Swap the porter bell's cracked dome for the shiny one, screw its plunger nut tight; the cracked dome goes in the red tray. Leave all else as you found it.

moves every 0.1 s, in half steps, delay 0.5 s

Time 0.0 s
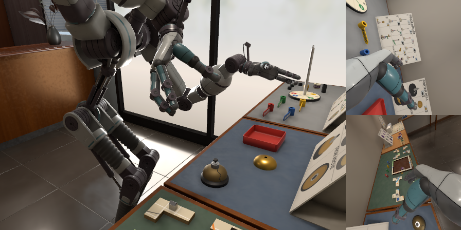C522 R511540393562565455425529440119t521486652i530630654m506630655e410433423 L613561515521491403410459484119t521513652i530370654m506370654e515626629

hold
R500492500e485520475 L500492500e485510466
R500476500e463544440 L498476499e465516417
R499462497e457554422 L498458496e452508387
R498458496e464548426 L497452494e452492387
R501464498e477540436 L499462497500500500500e455484398
R503480502e487544446 L502482501e459490411
Re494542462 L502500501e469500434
Le485504466
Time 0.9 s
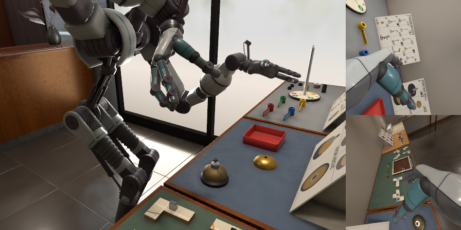C522 R511535393561565455425529440119t521486652i530630654m506630655e404439414 L613556516521490403410459485119t521513652i530370654m506370654e510628615

hold
hold
hold
R500500500 B500499499
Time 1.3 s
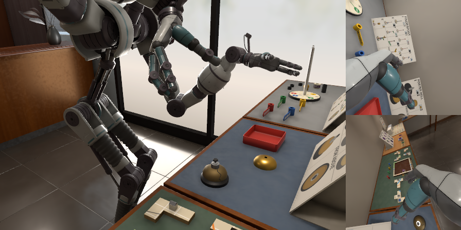C522 R511530393561565455425529440119t521486652i530630654m506630655e401448403 L613552515521491403410459485119t521514652i530370654m506370654e502626597

B498496496
B496491492
B494485487
B492479482
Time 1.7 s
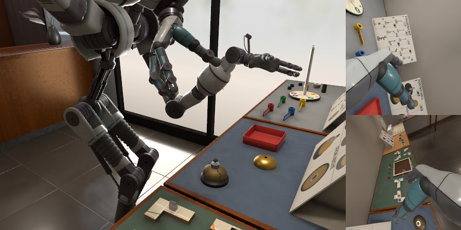C522 R511530393561565455425529440119t521486652i530630654m506630655e401449402 L613552515521491403410459484119t521514652i530370654m506370654e501626596

B489475478
B487471475
B486468472
B485466469
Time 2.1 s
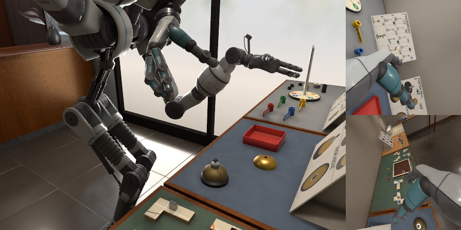C522 R506530389560565453424529442119t521486652i530630654m506630655e395449400 L611552509519490402410459486119t521514652i530370654m506370654e500626592

B484464467
B484463467
B484462467
R500500500 B484463467
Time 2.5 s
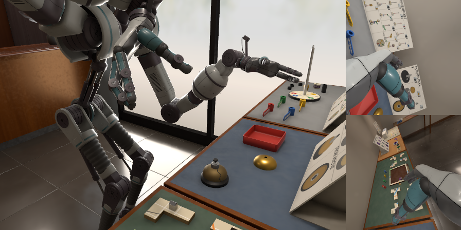C522 R482530371556565449420529448119t521486652i530630654m506630655e376449393 L596552482511490401409459494119t521514652i530370654m506370654e494626576

B484464467
B485466469
B486469472
B488472475
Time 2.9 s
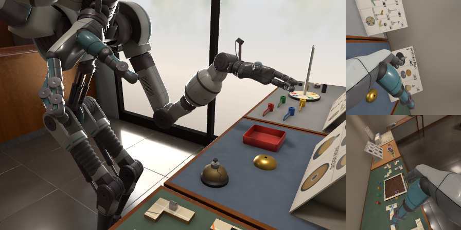C522 R452531353551565444415529456119t521486652i530630654m506630655e350449386 L577552453502490400409459502119t521514652i530370654m506370654e485626557

B490476479
B492481483
B494486487
B496491492
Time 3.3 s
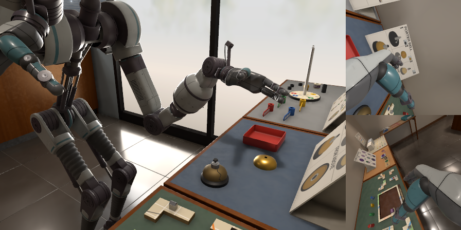C522 R427531341547565440412530463119t521486652i530630654m506630655e324449381 L560552431494491401409459510119t521514652i530370654m506370654e475626539

hold
hold
L504502503
hold
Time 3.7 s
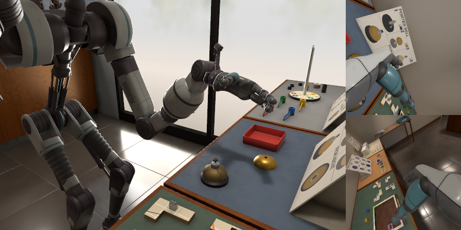C522 R410531334544565437410530468119t521486652i530630654m506630655e310449380 L547552417489491401410459514119t521514652i530370654m506370654e468626530

hold
hold
E508500
E532499
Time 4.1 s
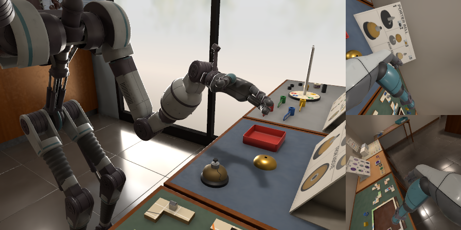C522 R409531334543565437410529468119t521486652i530630654m506630655e308449379 L546552416488490401410459515119t521514652i530370654m506370654e467626529

E566497
E599495
E620494
E625495
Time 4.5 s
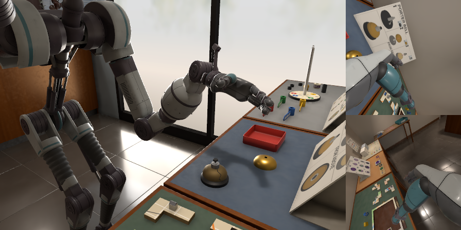C522 R409531334543565437410529468119t521486652i530630654m506630655e308449379 L546552416488491401410459515119t521514652i530370654m506370654e467626529

E611495
E580497
hold
hold
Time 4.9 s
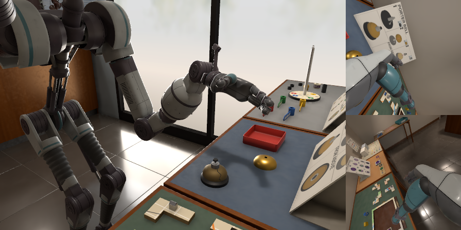C522 R409531334543565437410529468119t521486652i530630654m506630655e308449379 L546552416488490401410459515119t521514652i530370654m506370654e467626529

hold
hold
hold
hold
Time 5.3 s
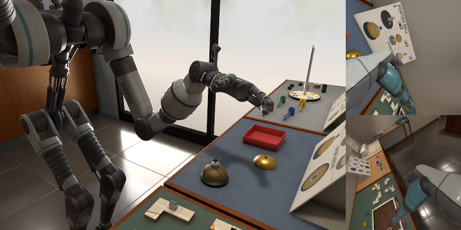C522 R409531334543565437410529468119t521486652i530630654m506630655e308449379 L546552416488490401410459515119t521514652i530370654m506370654e467626529

hold
hold
Ri501500500
Ri502500500m502500500
Ri503500500m503500500
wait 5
Lm500501500
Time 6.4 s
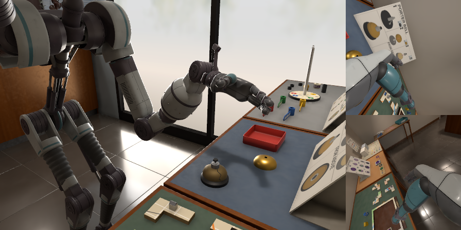C522 R409531334543565437410529468119t521486652i533629654m509630655e308449379 L546552416488490401410459515119t521514652i530370654m506370654e467626529

Li497500500m500518500
Li494500500m500549485
Li493500499m502565457
Lm503551444
Lm503523458
Li499500500
Lm500501494
hold
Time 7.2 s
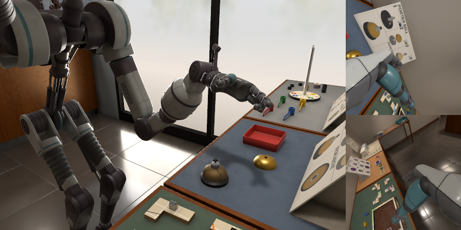C522 R409531334543565437410529468119t521486652i533629654m509630655e308449379 L546552416488491401410459515091t521514652i523371653m507433623e467626529

hold
hold
hold
hold
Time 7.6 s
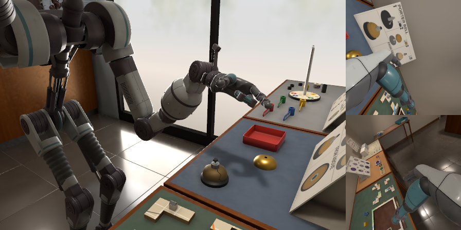C522 R409531334543565437410529468119t521486652i533629654m509630655e308449379 L546552416488490401410459515085t521514652i522370653m509446593e467626529

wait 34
R510512507509506489500t500502501i501495501m500498500 L490516510514500495500t500498501i500509502e533494550
R521528515522512476500t500505501i501491501m500494500 L475536520530500491500t500494502i500512502e562486593
R534544523536518461500t500509501i500490500m500491500 L459558535546496482500t500491501i500513501e551488594
R543556528544522451500t500511501i500490500m500490500 L445574540557488476500t500490501i500511500e516496567
R548564532552526445500t500511501i500491500m500490500 L432588542558478471500t500490500i500505500e475512548
R553562533555528443500i500490500m500489500 L428592540551468465500t500490500i500505500e441524538
R559552534555528443500i500490500m500489500 L431596538539464465500t500490500i500504500e409532538
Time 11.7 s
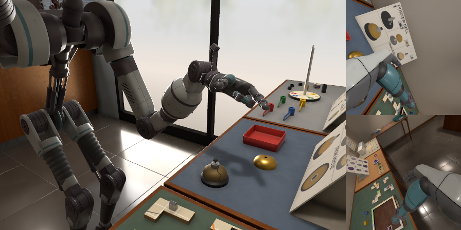C522 R411533336546565440411539475117t521488652i534624655m509628654e307453377 L544556418488501401409461511079t522512653i522379655m508446593e473625538

R563538533555528446500t500501498i500489500m500489500 L439592532527464466500t500491501i500513500m500500499e411526547
R567528535556528447500t500505499i500489500m500490500 L465594506515476477500t500501500i500501500m500500501e433516536
R575520535559532448500t500508500i500489500m500490500 L496592474507490490500t500501499m500500501e461508514
R582510532561534448500t500510500i500490500m500489500 L512578462t500500499e480504497
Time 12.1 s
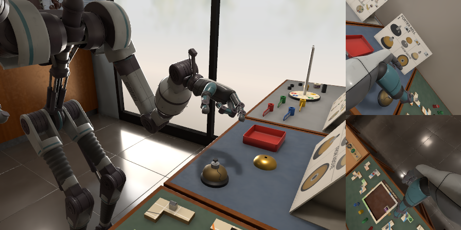C522 R421546343560564453431572509089t522502655i534610655m509614654e300476369 L532574427507539408403481485060t522498654i522389655m508446593e469627550

R587502528563534450500t500511500i500490500m500489500 L512556469e489504495
R588492526564534452500t500510500i500495500m500489500 L506530484m500500499e493502497
R585484522565534453500t500510500i500495500m500495500 L501510494e496500498
R585478515567534456500t500510500i500496500m500495500
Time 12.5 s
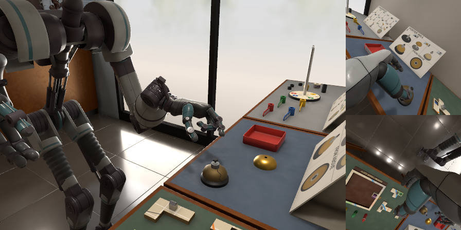C522 R438552351575554462473577557068t522509654i534595655m509599655e297493366 L525596427529547417406500467053t522493653i522393655m508446593e455631556

R586474510570534460500t500511500i500497500
R587472501571534461500t500507499i500496499m500495499
R586470497570534464500t500501500i500499500m500499500
R587468494573534467500t500501500i500501500
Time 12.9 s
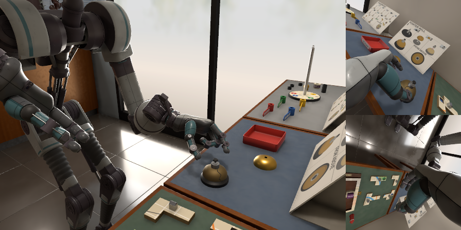C522 R454551356581546464509550586047t522520654i534587655m509587655e299504362 L526601424529547417406500467052t522491653i522393655m508446593e453631556

R587470491572532470500t500507499i500498500m500497500
R575478491564526476500t501521495i499491498m500491497
R560484491552520483500t500501500i500501500m500501500
R549490492542518487500
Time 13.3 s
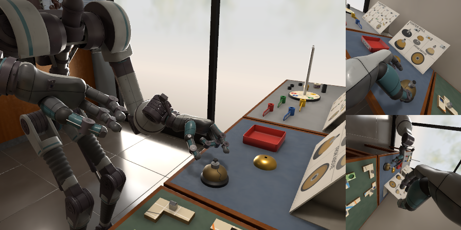C522 R474544357584543466542490590034t522529653i534583654m509584654e306519358 L526601424529547417406500467052t522491653i522393655m508446593e453631556

R544492493538518487500
R538494495532514489500
R532496497527510493500
R528498495524510495500
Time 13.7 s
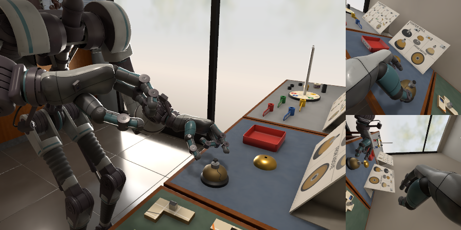C522 R487541356584545470552452571016t522542651i533578653m509579653e316534354 L526601424529547417406500467052t522491653i522393655m508446593e453631556

R524496492522510496500
R524498492522510496500
R525500494524508495500
R534502493531512495500
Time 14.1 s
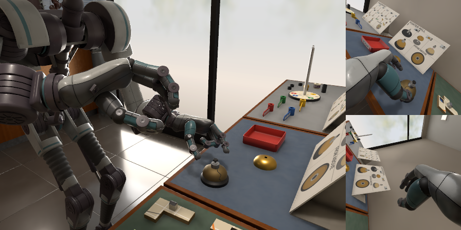C522 R495540355584547473554433551031t522532653i534584654m509584654e323533351 L526601424529547417406500467052t522491653i522393655m508446593e453631556

R554510493546518496500
R573514495562524497500
R586526500573528499500
R593536507578530503500e608514482
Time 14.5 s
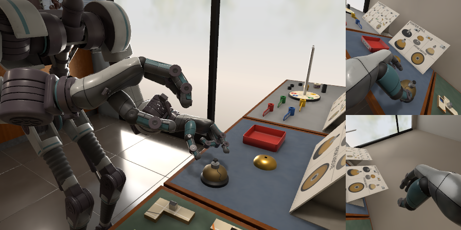C522 R501539353584549475555424535031t522532653i534584654m509584654e328530349 L526601424529547417406500467052t522491653i522393655m508446593e453631556

R596548517579532507500e620512485
R595556525577534511500e623510490
R589566542574534518500
R585570557571536523500
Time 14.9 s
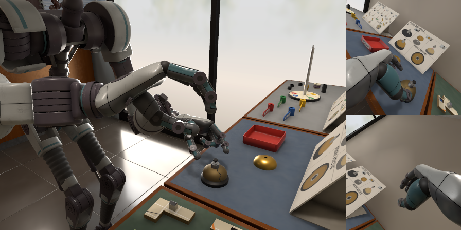C522 R514542353582556485555417492031t522532653i534584654m509584654e342531345 L526601424529547417406500467052t522491653i522393655m508446593e453631556

R576576571565538529500e641516514
R565576584560538536500e645512524
R549566598553542543500e649504533
R530556609545546552500e658496544
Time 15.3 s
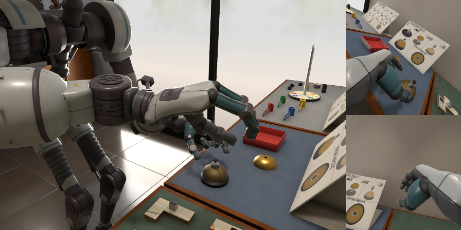C522 R533554358576565502553441438031t522532653i534584654m509584654e367533343 L526601424529547417406500467052t522491653i522393655m508446593e453632556

R505544620532550558500e663484555
R485538622520554565500e667468567
R460528615504556566500e661450576
R443524603490554569500e651422583
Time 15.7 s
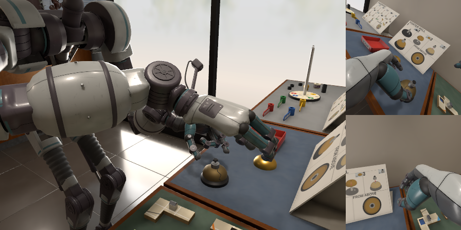C522 R546570375561577516539488409031t522532653i534584654m509584654e396537347 L526601424529547417406500467052t522491653i522393655m508446593e453632556

R441534579484544561500e622412577
R452546557485534548500e594424568
R471552528491520529500e557450545
R490546510e530470525 L499500498500500500500
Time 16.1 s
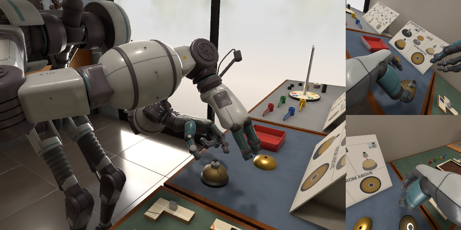C522 R542580399531594513501514401031t522532653i534584654m509584654e427532360 L526601424529547417406500467052t522491653i522393655m508446593e453632555

R499528498e513484511
hold
hold
hold
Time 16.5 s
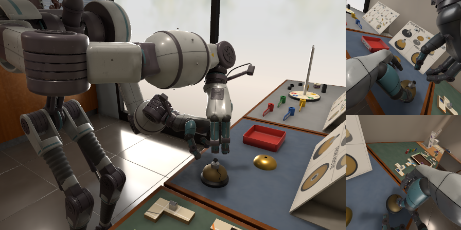C522 R531589411502600500474501404031t522532653i534584654m509584654e446517373 L526601424529547417406500467052t522491653i522393655m508446593e453631556

hold
hold
L502500499
L503500500
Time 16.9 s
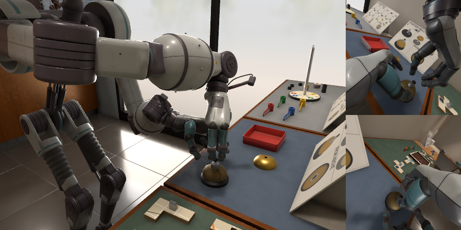C522 R531592411500600500473500404031t522532653i534584654m509584654e448515374 L526601424529547417406500467052t522491653i522393655m508446593e453632555

hold
hold
hold
R496512501e501488502 L496518488
R494524502e506476505 L494534475e493502493
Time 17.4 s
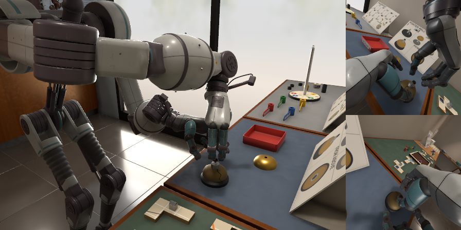C522 R531592411500600500473500404031t522532653i534584654m509584654e448515374 L526601424529547417406500467052t522491653i522393655m508446593e453632555

R496532501e509470509 L496538471e512498496
R497534500t500501500i500499500m500499500e510476510 L501532474e532492504
R500530500t500504500i500496500m500495500e509490509 L505530479e528492502
R501526502e506504505 L506530481500500500500e511498495
R500518500t499504500i500496500m500495500 L507528483e500502493
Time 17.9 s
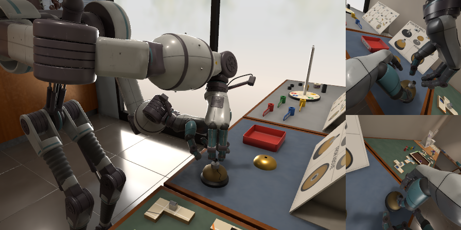C522 R530594411500600500473500404031t522532653i534584654m509584654e448513374 L526603423529547417406500467052t522491653i522392655m508446593e452632555

Rt499503500i500496500m500495500 L506522484e499500491
Rt500503500i500496500m500495500 L502514489e498500494
Rt500499500i500496500m501500500 Le500500497
Ri500496500 Lt498499500
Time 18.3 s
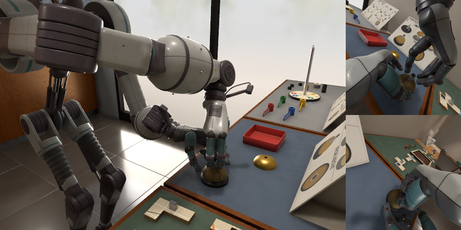C522 R530601411500600500473500404026t522534653i534582654m509581654e450510376 L526610417529547417406500467052t522491653i522392655m508446593e456631555

Ri500495500 Lt498498500
R500500500i500495500 Lt497498500
Rt500505499i499498499m499497499
Rt501510498i499497498m499495498
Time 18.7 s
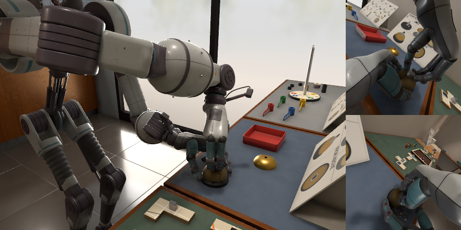C522 R530602411500600500473500404019t521537653i534576654m509577655e450511376 L527614415529547417406500467053t523492653i522392655m508446593e456631553

Rt501507499i499499499m499496499 Lt497498500
Rt501507499i499497499
Rt501508498i499496499m500496499 Lt496497500
R500500500500498500500i499495498m500495498
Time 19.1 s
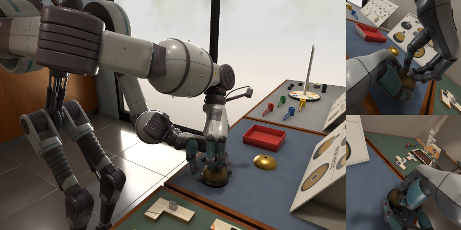C522 R530602411500600500473500404017t521537653i534573655m509577654e450511376 L527614415529547417406500467053t523492653i522392655m508446593e456631553

R501502502500492500500t500510497i499494498m500494498
R501500502500480500500
R498500501500462500500 L503504500t496497500
R498500501500438500500e467472472
R499500498502412499500e447462457
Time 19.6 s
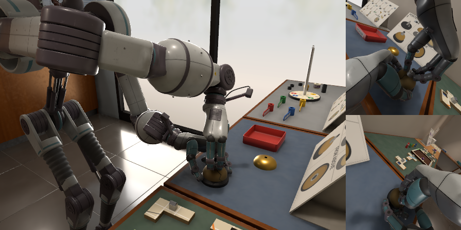C522 R530602411500600500474500404016t521539653i533574654m509577655e450511376 L527614415529547417406500467053t522492653i522392655m508446593e456631553

R499500498502396499500t500511497i499493498m500494498e429460445
R498500497502390499500t500513496m500493497e419468442
R499502498502388499500t499514496i499493498e411474441 Lt495497500
R499502498503388498500e409480445
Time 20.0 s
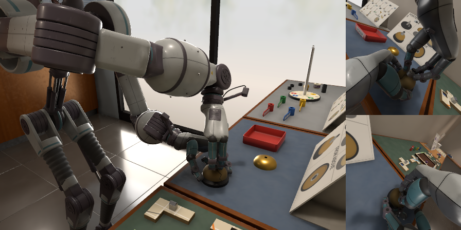C522 R530602412499600500501500400015t522539653i533573654m509576654e446508373 L527614415529547417406500467052t522492653i522392655m508446593e456631553

R498500497503394498500
R498502497504404499500e434482466
R499502496504414499500e456470480
R500500497504434499500
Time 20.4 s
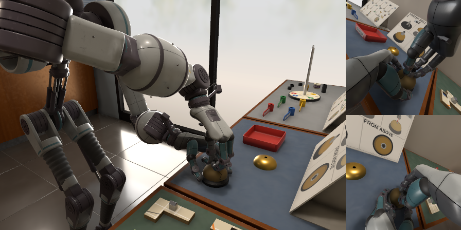C522 R530602412499600499562500422014t522539653i534573654m509575654e432500362 L527614415529547417406499467052t522492653i522392655m508446593e457631553

R502502496504454499500
R500504497504466499500e507460513 Lt498496499
R499502498503468500500 Lt499498500i500501500
R499502498501468502500e520448525 Lt501494500i500507500m500500499
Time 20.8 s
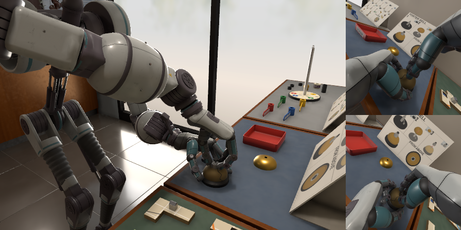C522 R530602412499600499599501484014t522539653i534572654m509575654e419495356 L527614415529547417406500467052t521492653i522392655m508446593e456631553

R500502497501468502500 Lt501489500i500512500m500501496
R500502497500468500500 Lt501490500i500508500
R500502497500468500500e485546479 Lt500493500i500504500m500500496
R502502499503464500500 Lt500495500i500502500m500500496
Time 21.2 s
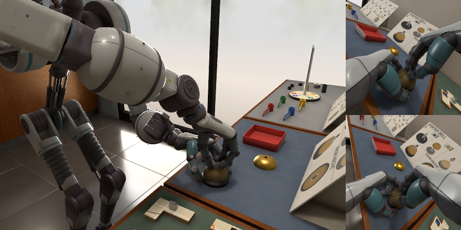C522 R530602412500600500599500517014t522539653i534572654m509576654e420487358 L527614415529547417406500467053t520492653i522392655m508446593e456631553

R502502499503462500500e464608460 Lt499497500i500501500m500500496
R502500499503462500500e471604469 Lt499498500i500501500m500500497
R502500499500464500500 Lt499499500i500501500m500499499
R502500499500460500500 Lm500499501
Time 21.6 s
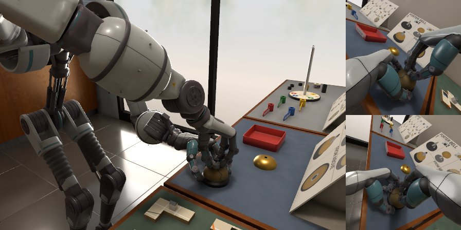C522 R530602412500600499592500540014t522539653i534572654m509576654e421485359 L527614415529547417406500467051t521492653i522395655m509446589e456631553

R500500500503448500500 Lt499499500i500500501m500500503
R500500500503434500500 L499502498m500500503
R503500500501426502500e542556521 Lm500500503
R503498500500412500500e567540535 Lt498496500i500504499
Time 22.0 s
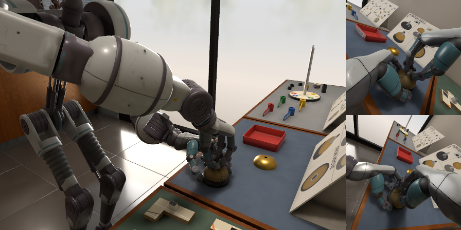C522 R530602411500600500578500562014t522539653i534572654m509576654e415505353 L527614415529547417406500467051t521492653i522394655m509446584e456630554

R503498500500398500500 Lt499491500i501510499m500500499
R503500500498390501500t498514496i499494498e599522562 Lt499485500i501515499m500500496
R504498502498388501500e606504572 Lt499488500i501512500
R504498502497388502500e606488579 Lt499492500i500507500m500500496
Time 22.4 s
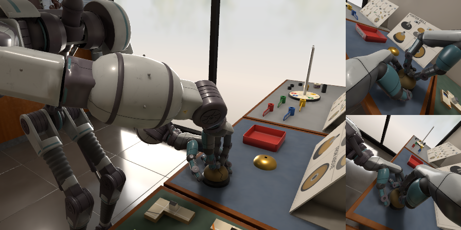C522 R530602411501600500548500588014t521539653i534572654m509576654e419519354 L527614415530547417406500467053t521492653i522393655m509446587e456631553

R504498502497388502500e600476581 Lt499496500i499503500m500500496
R504498502495388504500 Lt499498500i499501500
R502498503495392504500e568476567 Lt499499500i499500500
R502498503496412501500 Lt499500500i499499500m500500502
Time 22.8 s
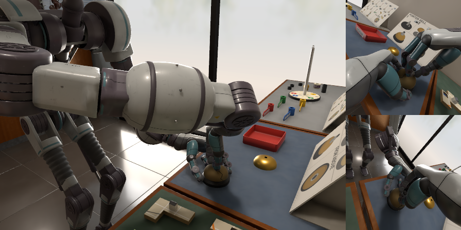C522 R530602411502600501477500597014t521539653i534572654m509576654e437524365 L527614415530547417406500467049t521490653i523396655m509445586e456631553

R501498502496434501500t499511497i499496499m500495498 Lm500500503
R500500500496460501500t500504499i500499499m500498499e518484519 Lm500500504
R500498500496478501500t500499500i500501500m500501500 Lt500501500i499499500m500500504
R500498500 Lm500500504
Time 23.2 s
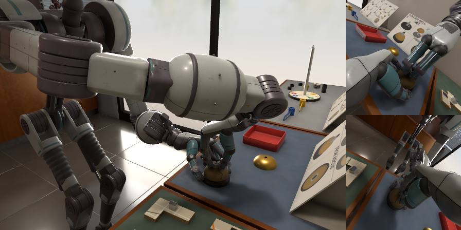C522 R530602411501600502414500551014t521539653i534572654m509576654e453521379 L527614415530547417406501467049t521490653i523396655m509445581e456631553

Ri500501500m500501500
Rt499500500i500501500m500501500 Lm500500502
Rt499498500i500503500m500503500 Lm500500502
Rt500493500i500509500m500507500 Lt500498500i500502500m500500501
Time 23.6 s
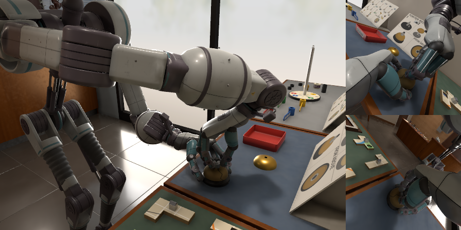C522 R530602411500600501401500511016t522538653i534573654m509576654e457518383 L527614415530547417406501467051t520491653i522395655m509446586e456631553

Rt500493500i500509500 Lt500496500i500504500m500500499
Rt501497500 Lt500495500i500505500m500500496
Ri499503500 Lt500497500i500503500
R500500500500518500500t500501500 Lt499498500m500500497
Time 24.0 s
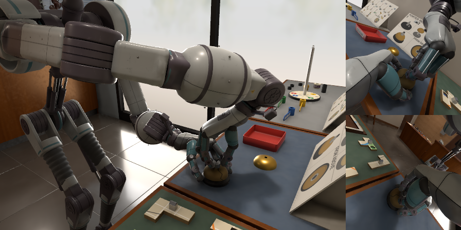C522 R530602411500600500400500510020t521536653i534574654m509578654e457517384 L527614415530547417406501467053t521492653i522393655m509446589e456631553

R500500500500542500500t500501500 Lt499499500i499502500m500500499
R500502497500570500500e473516473 Li499501500m500500501
R500502497500596500500 Lt500499500m500500502
R499500496500610500500e440514440 Lt500499500m500500503
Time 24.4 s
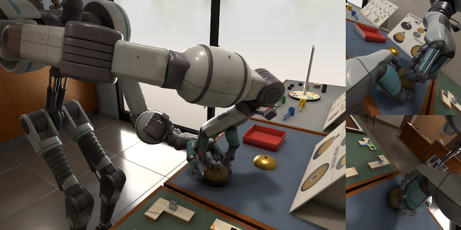C522 R530602411500600500400500510033t521531653i534583654m509584654e457517384 L527614415530547417406501467051t521491653i522394655m509446586e456631553

R498500497502614499500 Lt500499500
R498498497502614499500e408502423 Lt499500500i500501500m500500502
R499500498503614498500e401496424 Lt499500500m500500502
R499498498503614498500e396484427 Lt500500501
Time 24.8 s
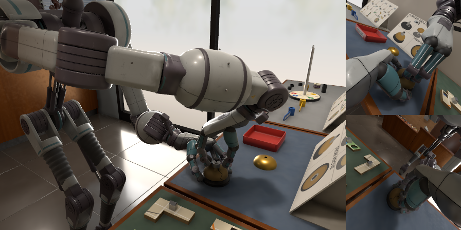C522 R530602412500600499415501553032t521531653i533584654m509584654e452521379 L527614415530547417406500467052t521492653i522393655m509446586e456631553

R497500500503612498500 L500504500t501500500
R497498500502602496500e408464448 Lt500498500i499502500
R500498500502590496500 Lt500493499i500506500m500500499
R500500500502580496500e456434480 Lt500489500i500511500m500500496
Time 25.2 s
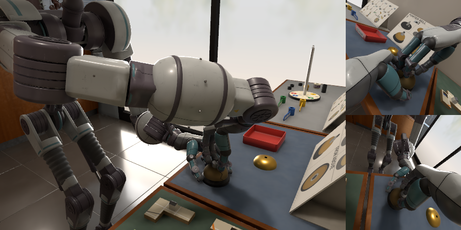C522 R530602411499600498491502600032t521532653i533584654m509584654e436521364 L527614415530547417406500467053t520492653i522393655m508446589e456631553

R500502500502564496500
R500498500500546497500 Lt500494500i500508500m500500496
R499502498500538497500 Lt499496500i499505500m500500496
R499500498499536498500e509426516 Lt499498500i499503500m500500496e500502500
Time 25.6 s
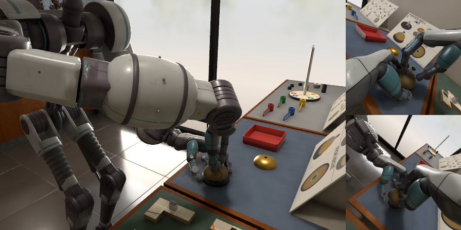C522 R530602411498600499552502586032t521532653i533584654m509584654e419513354 L527614415530547417406501467052t521492653i522393654m508446590e456631554

R500500500499536498500 Lt499498500i499502500m500500498
R500498500499536498500 Lt499499500m500500501
R499500498500534500500e518440524 Li499502500m500500503
R499500498500534500500e503478508 Lt499500500m500500504
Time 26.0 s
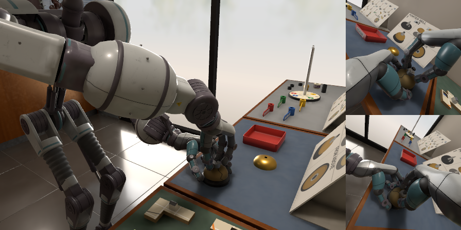C522 R530602411499600500582500557032t521532653i533584654m509584654e416500354 L527614415530547417406501467051t521491653i522394655m509446583e456631554

R500502500500534500500e490518490 Li500501500m500500504
R503500500500534500500e483542480 Lm500500503
R500502500498534501500e478562474 Lm500500503e501500502
R502500499497534500500e480566475 Li499501500
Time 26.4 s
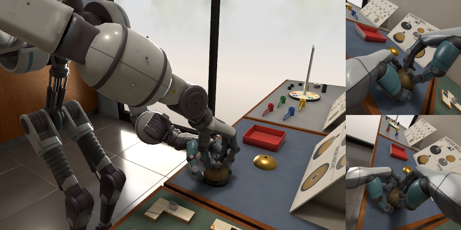C522 R530602411500600500594500535032t521532653i533584654m509584654e421485359 L527614415530547417406500467052t521492653i522393655m509446584e456631554

R500500500499538498500e482572478 Le502502499
R500500500499556498500e497570490 Li499502500
R500500500499576498500 Lt499497500i499504500
R501502502497592500500e550540521 Lt500495500i500506500m500500497
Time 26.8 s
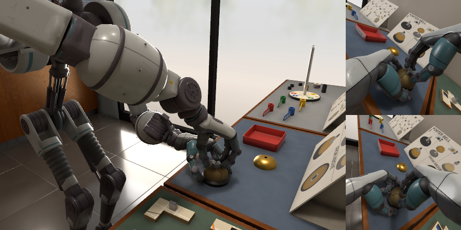C522 R530602411499600500599501515032t521532653i533584654m509584654e418492356 L527615415530547417406500467053t521492653i523393655m509446588e456631554

R502504503498604501500e577528538 Lm500500496
R502500503498610501500t500503500i500498500m500497500 Lt499497500i500505500m500500496
R501502502497612502500t500505500i500497500m500495500e597526559 Lt499498500i500503500
R501502502495614504500i500497500m500495500 Lt499499500m501500500
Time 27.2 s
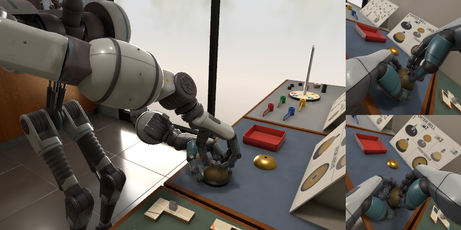C522 R530602411500600501597500475032t521532653i533584654m509584654e417505353 L527614415530547417406500467053t520492653i522392654m509446589e457630554

R502502503496614505500t500501500i500497500m500495500e595536570 Li500502500m500500502
R501502504496600505500t500499500i500497500m500495500e577522563
R500500503496578505500i500497501m500495500e559512551 Lm500500503
R501500502498548504500i500496501m500495500 Lt499499500i499502500
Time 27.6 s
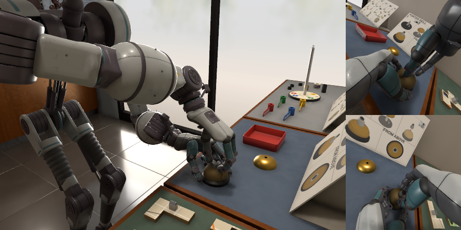C522 R530602411501600502552501414027t521534653i533582654m509582654e432511361 L527615415530547417406500467052t521492653i522393654m509446585e457631554

R498502501500516503500i500495500m500495500 Lt500499500m500500502
R498502501500486503500i500493500m500499500 Li499501500
R498502501498462501500i500494500 Lm500500501
R500502500500436500500i500494500e466468470 Lm500500501
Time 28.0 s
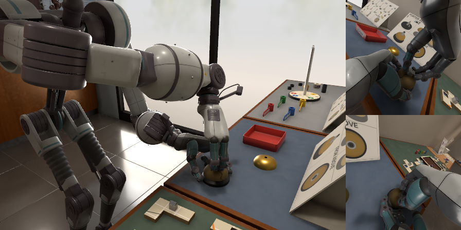C522 R530602411501600501483501401023t521534653i533579655m509575655e446517373 L527615415530547417406500467053t521492653i522393654m509446587e457631554

R500500500503412500500t501507499i499497499m500496499
R497498500503396500500t501513497i499494497m499493497e429456445 Lm500500501
R496500501502390499500t502517495i499493496m499491496
R497500500502388499500t501515496m499493497e408468441
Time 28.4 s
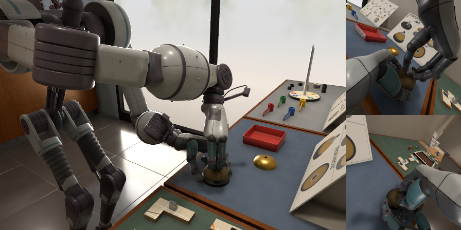C522 R530602411500600500487500401019t521533653i534573656m509573655e447517373 L527615415530547417406500467053t521492653i522392654m509446589e457631554

R497498500503388498500t500515496i498491497m500493497e406476445
R497498500504392499500i497490497e412476453
R497498500504402499500e432476468
R499498498504412499500
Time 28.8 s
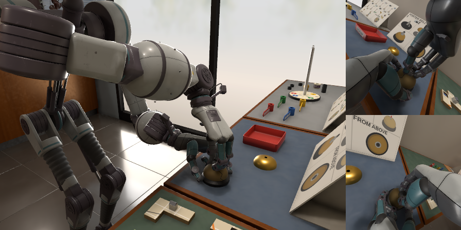C522 R530602412499600499554500416015t522537653i534572655m509571654e434509363 L527615415529547417406500467053t521493653i521392654m509446590e457631554

R499500498504430499500e470468489
R499500498504446499500 Li501502500
R499500498504454499500 Lt498497500m500500499
R499500498503456500500 Lt498496500m500500498
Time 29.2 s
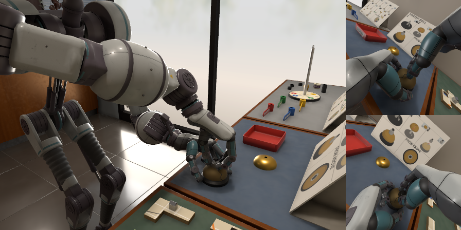C522 R530602412499600498597501476014t522537653i534573655m509571654e419503355 L527615415529547417406500467054t521494653i521392654m509446590e457630554

R500498497503458500500 Lt499497500
R500498497503458500500
R500498497503458500500e488552487
R500498497503456500500t499514496 Lt500497500i499501500m500500501
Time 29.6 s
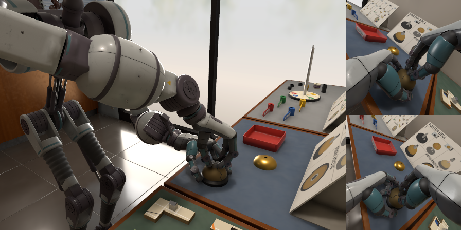C522 R530602412500600499598500519014t522537653i534573655m509571654e416497354 L527615415529547417406500467054t522494653i522393654m509446590e456631554

R499498498503456500500
R500498500500456500500 Li499500500
R501498502500450500500e508558501 Lm500500501
R500498500503438500500
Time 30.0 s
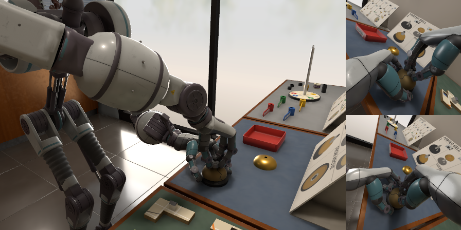C522 R530602412500600499588500548014t522537653i534573655m509571654e415499353 L527615415529547417406500467055t522495653i522394654m509446588e457631554

R502498499503430500500e534556517
R502498499501416502500
R503496500498402501500e583532546
R503498500500392503500e598520560
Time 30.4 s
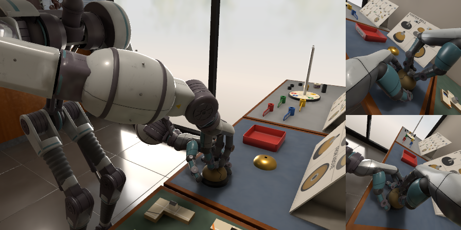C522 R530602411500600499567501574014t521537653i534573655m509571654e415513352 L527615415529547417406500467055t522495653i521393654m509446590e457631553

R503496500500390503500
R503498500500390503500e604500576
R503496500498390501500 Lm500500501
R503496500496388501500e588480574
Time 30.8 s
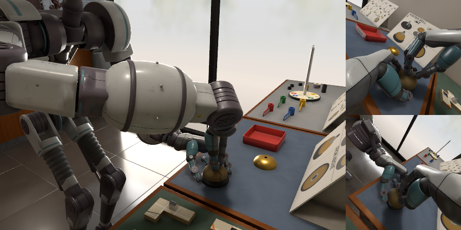C522 R530602411501600500514500599014t521537653i534573655m509571654e425524358 L527615415530547417406500467054t522494653i521393654m509446590e457631553

R502496503496388501500 Lt499499500
R501494502494402502500e556474553
R501496502494426502500t500513497i499491497
R500496500496450501500t500506499i499496499m500497499
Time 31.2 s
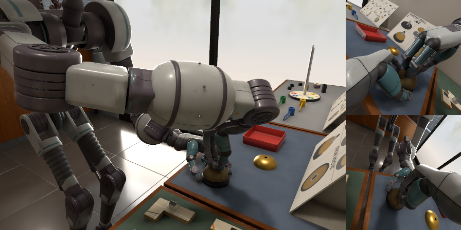C522 R530602411501600502439499580014t521537653i534573655m509571654e444525371 L527615415530547417406500467054t522494653i521393654m509446590e456631553

R500496500496472501500t500500499i499500500m500501500
R502498499497488500500t500500499i499501500
Rt500499500
R500498500i500500499m500501499
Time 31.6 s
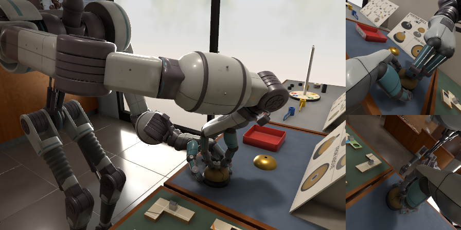C522 R530602411500600501403500523014t521537653i534572655m509571654e455522382 L527615415530547417406500467054t522493653i521392654m509446591e457631554

R500498500498500501500t500498500i500500499
Rt500495500i500505499m500506500
Rt500494500i500511499m500513500
Rm500511501
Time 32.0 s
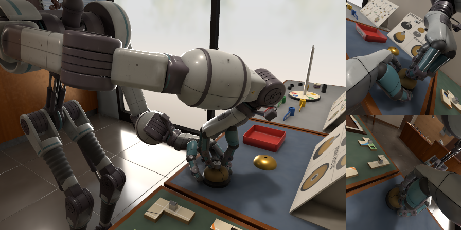C522 R530602411500600501400500510018t521536652i534575656m509573655e456521383 L527615415530547417406500467054t521493653i521392654m509446591e457631554

R500500500500508500500t501499500i500504500m500505500e500494500
R500500500500528500500t501501500e493500493 L500502500
R499500498500556500500t500502500 L500504500
R498502497500584500500e464522464
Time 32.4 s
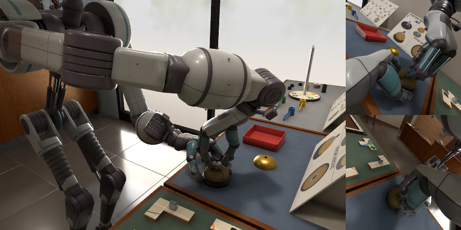C522 R530602411500600500400500510029t521531653i534581654m509579654e456521383 L527615415529547417406500467054t521493653i521392654m509446591e457631554

R499502496500604500500 L499504498
R500500497502612499500e430514434
R497502500502614499500
R497498500502614499500e402502423
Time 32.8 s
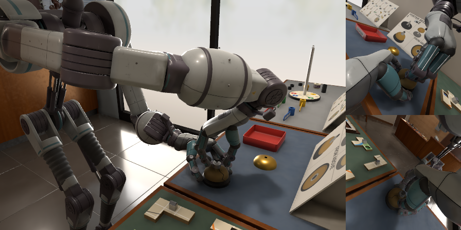C522 R530602412500600500404500530034t521530653i534585654m509585654e455521382 L527615415529547417406500467054t522493653i521392654m509446591e457631554

R497498500503612498500
R499498498502610496500e392484430
R497500500502606496500
R497498500502594496500e417462454
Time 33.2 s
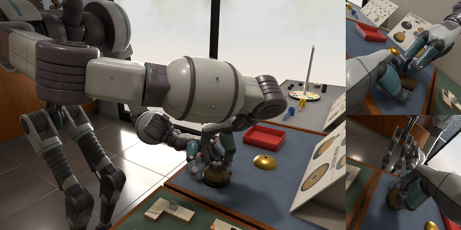C522 R530602411499600498452501588033t521531653i534585654m509585654e442525370 L527615415529547417406500467054t523493653i522392654m509446591e456631554

R497498500502584496500
R500500500502574496500e459440480
R498502501502560496500
R500500500500550497500
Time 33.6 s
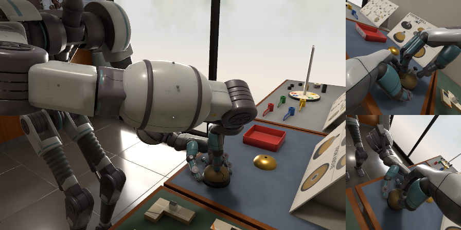C522 R530602411499600498537502593033t521531653i534585654m509585654e423521356 L527615415529547417406500467054t523493653i521392654m509446591e456631554

R500502500500546500500e502434506
R500500500499544498500
R498500501499544498500e502454506 Le499500498
R498498501499544498500e490496497
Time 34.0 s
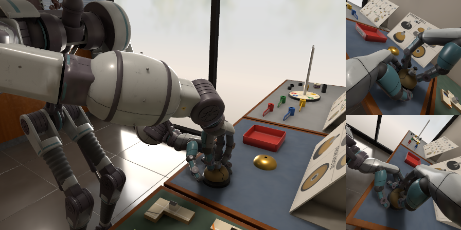C522 R530602411499600499574501568033t521531653i534585654m509585654e415510352 L527615415529547417406500467054t523493653i521392654m509446591e456631554

R499500498500546500500e483540487
R500502497500546500500e482560486
R500502500499546498500e483574487
R503498500499556498500e490582493
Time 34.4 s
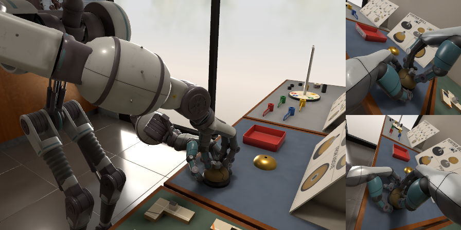C522 R530602412499600500593501537033t521531653i534585654m509585654e415498354 L527615415529547417406500467054t523493653i522392654m509446591e456631554

R500502500497572500500
R500500500497586500500
R502500503497598500500
R502502503498608501500e582532542
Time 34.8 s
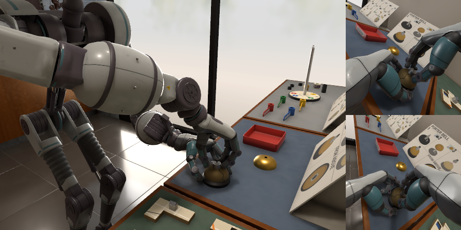C522 R530602411499600501600501509033t521531653i534585654m509585654e412508351 L527615415530547417406500467054t522493653i521392654m509446591e456631554

R501502502497612502500t500503500i500496500m500496500e599524555
R501500502495612504500
R501502502495612504500t500503500i500496500m500496500e599532569
R501502502496610505500t500503500i500496500m500496500e599494572
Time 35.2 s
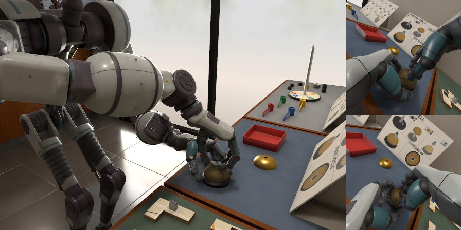C522 R530602411500600502588501452033t521531653i534585654m509585654e417520353 L527615415530547417406500467053t523493653i521392654m509446591e456631554

R500502503496592505500i500496500m500496500e586458564
R500498503496568505500t500503500i500496500m500496500e563464550
R498498501498536504500t500503500i500501500m500501500
R498500501500504503500t500503500i500501500m500501500
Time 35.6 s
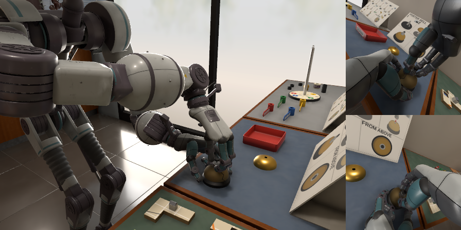C522 R530602411502600502525502403026t521534653i534581654m509581654e435527364 L527615415530547417406500467054t523493653i522392654m509446591e456631554

R498500501500476503500t500503500
R500500500500454503500t500503500e478474479
R499502498501426502500t500501500
R499500498500404500500t500503499i499497499m500498499e439456450
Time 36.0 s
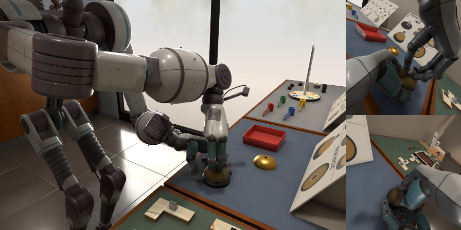C522 R530602412501600500475500403020t521537653i534578655m509577654e447521374 L527615415530547417406500467054t523493653i522392654m509446591e456631554

R496500498502392499500t501509497i499494498m500495498
R496500498502388499500t501514496i499493498m500493497e408464438
R496500498504388499500e402470440
R499498498504390499500e409474450
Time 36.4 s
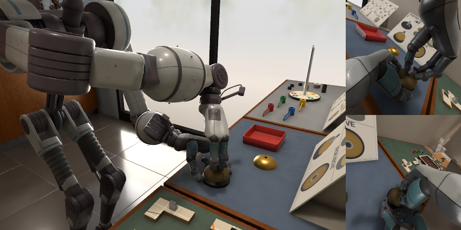C522 R530602412499600500516500401019t522540653i534579655m509579654e443517370 L527615415529547417406500467054t523493653i522392654m509446591e456631554

R499500498504398499500
R500500500503408498500e441478473
R500500500504420499500
R500500500504434499500
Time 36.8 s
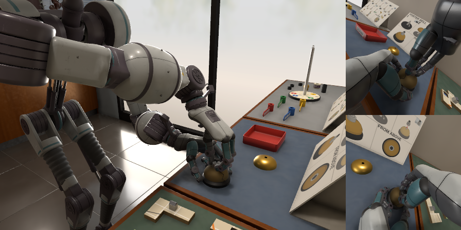C522 R530602411499600499581500442015t523541652i534577654m509577654e427509358 L527615415529547417406500467054t523493653i521392654m509446591e456631554

R500500500504448499500e489470498
R500500500504454499500
R501500502503454500500
R501500502503454500500
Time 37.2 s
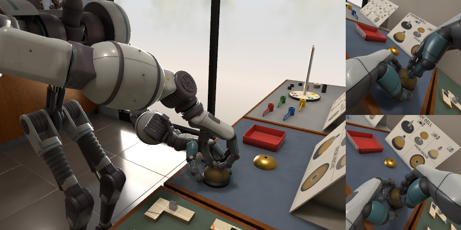C522 R530602411499600498600501495015t523541652i534577654m509577653e415504353 L527615415530547417406500467054t522493653i521392654m509446591e456631554

R500500500503454500500t499512496e503506500
R502500499503456500500
R503498500501456502500
R500500500501454502500e501564494
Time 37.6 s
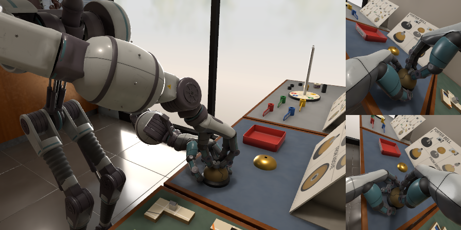C522 R530602411500600499595501531015t522541653i534577654m509577653e415499353 L527615415530547417406500467054t523493653i521392654m509446591e456631554

R501498502502446499500
R501498502502436499500
R503498500501430502500e537560518
R503498500501418502500
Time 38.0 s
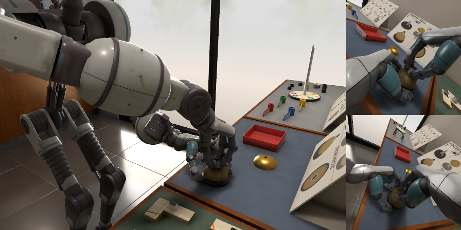C522 R530602411500600499581501559015t522541652i534576654m509577653e415504352 L527615415530547417406500467054t523493653i521392654m509446591e456630554

R503496500501402502500e579538544
R501498502501392502500
R503496500498390501500e602510567
R501498502497388502500e603498574
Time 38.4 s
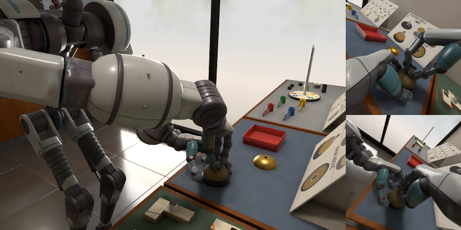C522 R530602411500600500548500588015t522541652i534576654m509577653e418518353 L527615415530547417406500467054t523493653i521392654m509446591e456631554

R503496500497388502500e598490577
R501498502497388502500
R500496500495388504500e575480569
R500496500495400504500
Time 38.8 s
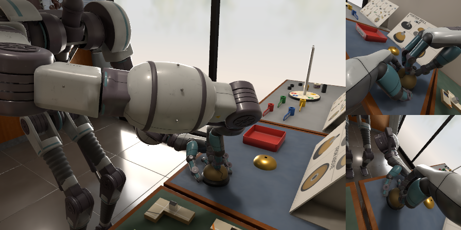C522 R530602411502600501477499597015t522541652i534577654m509577654e434525364 L527615415530547417406500467054t523493653i521392654m509446591e456631554

R502496499494422502500e538476539
R500496497494448502500t499506498i500498499m500497499
R499496498496470501500t500499500i500499500m500499500
R498498497496486501500i500501500m500501500
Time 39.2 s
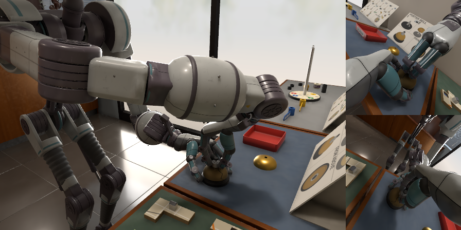C522 R530602411502600502414500551015t522541652i534577654m509577654e451523378 L527615415530547417406500466054t523494653i522392654m509446591e456631554

hold
R500498497498498501500t500500499i500501500m500501500
Rt500499500i500502500m500501500
Rt500495500i500505500m500505500
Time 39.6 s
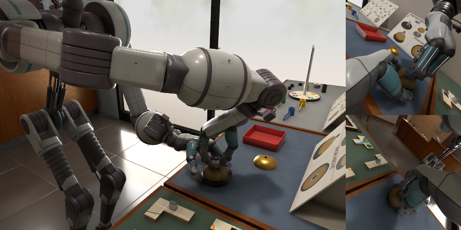C522 R530602412500600501401500512017t522540652i534577654m509577654e456520383 L527615415530547417406500467055t523494653i522392654m509446591e456631554

Rt500494501m500506500
R500502500500510500500m500504500
R500502500500532500500i500502500e491506491
R499502498500560500500
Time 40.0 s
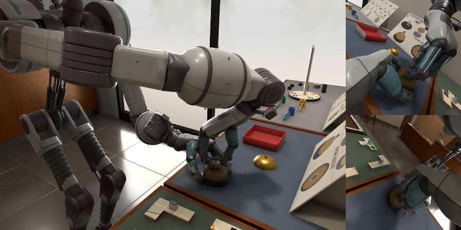C522 R530601411500600500400500509020t522539652i534579654m509579654e457520383 L527615415530547417406500467055t523494653i522392654m509446591e456631554

R500500497500588500500t500499500e467516465
R499502498500604500500
R500500497502612499500e426514432
R499500498502614499500
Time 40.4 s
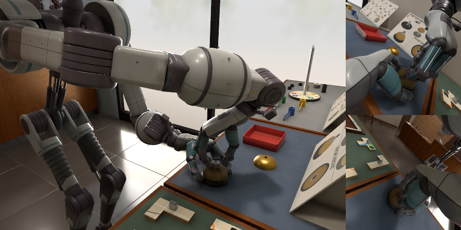C522 R530602412500600500402500519030t522533653i534583654m509584654e456520383 L527615415530547417406500467055t523494653i522392654m509446591e456631554

R498498497502614499500e402502423
R497500500503614498500
R497500500503614498500e390482429
R497500500503608498500
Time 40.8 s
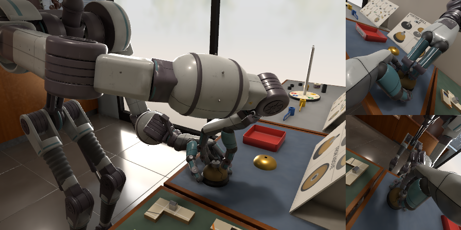C522 R530602411500600498445501584031t522532653i534584654m509584654e446524373 L527615415530547417406500467055t523494653i522392654m509446591e456631554

R500498500502594496500e422458457
R498500501502584496500
R500498500502572496500e460436482
R500500500500556497500
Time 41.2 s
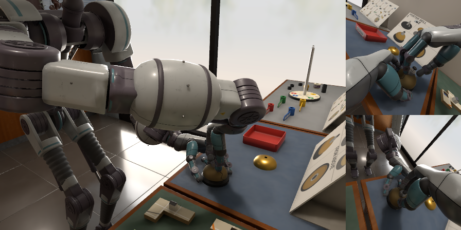C522 R530602411498600498513502599031t522532653i534584654m509584654e427522359 L527615415530547417406500467055t523494653i522392654m509446591e456631554

R500500500500546497500
R498502501500544497500
R500500500499542498500
R500500500499542498500e508446511
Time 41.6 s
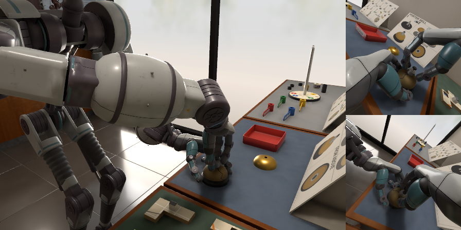C522 R530602411498600500568502573031t522532653i534584654m509584654e416511352 L527615415530547417406500467055t523494653i521392654m509446591e456631554

R500500500499544498500e497486500
R498502501500544500500e485530489 Le502502499
R500500500499544498500e481558484
R502500499499546498500e481572484
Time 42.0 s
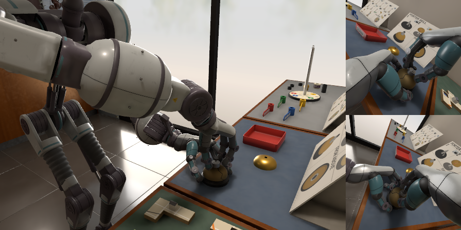C522 R530602411499600500590501544031t522532653i534584654m509584654e416498354 L527615415530547417406500467054t523494653i521392654m509446591e456631554

R503500500497550500500e490582490
R500504500498566501500
R502498499497582500500
R503500500497596500500
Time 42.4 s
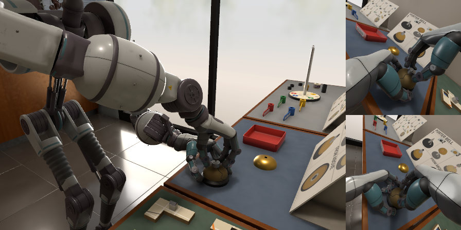C522 R529602412499600501598501518031t522532653i534584654m509584654e414501352 L527615415530547417406500467055t523494653i522392654m509446591e456631554

R501502502497606500500i500501500e578532540
R501502502496612501500t500504500i500498500m500497500
R501502502497614502500t500505500i500497500m500496500e602528562
R501502502498614504500m500496500
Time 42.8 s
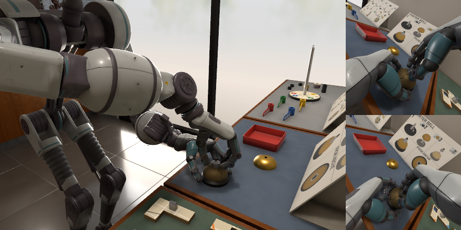C522 R530602411500600501596501472031t522532653i534584654m509584654e415515352 L527615415530547417406500467054t523494653i522392654m509446591e456631554

R501500502496612505500t500499500i500497500m500496500e599502572
R501502502496596505500t500499500i500497501m500496501e584482565
R501498502496574505500i500497501m500496501
R498502501498542504500i500495500m500495500
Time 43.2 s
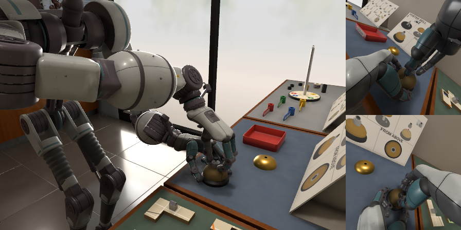C522 R530602411501600502548501412027t522535653i534583654m509582654e431522361 L527615415530547417406500467054t523494653i522392654m509446591e456631554

R497502500498510504500i500494500m500494500
R498500501500480503500i500494500m500499499
R500500503500458503500i500494500e482476481
R500502500501432502500i500494500e463462465
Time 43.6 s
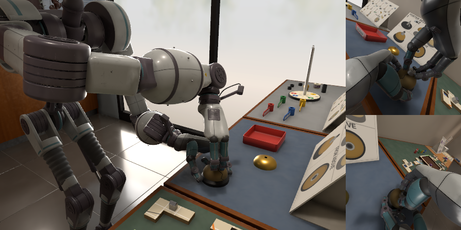C522 R530602412502600501481501402023t521534653i534579655m509577655e445523372 L527615415530547417406500467054t523494653i522392654m509446591e456631554

R499500498500408500500t500505499i499497499m500496499
R497500500502394499500t501511497i498496497m499493498e423460442
R497500500503390500500t501516496i498494497m499491497
R497498500504388499500i498492497e405470440
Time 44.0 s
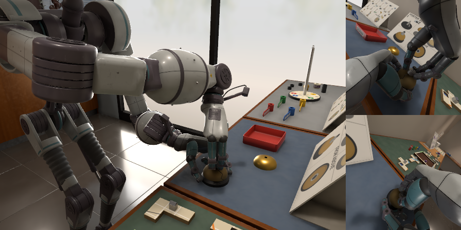C522 R530602412500600500490500401020t521534653i534573655m509575655e445522372 L527615415530547417406500467054t523494653i522392654m509446591e456631554

R497498500503388498500m500494498e403474444
R496498498503396498500i499491497
R498498497504408499500e432478468
R499500496504418499500e454468481
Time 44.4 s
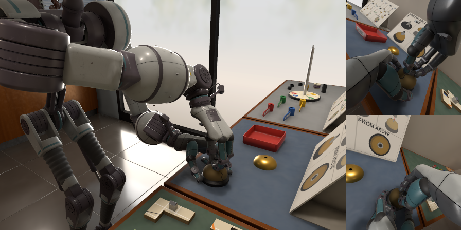C522 R530602412499600499557500418015t522536653i534572655m509573654e432514362 L527615415530547417406500467055t523494653i522392654m509446591e456631554

R499500496504432499500
R499498496504444499500
R500500497506450501500
R502500496503452500500e502478503
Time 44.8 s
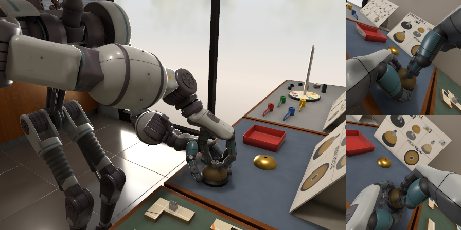C522 R530602412499600498598501479015t523537653i534572655m509573654e417508353 L527615415530547417406500467055t523494653i522392654m509446591e456631554

R500500497503454500500t498513496 Lt499497500m500500499
R500498497503454500500e503504500
R502498496503454500500e500528497
R502498499503452500500
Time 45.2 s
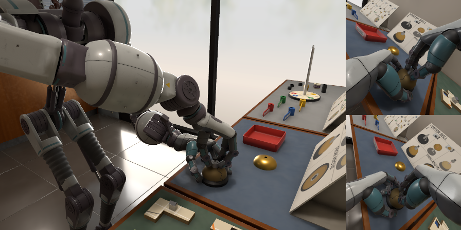C522 R530602412500600499597501523015t523537653i534572655m509573654e413503352 L527615415530547417406500467055t523495653i522392654m509446591e456631554

R502498499503452500500e499560496
R500498500503444500500
R502496499501434502500e521562509
R502498499501428502500 Lm500500501
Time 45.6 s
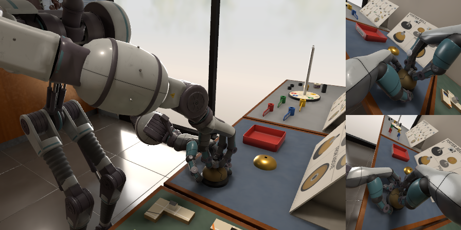C522 R530602411500600499585500553015t522537653i534571655m509573654e414503352 L527615415530547417406500467055t523495653i522392654m509446590e456631554

R503498498501416502500e563544533
R502496499501402502500i498493498m500493497
R504496502500392503500e602520562
R504498502500390503500
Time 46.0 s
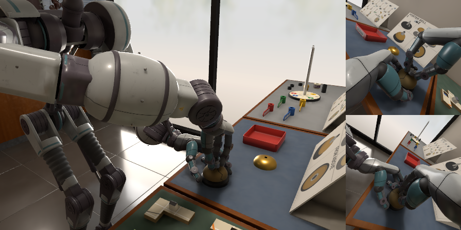C522 R530602411501600499557500582014t521537653i534571654m509573654e416516352 L527615415530547417406500467055t523494653i522392654m509446590e456631554

R504496502500388503500e604496576
R503498500497388502500
R504496502497388502500e587480576
R504496505495390504500
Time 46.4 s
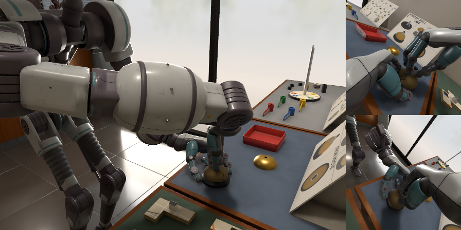C522 R530602411502600500493500600015t521537653i534571655m509573654e430525361 L527615415530547417406501467054t523494653i522393654m509446591e456631554

R504496505495406504500e554476555
R502498503496426501500t500513497i499494498
R501498502497452500500t500506499i499497499m500497499
R501498502496474501500t500499500i499500500m500501500
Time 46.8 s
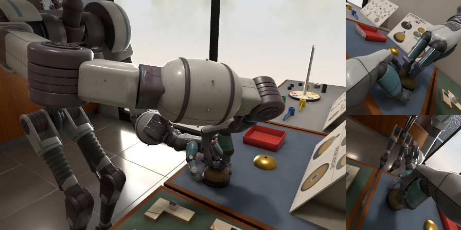C522 R530602411502600502423500564015t521536653i534571655m509573654e448524375 L527615415530547417406501467054t523494653i522392654m509446591e456631554

R503500500497488502500i500501500
R501500502498496501500m500501500
Rt499499500i500500499m500501500
Rt500498500i499500500m500502500
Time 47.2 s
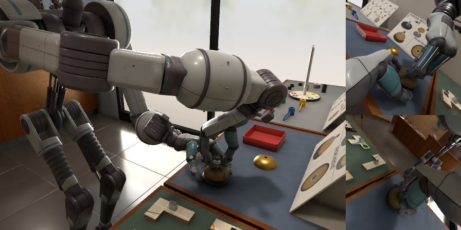C522 R530602411501600501401500513016t522536653i534572655m510573655e455521382 L527615415530547417406501467054t523493653i522392654m509446591e456631554

Rt500494500i499505499m500506500
Rt500494500i499511499m500509500
R502500499500516500500t500496500i500512499e498498497
R502500499500540500500t500500501i500506500
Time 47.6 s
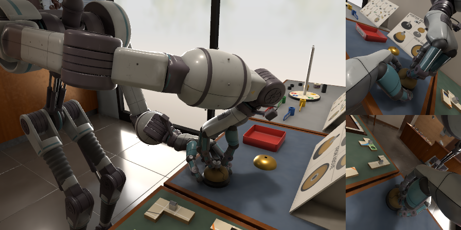C522 R530602411500600500400500509019t522535653i534574655m510575655e456521383 L527615415530547417406500467054t523493653i522392654m509446591e456631554

R500500497500568500500t500502500i500500501e478514476
R499502498500594500500t500503500
R498500497500608500500e438518441
R498500497502614499500e421512429
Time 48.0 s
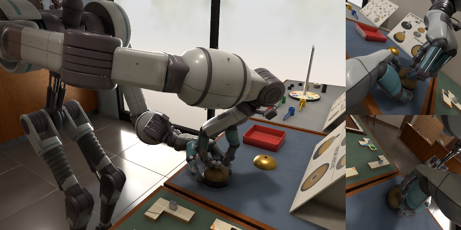C522 R530602412500600500401500513034t521529653i533584654m510583655e456520383 L527615415530547417406500467054t523493653i522392654m509446591e456631554

R499500498502614499500
R499500498503614498500e401504424
R499500498503612498500
R499498498503610498500e396478434
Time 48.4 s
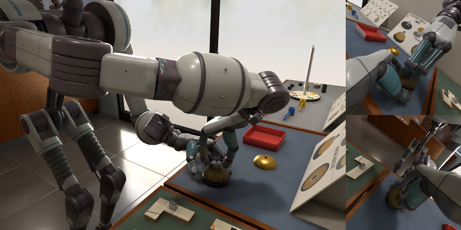C522 R530602411500600499426501568032t521531653i533584655m510584655e449524376 L527615415530547417406500467054t523493653i522392654m509446591e456631554

R496502501503602498500
R497498500502590496500e426458459
R498500501502580496500
R500500500500568497500e464438484
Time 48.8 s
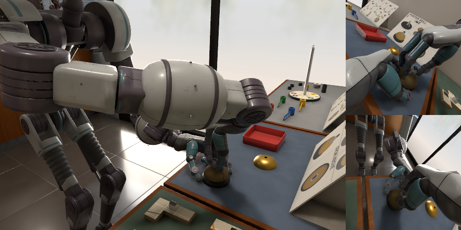C522 R530602411499600498499502600032t521532653i533584655m510584655e430524361 L527615415530547417406500467054t523493653i522392654m509446591e456631554

R499502498500556497500
R500500500500548497500
R498502501500544497500e503432508
R498500501499544498500e508434511
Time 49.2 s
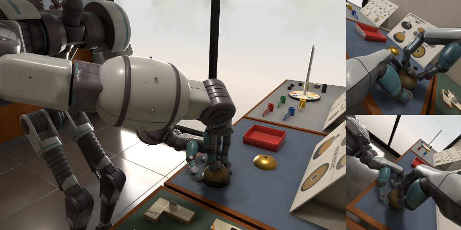C522 R530602411499600499561502579032t521532653i533584655m510584655e416515353 L527615415530547417406500467054t523493653i522392654m509446591e456631554

R498500501500544500500e502468506
R498502501500544500500e491516494
R500500497499546498500e483546487
R500502497499548498500e482568486
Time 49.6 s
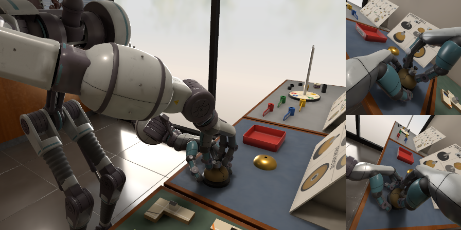C522 R530602411499600500586500552032t521532653i533584655m510584655e415502353 L527615415530547417406500467054t523493653i522392654m509446591e456631554

R503500500499548498500e483580487
R500502500498560501500e496582495
R502500499497578500500
R501500502497592500500
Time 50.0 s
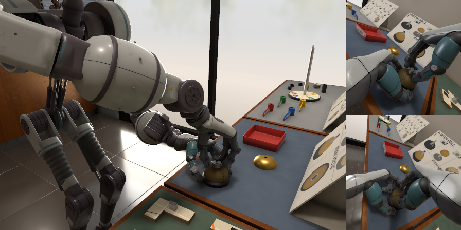C522 R529602412499600500598501522032t521532653i533584655m510584655e413502352 L527615415530547417406500467054t523493653i522392654m509446591e456631554

R502500503497602500500e573528536
R501502502497610502500t500503500i500495500m499496500
R503502500495612504500t500505500i500493500m499494500e598530557
R501504502495614504500i500493499m500494500e602532567
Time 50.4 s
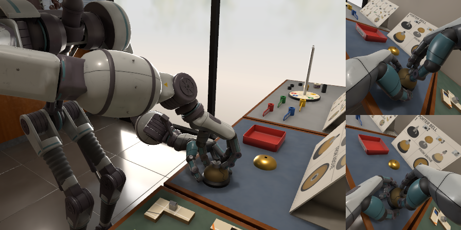C522 R530602411499600501598501478032t521532653i533584655m510584655e413517351 L527615415530547417406500467054t523493653i522392654m509446591e456631554

R501502502495614504500t500504500i500493499m500494499e600514571
R500500503496604505500t500504500i500494500m500494500e595478570
R500500503496582505500t500504500i500501500m500499500e573458556
R500498503498556504500t500503499i499498499m500498499e548472539
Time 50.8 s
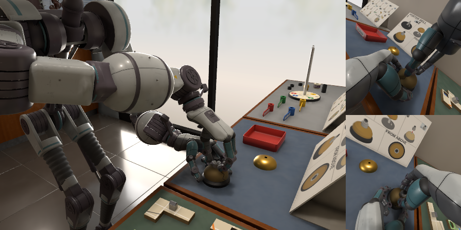C522 R530602411501600502555501417025t521534653i533580655m509581655e428524359 L527615415530547417406500467054t523493653i522392654m509446591e456631554

R498500501498522504500t501509497i499495498m500495497
R497500500498492504500t502513496i499491497m499492496
R498500501500466503500t501509497i499494498m500494497
R498500501501444502500m500495498e470472472
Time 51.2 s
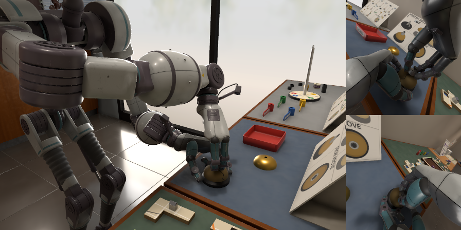C522 R530602411502600501486501401017t521538654i534575655m509576655e445522372 L527615415530547417406500467054t523493653i522392654m509446591e456631554

R498500501503416500500t500510497i499494498
R497500500503398500500t500512497i499493498m499494498e431458446
R497500500503390500500
R497500500502388499500e407468439
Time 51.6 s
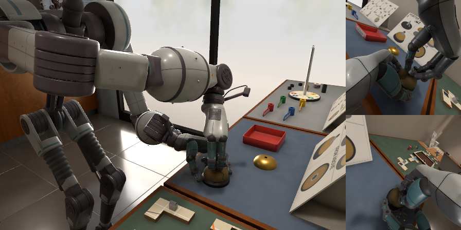C522 R530602411500600500486500401015t522539653i534575654m509575654e446520373 L527615415530547417406500467054t523493653i522392654m509446591e456631554

R497500500503388498500
R497500500504392499500e412478453
R497500500504402499500
R498500501504412499500e450470479
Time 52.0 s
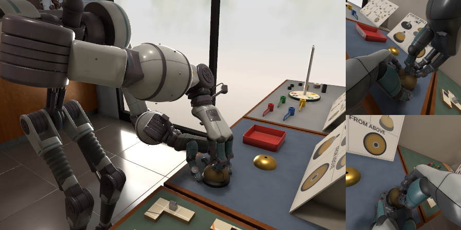C522 R530602412499600500550500414015t522540653i534575654m508575654e434512363 L527615415530547417406500467054t523493653i522392654m509446591e456631554

R500500500504426499500
R499500498504440499500
R499500498504450499500e493470500
R499500498503452500500
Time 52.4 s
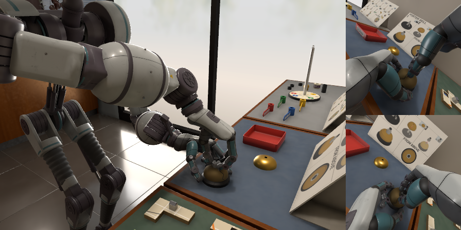C522 R530602411499600499598501480015t522540653i534575654m508575654e418507354 L527615415530547417406500467054t523493653i522392654m509446591e456631554

R500500500503454500500
R502500499503454500500
R502500499503454500500e500520497
R502500499502456499500
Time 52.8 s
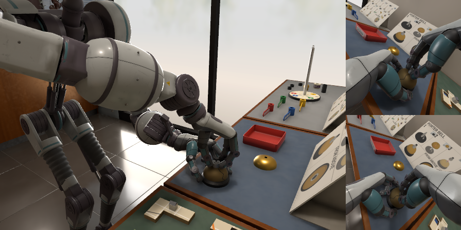C522 R530602411500600499598501522015t522540653i534575654m508575654e414501353 L527615415530547417406500467054t523493653i522392654m509446591e456631554

R502500499502456499500e494554492
R502498499501454502500
R500498500501444502500
R501498502501432502500e528568512
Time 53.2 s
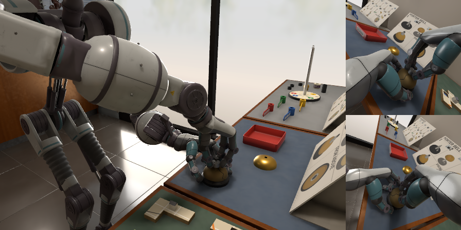C522 R530602411500600499587500549015t522540653i534575654m508575654e415500353 L527615415530547417406500467054t523493653i522392654m509446591e456631554

R503498500503424500500
R503498500501412502500e565544535
R502498499500400500500
R503498500498392501500e599518562
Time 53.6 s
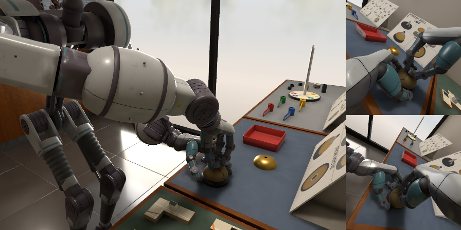C522 R530602411500600499565501576015t522540653i534575654m508575654e415512352 L527615415530547417406500467054t523493653i522392654m509446591e456631554

R503498500498388501500e606504572
R504496499497388502500
R503498500497388502500e598490577
R503498500497388502500
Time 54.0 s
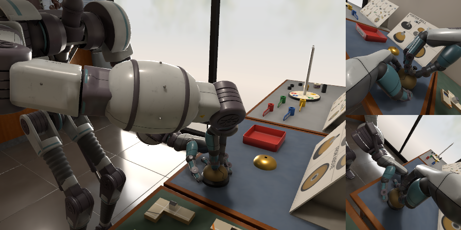C522 R530602411501600500509500600015t522540653i534575655m508575654e426523358 L527615415530547417406501466054t523493653i522392654m509446591e456631554

R503496500494392502500e568476564
R503496500494410502500
R502496499494432502500t499510497i499494498m500496498e535476534
R500498497496458501500t500504499i500498499m500498499
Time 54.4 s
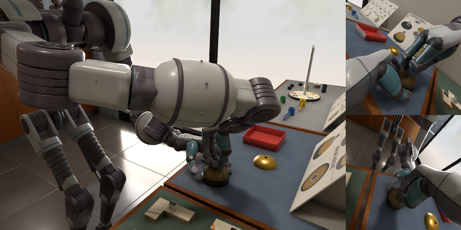C522 R530602411502600502435500576015t522540653i534575654m508575654e445524372 L527615415530547417406501466054t523493653i522392654m509446591e456631554

R502498499496476501500t500499500i500501500m500501500
hold
Rt500499500i500501500m500501500
Rt500499500
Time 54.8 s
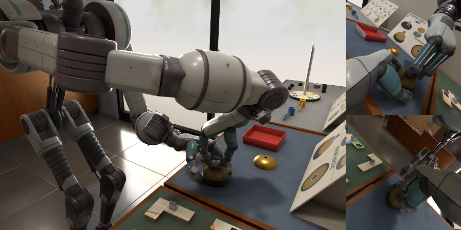C522 R530602411501600502402500520015t522540653i534575654m508575654e455521382 L527615415530547417406500467054t523493653i522392654m509446591e456631554

Rt500497500i500502500m500502500
R500500500t500494500i500507500m500508500
Rm500509499
Rm501505500
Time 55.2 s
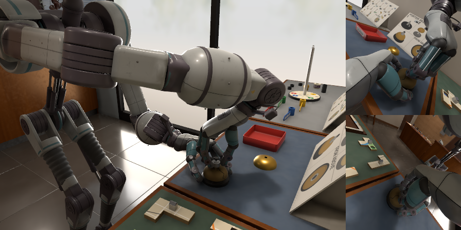C522 R530602411500600500400500510019t522538653i534577655m508577655e457520383 L527615415530547417406501467054t523493653i522392654m509446591e456631554

R499500498500506500500
R499500498500526500500m501499500
R500500497500552500500i499500500m500499500e483512483
R500502497500582500500
R500502497502602499500e452518451
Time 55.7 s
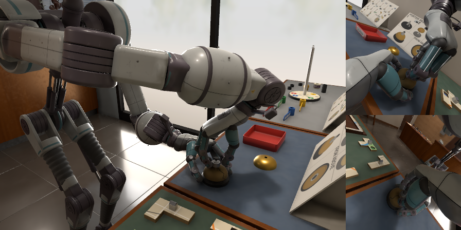C522 R530601411500600500401500510031t522532653i534583655m508585654e457519383 L527615415530547417406501467054t523493653i522392654m509446591e456631554

R499502498502612499500
R499498498502614499500e415508426
R497500500502614499500e405504423
R497500500503614498500e399496425
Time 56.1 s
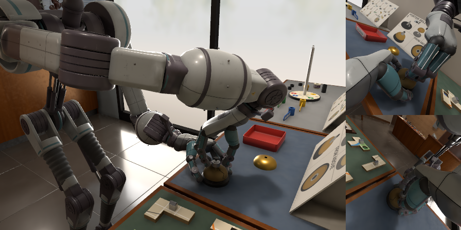C522 R530601411500600499406500535032t522532653i534584655m509585654e453522380 L527615415530547417406500467054t523493653i522392654m509446591e456631554

R497500500503614498500
R499500498503610498500e400474439
R498500501504596495500
R498498501502584496500e434450466
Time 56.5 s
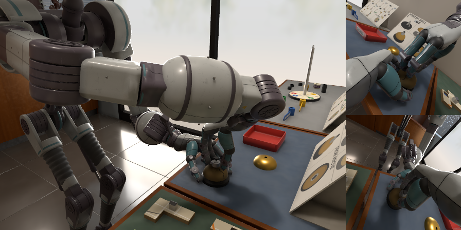C522 R530602411499600498460502592032t522532653i533584655m509584654e438523366 L527615415530547417406500467054t523493653i522392654m509446591e456631554

R498500501502574496500
R500500500500560497500e477432492
R500502500500548497500
R501500502500542497500
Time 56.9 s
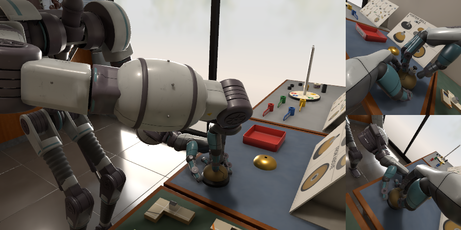C522 R530602411498600499537502593032t522532653i533584655m509584654e420518354 L527615415530547417406501467054t523493653i522392654m509446591e456631554

R498502501499542498500
R499500498499542498500e509440513
R500500500499542498500e498478501
R498502501500544500500e489526491 Le502500499
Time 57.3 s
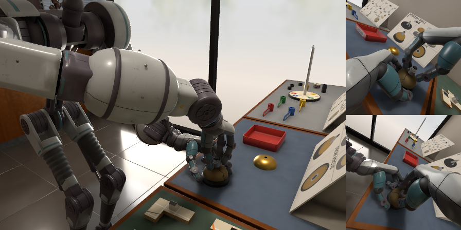C522 R530602411499600500576501564032t522532653i533584655m509584654e415505352 L527615415530547417406501467054t523493653i522392654m509446591e456631554

R500500500500546500500e481552484
R502500499500546500500e481570484
R503500500497548500500e485582486
R501502502497562500500e503580498
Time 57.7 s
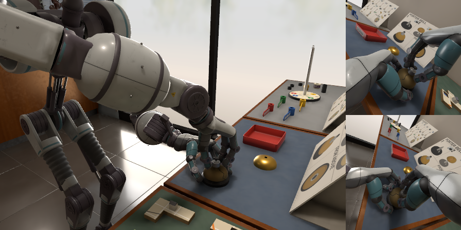C522 R530602411500600500594500535032t522532653i533584655m509584654e416495354 L527615415530547417406500467054t523493653i522392654m509446591e456631554

R500502500497580500500
R503498500497594500500e552536524
R501502502497604500500e577526538
R501502502496610501500t500502500i500496500m500497500
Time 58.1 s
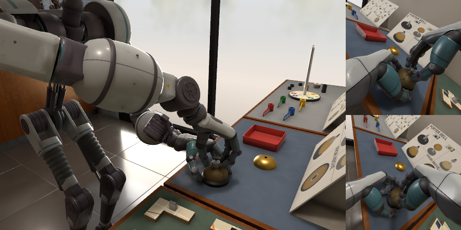C522 R530601412499600501600501507032t522532653i533584655m509584654e412508351 L527615415530547417406500467054t523493653i522392654m509446591e456631554

R501502502497614502500t500504500i500495500m500495500e599530559
R501502502498614504500i500495500m500495500
R501502502496612505500t500503500i500495500m500495500e598508570
R500502503496600505500t500498500i500495500m500495500e588484567
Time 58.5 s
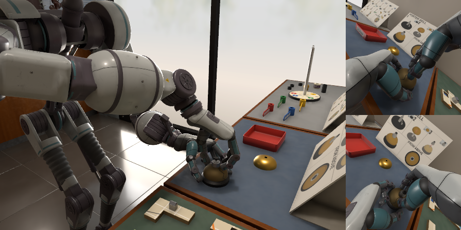C522 R530601411500600502587501450032t522532653i533584655m509584654e420518355 L527615415530547417406501467054t523493653i522392654m509446591e456631554

R502498503496580505500i500495500m500495500
R500500503496548505500i500494500m500495500e535508531
R498502501498516504500i500494500m500500499
R498502501500486503500t500503500i500499499m500498499
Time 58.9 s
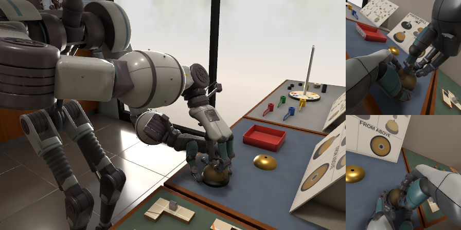C522 R530602411502600502523502403024t522535653i533579655m509579654e438524367 L527615415530547417406500467054t523493653i522392654m509446591e456631554

R498502501500462503500t500508499i499498498m500496498e484480484
R498500501501436502500t501513498i499496498m500494498
R498500501501412502500t501513497i499493498m499494498e447458454
R497500500503394500500t500514496i499491497m499492497
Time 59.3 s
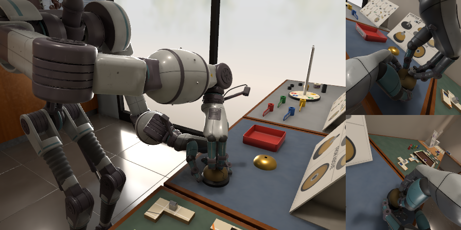C522 R530601411502600500475500403020t522533653i534572655m509575655e447523373 L527615415530547417406500467054t523493653i522392654m509446591e456631554

R497500500503388500500e414462439
R496500498503388500500m500492497e404468439
R496500498503388498500e404474446
R496500498503392498500
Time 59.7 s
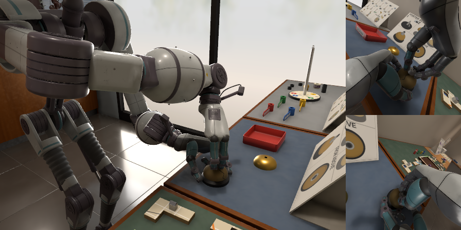C522 R530602412500600500509500400015t522537653i533573654m509574654e441518368 L527615415530547417406500467054t523493653i522392654m509446591e456631554

R496500498504404499500e428478465
R498500497504414499500
R499500496504428499500e470468489
R499500496504442499500
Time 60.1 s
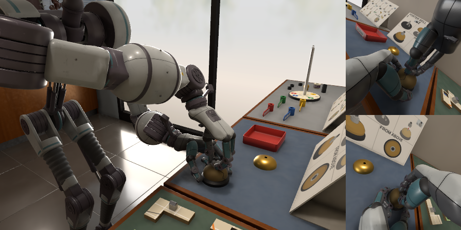C522 R530602412499600499577500436014t523538653i534571654m509573654e424511357 L527615415530547417406500467054t523494653i522392654m509446591e456631554

R499500496503450500500
R499500496503452500500
R500500497503452500500
R500500497503454500500e503504500
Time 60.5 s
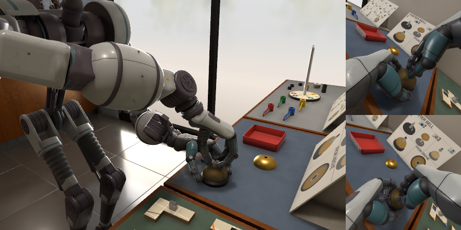C522 R530602412500600499600500498014t523538653i534571654m509573654e414505352 L527615415530547417406500467055t523494653i522392654m509446591e456631554

R500500497503454500500e504522499
R502500499501454502500
R502500499501452502500
R502498499503448500500e507566500
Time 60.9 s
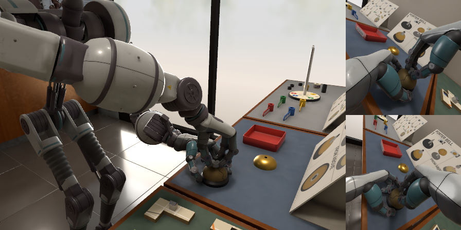C522 R530602412500600499594500534014t523538653i534571654m509573654e414501352 L527615415530547417406500467055t523494653i522392654m509446591e456630554

R502498499503438500500
R502498499503430500500t498513496i498493498e537556517
R502498499501420502500
R503498498501406502500e578536543
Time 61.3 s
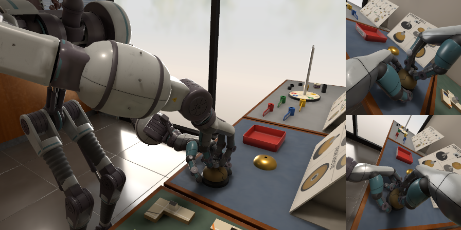C522 R530602411500600499578501563014t523538653i534571654m509573654e414509352 L527615415530547417406500467055t523494653i522392654m509446591e456631554

R503498500501394502500
R506496501500388503500e608512570
R504498502500388503500
R505496504497388502500e602490579
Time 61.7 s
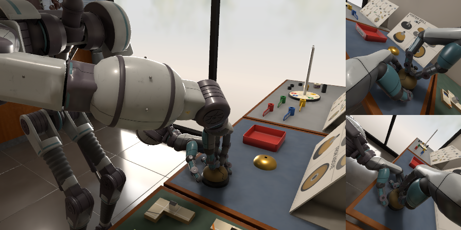C522 R530602411501600500542500591014t523538653i534571654m509573654e420521355 L527615415530547417406501467055t523494653i522392654m509446591e456631554

R502500503497388502500e589484576
R505496504497386502500e576476571
R502500503497396502500
R502498503497416502500e539478541
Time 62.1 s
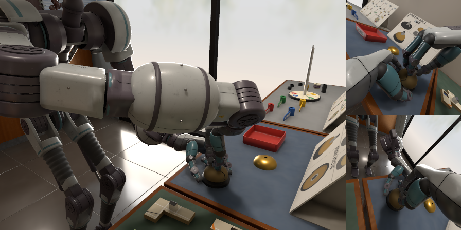C522 R530602411501600501468500595014t522537653i534571654m509573654e439525367 L527615415530547417406501467054t523494653i522392654m509446591e456631554

R502498503497444502500
R504496502498472501500
R501498502
hold
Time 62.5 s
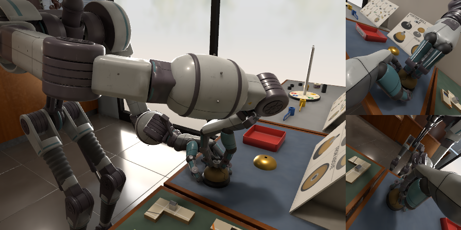C522 R530602411501600501410500543014t522537652i534571654m509573654e453522380 L527615415530547417406500467054t523493653i522392654m509446591e456631554

hold
hold
L500500500
hold
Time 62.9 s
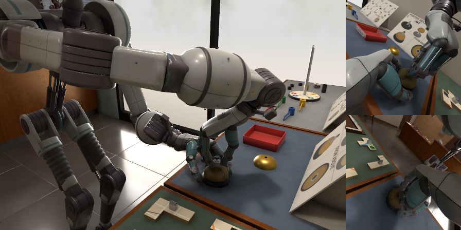C522 R530601411500600501400500510014t522537652i534571654m509573654e456520383 L527615415530547417406500467054t523493653i522392654m509446591e456631554

hold
hold
hold
hold
hold
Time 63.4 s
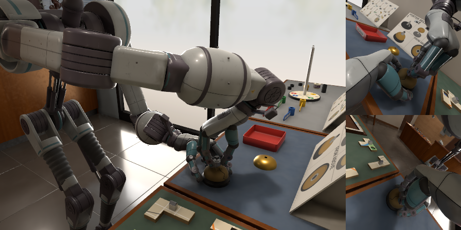C522 R530601411500600500400500510014t522537652i534571654m509573654e456520383 L527615415530547417406500467054t523493653i522392654m509446591e456631554

hold
R502484503 Lt499499500
R502464503 Lt499500500i500501500
R500442500 Lt500501500i500499500
R496430495500508500500e492464489
R486438478502536506500e479472478 L500500500t500501500i500499500
R478456462507564510500e464472464 Lt500502500i500498500
R472476451508580511500e451484452 Lt500503500i500497500
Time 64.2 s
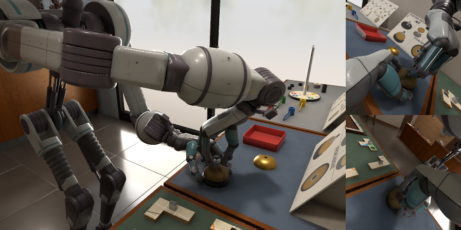C522 R530599411500600500400500510014t521537652i534571654m509573654e456518383 L527615415530547417406500467054t523493653i521392654m509446591e456631554

R468486449508586511500e434500439 Li500496500m500500501
R467492450510586510500e421516431
R467490450513586508500e406528425
R467490450515586507500e391528424 Lt499501500
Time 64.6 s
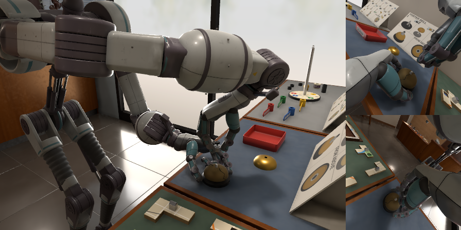C522 R528586409498600501403498526014t521537652i533570654m509573654e452512378 L527615415529547417406500467055t523494653i522391654m509446591e456631554

R464492450514586505500e376522424 Li500501500
R464490450514586502500e361514427 Lt499500500m500500501
R462492451516586501500e353512433
R460492452516586498500e342510441
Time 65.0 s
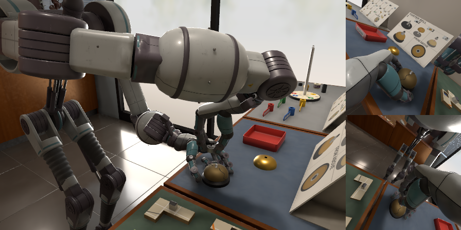C522 R522583399494599509436489576014t521537652i533570654m509573654e437513365 L527615415529547417406500467060t523496653i522387654m509446592e456631554

R460492452516586496500e334508452
R462490454515586494500e331502464
R460492455514586492500e332500476
R460490455512586489500e333492487 Lt499500500
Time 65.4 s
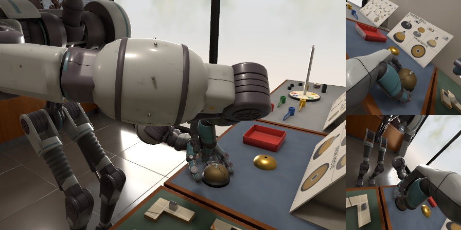C522 R515581390500598520491481598014t521537652i533570654m509573654e410516350 L527615415529547417406500467060t522497653i522387654m509446592e456630554

R461494456509584489500e353484498
R468492466507568490500t501513497m500491496e385478504 L502496499507500503500
R476496478506552491500e426474507 L502492496514500505500
R483498480503544493500e446470507 L504490495519498506500
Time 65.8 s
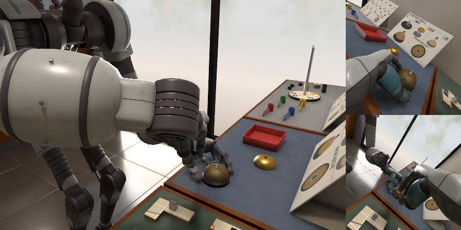C522 R508579380516596524548471583014t521537652i533570654m509573654e377516342 L527615415529547417406500467060t522497653i522387654m509446593e457631554

R485500479501540494500e453466507 L502492496519498506500
R487498485501532494500e471462504 L500492497516500506500
R489498491501522494500e485464506 L500494497514500505500
R494500495500514497500 L502496499514500505500
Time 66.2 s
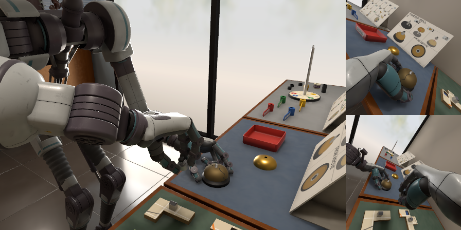C522 R502577372533593517581463546014t521537653i533570654m509573654e354511342 L527614415529550418406500467060t522497653i522387654m509446593e458630552

R496498491499512498500e498468504 L503494498512500503500
R495502494499512498500e498472504 L500500497514500505500
R494500499502510499500t502514496i499495498e491500501 L500496497512500506500e514498475
R497494500502510499500 L500490497511500505500
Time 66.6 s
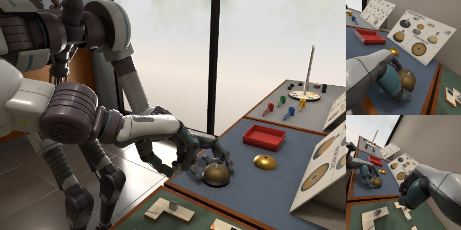C522 R499576368540591509588459523014t521537653i533570654m509573654e347504343 L527613414527560425406500467060t522497653i522387654m509446593e462629547

R493498493500514500500 L500496497512500503500
R493502490499514498500 L500500497514500505500
R495496489499514496500 L502494496512500503500
R495498494500512497500 L500496497512500503500
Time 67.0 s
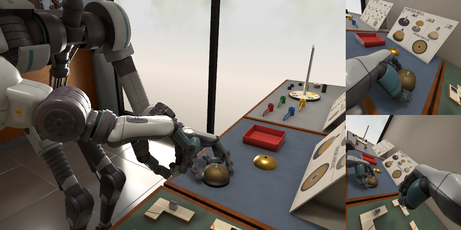C522 R499576367543590506589457516014t521537653i533570654m509573654e347500344 L528613414525567430406500466060t521497653i522387654m509446593e465629542

R494498495500512497500e485520503 L500498497512500503500
R495498494500514497500e490518503 L500496497514500505500
R492498489502522496500 L501494494521500509500
R489500488502526496500 L503494493527500510500
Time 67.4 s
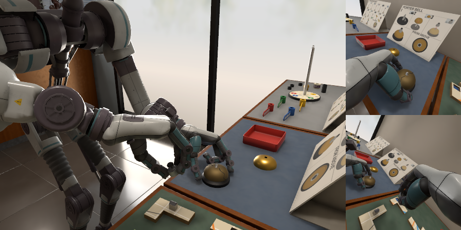C522 R497576365544590502590456508014t522537653i534570654m509573654e341510344 L528612414523574436406500466060t521497653i522387654m509446593e467627537

R492494489499518496500 L503490493519500506500
L499498498
hold
R500500503500500500500
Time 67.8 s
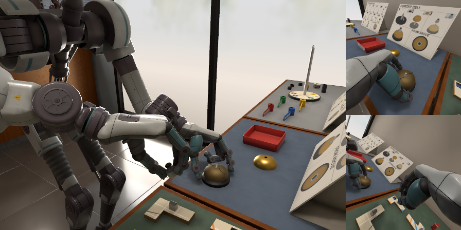C522 R496576364545589498589455496014t522537653i534570654m509573654e338515345 L528612414519582446406500467060t521497653i522387654m509446593e470626531

Lt500497500i500504500
R500500500 L503500498t500494500i500507500
L505500496t500494500i500507500e508496501
Lt500494500i500507500
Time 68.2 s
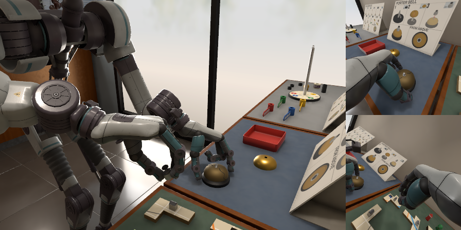C522 R495575362546588494588453489014t522537653i534570654m509573654e336518345 L528612413517587453406500467060t521497653i522387654m509446593e472624526

Lt500495500i500507500
Lt500495500i500506500
Lt500498500i500503500
Lt500493500i500507500m500500498
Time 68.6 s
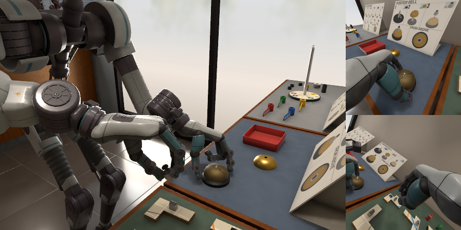C522 R495575362546588494588453489014t522537653i534570654m509573654e336518345 L528611413517587453406500467052t522492653i522394654m509446593e473623526

Lt500489500i501511500m500501496
Lt500487500i501512500
Lt500486499i501513499m500500496
Lm500500496
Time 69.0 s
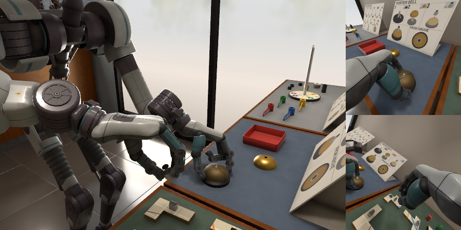C522 R495575362546588494588453489014t522537653i534570654m509573654e336518345 L529611413517587453406500467047t522489653i522398654m509446593e473623526

Lm500500496
L500498500m500500496
L500486500
L500472500m500500496
L500456500
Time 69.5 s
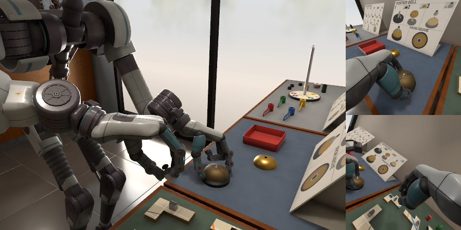C522 R495575362546588494588453489014t522537653i534570654m509573654e336518345 L529611413517586453406500467045t521488653i521399655m509446587e473623526

L502444503501500502500e521486478
L512428513501502502500m500498498e535478477
L528424529503502500500e544476486
L552450551507504503500e545482514
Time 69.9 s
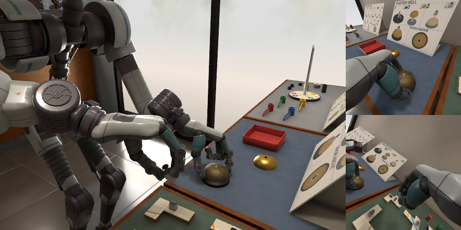C522 R495575362546588494588453489014t522537653i534570654m509573654e336518345 L529610413517586453406500467045t521488653i521399654m509446583e474623525

L570480570507506503500e543486546
L578496577507506503500e540490562
L577498580508506501500e540490565
L576496578508506501500e538488564
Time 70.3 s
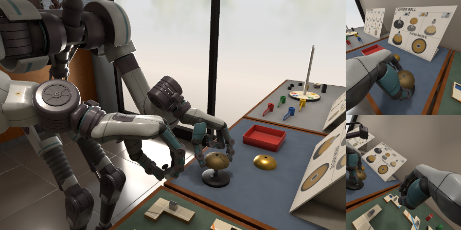C522 R495575362546588494588453489014t522537653i534570654m509573654e336518345 L530597415516587453406500467045t521488653i521399654m509445579e480619521

L578496577508506501500e536484563
L579498579507506503500e534482564
L579498579507506503500
Ri499496499m499490496 L577500580507506503500
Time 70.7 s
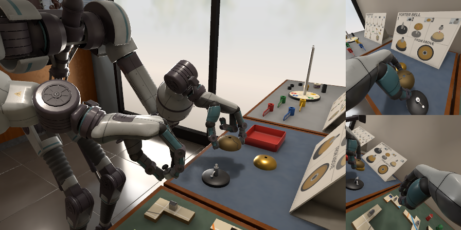C522 R495575362546588494588453489014t522537653i534570654m509573654e336518345 L546593431513590458404500471046t521488653i521399654m509444579e489616532

L578498577508506501500
L576498578508506501500e531474564
Rt500512497i499496499m499492496 L575500577507506500500
R500500500t500509498i499497499m499493496 L569510571506506501500
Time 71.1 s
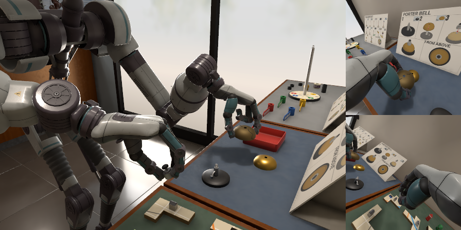C522 R495575362546588494588453489014t522537653i534570654m509573654e336518345 L560593445510592462403500475046t521488653i521399654m509444579e496613545

L557522558506504501500
Rm500493497 L533534533503502500500
L513536511
L499524498
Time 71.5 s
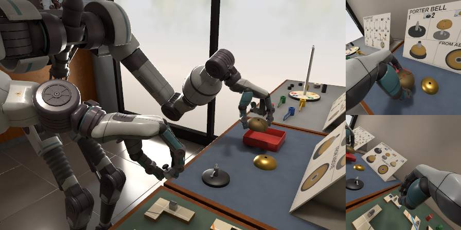C522 R495575362546588494588453489014t522537653i534571654m509573654e336518345 L576592462507594467402500480046t521488653i521399654m509444579e502608558

hold
hold
hold
hold
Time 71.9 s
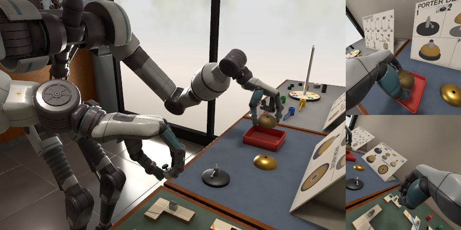C522 R495575362546588494588453489015t522536653i534571654m509572654e336518345 L586598472505595469402500483046t521488653i521399654m509444579e501608564

hold
L499500498
Rt499510497m500494497
hold
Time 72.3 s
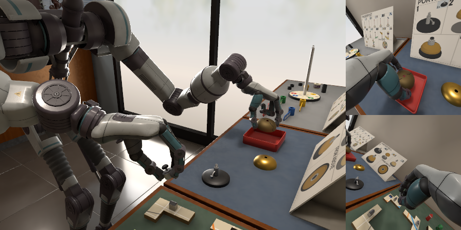C522 R495575362546588494588453489015t522536653i534571654m509572654e336518345 L586600472506595469402500483046t521488653i521399654m509444579e500608565

hold
L500500500500502500500
L511508502500506500500
L522518504500510500500
L525526504500512500500
L521530505500512500500
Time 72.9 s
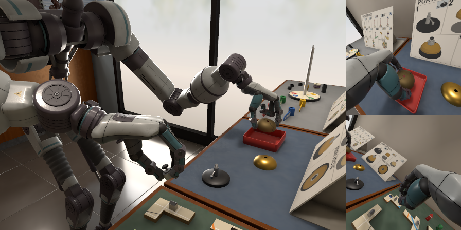C522 R495575362546588494588453489015t522536653i534571654m509573654e336518345 L586600472506595469402500483046t521488653i521399654m509444579e500608564

L512534503e496500518
L506534501
L500534500
L499530498t500490500i501510500
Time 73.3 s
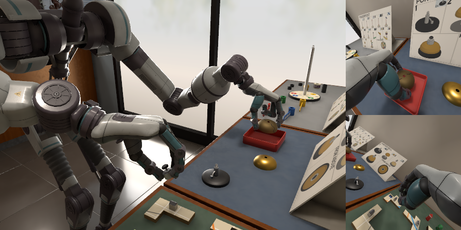C522 R495575362546588494588453489015t522536653i534571654m509573654e336518345 L589602472504595469401500488046t521488653i521399654m509444579e501607566

L500518500t500497500i500503500
L500504500t500501500i500499500
hold
Lt500501500
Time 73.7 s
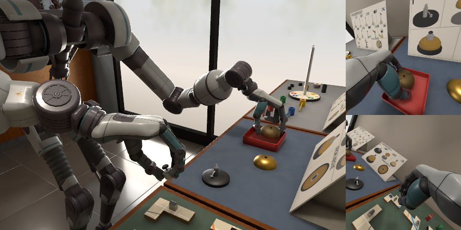C522 R495575362546588494588453489015t522536653i534571654m509573654e336518345 L591609472503595469400500492046t521488653i521399654m509444579e499608569

Li500499500
Lt500503500i500497500
Lt500505500i500493500m500501504
Lt500503500m500500507
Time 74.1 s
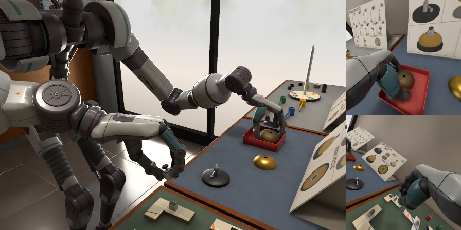C522 R495575362546588494588453489015t522536653i534571654m509573654e336518345 L591613472503595469400500492048t521489653i521398655m509444579e498609569

Li501495500m500500507
Lm500500507
Lt501499500m500501506
Lm500501505
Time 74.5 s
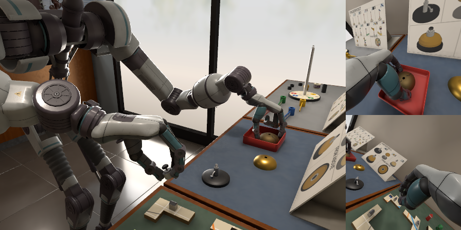C522 R495575362546588494588453489015t522536653i534571654m509573654e336518345 L591612472503595469400500492051t521491653i521396655m509444579e498609569

hold
Li499500500m500500502
hold
Li500501500
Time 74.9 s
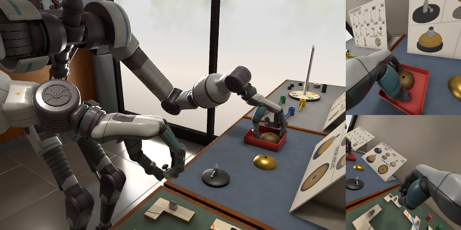C522 R495575362546588494588453489015t522536653i534571654m509573654e336518345 L591612472503595469400500492055t521493653i522390655m509445588e498609569

L500496500
L500478500
L500452500500502500500t500502500i500499500
L498424494500506500500t500504500i500497500
L493412483498512501500t500503500
L484430457494528502500
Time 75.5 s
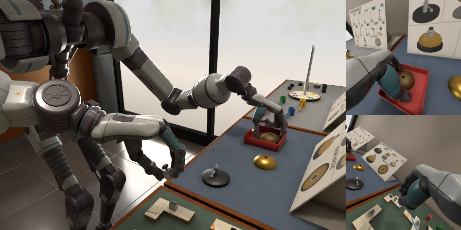C522 R495575362546588494588453489015t522536653i534571654m509573654e336518345 L591612472503595469400500492054t522493653i521391655m509446593e498609569

L474460433492546503500
Rt498510498 L469484419491556504500e521484485
L469492416490558503500
L468500415488556504500
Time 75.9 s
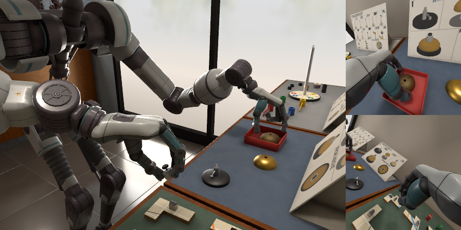C522 R495575362546588494588453489015t522536653i534571654m509573654e336518345 L590601471502595469400500494058t521495653i521389655m509446593e503605567

L467504413488554504500
L466524416491540504500
L468540422494524502500
L473544438
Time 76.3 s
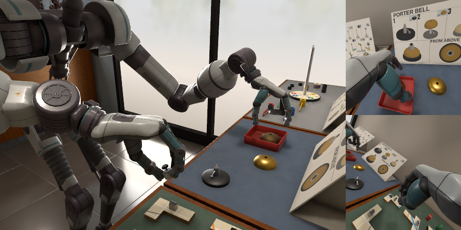C522 R495575362546588494588453489015t521536653i533571654m509573654e336518345 L585593457490593466404499526058t522496653i521388655m509446593e509601563

L484532460
L492518481
hold
hold
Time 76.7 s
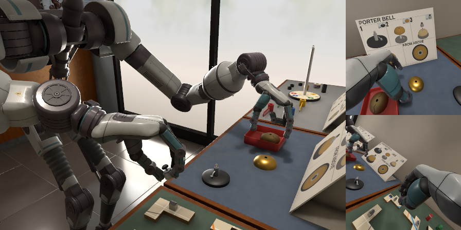C522 R495575362546588494588453489015t521536653i533571654m509573654e336518345 L577596440476591466417499556058t521496653i521388655m509446593e510601554

Rt501510497
L499504498
L502516496
L504532495
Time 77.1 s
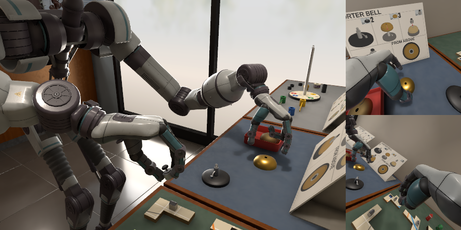C522 R495575362546588494588453489015t521536653i533571654m509573654e336518345 L574601433476591466419500558058t521496653i521388655m509446593e508603551

L504542495
L500544497t500497500i500501500
L500538500t500494500i500505500
L500530500t500494500
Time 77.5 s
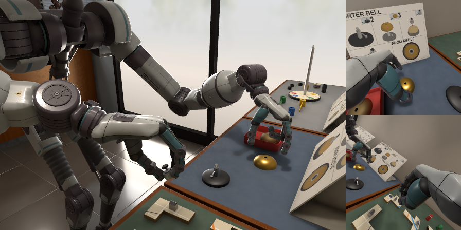C522 R495575362546588494588453489015t521536653i533571654m509573654e336518345 L574602433476591466419500558058t521496653i521388655m509446593e508603551

L500518500t500495500i500505500
Lt500495500i500505500
Lt500496500i500505500
Lt500496500i500505500
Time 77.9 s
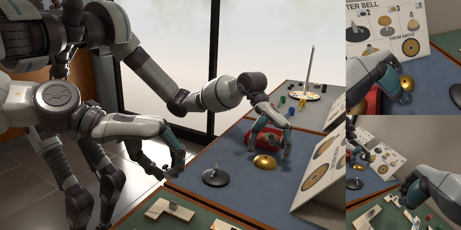C522 R495575362546588494588453489015t521536653i533571654m509573654e336518345 L575610432476591466419500558057t522494653i521389655m509446593e505606551

Lt500496500i500505500
Lt500496500i500505500
Lt500501500i500505500
Lt500498500i500503500m500500499
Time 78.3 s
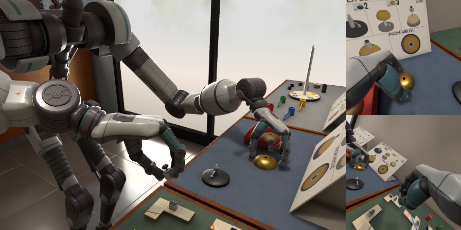C522 R495575362546588494588453489015t521536653i533571654m509573654e336518345 L575613432476591466419500558046t522488653i522396655m509446593e504606552

Lt500497500m500500497
Lt500494500m500501496
L498500501i501503500m500500496
L485500511m500500496
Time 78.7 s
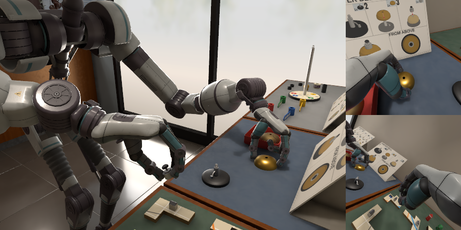C522 R495575362546588494588453489015t521536653i533571654m509573654e336518345 L575613432476591466418500558042t522486653i521401655m509446593e504606552

L469500522i500504500
L453502534t500497500
L442502542
L435502547
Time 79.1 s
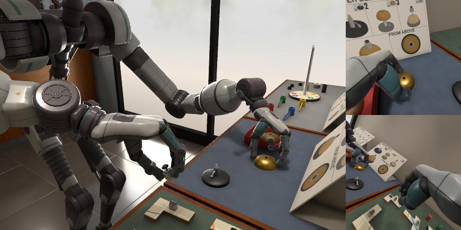C522 R495575362546588494588453489015t521536653i533571654m509573654e336518345 L575613432476591466418500558040t522484653i521401655m509446589e504606552

L433504548
L432504549
L432504549
L432504549
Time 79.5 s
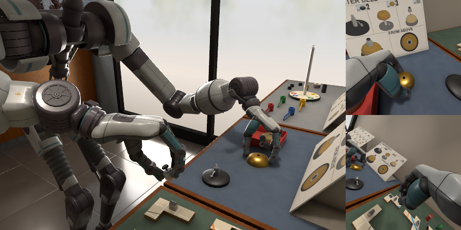C522 R495575362546588494588453489015t521536653i533571654m509573654e336518345 L566613438476591465418501558039t522483653i521401655m509446586e499610559

L433504548
L437504546
L442504539
L455504530
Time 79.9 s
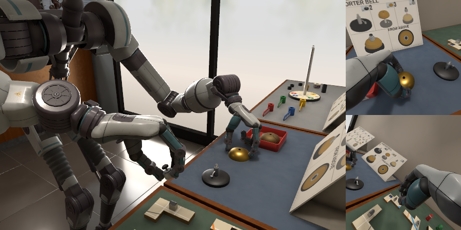C522 R495575362546588494588453489015t521536653i533571654m509573654e336518345 L552613448477591465418501558040t522483653i521401655m509446586e491613572

L469504522
L484504512
hold
Lt499497500m500499499
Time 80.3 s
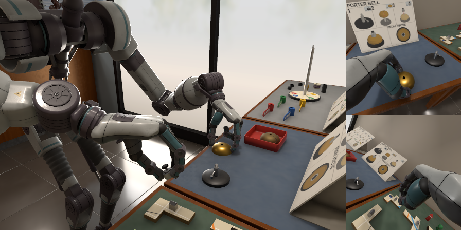C522 R495575362546588494588453489015t521536653i533571654m509573654e336518345 L539613457476591465418501558040t522483653i521401655m509446586e483615583

hold
Lt499498500i501503500
Lt500499500i500501500m500501500
Lt500501500i500499500m500501501
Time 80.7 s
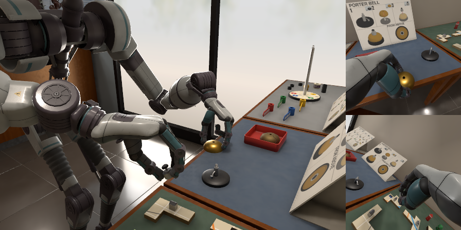C522 R495575362546588494588453489015t521536653i533571654m509573654e336518345 L534613460476591465418501558040t522483653i521401655m509446586e480615586

hold
L502504499t500501500i500499500
Lt500501500i500499500
Lt500503500i500497500
Lt500507500i500493500m500500502
Lt499507500i500494500m500500504
Lt499504500i500497500m500500505
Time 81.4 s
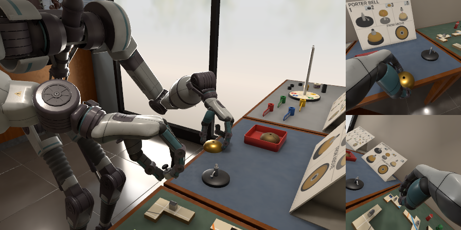C522 R495575362546588494588453489015t521536653i533571654m509573654e336518345 L534613460476591465419500558042t522485653i521399655m509446586e480615586

Lt499500500
L498502501497500492500t500499500i500501500m500499502
L497504502497500485500m500499501
L491508504495498476500
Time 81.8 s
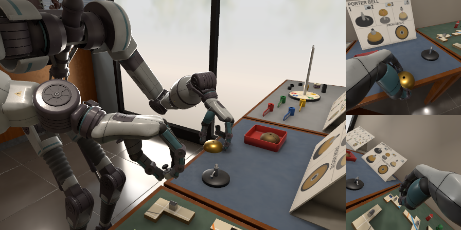C522 R495575362546588494588453489015t521536653i533571654m509573654e336518345 L535613460476591465419500558051t522491654i521393655m509446588e480615586

L490508503493498473500m500500501
L490508503492500476500
L494506502496500484500
L497504500499500491500
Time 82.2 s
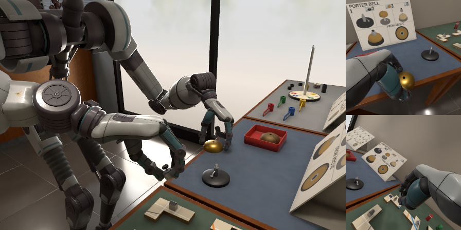C522 R495575362546588494588453489015t521536653i533571654m509573654e336518345 L535614460480591464419505558052t521491653i521393655m509446592e478615588

L500502500
hold
Lt500499500
Lt500496500i500503500
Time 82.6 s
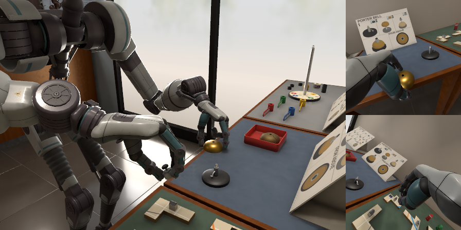C522 R495575362546588494588453489015t521536653i533571654m509573654e336518345 L533615461495592460420520557052t521491653i521393655m509446593e470617592

hold
Lt500496500i500504500
Lt500496500i500503500
Li500504500
Lt500499500i500501500
Lt500494500i501506500m500500498
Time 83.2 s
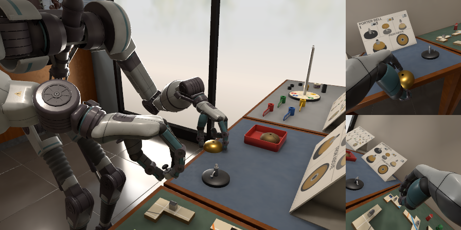C522 R495575362546588494588453489015t521536653i533571654m509573654e336518345 L533615461497592460421522557049t521489653i521395655m509446593e470617592

Lt500489499i501511499m500501496
Lt500488499i501512499
Lt501486499i501513499m500500496
Li501514499m500500496
Lm500500496
Lm500500496
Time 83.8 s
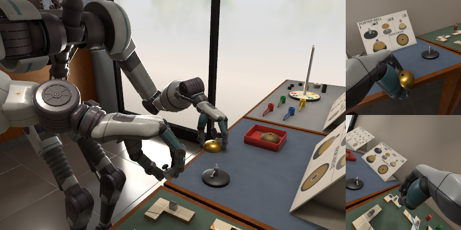C522 R495575362546588494588453489015t521536653i533571654m509573654e336518345 L533615461496592460421522557043t521485653i521398655m509446590e470617592

hold
Lm500500496
hold
L500498500m500499497
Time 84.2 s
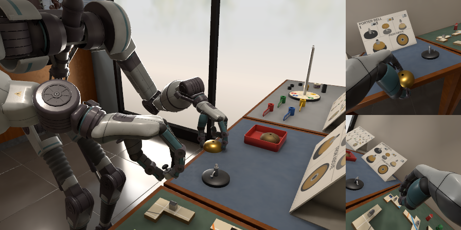C522 R495575362546588494588453489015t521536653i533571654m509573654e336518345 L533615461497592460421522557043t521485653i521398655m509446586e470617592

L500486500
L500472500
L500454500m500499499
L499440498
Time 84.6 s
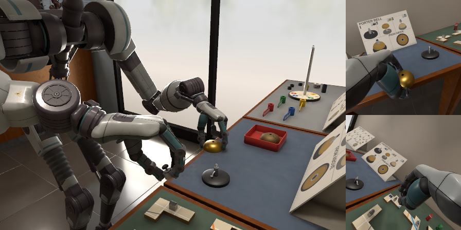C522 R495575362546588494588453489015t521536653i533571654m509573654e336518345 L533615461496592460421522557043t521485653i521398655m509446581e470617592

L498426484
L496424464
L492446431500500500500
L492478407
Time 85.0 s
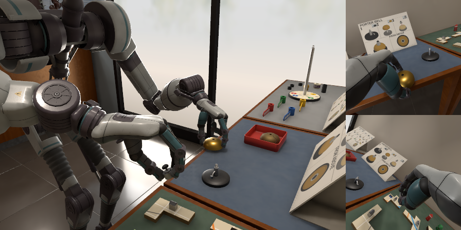C522 R495575362546588494588453489015t521536653i533571654m509573654e336518345 L533610461496592460421521557043t521485653i521398655m509445579e472617591

L488496395
Rt501510498m500494498 L488498395
L490498397
L490498397
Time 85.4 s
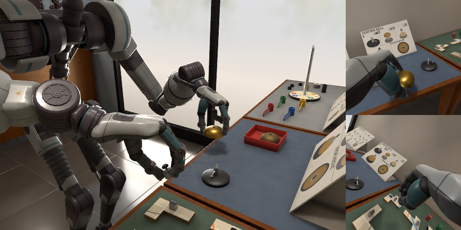C522 R495575362546588494588453489015t521536653i533571654m509573654e336518345 L532596451497592460421522557044t521485653i521398655m509444579e482616580

L490498401
L490502411
L494512440
L498520470
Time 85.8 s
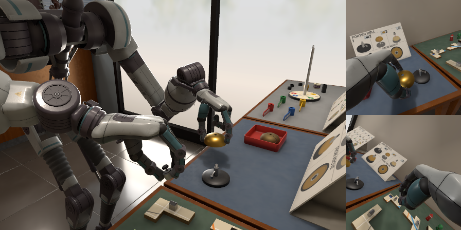C522 R495575362546588494588453489015t522537653i534571654m509573654e336518345 L531596432496592461421521557044t521485653i521398655m509444579e486618558

L499516491
hold
hold
hold
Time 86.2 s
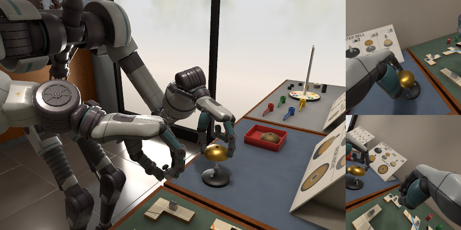C522 R495575362546588494588453489015t522537653i534571654m509573654e336518345 L529597414496592461421521557044t521485653i521398655m509444579e487618541

L501514502
L502526503500500497500
L501532504
L500528503
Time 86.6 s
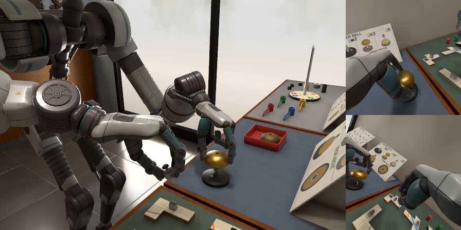C522 R495575362546588494588453489015t522537653i534571654m509573654e336518345 L529599412497592460421522557044t521485653i521398655m509444579e485619541

L500524500
L500522500
L500514500
hold
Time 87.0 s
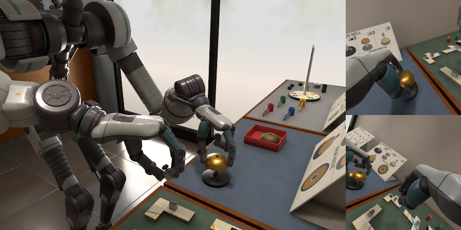C522 R495575362546588494588453489015t522537653i534571654m509573654e336518345 L529603413498592461421522557044t521485653i521398655m509444579e484620543

hold
L500500500
L499504498498500497500
L499508498496500495500t499486499i502514499
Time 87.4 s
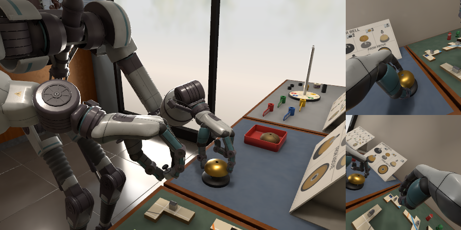C522 R495575362546588494588453489015t522537653i534571654m509573654e336518345 L529607413498592461421522557044t521485653i521398655m509444579e482621545

L497510500
L498508501
L500510500
L502508499
L500508500
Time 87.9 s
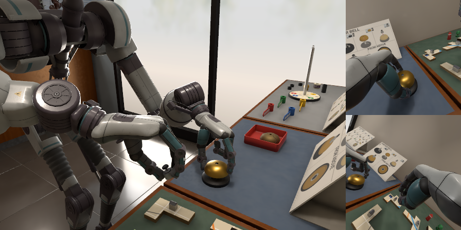C522 R495575362546588494588453489015t522537653i534571654m509573654e336518345 L529608413499591459421525557044t521485653i521398655m509444579e481622546

L500498500
Lt502486499
hold
L500502500
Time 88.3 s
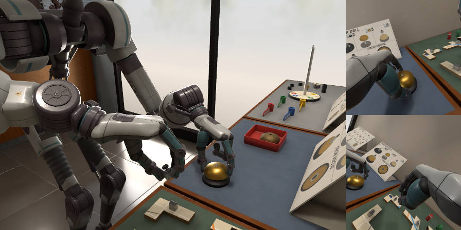C522 R495575362546588494588453489015t522537653i534571654m509573654e336518345 L529610413500591459421525557043t520485653i521398655m509444579e480622547

hold
hold
Lt501492500i501508500
Lt500499500i500501500
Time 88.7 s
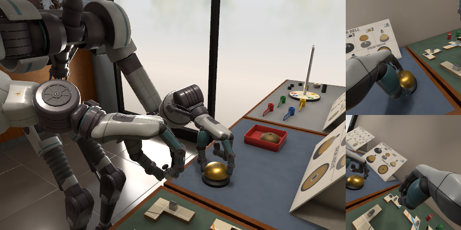C522 R495575362546588494588453489015t522537653i534571654m509573654e336518345 L529609413499591459421525557044t521485653i521398655m509444579e480622546

Lt500501500i500499500
hold
Lt500501500i500499500
hold
Lt500504500i500496500
Lt499504500
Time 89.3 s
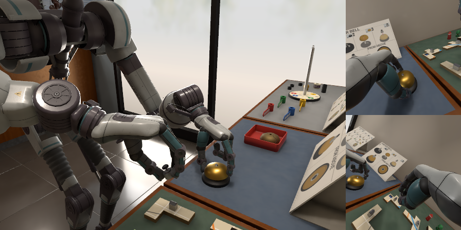C522 R495575362546588494588453489015t522537653i534571654m509573654e336518345 L529609413500591459421525557045t521486653i521397655m509444579e480622546

Lt499504500
Lt500502500
R502502503498492501500 L500494500500498500500m500501502
R508504511498478504500 L498482501498496501500t501499500m500501507
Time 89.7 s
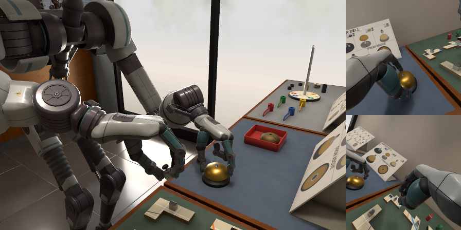C522 R495575362546588494588453489015t522537653i534571654m509573654e336518345 L529610413500591459421525557047t521488653i521396655m509444579e480622547

R513504515499470506500 L498474504494494502500m500502509
R512500513501472504500t500511497m499493497e528464495 L499484506492492503500m500501509
R510500510500478503500t500513497i499496499m499492497e519470496 L500496507492492503500m500500507
R507502510500482503500t500514496e519468496 L499498506492492503500
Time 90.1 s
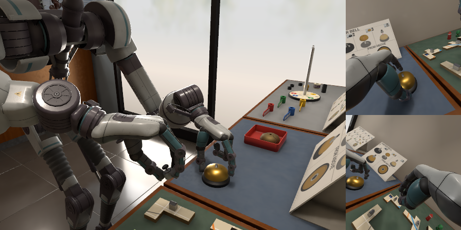C522 R495575362546588494588453489015t522537653i534571654m509573654e337518345 L529610413500591459421525556053t521492653i521393655m509444579e480622546

R507500510500484503500t500514496i499495498e522464496 L498496504492492503500
R505506511500484503500t500511497i499496498e525466497 L496504505494490505500e486508501
R507500507500484503500t500509498i499497499m500493497e522476496 L498498504492490503500m500500501e477512499
R509502509500484503500t500510498e518500497 L499500506492492503500
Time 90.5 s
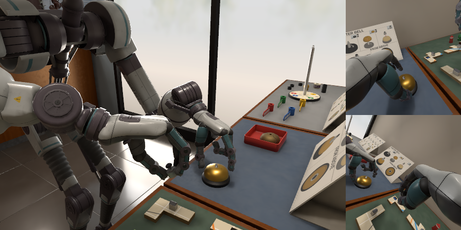C522 R497576366544590502590456508014t522537653i534571655m509573654e341511344 L529606414500589455418526551051t521491653i521393655m509446590e477624546

R509500509500482503500t500511497i499496499e512520496 L499498506492492503500
R507500510500482503500t499510498e508536497 L497500507492490503500
R511502515498472504500e518550494 L495500511486482508500e472506513
R517504520496462505500 L495496514478474511500e464508521
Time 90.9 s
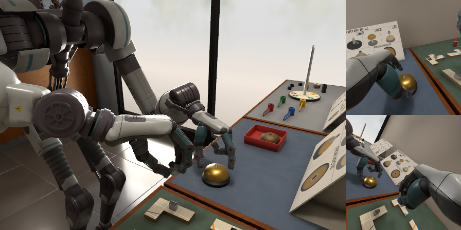C522 R499576367543590506589457517014t522537653i534571654m509573654e346505344 L528605414501587451415526545052t521491653i521393655m509446592e473625546

R520506525497454507500t500511497i500497499 L494502519475470513500e456514524
R525504528497448507500t500512497i500496499m499492497 L492500520469464515500e458514528
R530506535496434508500t500514496m499491496 L490498524461456518500e460512536
R536510543493422507500i499495498 L487500529455450520500e440514526
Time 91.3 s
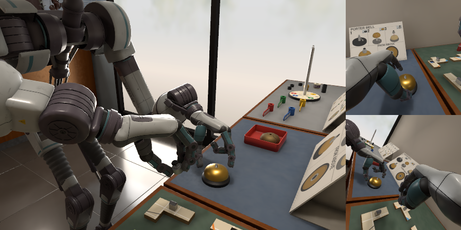C522 R500577369539591510587460529015t522537653i533571655m509573654e349511343 L528605415502584446411526537052t521491653i521393655m509446593e468627547

R540510545491418509500 L487498529455448520500e436514514
R538510546489416508500 L488500524461454518500e452510505
R538508546487416507500 L492498516471464514500e477504502
R540510548486418505500 L494500509481478508500e491502501
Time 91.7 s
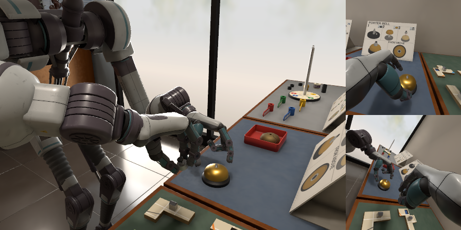C522 R504578375530593520573464558014t522537653i534571655m509573655e364519342 L527604419508572431403521510052t521491653i521393655m509446593e459630553

R541510550484418504500 L499498506491490504500
R538510549484418502500e652488563
R536510550484418499500e642482570
R535510549483418497500e631468576
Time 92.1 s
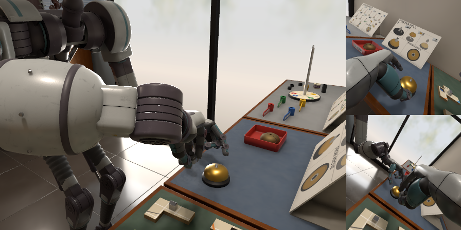C522 R511580385512596526529472591014t522537653i534571654m508573654e395522345 L525602424526551418404505473052t521491653i521393655m509446593e449632555

R533512550484416494500e617470576
R533510550484416492500e604474576
R532512548484418492500e590480573
R534508547486420491500e580456573
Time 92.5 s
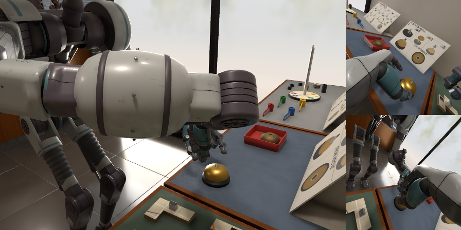C522 R518582395498598521473480594014t522537653i534571654m508573654e425521357 L525602425530547417406500466052t521491653i521393655m509446593e448632555

R530512545487422489500e568450567
R525518538489430491500e553468556
R516538526491452494500e534500537
R511554512492474496500e522518524 L499502498
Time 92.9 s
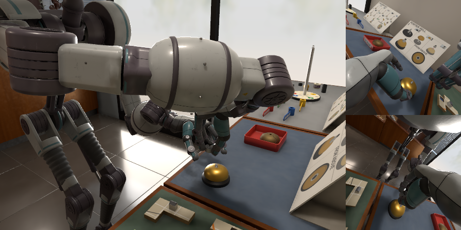C522 R524585405495599510423490563014t522537653i534571654m508573654e446516373 L525602425530547417406500466052t521491653i521393655m509446593e448632555

R506554501495490496500e510522510
R502538499e502516503
R499520498t500513496i499496499e500510500
R500504500500500500500t500510497i499497499m500493496e501500502
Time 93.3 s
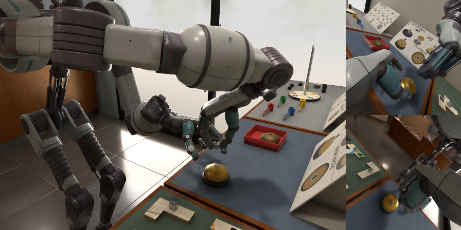C522 R531589415499600502401499514014t522537653i534571654m508573654e457511384 L525602425530547417406500466052t521491653i521393655m509446593e448632555

Rm500493497
Ri499497499
hold
hold
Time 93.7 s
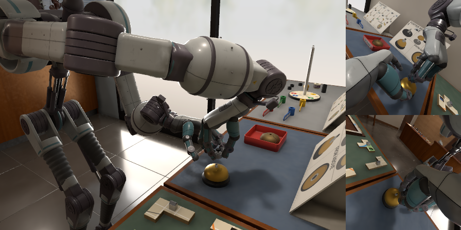C522 R531598415500600500400500509014t522537653i534571654m508573654e458515385 L525602425530547417406500466052t521491653i521393655m509446593e449632555

hold
R496502488 L502512489e525494504
R494504477 L504524478e544490506
R494508477 L507530473e534492500
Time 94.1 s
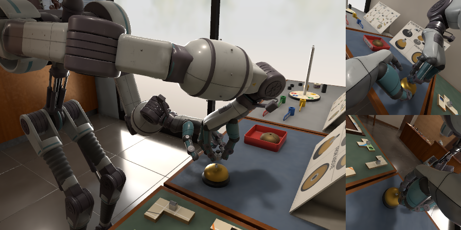C522 R531598415500600500400500509014t522537653i534571654m509573654e458515385 L525602425530547417406500466052t521491653i521393655m509446593e449632555

R495510486 L504528475e511498492
R496508495 L501516484
R499502498
hold
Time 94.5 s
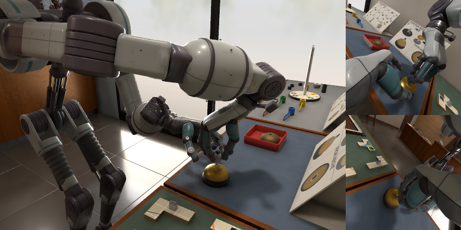C522 R531598412500600500400500509014t522537653i534571654m509573654e457515384 L525604422530547417406500466052t521491653i521393655m509446593e453631556

L501500502
hold
hold
R500502500500502500500
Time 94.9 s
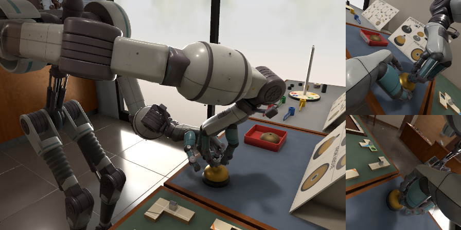C522 R530600411500600500400500509014t522537653i534571654m509573654e457516383 L525608419530547417406500466052t521491653i521393655m509446593e454631555

R500504500500506500500
R500506500500508500500
R501504502500510500500
R500504503500510500500
R498504501500510500500
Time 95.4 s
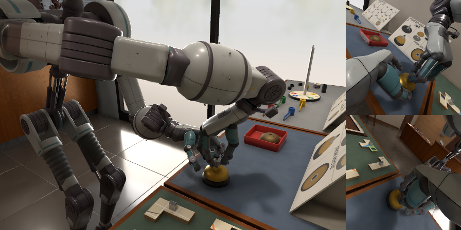C522 R530600410500600500400500510014t522537653i534571654m509573654e457516383 L525608419530547417406500466052t521491653i521393655m509446593e454631555

R497504500500510500500
R499502496500510500500
R500502497500508500500
R502502499500508500500
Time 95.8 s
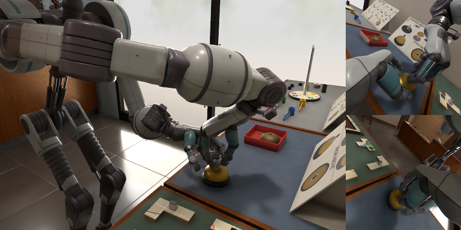C522 R530601411500600500401500516014t522537653i534571654m509573654e456517383 L525608419530547417406500466052t521491653i521393655m509446593e454631555

R503502500500510500500
R500502500500510500500i499496499
R498504501500510500500t500510498
R498504501500510500500i499497499
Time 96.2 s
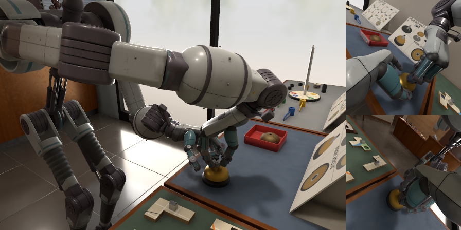C522 R530601411500600500403500523014t522537653i534571654m509573654e456518382 L525608419530547417406500466052t521491653i521393655m509446593e454631555

R500504500500510500500t501512497i499497499
R500504500500510500500t501514496m500492496
Rt501515496i499496499m500491496
hold
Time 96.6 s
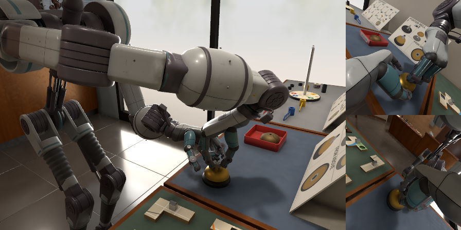C522 R530602411500600500404500529014t521537653i534571654m509573654e455519382 L525608419530547417406500466052t521491653i521393655m509446593e454631555

Ri499495498
hold
hold
R500500500
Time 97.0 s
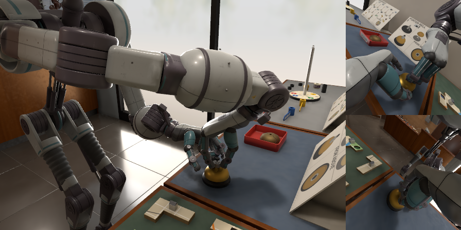C522 R530602411500600500407500536014t521537653i534570654m509573654e455520381 L525608419530547417406500466052t521491653i521393655m509446593e454631555

R500496500
R500496500
R500496500t501510497i499498499m500493497
Rt501512497i499497499
Rt501514497i499496499m499492497
Rt500515496i499494498m499491496
L500502500
R498500501500502497500 L503510493
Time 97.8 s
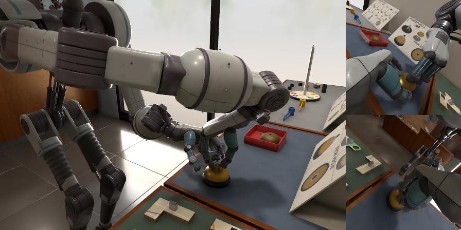C522 R530602410500600500407500536014t522537653i534571654m509573654e454520381 L525608419530547417406500466052t521491653i521393655m509446593e454631555

R498502501 L505518486
R498502501500504500500 L504524482
R500502500500504500500 L504524482e501500492
R500502500500504500500 L507524485e514496495
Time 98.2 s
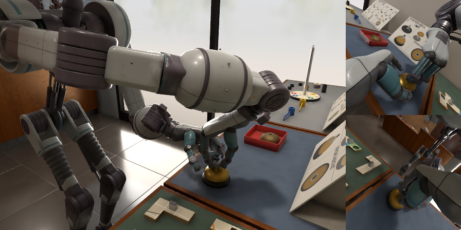C522 R530602411500600500407500536014t522537653i534571654m509573654e454520381 L525608419530547417406500466052t521491653i521393655m509446593e454631555

R500502500500508500500 L506520488e522494499
R500502500500528500500 L504514492e516496501
R498502501500550500500 Le506498498
R498502501500578500500e454510457 Lt499495500i500505500m500500499
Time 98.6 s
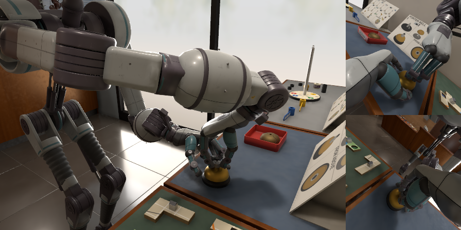C522 R530602411501600500408501538014t522537653i534570654m509573654e454520380 L526613416530547417406500466052t521491653i521393655m509446593e454631553

R498502501502600499500e437510440 Lt499489500i501511500m500500496
R500502500502612499500 Lt499483499i501517500
R500502500502614499500e405500426 Lt499485499i501515500m500500496
R500502500502614499500e400488429 Lt499488499i501513500m500500496
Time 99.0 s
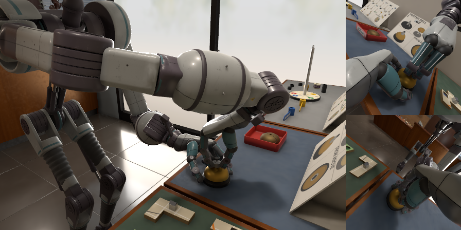C522 R530602411500600499417501555014t522537653i534570654m509573654e451521378 L527615414530547417406500466053t522492653i522391655m509446593e457631553

R500502500503612498500e403476437 Lt498492500i500510500m500500496
R500504500502604496500 Lt498494500i500507500m500500496
R500504500502592496500e431452463 Lt498496500i500506500m500500496
R500504500502580496500 Lt498497500i500504500m500499497
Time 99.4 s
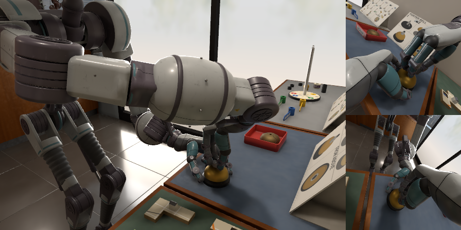C522 R530602411499600498487502599014t522537653i534570654m509573654e436521365 L527615414530547417406500466051t523490653i522392654m509446588e457631553

R500504500500564497500 Lt498498500m500499500
R500504500499550498500 Li500504500m500500503
R499506498500544500500i498496499e504430509 Lt498498500i500503500m500501504
R499506498500544500500 Lm500501504
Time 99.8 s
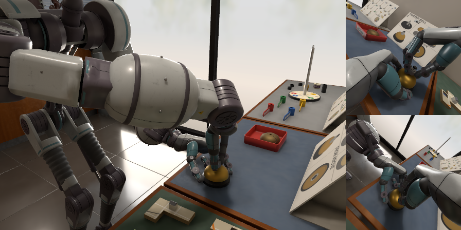C522 R530602411499600499549502587014t521537653i534570654m509573654e420514355 L527615414530547417406500466052t522491653i522391654m509446583e457630553

R499506498499544498500 Lm500500503
R499506498499540498500e525420531 Lm500500503
R499506498498536501500e514452519 Lt498499500
R498506497498536501500e501496502 Lm500500502
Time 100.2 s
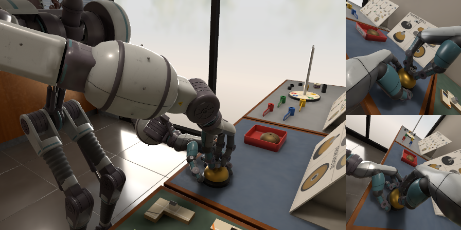C522 R530602411499600499580501561014t521537653i534570654m509573654e417500354 L527615414530547417406500466053t522491653i522391654m509446585e457631553

R498506497497536500500
R500506497497536500500 Lt498498500
R500506497497536500500
R500506497498548501500
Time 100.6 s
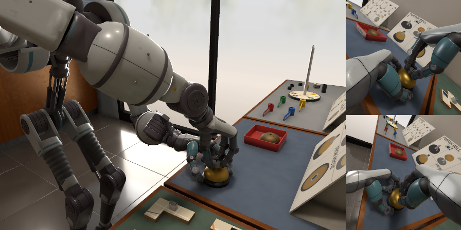C522 R531602412499600500595501532014t521537653i533571654m509573654e421485359 L527615414530547417406500466053t522492653i522391654m509446589e457631553

R500506497498568501500e508544494
R500506497497584500500e527538507 Le500504497
R500506497497596500500e551532523
R500506497497608500500e575528539
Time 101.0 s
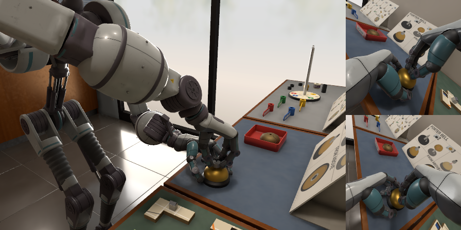C522 R531602412499600500600501510014t521537653i533571654m509573654e419490357 L527615414530547417406500466053t522492653i522391654m509446590e457630553

R500506497496614501500e589524552 Le499500498
R499506498495614504500e591528558
R500504497495614504500e590532563 Lm500500499
R499504498495610504500e580540560 Lt499497500
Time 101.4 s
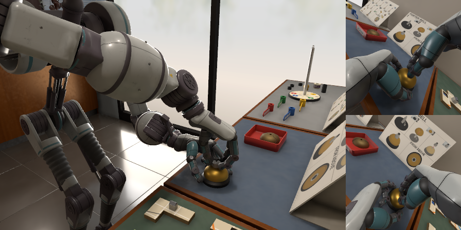C522 R531602411500600502589501455014t522537653i533571655m509573654e424498358 L527615414530547417406500466053t522492653i522391654m509446590e457631553

R500504500495592504500 Lt498497500
R500504500498568504500t501511497i499496499m500494498e545528539
R500504500498542504500t500504499i500499499m500498499
R500504500498522501500t500499500i500501500m500500499
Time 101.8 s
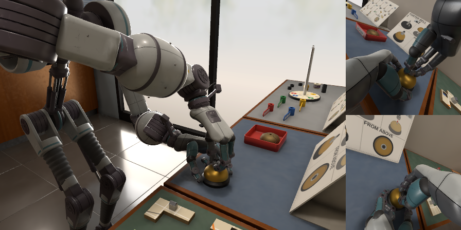C522 R531602411501600502528502404014t522537653i533571655m509573654e440504368 L527615414530547417406500466053t522492653i522392654m509446590e457631553

R500504500498508501500m500501500
Rt500499500i500501500
Rt500499500i500501500m500501500 Lt498498500m500500501
Rt500497500i500503500m500503500
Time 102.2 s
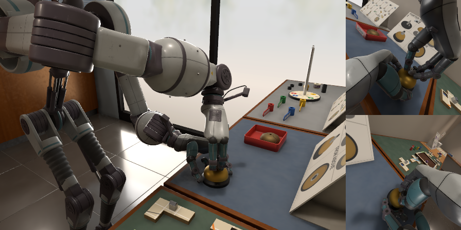C522 R530602410500600501477501403015t522537653i533571655m509573654e449510376 L527615414530547417406500466053t522492653i522392654m509446589e457631553

Rt500493500i500509500m500509500
Rt500494500i500513499m500510500
R500500500t500498500i500508500m500506500
Rt500501500
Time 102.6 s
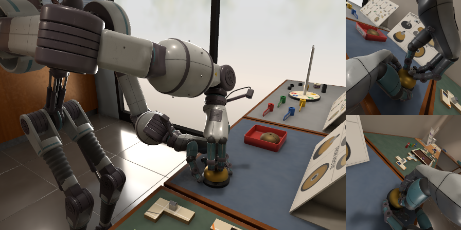C522 R530602410500600500473501404019t521535653i534573655m509575654e450510376 L527615414530547417406500466053t522492653i522392654m509446589e457631553

R500500500500488500500t500503500
R500500500500466500500i500499500
R500500500500438500500e467470472 L500504500
R500500500502410499500
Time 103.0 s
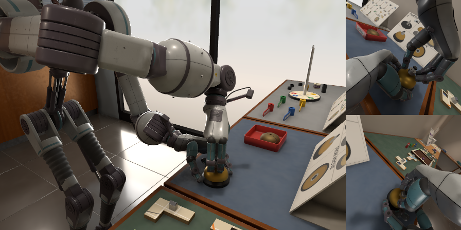C522 R530603410500600500473500404035t521529653i534585654m509585654e450510376 L527615414530547417406500466053t522492653i522392654m509446590e457631553

R499500498502394499500e429458445
R497500500502388499500
R500498500502388499500e410468440
R497502500504386499500e406480442
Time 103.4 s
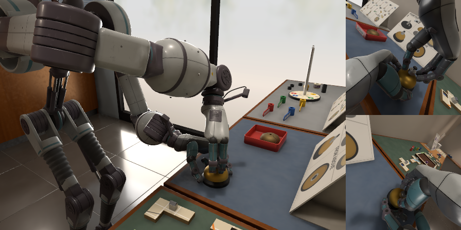C522 R530603411500600500496500400032t521532653i534584655m509585654e447508374 L527615414529547417406500467053t523493653i522392654m509446590e457631553

R500498500503392498500e417478454
R499498498503402498500
R500496500504412499500e453470480
R499498498504432499500
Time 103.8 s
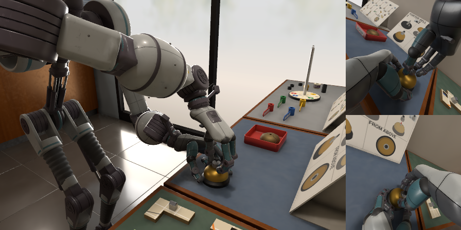C522 R530603411498600499568500426032t521532653i534584655m509585654e432501363 L527615414529547417406500467053t523492653i522392654m509446590e456630554

R503498498505454496500e488468501
R500502500504464499500
R502500499503468500500e515446521
R503496500503468500500 Lt497497500
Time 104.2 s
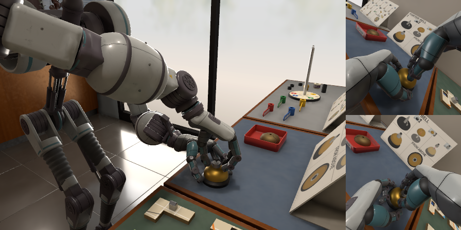C522 R530602411499600498600501496032t521532653i534584655m509585654e420495356 L527615414529547417406500467053t523492653i522392654m509446590e457630553

R502500499501468502500
R502502499501468502500e504500502
R502500499502466499500
R500502500503464500500e465590459
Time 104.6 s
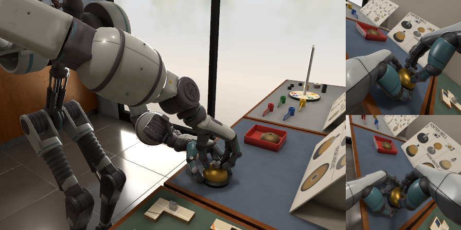C522 R530602411500600499598501519032t521532653i534584655m509585654e420487358 L527615414530547417406500467053t523492653i522392654m509446590e457631553

R499500498501464502500e464608460
R500500500500462500500
R502500499502462499500 Lm500500499
R502500499502460499500
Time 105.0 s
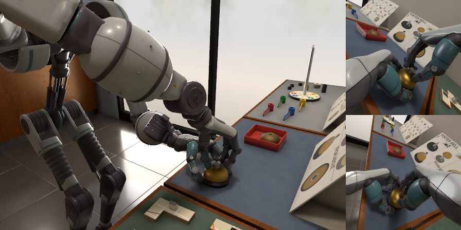C522 R530602411500600499589500545032t521532653i534584655m509585654e421486359 L527615414530547417406500467053t523492653i522392654m509446590e457631553

R502500499500450500500
R500500500500436500500
R503500500501428502500e538558519
R502502499501414502500e563546533
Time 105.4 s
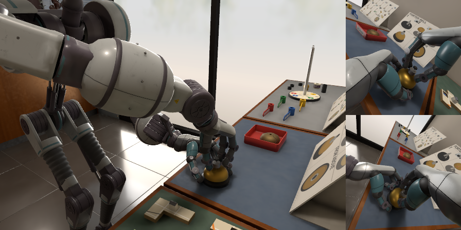C522 R530602411500600499577501564032t521532653i534584655m509585654e416505353 L527615414529547417406500467053t523492653i522392654m509446590e457630553

R504502499501400502500
R504502502500390503500e600522563
R506500501498386501500i500499500
R506500501497386502500t500504500i500495500m500496500e605494580
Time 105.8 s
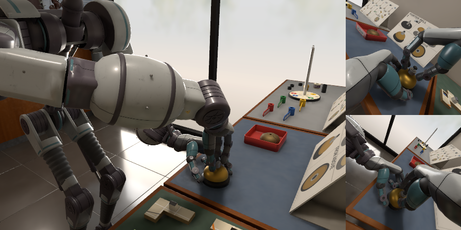C522 R530602410501600499543500590032t521532653i534584655m509585654e419518354 L527615414530547417406500466053t523492653i522392654m509446589e457631553

R503502500497388502500
R503498500494388502500t500504500i500495500m500496500e583478574
R503500500494388502500t500503500i500495500m500496500
R503498500494404502500t500503500i500495500m500496500e552472551
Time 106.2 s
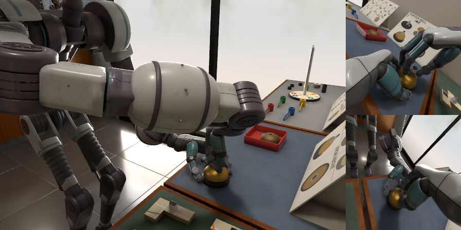C522 R530602410502600501469500595032t521532653i534584655m509585654e436524365 L527615414530547417406500466053t523492653i522392654m509446589e457631553

R503500500494428502500t500503500i500497500m500496500
R502500496496462501500t500499500i500500499m500496500
R500502497496492501500m500496500
R502500496496522501500m500496500
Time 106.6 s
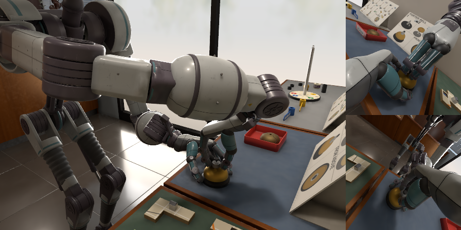C522 R530602411502600502410501543022t521537653i534578655m509580654e452522379 L527615414530547417406500466053t523492653i522392654m509446589e457631553

R502500499497544500500t500505499i499496499m500499499e492506489
R500502497497572500500t501511498i499493499m499497498
R500502497500596500500t501516496i498491498m499494497e456516456
R500502497500608500500t502514496
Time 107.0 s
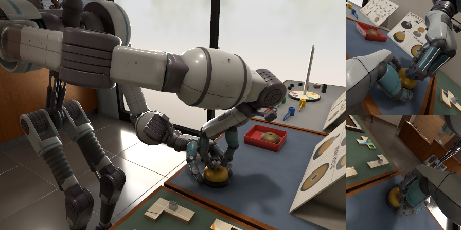C522 R530602411500600502401500513019t521537653i534577654m509575654e456520383 L527615414530547417406500466053t523492653i522392654m509446589e457631553

R499500498500612500500m500494498e426510432
R499502498502612499500i499492498
R500502500502612499500t503514496e399498425
R497502500502612499500
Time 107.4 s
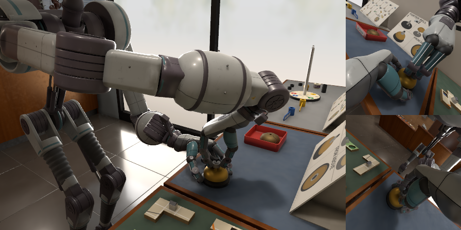C522 R530602411500600499418501557015t520539653i534575654m509574654e451522378 L527615414530547417406500467053t523492653i522392654m509446589e457631553

R498502501500612497500e397474436
R498502501502602496500e411462448
R498502501502588496500
R498504501502578496500e451444476
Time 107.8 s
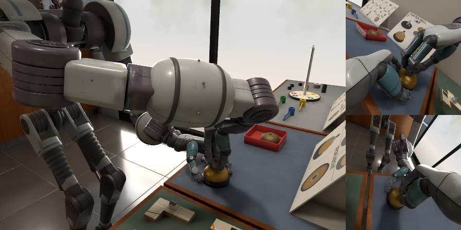C522 R530602411499600498483502598014t520539653i534575654m509574654e435523364 L527615414529547417406500467053t523492653i522392654m509446589e457631553

R498502501500564497500
R498504501500552497500
R500504503500544500500e499432506
R500504503500542500500
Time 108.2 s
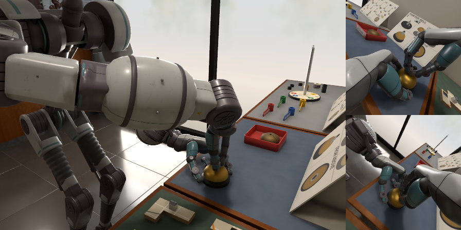C522 R530602410499600498552502585014t520539653i534574654m509574654e418516354 L527615414529547417406500467053t523492653i522391654m509446589e457631553

R498504501499542498500
R498504501499542498500e507460510
R500504503500542500500e494504495 Lm500500501
R498506501500544500500t505515496m500495498e484542484 Le500502500
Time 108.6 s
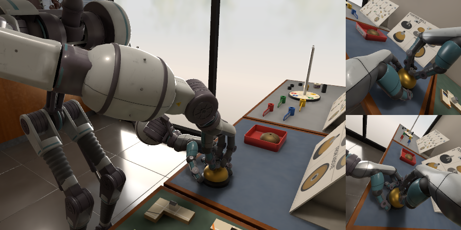C522 R530602410499600499582501558014t520539653i534574654m509574654e415503353 L527615414530547417406500467053t523492653i522391654m509446589e457631553

R501504502499544498500e484560484
R501504502497544500500e484576484
R500504503498554501500e493584490
R500504503500574500500
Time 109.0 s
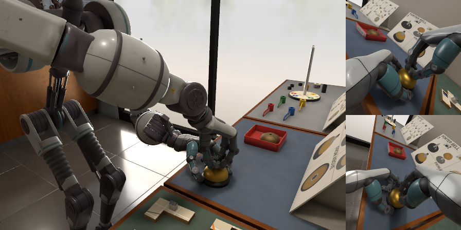C522 R530602411499600500596501527014t520539653i534574654m509574654e416495354 L527615414530547417406500467053t523492653i522391654m509446590e457631553

R501504502499590498500
R502504503497600500500e564532530
R502504503496608501500
R504504502496610501500e597524556
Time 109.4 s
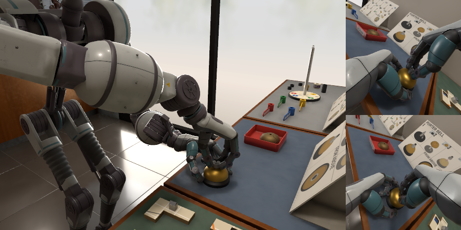C522 R530602411499600500600501498014t521539653i534575655m509574654e413509351 L527615414530547417406500467053t523492653i522391654m509446590e457631553

R504504502496612501500e603512564
R506504501497612502500e598514567
R506504501495606504500e592508569
R504504502495586504500e576484561 Lm500500499
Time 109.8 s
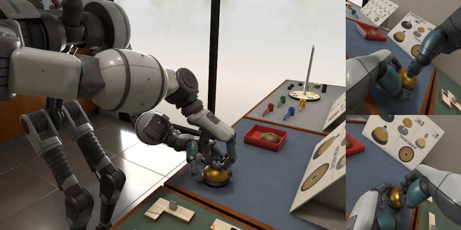C522 R530602411499600502575502434014t521539653i534575655m509573654e423518356 L527615414530547417406500466053t523492653i522391654m509446590e457631553

R503502500495564504500t503510497i499494498m500497499e557464548
R504502499497540502500t501503500i500498500m500499500e535466531 Lt497497500
R504502499498520501500t500499500i500501500m500501500e521478519 Lm500500499
hold
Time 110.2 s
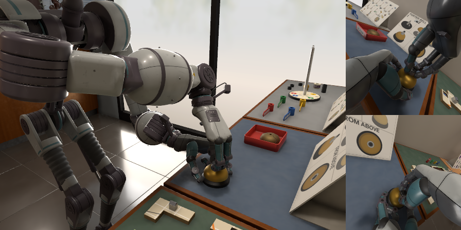C522 R530602411501600502506502400014t521539653i534574654m509573654e441521368 L527615414530547417406500466053t523492653i522391654m509446590e457631553

Rt501499500i500501500 Li500504501m500500499
Ri500501500m500501500
R502502499500502500500t501497500i500504500m500503500 Lt497496500i500505501m500500499
Rt501493500i500508500m500509500 Lt497492500i500509500m500500498
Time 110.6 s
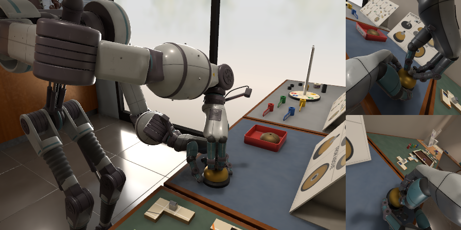C522 R530602411500600501474501403016t520538653i535575655m509575654e449515375 L527615414530547417406500466053t523492653i522391654m509446589e457631553

R502502499500500500500i499507500m500510500 Lt497486500i500514500m500500497
Rt500497500m500506500 Lt498482499i501517499m500500496
R500500500500494500500m500501500 Lt498483499m500500496
R500500500500476500500t500501500 Lt498485499i501515499m500500496
R500500500500450500500e479472481 Lt497488500i500512500m500500497
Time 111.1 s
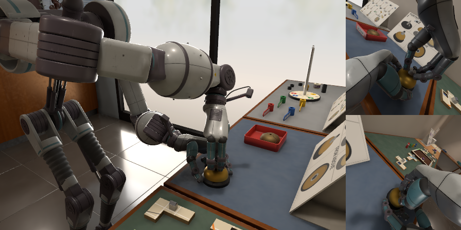C522 R530602411500600501473501404022t521535653i534579655m509578654e449515375 L527615414530547417406500466053t523492653i522392655m509446588e456631553

R499502498500420500500 Lt497491500i500509500m500499497
R498500497502400499500e435458448 Lt497493500i500506500
R496500498502390499500 Lt497495500i500505500m500499500
R497498500502388499500e412466440 Lt496496500i499504500m500500502
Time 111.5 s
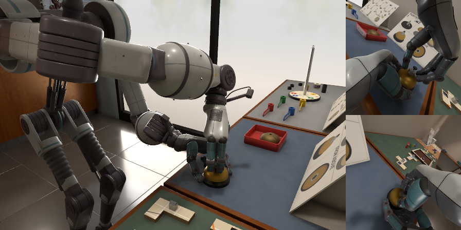C522 R530602411500600501476501403033t521531653i533584655m509585654e448514375 L527615414530547417406500466051t523491653i523393655m509446583e457631553

R497502500504386499500e406472442 Lt497497500m500501504
R499500498504388499500 Li499503501m500501505
R498500497503398498500e421480459 Lt497496500i500504501
R500500497505408496500 Lt497493500i500507500
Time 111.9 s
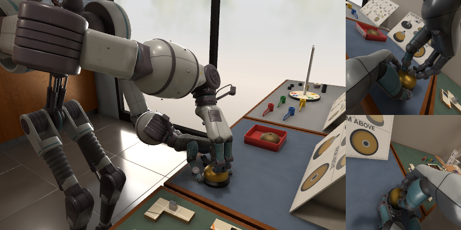C522 R531602411499600500535500406032t521532653i533584655m509585654e437506366 L527615414529547417406500467053t523491653i523392655m509445579e457631553

R500500497504422499500e466470487 Lt498489500i501512500m500500499
R500500497504442499500e487460499 Lt498483499i501517499m500499497
R502498499504458499500e503452510 Lm500500496e498496501
R502498499504464499500 Lt497485499m500500497
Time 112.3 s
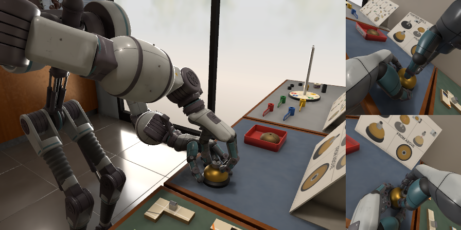C522 R530602411498600498592501460032t521532653i533584655m509585654e421501356 L527615414529547417406500467053t523492653i522392655m509446584e457631553

R499504498503464500500e514462517 Lt498488499i501512500m500499497
R502498496503462500500e511476512 Lt497492500i500509500
R503498498501462502500e495518494 Lt497494500i500507500
R502500499502462499500e480564475 L500502497t496495500i499505500m500500501
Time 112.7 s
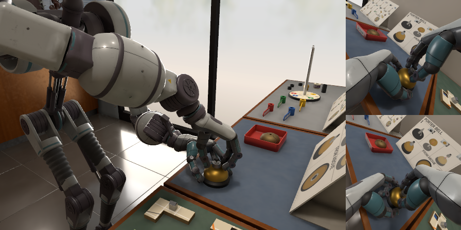C522 R530602411499600498600501510032t521532653i533584655m509585654e418492356 L527615414530547417406500466052t522491653i522393655m509445583e456630553

R500502500503462500500e471590469 Lt497496500i500504500m500501502
R499500498503460500500e474598474 Li500503500m500501504
R502500499500460500500e483596483 Lt498497500m500501505
R500504500500458500500e487596489 Li500503500m500500505
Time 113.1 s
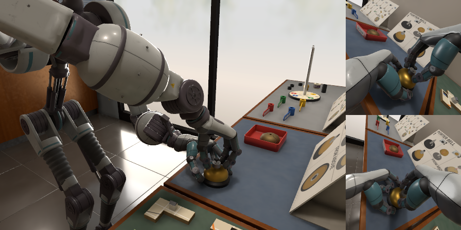C522 R530602411499600499593501536032t521532653i533584655m509585654e419489357 L527615414530547417406500466053t523491653i523392655m509444579e457631553

R503498500502448499500e500604500 Lt497497500i499504500m500500503
R502500499503434500500e517616513 Lt497496500
R502502499501424502500e534614527
R502502499500412500500
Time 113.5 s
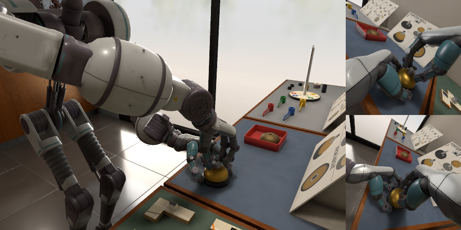C522 R530602411500600499578501563032t521532653i533584655m509585654e414508352 L527615414529547417406500466053t523491653i523391654m509445584e457631553

R503502500498400501500
R506502501498392501500e606506564
R504502502497388502500t500501500i500499500
R504500499497386502500t500504500i500495500m500496500e608482575 Lt497497500
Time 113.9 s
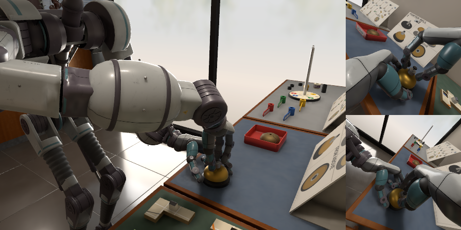C522 R530602411501600500549500587032t521532653i533584655m509585654e417530354 L527615414530547417406500466053t523492653i522391654m509445586e457631553

R503502500497386502500t500505500i500495500
R504500502495386504500t500504500i500494500m500496500e586464571
R504498502494388502500t500504500i500494500m500496500e574440562 Lt497496500
R503498500494406502500t500504500i500494500m500496500 Li500505501
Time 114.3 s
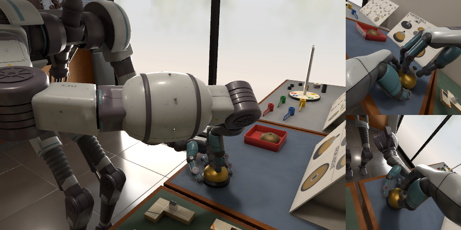C522 R530602410502600501479500598032t521532653i533584655m509585654e434535366 L527615414529547417406500466053t522492653i522391654m509445586e457630553

R502498499494430502500t500504500i500499499m500496500e535466531
R500500497494462502500t500499500i500499499m500496500 Lt497495500i500505500
R503500498496492501500m500496500 Lt497491500i500509500m500500498
R500502497496522501500m500499500 Lt498486500i501514500m500500497
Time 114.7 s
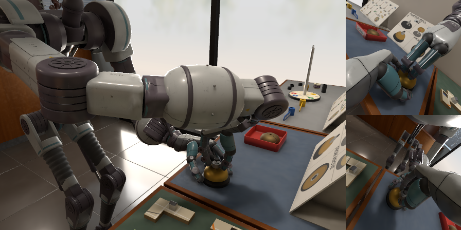C522 R530602411502600503410500543021t522537653i534578655m509579654e451529379 L527615414529547417406500466053t522492653i522391654m509445586e457631553

R500500497497544500500t500507498i499497499m500499499 Lt498485500i501515500m500500496
R502502496499570498500t501513497i499495499m500496498e477514475 Lt498487500i501513500m500500496
R500502497500594500500t502517496i499493498m500493497 Lt497489499i500512500m500500497
R499500498500608500500t502515496e439518443 Lt497490499i500511500m500499497
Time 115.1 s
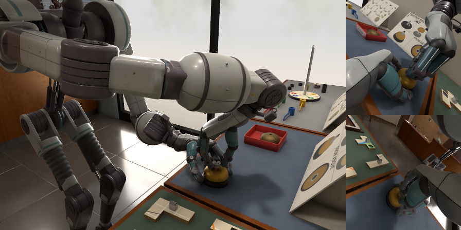C522 R530602411500600501401500512018t522537654i534577655m509575654e455525382 L527615414530547417406500466053t522492653i522392655m509445586e457631553

R499502498500612500500i498492497 Lt497491500i500510500
R499500498502612499500 Lt497492500i500508500
R497502500502612499500 Lt497494500i500506500
R497502500503612498500e392508430 Lt497495500i500505500m500500501
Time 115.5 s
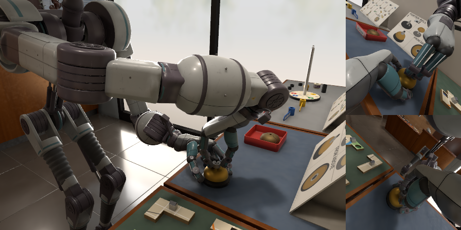C522 R531602411501600499417501556015t521540653i534576655m509575654e450528378 L527615414529547417406500467052t522491654i522392655m509445581e457631553

R498502501503608498500 Lt497496500m500501503
R498502501502598496500 Li500505500m500501504
R498502501500588497500e424474459 Lt497495500
R497502502500580497500 Li500506500
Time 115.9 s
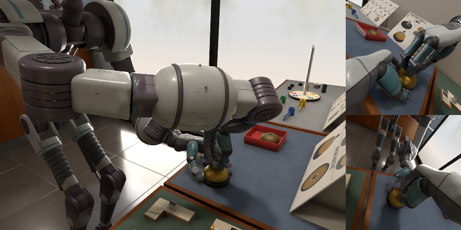C522 R530602410500600498473502596015t521540653i533576654m509574654e433532364 L527615414529547417406500467053t522491653i522392655m509444579e457631553

R498502504502570496500e456456477
R500502503502562496500 Lt497496500i500505500
R500502503502558499500e483452490 Li500504500m500500501
R500504503500556500500e498448497 Lt498497500m500500502
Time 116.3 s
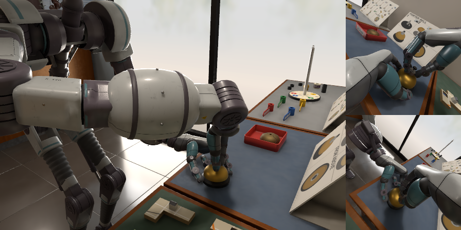C522 R530602410499600498551502586014t521540653i533576654m509574654e416529354 L527615414529547417406500467052t522491653i522392654m509445583e457631553

R500504503499556498500 Lm500500503
R500504503499556498500 Lt498498500i500503501
R500504503499556498500t504515496 Lm500500502
R500504503499558498500 Lt498497500i500505500m500500502
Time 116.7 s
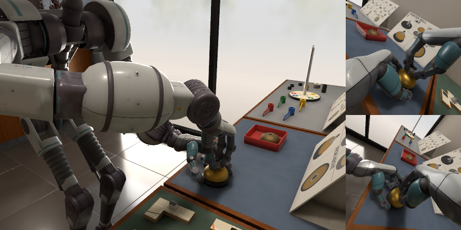C522 R530602410499600499582501558014t520539653i533575654m509574654e410519350 L527615414529547417406500467053t522491653i522392654m509445583e457631553

R501504502499568498500e519524509 Lt498493500i500508500m500500501
R501504502499578498500 Lt498488500i500513500m500500498
R502504503497588500500e551524523 Lt498486500i501515500m500500496
R502504503498598501500 Lt498488500i501513500
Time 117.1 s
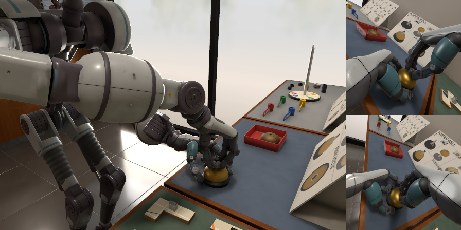C522 R530602411499600500598501521014t520540653i533575654m509574654e410515350 L527615414530547417406500466053t523492653i522391655m509445586e457631553

R502504503496608501500e587526546 Lt497490500i500511500m500500496
R504504502496612501500e598524557 Lt497491500i500510500m500500496
R504502502496612501500 Lt498492500i500509500
R504502502497610502500e599516569 Lm500499497
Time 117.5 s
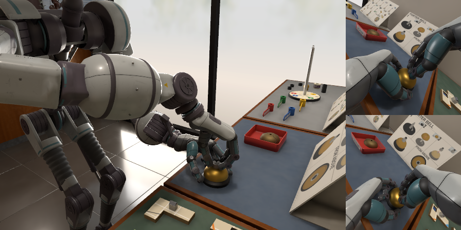C522 R530602411500600501596501471014t521540653i533576654m509574654e415521352 L527615414530547417406500466052t523491653i522392655m509445586e457631553

R504504502495602504500e595476567
R504502502495582504500e578450557
R504502499497558502500t502509498i500496499m500497499e556454543
R503502498497536502500t500501500i500499500m500499500e537466530
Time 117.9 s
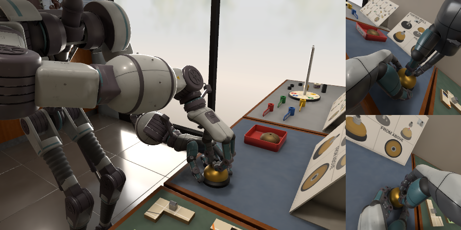C522 R530602411500600502549502413015t521539653i533576654m509573654e431527362 L527615414530547417406500466052t522491654i522392655m509445581e457630553

R503502498498518501500t500499500i500501500m500500499
Rm500501500
R502502499t501499500i500501500
Ri500501500m500501500
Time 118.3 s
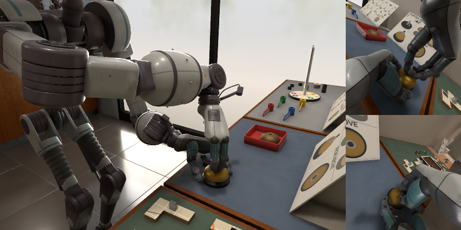C522 R530602411501600501485501401014t521540653i533576654m509574654e446521373 L527615414530547417406500466052t523491654i522392655m509444579e457631553

Rt501496500i500504500m500504500
Rt501493500i499508500m500510500
R502500499500496500500t500495499i500506500m500510500e505486504
R502500499500478500500t500498500m500505501e499456498
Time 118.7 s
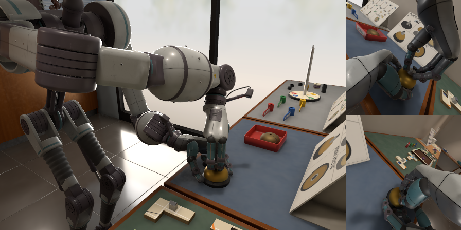C522 R530602411500600501473501404018t520537653i534577654m509575654e448519374 L527615414530547417406500466052t523491654i522392655m509444579e457631553

R500500500500454500500e486442488
R497500500500424500500m500499500
R496502498503402500500m500499500
R498502497503390500500 Lt497492499
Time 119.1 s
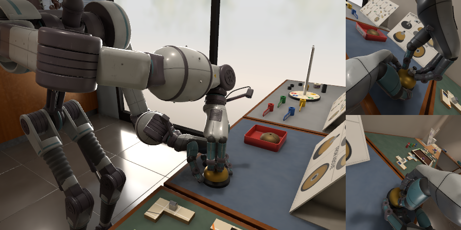C522 R530602411500600501474501403032t521532653i533584654m509584654e448518375 L527615414530547417406500466052t523491654i522392655m509444579e457631553

R499500498502386499500e410476437
R497500500503386498500e405476440
R498500501503388498500e407478446 Lt497494500i500507500
R499498498505398496500 Lt497495500i500505500m500500502
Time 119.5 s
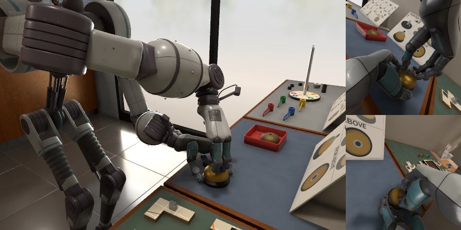C522 R531603411499600500523500403033t521531653i534585654m509585654e442509369 L527615414529547417406500467052t523491654i522392655m509444579e457631553

R499500498506406498500e436478470 Lt497496500m500501504
R499500498504420499500 Lt498498500i500504500m500501505
R502500499504438499500e482468496 Li500504500m500501505
R500500500504452499500 Li500503500m500500504
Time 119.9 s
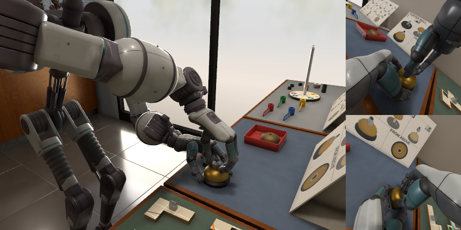C522 R530602411498600498587501450032t521531653i534585654m509584655e425503358 L527615414530547417406500466053t523491653i522392655m509444579e457631553

R502498499504458499500e502466506 Li499503500m500500504e500500500
R502500499503460500500 Lt498498500m500500503
R502500499503460500500 Lm500500503
R500502500503458500500e494526492
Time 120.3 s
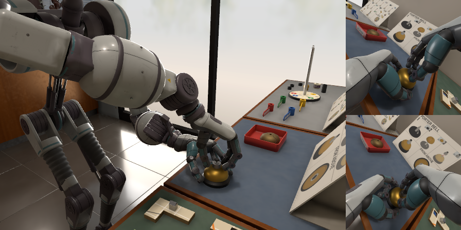C522 R530603411499600498600501506032t521531653i534585654m509584655e417498354 L527615414530547417406500466053t523492653i522391654m509446584e457631553

R502500499502458499500e480566480
R502500499503458500500e475596476 Lt498498500i500502500m500500501
R500500500501458502500e483600483
R502500499500458500500e491594491
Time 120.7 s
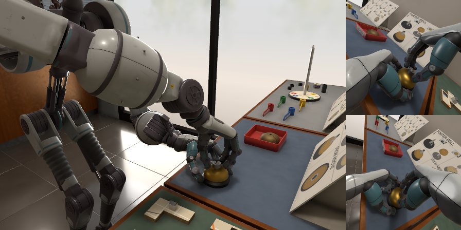C522 R530602411499600499594501535032t521531653i534585654m509584655e418492356 L527615414530547417406500466053t523492653i522391654m509446588e457631553

R501502502502448499500e500604500
R502500499503436500500e514618512
R500500497501426502500e533608525
R502504499500414500500
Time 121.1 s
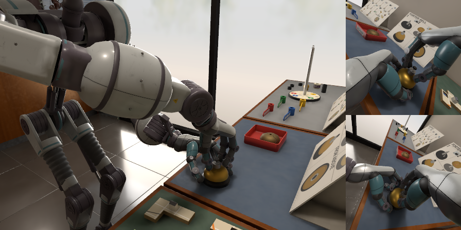C522 R530602411500600499579501562032t521532653i534585654m509584655e414508352 L527615414530547417406500466053t523492653i522391654m509446590e457630553

R504500499500402500500
R506500501498394501500e603506561
R504500502497388502500t500501500i500501501
R504500502497386502500t500504500i500498501m500496500e608482575
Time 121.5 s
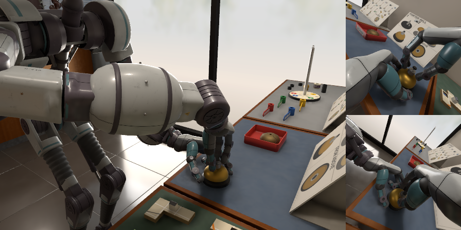C522 R530602411500600500545500589032t521532653i534585654m509584655e416530354 L527615414530547417406500466053t523492653i522391654m509446590e457631553

R503502500497388502500t500505500i500496500m500495500
R503498500495388504500t500505500i500493500m500495500e589466572
R503500500494388502500t500505500i500494500m500495500e578444564
R503498500494400502500t500505500i500494500m500495500e559444551
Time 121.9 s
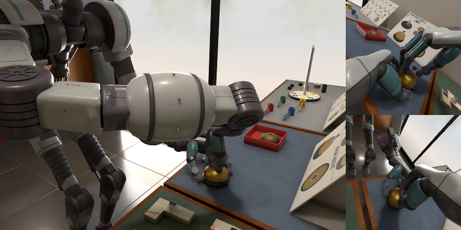C522 R530602410502600501473500596032t521532653i534585654m509584655e434535365 L527615414530547417406500466053t523492653i522391654m509446590e457631553

R502498499494422502500t500499500i500494500m500495500
R500498500494456502500i500499500m500495500
R500500497496488501500t500506499i499497499m500499499
R502500496497516500500t501512497i499495498m500497498
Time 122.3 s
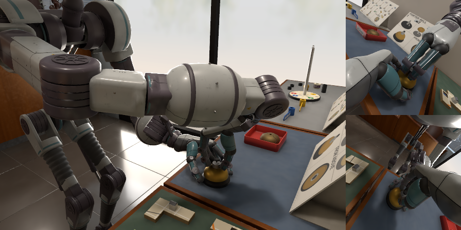C522 R530603411502600502412501547021t522537654i534579655m509578655e451529378 L527615414530547417406500466053t523492653i522391654m509446590e457631553

R502500496498538501500t501516496i499492497m499495497e491504491
R500500497498566501500t502516495i499491497m499493496
R500500497498592501500e460516462
R499500498500606500500m500494498
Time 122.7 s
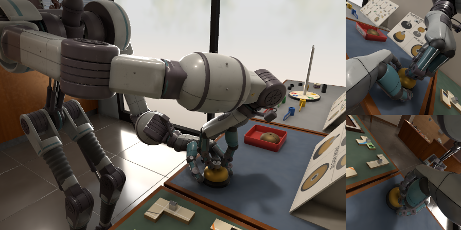C522 R530602411501600501401500513017t522537654i534576655m509574655e455525382 L527615414530547417406500466053t523492653i522391654m509446590e457630553

R497500500502610499500t503514496
R497500500502612499500
R497500500502614499500e396514424
R497500500502612499500
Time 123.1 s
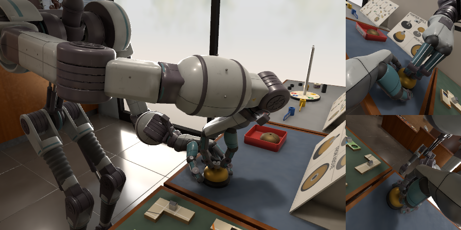C522 R531602411500600499415501553013t520540653i535575655m508573653e451527378 L527615414529547417406500467053t523492653i522391654m509446590e457631553

R497500500502608499500e394494436
R497500502503600498500
R497500502502590496500e422476457
R497500502502582496500
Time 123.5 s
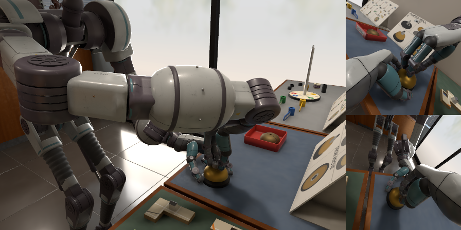C522 R531603411500600498479502598014t520540653i535575655m509573654e434531365 L527615414529547417406500467053t523492653i522391654m509446590e457631553

R500502503500572497500e455456476
R500502503500562497500t504515496i498492497
R500502503500556497500e480452490
R500502503500554497500e492444496
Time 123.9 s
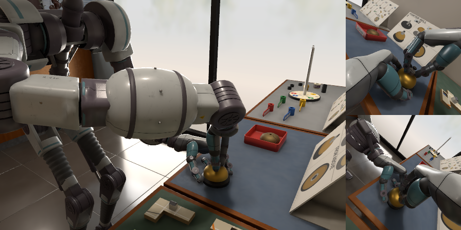C522 R530602410499600498549502587014t520540653i535575655m509573654e417528354 L527615414529547417406500467053t523492653i522391654m509446590e457631553

R498502501500556500500
R500502503500556500500
R500502503499556498500
R500502503499556498500e503510500
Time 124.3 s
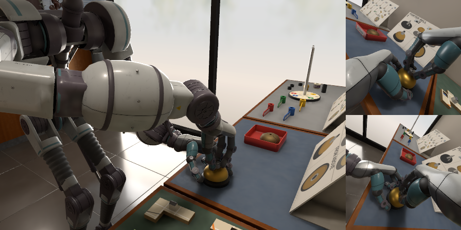C522 R530602410499600499585501552014t521540653i534575654m509573654e410519350 L527615414530547417406500466053t523492653i522391654m509446590e457631553

R500504503499562498500
R501502502499574498500
R502502503499584498500e540526518
R502502503497594500500
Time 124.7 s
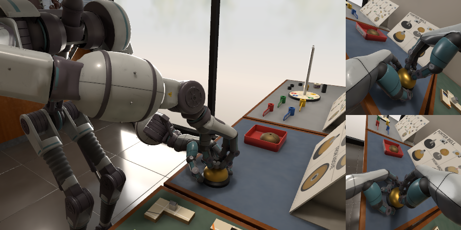C522 R530602410499600500598501520014t521540653i534575654m509573654e410514350 L527615414530547417406500466053t523492653i522391654m509446590e457630553

R504502502498604501500e582522542
R504502502498610501500m500497499
R504502502496612501500e598530560
R504502502494612502500e597528566
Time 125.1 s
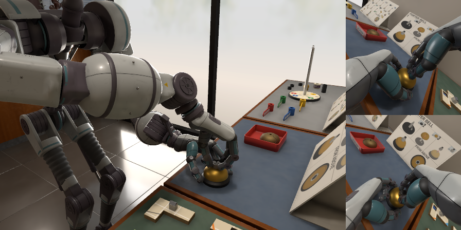C522 R530602411499600501595501469014t521540653i534575654m509573654e414519352 L527615414530547417406500466053t523492653i522391654m509446590e457631553

R504502502495608504500e601488572
R504502502497592502500e584458562
R503500500497570502500t504513497i498493498e562450549
R502500499497544502500t502505499i499497499m500498499e542462534
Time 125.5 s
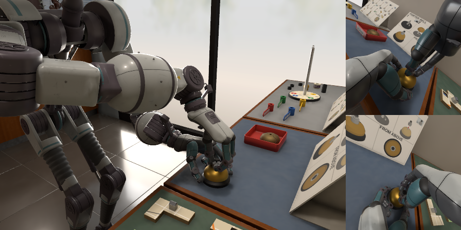C522 R530602411500600502547502412014t521539653i534575654m509573654e430525361 L527615414530547417406500466053t523492653i522391654m509446590e457631553

R502502499497524502500t500499500i500500499m500500499e525474521
Ri500501500m500501500
Rt500499500m500501500
R502500499i500501500m500501500
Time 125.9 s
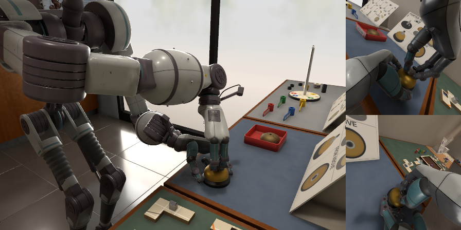C522 R530602411501600501480501402014t521540653i534575654m509573654e446520372 L527615414530547417406500466053t523492653i522391654m509446590e457630553

Rt500498500i500502500m500503500
Rt501494499i500507500m500509500
Rt501493499m500511500
Rt501496500i499504500m500507501
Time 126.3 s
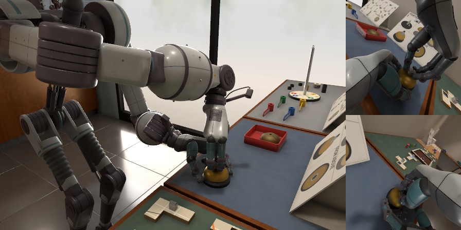C522 R530603411500600500473500404018t520537653i534577654m508574654e449517375 L527615414530547417406500466053t523492653i522391654m509446590e457631553

R500502500500492500500m500502501
R500502500500472500500
R499500498500444500500t500501500e471472474
R499500498503416500500e450458457
R499500498503396500500
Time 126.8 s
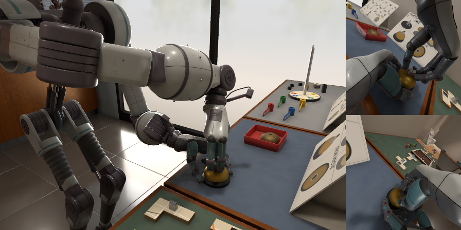C522 R530602411500600500473500404032t521531653i534583654m509584654e449517375 L527615414530547417406500466053t523492653i522391654m509446590e457631553

R497500500502388499500e416462438
R497500500503388498500e408468438
R499498498503388498500e407474443
R499500498503390498500e409476449
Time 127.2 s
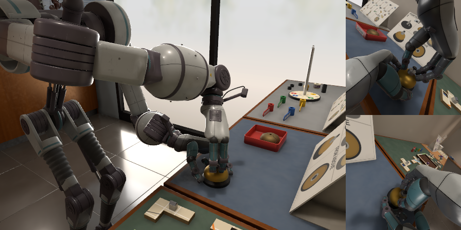C522 R531603411499600500501500400032t521531653i533584654m509585655e444512370 L527615414529547417406500467053t523492653i523391654m509446590e457631553

R499498498503400498500
R499498498504410499500e445474475
R499500498504426499500
R502500499506444498500e490456500
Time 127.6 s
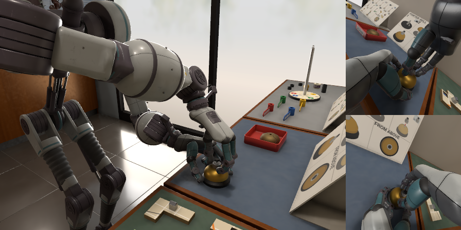C522 R530603411498600499572501431032t521532653i533584654m508585655e427505359 L527615414529547417406500467053t523492653i523391654m509446590e457631553

R500500500504456499500
R502498499503460500500m501499500e511452515
R500500497503460500500
R502500496503460500500
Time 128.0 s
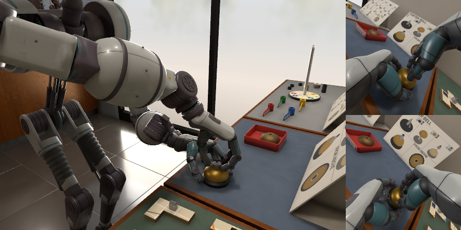C522 R530603411499600498600501493032t521532653i533584654m508585655e417499354 L527615414529547417406500467053t523492653i522391654m509446590e457630553

R503498500503460500500e493528490
R503500500503460500500e481576477
R502502499503460500500e473598473
R499504498503460500500e478600479
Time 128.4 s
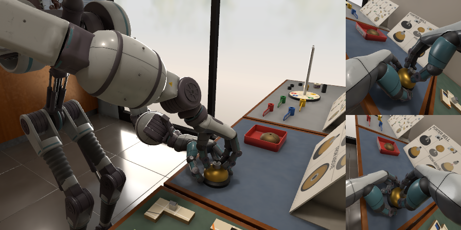C522 R530603411499600499597501526032t521532653i533584654m509584655e418491356 L527615414530547417406500467053t523492653i523391654m509446590e457631553

R500500500500460500500e483592487
R501498502500452500500e495600496
R503500500500438500500e511614509
R500502497503426500500e528610522
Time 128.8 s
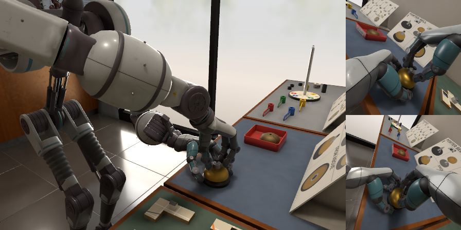C522 R530602411500600499585501553031t521532653i533584654m509584655e415502353 L527615414530547417406500467053t523492653i522391654m509446590e457630553

R502502496501414502500
R504500499500402500500
R505500504498394501500e600512561
R504502502498390501500
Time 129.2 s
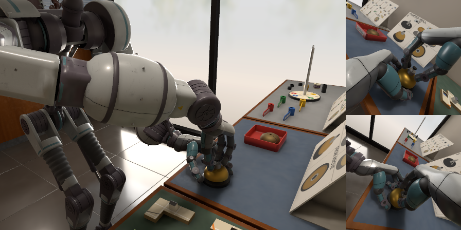C522 R530602411500600499564501577031t521532653i533584654m509584655e414523352 L527615414530547417406500466053t523492653i523391654m509446590e457631553

R504500499497388502500t500503500i500497500m500496500e608486575
R503500500497388502500t500504500i500496500m500495500
R504498502495386504500t500504500i500496500m500495500e590472573
R504500502494386502500t500504500i500496500m500495500e580456566
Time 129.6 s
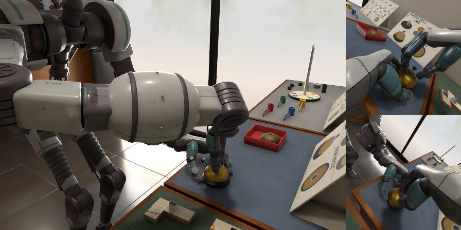C522 R530602410502600500504499600031t521532653i533584654m509584655e428534361 L527615414530547417406500466053t523492653i522391654m509446590e457631553

R503498500494400502500t500503500i500496500m500495500e559442551
R502496499494422502500t500501500i500496500m500495500
R500500497494452502500t500498500i500501500m500494500
R500500497496484501500t500503499i500499499m499499499e511486509
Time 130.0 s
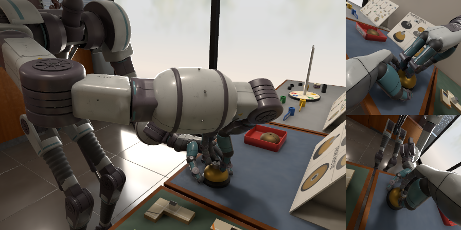C522 R530602411502600502431500573025t521535653i533580654m509580655e447532375 L527615414530547417406500466053t523492653i522391654m509446590e457631553

R502500496497514500500t501509498i499496499m499497498
R502500496497538500500t501515496i499493498m499495496
R500502497498562501500i499493498m500493496
R499500498498588501500t502513497m500493497e461518464
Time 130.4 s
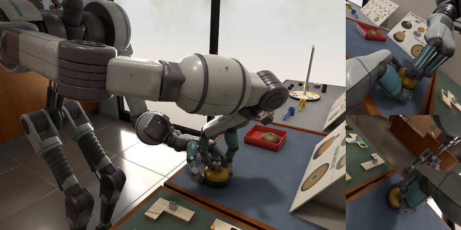C522 R530602411501600502401500516018t522537653i534577655m509574655e455525382 L527615414530547417406500466053t523492653i523391654m509446590e457631553

R499500498500606500500m500494498
R498500497500612500500
R498500497502612499500
R499502498502614499500e400516427
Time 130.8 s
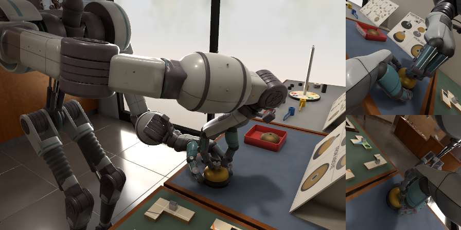C522 R531602411500600500407500536014t521539652i534576654m509573653e453526381 L527615414530547417406500466053t523492653i523391654m509446590e457631553

R497502500502612499500
R497502500502610499500e396490434
R496502501503602498500
R496502501503592498500e421472456
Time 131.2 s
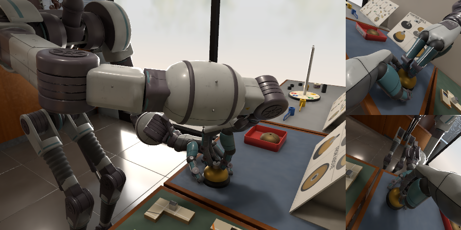C522 R531602411500600499449501586014t521539653i534575654m509573654e440531369 L527615414530547417406500467053t523492653i523391654m509446590e457631553

R497502502502582499500
R498502504500574497500
R498504504500564497500e468456483
R497502502500556497500
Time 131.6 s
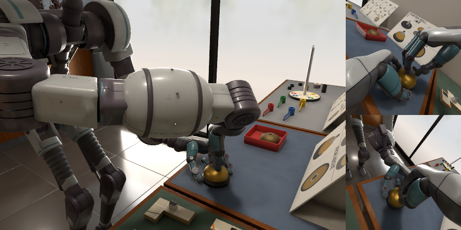C522 R531602410499600498533502594014t520539653i534575654m509573654e421529356 L527615414529547417406500467053t523492653i522391654m509446590e457631553

R500504503502554499500t504514496i499494498m500495498e492452496
R500504503500554500500e500448500
R497504502500554500500
R498504504500554500500
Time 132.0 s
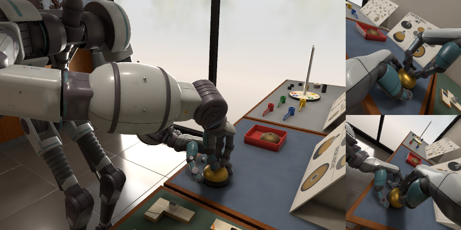C522 R530602410499600499573501568014t520539653i534575654m509573654e411520351 L527615414529547417406500467053t523492653i522391654m509446590e457631553

R500504503500554500500
R500504503499558498500e511520505
R501504504499570498500
R501504504499580498500e536526516
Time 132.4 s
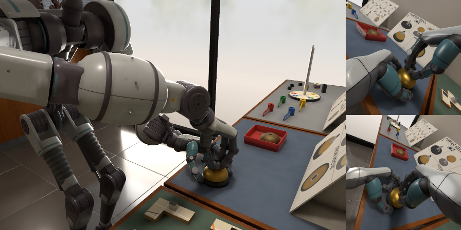C522 R530602410499600499593501536014t521539653i534575654m509573654e411511350 L527615414530547417406500466053t523492653i522391654m509446590e457631553

R502504503497592500500
R502504503497602500500e577524538
R505504504497610500500e593524551
R505504504498612501500
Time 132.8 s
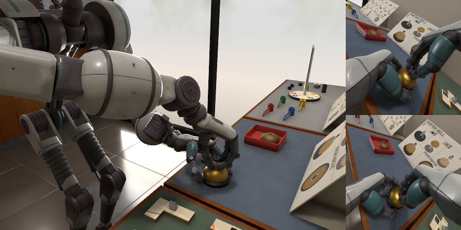C522 R530602410499600500600501496014t521539653i534576654m509573654e412515351 L527615414530547417406500466053t523492653i522391654m509446590e457631553

R505502504497612502500e596534564
R504504502497612502500i498493498m500496499e594520568
R504502502497598502500e586482564
R506502501497576502500t503513496e571458555
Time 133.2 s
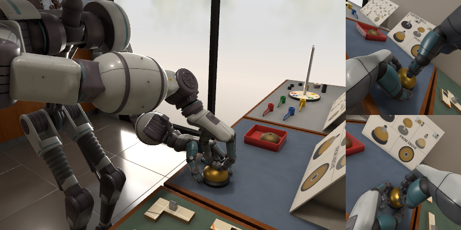C522 R530602411500600501575501434014t522539653i534576654m509573654e425521357 L527615414530547417406500466053t523492653i522391654m509446590e457631553

R504502499497550502500t501506498i500497499m500498499e547458538
R503502498497528502500t500499500i501500500m500500499e532472527
R503502498498514501500
Rt501500500i500501500m500501500
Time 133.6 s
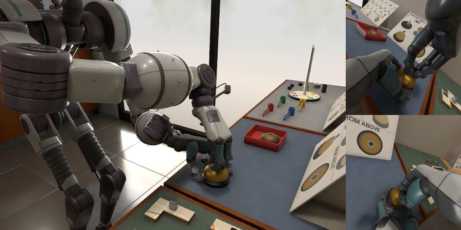C522 R530602411500600502506502400014t521539653i534576654m509573654e442524369 L527615414530547417406500466053t523492653i522391654m509446590e457631553

Rt501500500i499501500m500501500
Rt501499500i499502500m500502500
Rt501495500i500506500m500506500
Rt501493500i500507500m500511500
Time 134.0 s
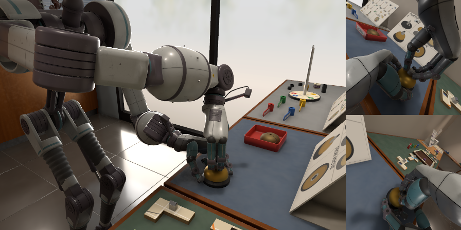C522 R530603411500600501475501403017t521538653i534576654m509574653e448518375 L527615414530547417406500466053t523492653i522390654m509446590e457631553

Rt500495500m500509501
Rt500499500m500504501
R500500500500486500500 L500504500
R500502500500464500500m500499500e484478484 L500506500
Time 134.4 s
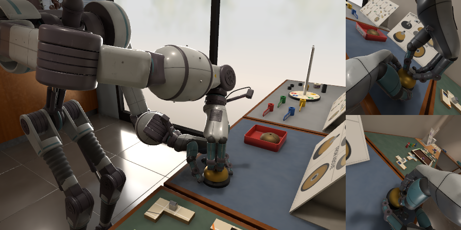C522 R530603411500600501473501404022t521535653i534579654m509577653e449518375 L527615414530547417406500466053t523492653i522391654m509446590e457631553

R500502500500436500500
R499500498502408499500e444458454
R499500498502392499500
R499500498502388499500e413462437 L499506498
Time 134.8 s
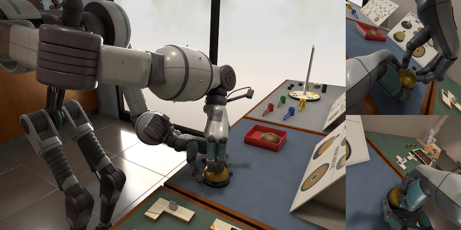C522 R530603411500600501477501403033t521531653i534584654m509585654e448518374 L527615414530547417406500466053t523492653i523391654m509446590e457631553

R497502500503388498500e407470439
R499498498503386498500
R499500498503392498500e414482453
R500500497504404499500
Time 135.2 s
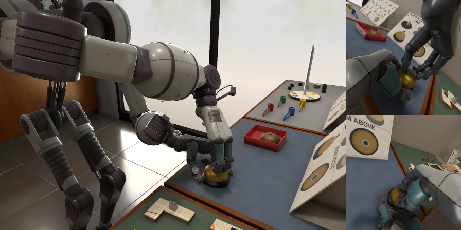C522 R530603411498600499545500410032t522531653i534584654m509584654e439510366 L527615414530546417406500467053t524492653i523391654m509446590e457631553

R500500500504414499500e454468481
R502500499506430498500
R502500499504448499500e495454504
R499502498504458499500e508452511 Le502506499
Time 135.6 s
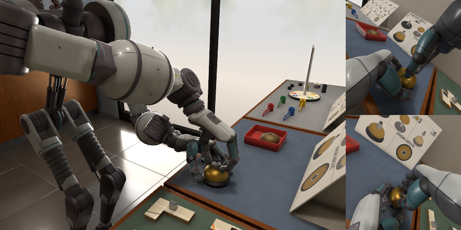C522 R530603411499600498592501460032t522531653i534584654m509584654e422504356 L527615414530546416406500467053t524491653i523390654m509446590e456631553

R500500500503460500500
R500500497503462500500
R503502498503462500500
R504500499503460500500e491542487
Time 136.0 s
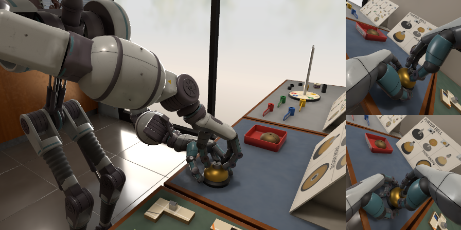C522 R530603411499600498599501510032t522531653i534584654m509584654e417497354 L527615414530546417406500467053t524491653i523390654m509446590e456630554

R503500500501458502500e477584475
R499502498501460502500e474604474
R500500497502460499500e480598482
R500502500502458499500e489592491
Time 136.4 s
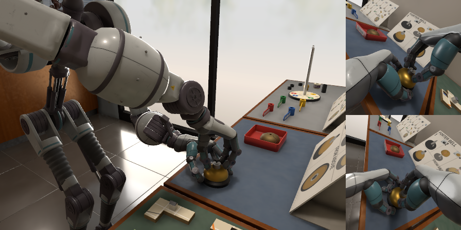C522 R530603411500600499593501538032t522531653i534584654m509584654e419491356 L527615414530546417406500467053t524491653i523390654m509446590e457631553

R503500500502446499500e501604502
R502502499500432500500e518616514
R500504497501424502500e537602527
R502502499501412502500
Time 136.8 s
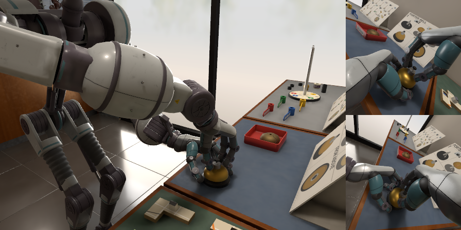C522 R530603411500600499578501563032t522531653i534584654m509584654e414509352 L527615414530546417406500467053t524491653i523390654m509446590e457631554

R504500499500400500500
R506502501498392501500e604506563
R506502501497388502500i500501500
R504500502497388502500t500503500i500497500m500496500e605482574
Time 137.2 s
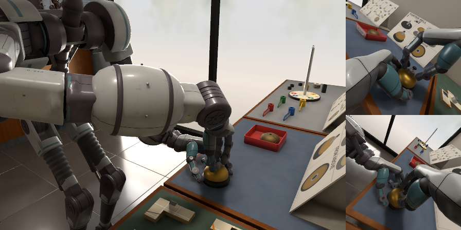C522 R530603410501600500535500594032t522531653i534584654m509584654e417531354 L527615414530547417406500467053t524491653i523390654m509446590e457631553

R503500500497388502500t500504500
R504500499494386502500m500495500e586470571
R503502500494388502500t500503500i500497500m500495500e573458563
R503500500494406502500t500503500i500497500m500495500e557444548
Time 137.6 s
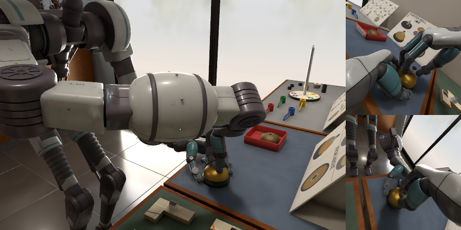C522 R530603411502600501469500595032t522531653i534585654m509584654e435535366 L527615414530546417406500467053t524491653i523390654m509446590e457631553

R502500499494428502500t500503500i500497500m500496500
R500500497494458502500t500503500i500497500m500495500
R502500496496484501500t500503500i500497500m500501500
Rt500501500i500501500m500500499
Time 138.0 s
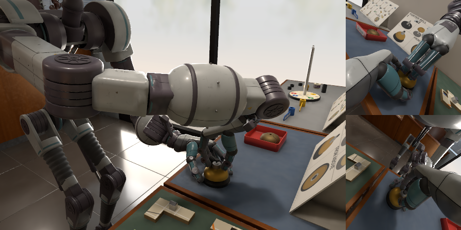C522 R531603411502600503410501543023t522536653i534581654m509578654e451530379 L527615414530546417406500467053t524492653i523390654m509446590e457631553

Rt500508498i499497499m500496498
Rt501514496i499494498m499491497
R500502497500508500500t502518494i499492497m499490496e499494498
R500502497500520500500i499492498 L502506499
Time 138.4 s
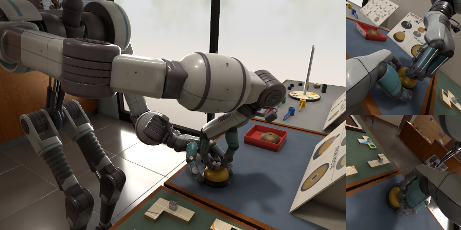C522 R531603411500600501400500510018t522538653i534578654m509575655e456525383 L527615414530546417406500467053t524492653i523390654m509446590e457631553

R500500497498536501500i499492498
R500500497500550500500m500492497 Li498504500m500500501
R500500497500556500500e476512478 Lt496492500i499510501m499500500
R500500497500558500500 Lt496485499i499517500m500500497
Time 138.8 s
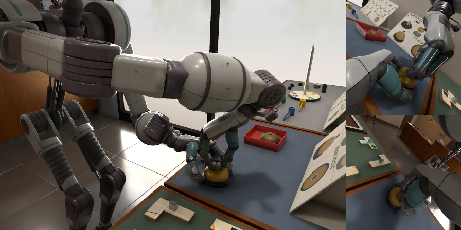C522 R531603411500600501401500512014t522540652i534577654m508573654e456524383 L527615414530546417406500467053t524492653i523390654m509446590e457631553

R499500498500558500500 Lt497478499i500523499m500500496
R499500498502556499500e465510466 Lt497478499m500500496
R499500498502556499500 Lm500500496
R500500500502558499500 Lt497479499i501520499m500500496
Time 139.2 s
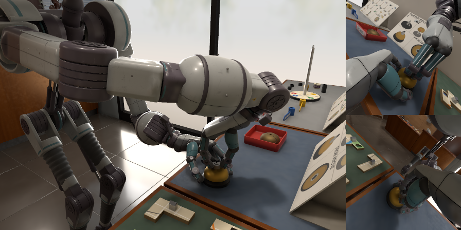C522 R531603411500600500409500542013t521541652i534577654m508572653e453526380 L527615414530546417406500467053t524492653i523391654m509446591e457631553

R498500501502558499500e455506461 Lt497480499m500500496
R498500501502558499500 Lt497481499i501519499m500500496
R498500501500558500500
R498500501502558499500e446502460 Lt497482499m500499497
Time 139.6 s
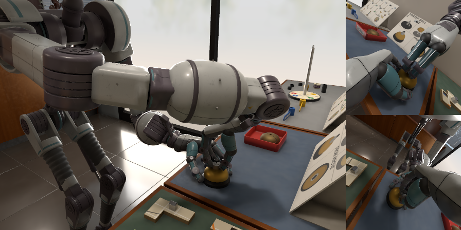C522 R531603410500600499437501577013t521540652i534576654m508572653e447528374 L527615414530546416406500467051t524491653i523393655m508445585e457631554

R500500503502556499500 Li500518499
R500500503502556499500
R498502504502558499500e445498465 Lt496483499i500517499
R498502504502558499500
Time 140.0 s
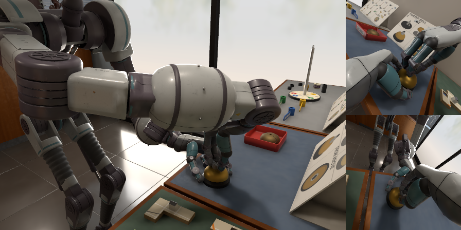C522 R531603410500600499468501595013t521540652i534576654m508572653e437530367 L527615414530546416406500467051t524491653i523393655m508445580e457630554

R498502504502558499500e448486469
R498502504502558499500 L500508497503498500500t496484499i500516500
R498502504502558499500t504519494m500494498 Lt496485499i500515500
R500502503502556499500e460470479 Lt496486499
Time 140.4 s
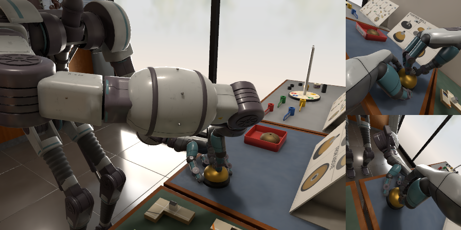C522 R531603410500600499508501600013t521539652i534575654m508572653e427529359 L527615414529546416406500467052t524491653i523393655m508444578e457631554

R498502504502556499500 Lt496484499i500518499
R501504504500558500500 Lt496483499
R499504506500558500500e487446492
R500504503500556500500 Lt496484499i500517499
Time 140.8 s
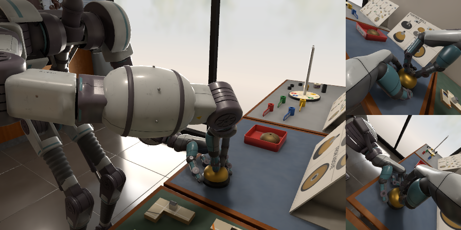C522 R530603410500600499547501588013t520539652i534575654m508572653e417526354 L527615414530547417406500466052t523490653i523392655m508444578e457631553

R498504504500554500500e489468495
R501504504500554500500e489498495 Lt496485500i500516500
R501506504500556500500 Lt496486500i500515500
R501506504500556500500t507519494 Lt496487500i500514500
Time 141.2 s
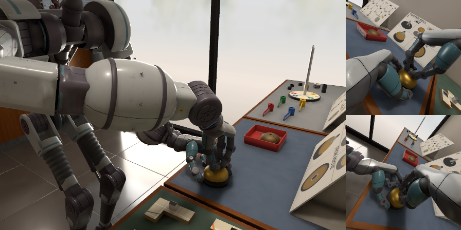C522 R530603410499600499578501562014t520539653i534575654m509572653e412516351 L527615414530547417406500466052t523490653i523392655m508444578e457631553

R501506504500556500500 L503508498t496485499i501517500
R502506503500558500500 Lt496480498i501522499
R502504503500550500500t510519495 Lt496479498
R502502499500490500500 L502502499500500500500
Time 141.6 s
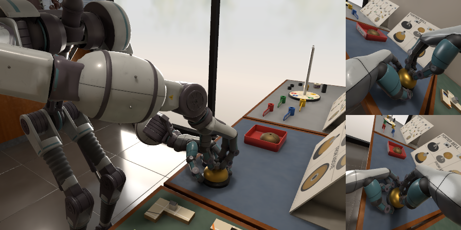C522 R530603410499600500596501528014t518539652i534575654m509573654e410513350 L527615414530547417406500466052t523490653i523392655m508444578e457631553

Li501522499
Rt510518495i498492498
hold
hold
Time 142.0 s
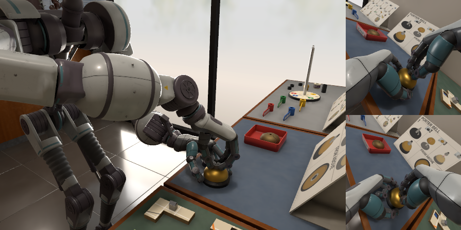C522 R530603410500600500600500490013t517540652i534575654m509571653e411518351 L527615414530547417406500466051t523490653i523392655m508444578e457631553

Rt506514496i498493498m500498499 Lt497481499i501521499
R502500503t502505499i499498499m500499500 Lt497482499i501519499
R502498503t500499500i500501500m500501500 Lt497483499
Lt497484499i501518499
Rt501500500i500501500m500501500
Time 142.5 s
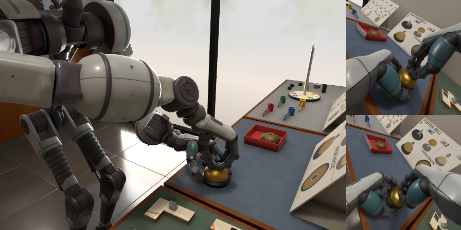C522 R530602410500600500600500503013t520540653i534577654m509570653e410516350 L527615414530547417406499466051t522490653i522392655m508444578e456631553

R500498503t501500500i500501500m500501500 Lt497485499i501517499
Rt501498500i500503500m500504500 Li501516500
Rt501493500i500506500m500511500 Lt497486499i501515500
Rt502493500i500506500m500515501 Lt497488500i501514500
Rt501496500i500503500m501511501 Li501514500
R502500499500504500500t501501500i500499500m501502501e504496502 Lt498491500i501511500
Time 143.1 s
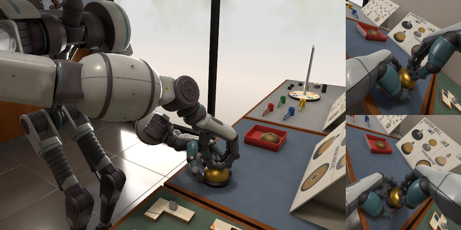C522 R530602410500600500600500503017t520538653i534579654m508571653e410516350 L527615414530547417406499466051t522490653i522392654m508444578e456631553

R501502502500522500500e511502505 Lt499497500i500504500
R502502503500544500500i500498500m500497500 L500506497t500500499i500499500
R501504504500570500500 Lt499500500
R502502506500588500500e556526526 Lt499500500
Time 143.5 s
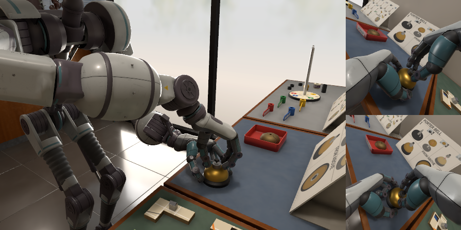C522 R530602410500600500600500503033t521531653i534585654m509585654e410516350 L527615414530546417406499466052t522490653i522392655m508444578e456631553

R502504506498600501500
R503504508496606501500e592524549 L502504499
R503504508496592501500t500503500i500496500m500496500e585522550 Lt498499500i499502500
R503502508496570501500t500504500e569518544
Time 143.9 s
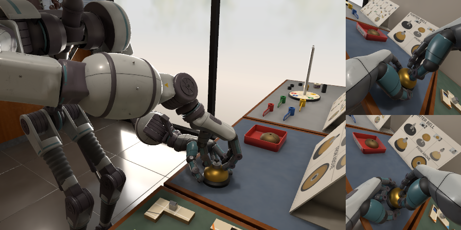C522 R530602411499600501597501474029t521533653i534583654m509583654e413519351 L527615414530547417406500466054t523492653i523390655m508444578e456631553

R500502503497540502500i500496500m500496500
R498504501497516502500t500503500i500496500m499500500 Lt497498500
Rt500503500i500496500
Rt500503500i500495500 Li498502500
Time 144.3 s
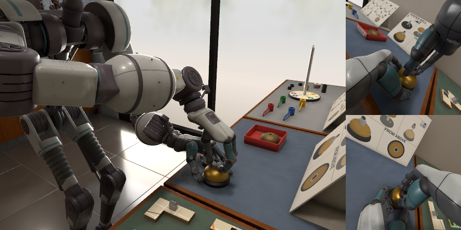C522 R531602412501600502557501418027t522534653i534582654m509582654e428524360 L527615414530547417406500466054t524492653i523391655m508444578e456631553

Rt500503500i500501500 Lt496498500
R501504502501500502500t500503500m501500500 Li498503500
Rt500501500 Lt496497500
Rt500504499i499494499m500497499 Li498504500m500501510
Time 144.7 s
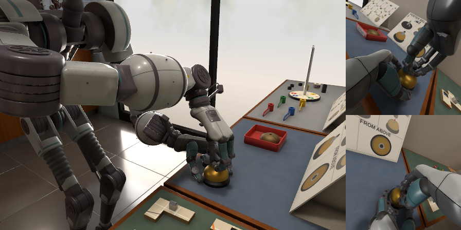C522 R531602412501600500541500409019t522539653i534577655m508581654e433526363 L527615414530546417406500466054t524492653i523390654m508444578e456631553

R500502500500506500500t501511497i499490498m500493498 Lt498490500i500511500m500501512
R500502500500514500500t502518494i498488496m499490496 Lt499482499i501519500m500500506
R501502502501522502500 Lt499478498i501522499m500500497
R501502502501530502500t502518494i498490497 Lm500500496
R500500500500536500500m500491497e528510522 L502506499t499480499i501520499m500500496
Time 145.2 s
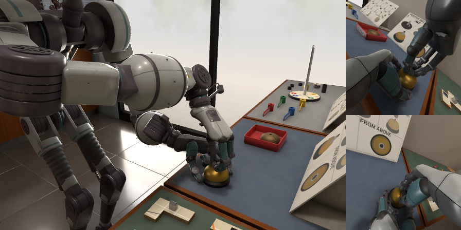C522 R531602412500600500541500409018t522541653i534577655m509581654e434526363 L527615414530546417406500466053t523492653i522390654m508445581e456631553

R500500500500538500500m500490497e532494524 Lt499483499i501517499m500500496
R498502501500538503500e531482522 L502506499t498486500i500514500
R498502501500538503500e536472526 Lt498487500i499512500m500500497
R498502501500536503500e532470524 Lt498489500i499510500m500499497
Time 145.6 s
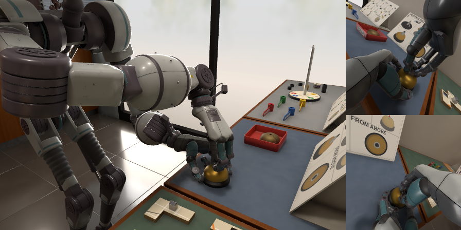C522 R531602412500600500527500404014t521543652i534574654m508580654e437528366 L527615414530546417406500466051t523490653i522392655m508446585e456631553

R498502501500536500500e528470522 Lt498487500i499512500
R498502501500532500500t505516495m499488496e524474520 Lt499483499i500515500
R498502501501524502500e519482516 Lt499482499i500516500
R498502501501514502500 Lt499481499i500517500
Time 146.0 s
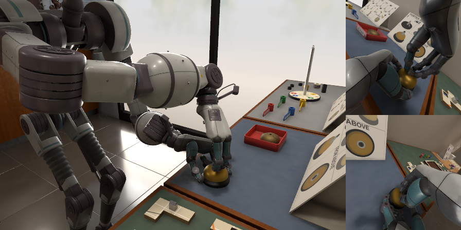C522 R531602412501600500501500400013t520543652i534572654m509581654e443525370 L527615414530546417406500466052t524491653i523393655m509446581e456631553

hold
Rm500487495 Lt499480499i500518499
R497502502501502502500 Lt499477499i501520499
Lt499477498
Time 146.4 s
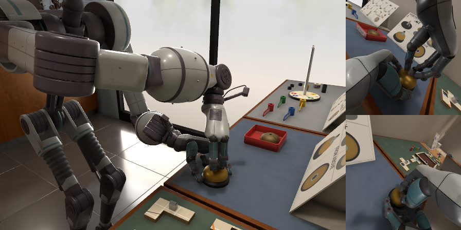C522 R531602412501600500479500402012t519544652i534571654m509581655e448520374 L527615414530546416406500467052t523491653i522393655m509445579e456631554

R497502502t501513496i499495499m499488496
Rt500505498i499498499m500495498e500488500 Lt499478499
R497500502t500499500i500501500m499500500e504480502
R497498502m500501500e505476504
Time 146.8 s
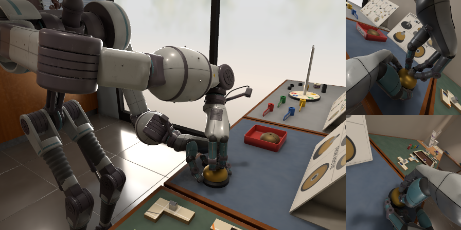C522 R531602412501600500477500403010t523545652i534571654m509581655e448520375 L527615414530546416406500467052t523491653i522393655m509445579e456631554

Rt500499500i500501500e505476504 Lt499479499i500518499
Rt500499500m500500499
Rt500498500i499501499m500501499
R500498500t499492500i499507499m500505499
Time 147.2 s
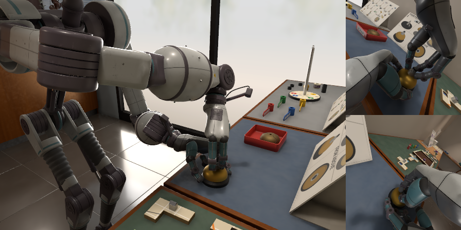C522 R531602412500600500476500403013t523544652i534572654m509583655e449518375 L527615414530546416406500467052t523491653i523394655m509445579e456631554

Rt499491501i500511500m500507500
Rt499492501i499511500m500504500
R500502500t499496501i499506501m500499501 L502502499500500500500
Rt499498500i499500500m500497500
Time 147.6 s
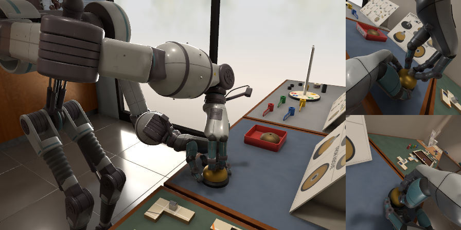C522 R531602412500600500476500403017t523542652i535575654m509584654e450515376 L527615414530546416406500467052t523491653i522394655m509445579e456631554

Ri500498500m500497500 L502502499
Rm500497500
Rt500499500m500497500 L500500500
hold
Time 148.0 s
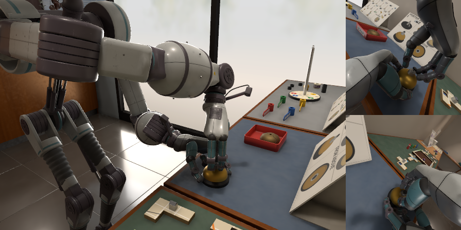C522 R531602412500600500476500403034t522533653i534586654m509589654e449514376 L527615414530546416406500467052t523491653i522394655m509445579e456631554

hold
hold
hold
hold
hold
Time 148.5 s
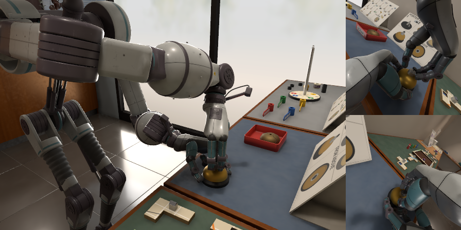C522 R531602412500600500476500403032t522532653i534585654m509584654e449514376 L527615414530546416406500467052t523491653i522394655m509445579e456631554

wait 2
R499502498500482500500t500501500i500499500m500499500 L502504499t500486500i501512500
R499502498500460500500t500502500i500501500 L503506498t500497500i500503500
R496502495500436500500t501508499i500498500m500496499e461472466 L503508498501498502500t499500500i500499500
R496504495502422499500t501511497i499495499m500494498 Lt499499500
R496504495502428499500t501515496i499492498m500492497e448468459 Li499500500
R496506498502446499500t501514496i499492498m500493497
R499502498502472499500m500494498 Lt498495500i499504500m500501514
R500502497502490499500t499511497m500493499 Lt498489500i499510500m500501511
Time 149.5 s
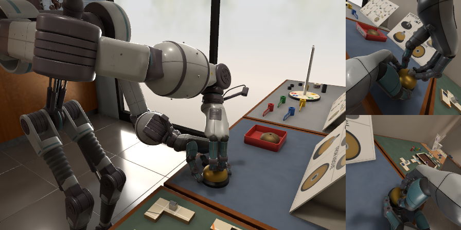C522 R531602412500600500495500400030t522533653i534585654m509583654e446512372 L527615414530546416406500467053t524493653i522393655m509445579e456631553

Rt498511497i500495499m499493498 Lt498483500i500515500m500500503
Rt497512496m499492498 Lm500500496
Rt497513496i500495499 Lt498486500i500512500
Lt497488500i499511500m500500496
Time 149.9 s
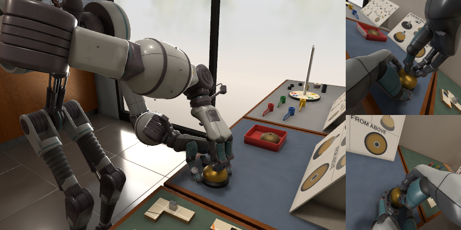C522 R530602412500600500540500408015t524543651i533578653m509579653e438507366 L527615414530546417406500466054t524493653i523393655m509445579e456631553

R500504497500502500500 Lt498486499i500513499
R500504497500508500500 Lt498479499i500519499m500500496
R500504497500516500500 Lt498478499i500520499m500499497
R500504497500524500500 Lt498477499i500520499
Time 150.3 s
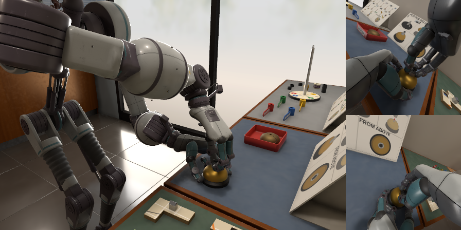C522 R530602412500600500541500409015t525542651i533577653m508578653e437507365 L527615414530546417406500466052t524492654i523394655m509446585e456631553

R500504497500532503500e522506516 Lm500499498
R499504498500536503500
R500502497498538501500t498514496i499496499m500491497
R499502498500538500500
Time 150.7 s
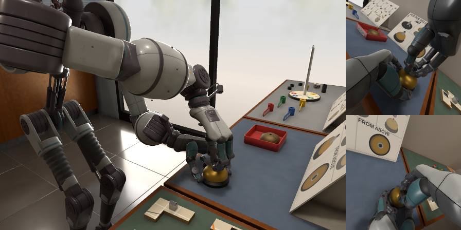C522 R530602412501600500536500407014t524542651i534576653m508578654e438508366 L527615414530546417406500466052t524492653i523394655m509445580e456631553

R499504498500538500500
R499504498498538501500e525514521
R499502498498536501500
R499502498500530503500
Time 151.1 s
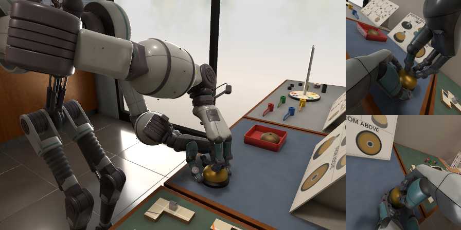C522 R530602412500600500513500401014t522543651i534576653m508578654e443510370 L527615414530546417406500466052t523492653i523394655m509444579e456631553

R499502498501522502500t503514496i499495499m500490496
R497504500500514500500
hold
Rt505515495
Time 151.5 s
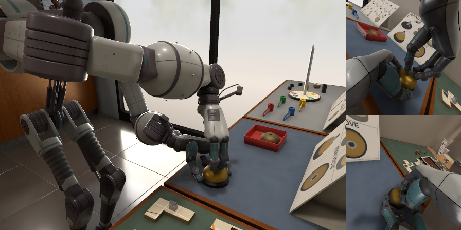C522 R530602412501600500487500401014t519543652i534576653m508579654e447514373 L527615414530546417406500466052t523492653i523395655m509444579e456631553

R500502500
Rt504511497i498496499m500492497
Rt501504499i499498499m500497499
Rt499500500i501500500m500501500
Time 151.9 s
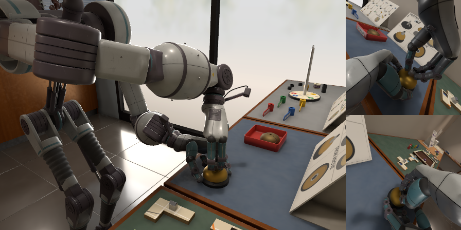C522 R530602412501600500476501403014t519542652i534576653m509578654e448515375 L527615414530546417406500466052t523492653i523394655m509444579e456631553

R500500500t500499500i501500500
R500498500i500501500m500501500
R502498499t500499500
Rt500497500i499503500m500503500
Rt500495500i500504500m500504500
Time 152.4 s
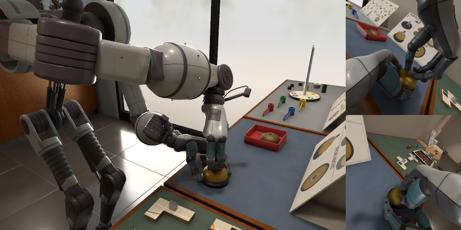C522 R530602412501600500476500403017t519541652i535577654m509580654e448515375 L527615414530546417406500466052t523492653i523395655m509444579e456631553

Rt500497500m500503500
Rt501496501i500502500
Rt502496501
R502502499i499501501
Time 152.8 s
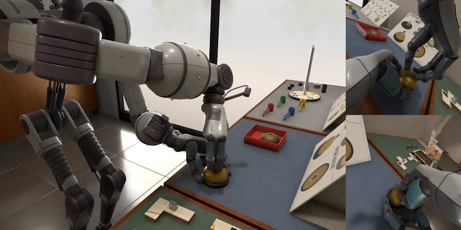C522 R530602412501600500476500403020t519539652i534579654m509581654e448515375 L527615414530546417406500466052t523492653i523395655m509444579e456631553

hold
hold
R502502499t500499500 L502502499500500500500
hold
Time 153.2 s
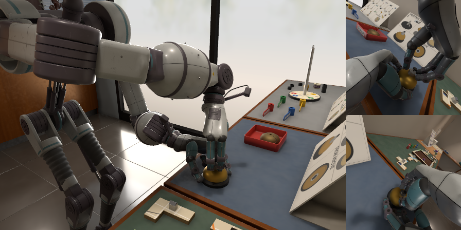C522 R530602412501600500476500403028t520534653i534583654m509584654e448515375 L527615414530546417406500466052t523492653i523395655m509444579e456631553

hold
hold
L500500500500500500500
hold
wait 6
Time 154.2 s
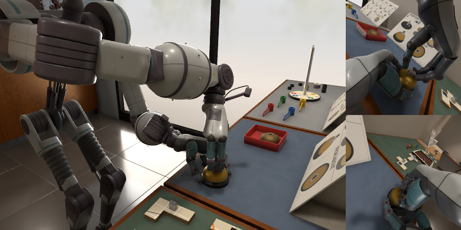C522 R530602411501600500476500403031t521532653i533584655m509584654e448515375 L527615414530546416406500467052t523491654i522394655m509444579e456631553

R500478500e501470502 Lt499482499i501517499
R499456498t500498500i500502500m500502500e500438503 L500498503t500493500i501506500
R495436496499496498500t500495500i500505500m500505500e489430495 L497490512501500502500t500501500i500499500
R483436493496490495500t501492500i500508500m500508500 L494482522
R456436480492478486500t501490500i500510500m500510500 L491472529i500498500
R432436468487464475500t500490500i500509500m500509500 L491466531503500500500t499502500m500501505
R415436458487456468500e370442419 L493460535506502498500t499505500i499495500m500502509e521496522
R410438457488454467500e350450418 L496456540513506498500i499494500m500502509
R412444457491454467500e332468421 L508448549525512497500m500500508e565478532
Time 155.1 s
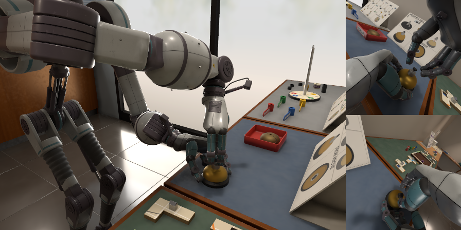C522 R529592411502600500478500402038t521529653i533587655m509588654e446503373 L527614416530546416406500466052t523491654i522394655m509444579e456631555

R420448461494456467500e326472436 L518440559534518495500m500499505e591468533
R436464470496464474500e348482454 L522438568543520494500m500499503e610458536
R456468477499474481500e383494471 L524430571547522493500e619442532
R476484488500486490500e432504485 L524432571546524496500m500500501e616434527
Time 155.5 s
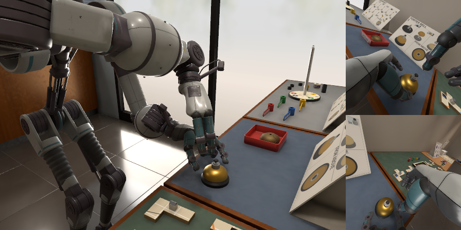C522 R516579404521597494504493400059t521518653i533597655m509598655e421492358 L525607423529549417405501468057t522495654i522390655m509446586e459630560

L522438565544522496500e605434523
L517452552535518497500e582444515
L513466535526512498500e556458506
L506482518514506499500e530476501
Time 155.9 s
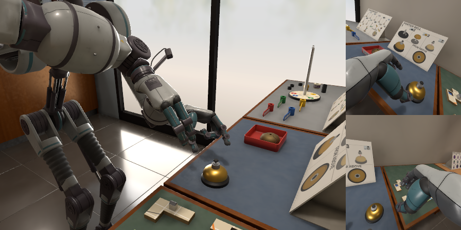C522 R502568397543590498530484406059t521518653i533598655m509598655e391488347 L528595436522567429403511481060t522497654i521387655m509446592e480621568

hold
hold
hold
hold
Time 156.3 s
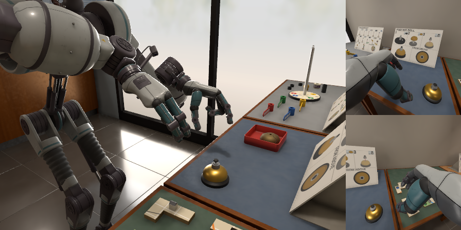C522 R500567396545589500533483407059t521518653i533598655m509598655e387489346 L532585449516583447402517498060t522497654i521387655m509446593e496610572

hold
hold
hold
hold
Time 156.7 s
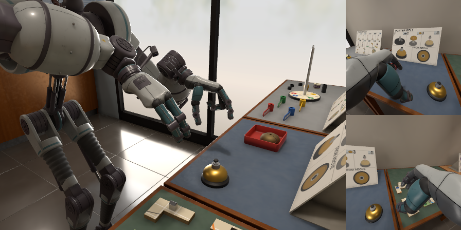C522 R500567396545589500533483407059t521518653i533598655m509598655e387489346 L532583450515585450402518501060t522497654i521387655m509446593e498609572

hold
hold
hold
hold
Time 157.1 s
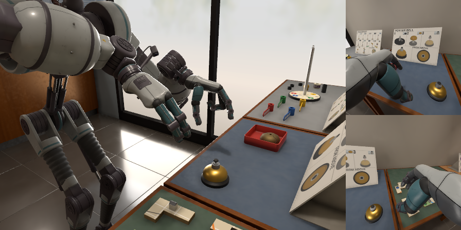C522 R500567396545589500533483407059t521518653i533598655m509598655e387489346 L532583450515585450402518501060t522497654i521387655m509446593e498609572

hold
hold
hold
hold
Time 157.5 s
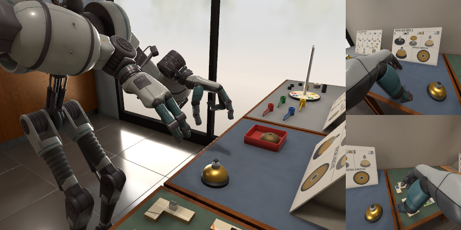C522 R500567396545589500533483407059t521518653i533598655m509598655e387489346 L532583450515585450402518501060t522497654i521387655m509446593e498609572

done
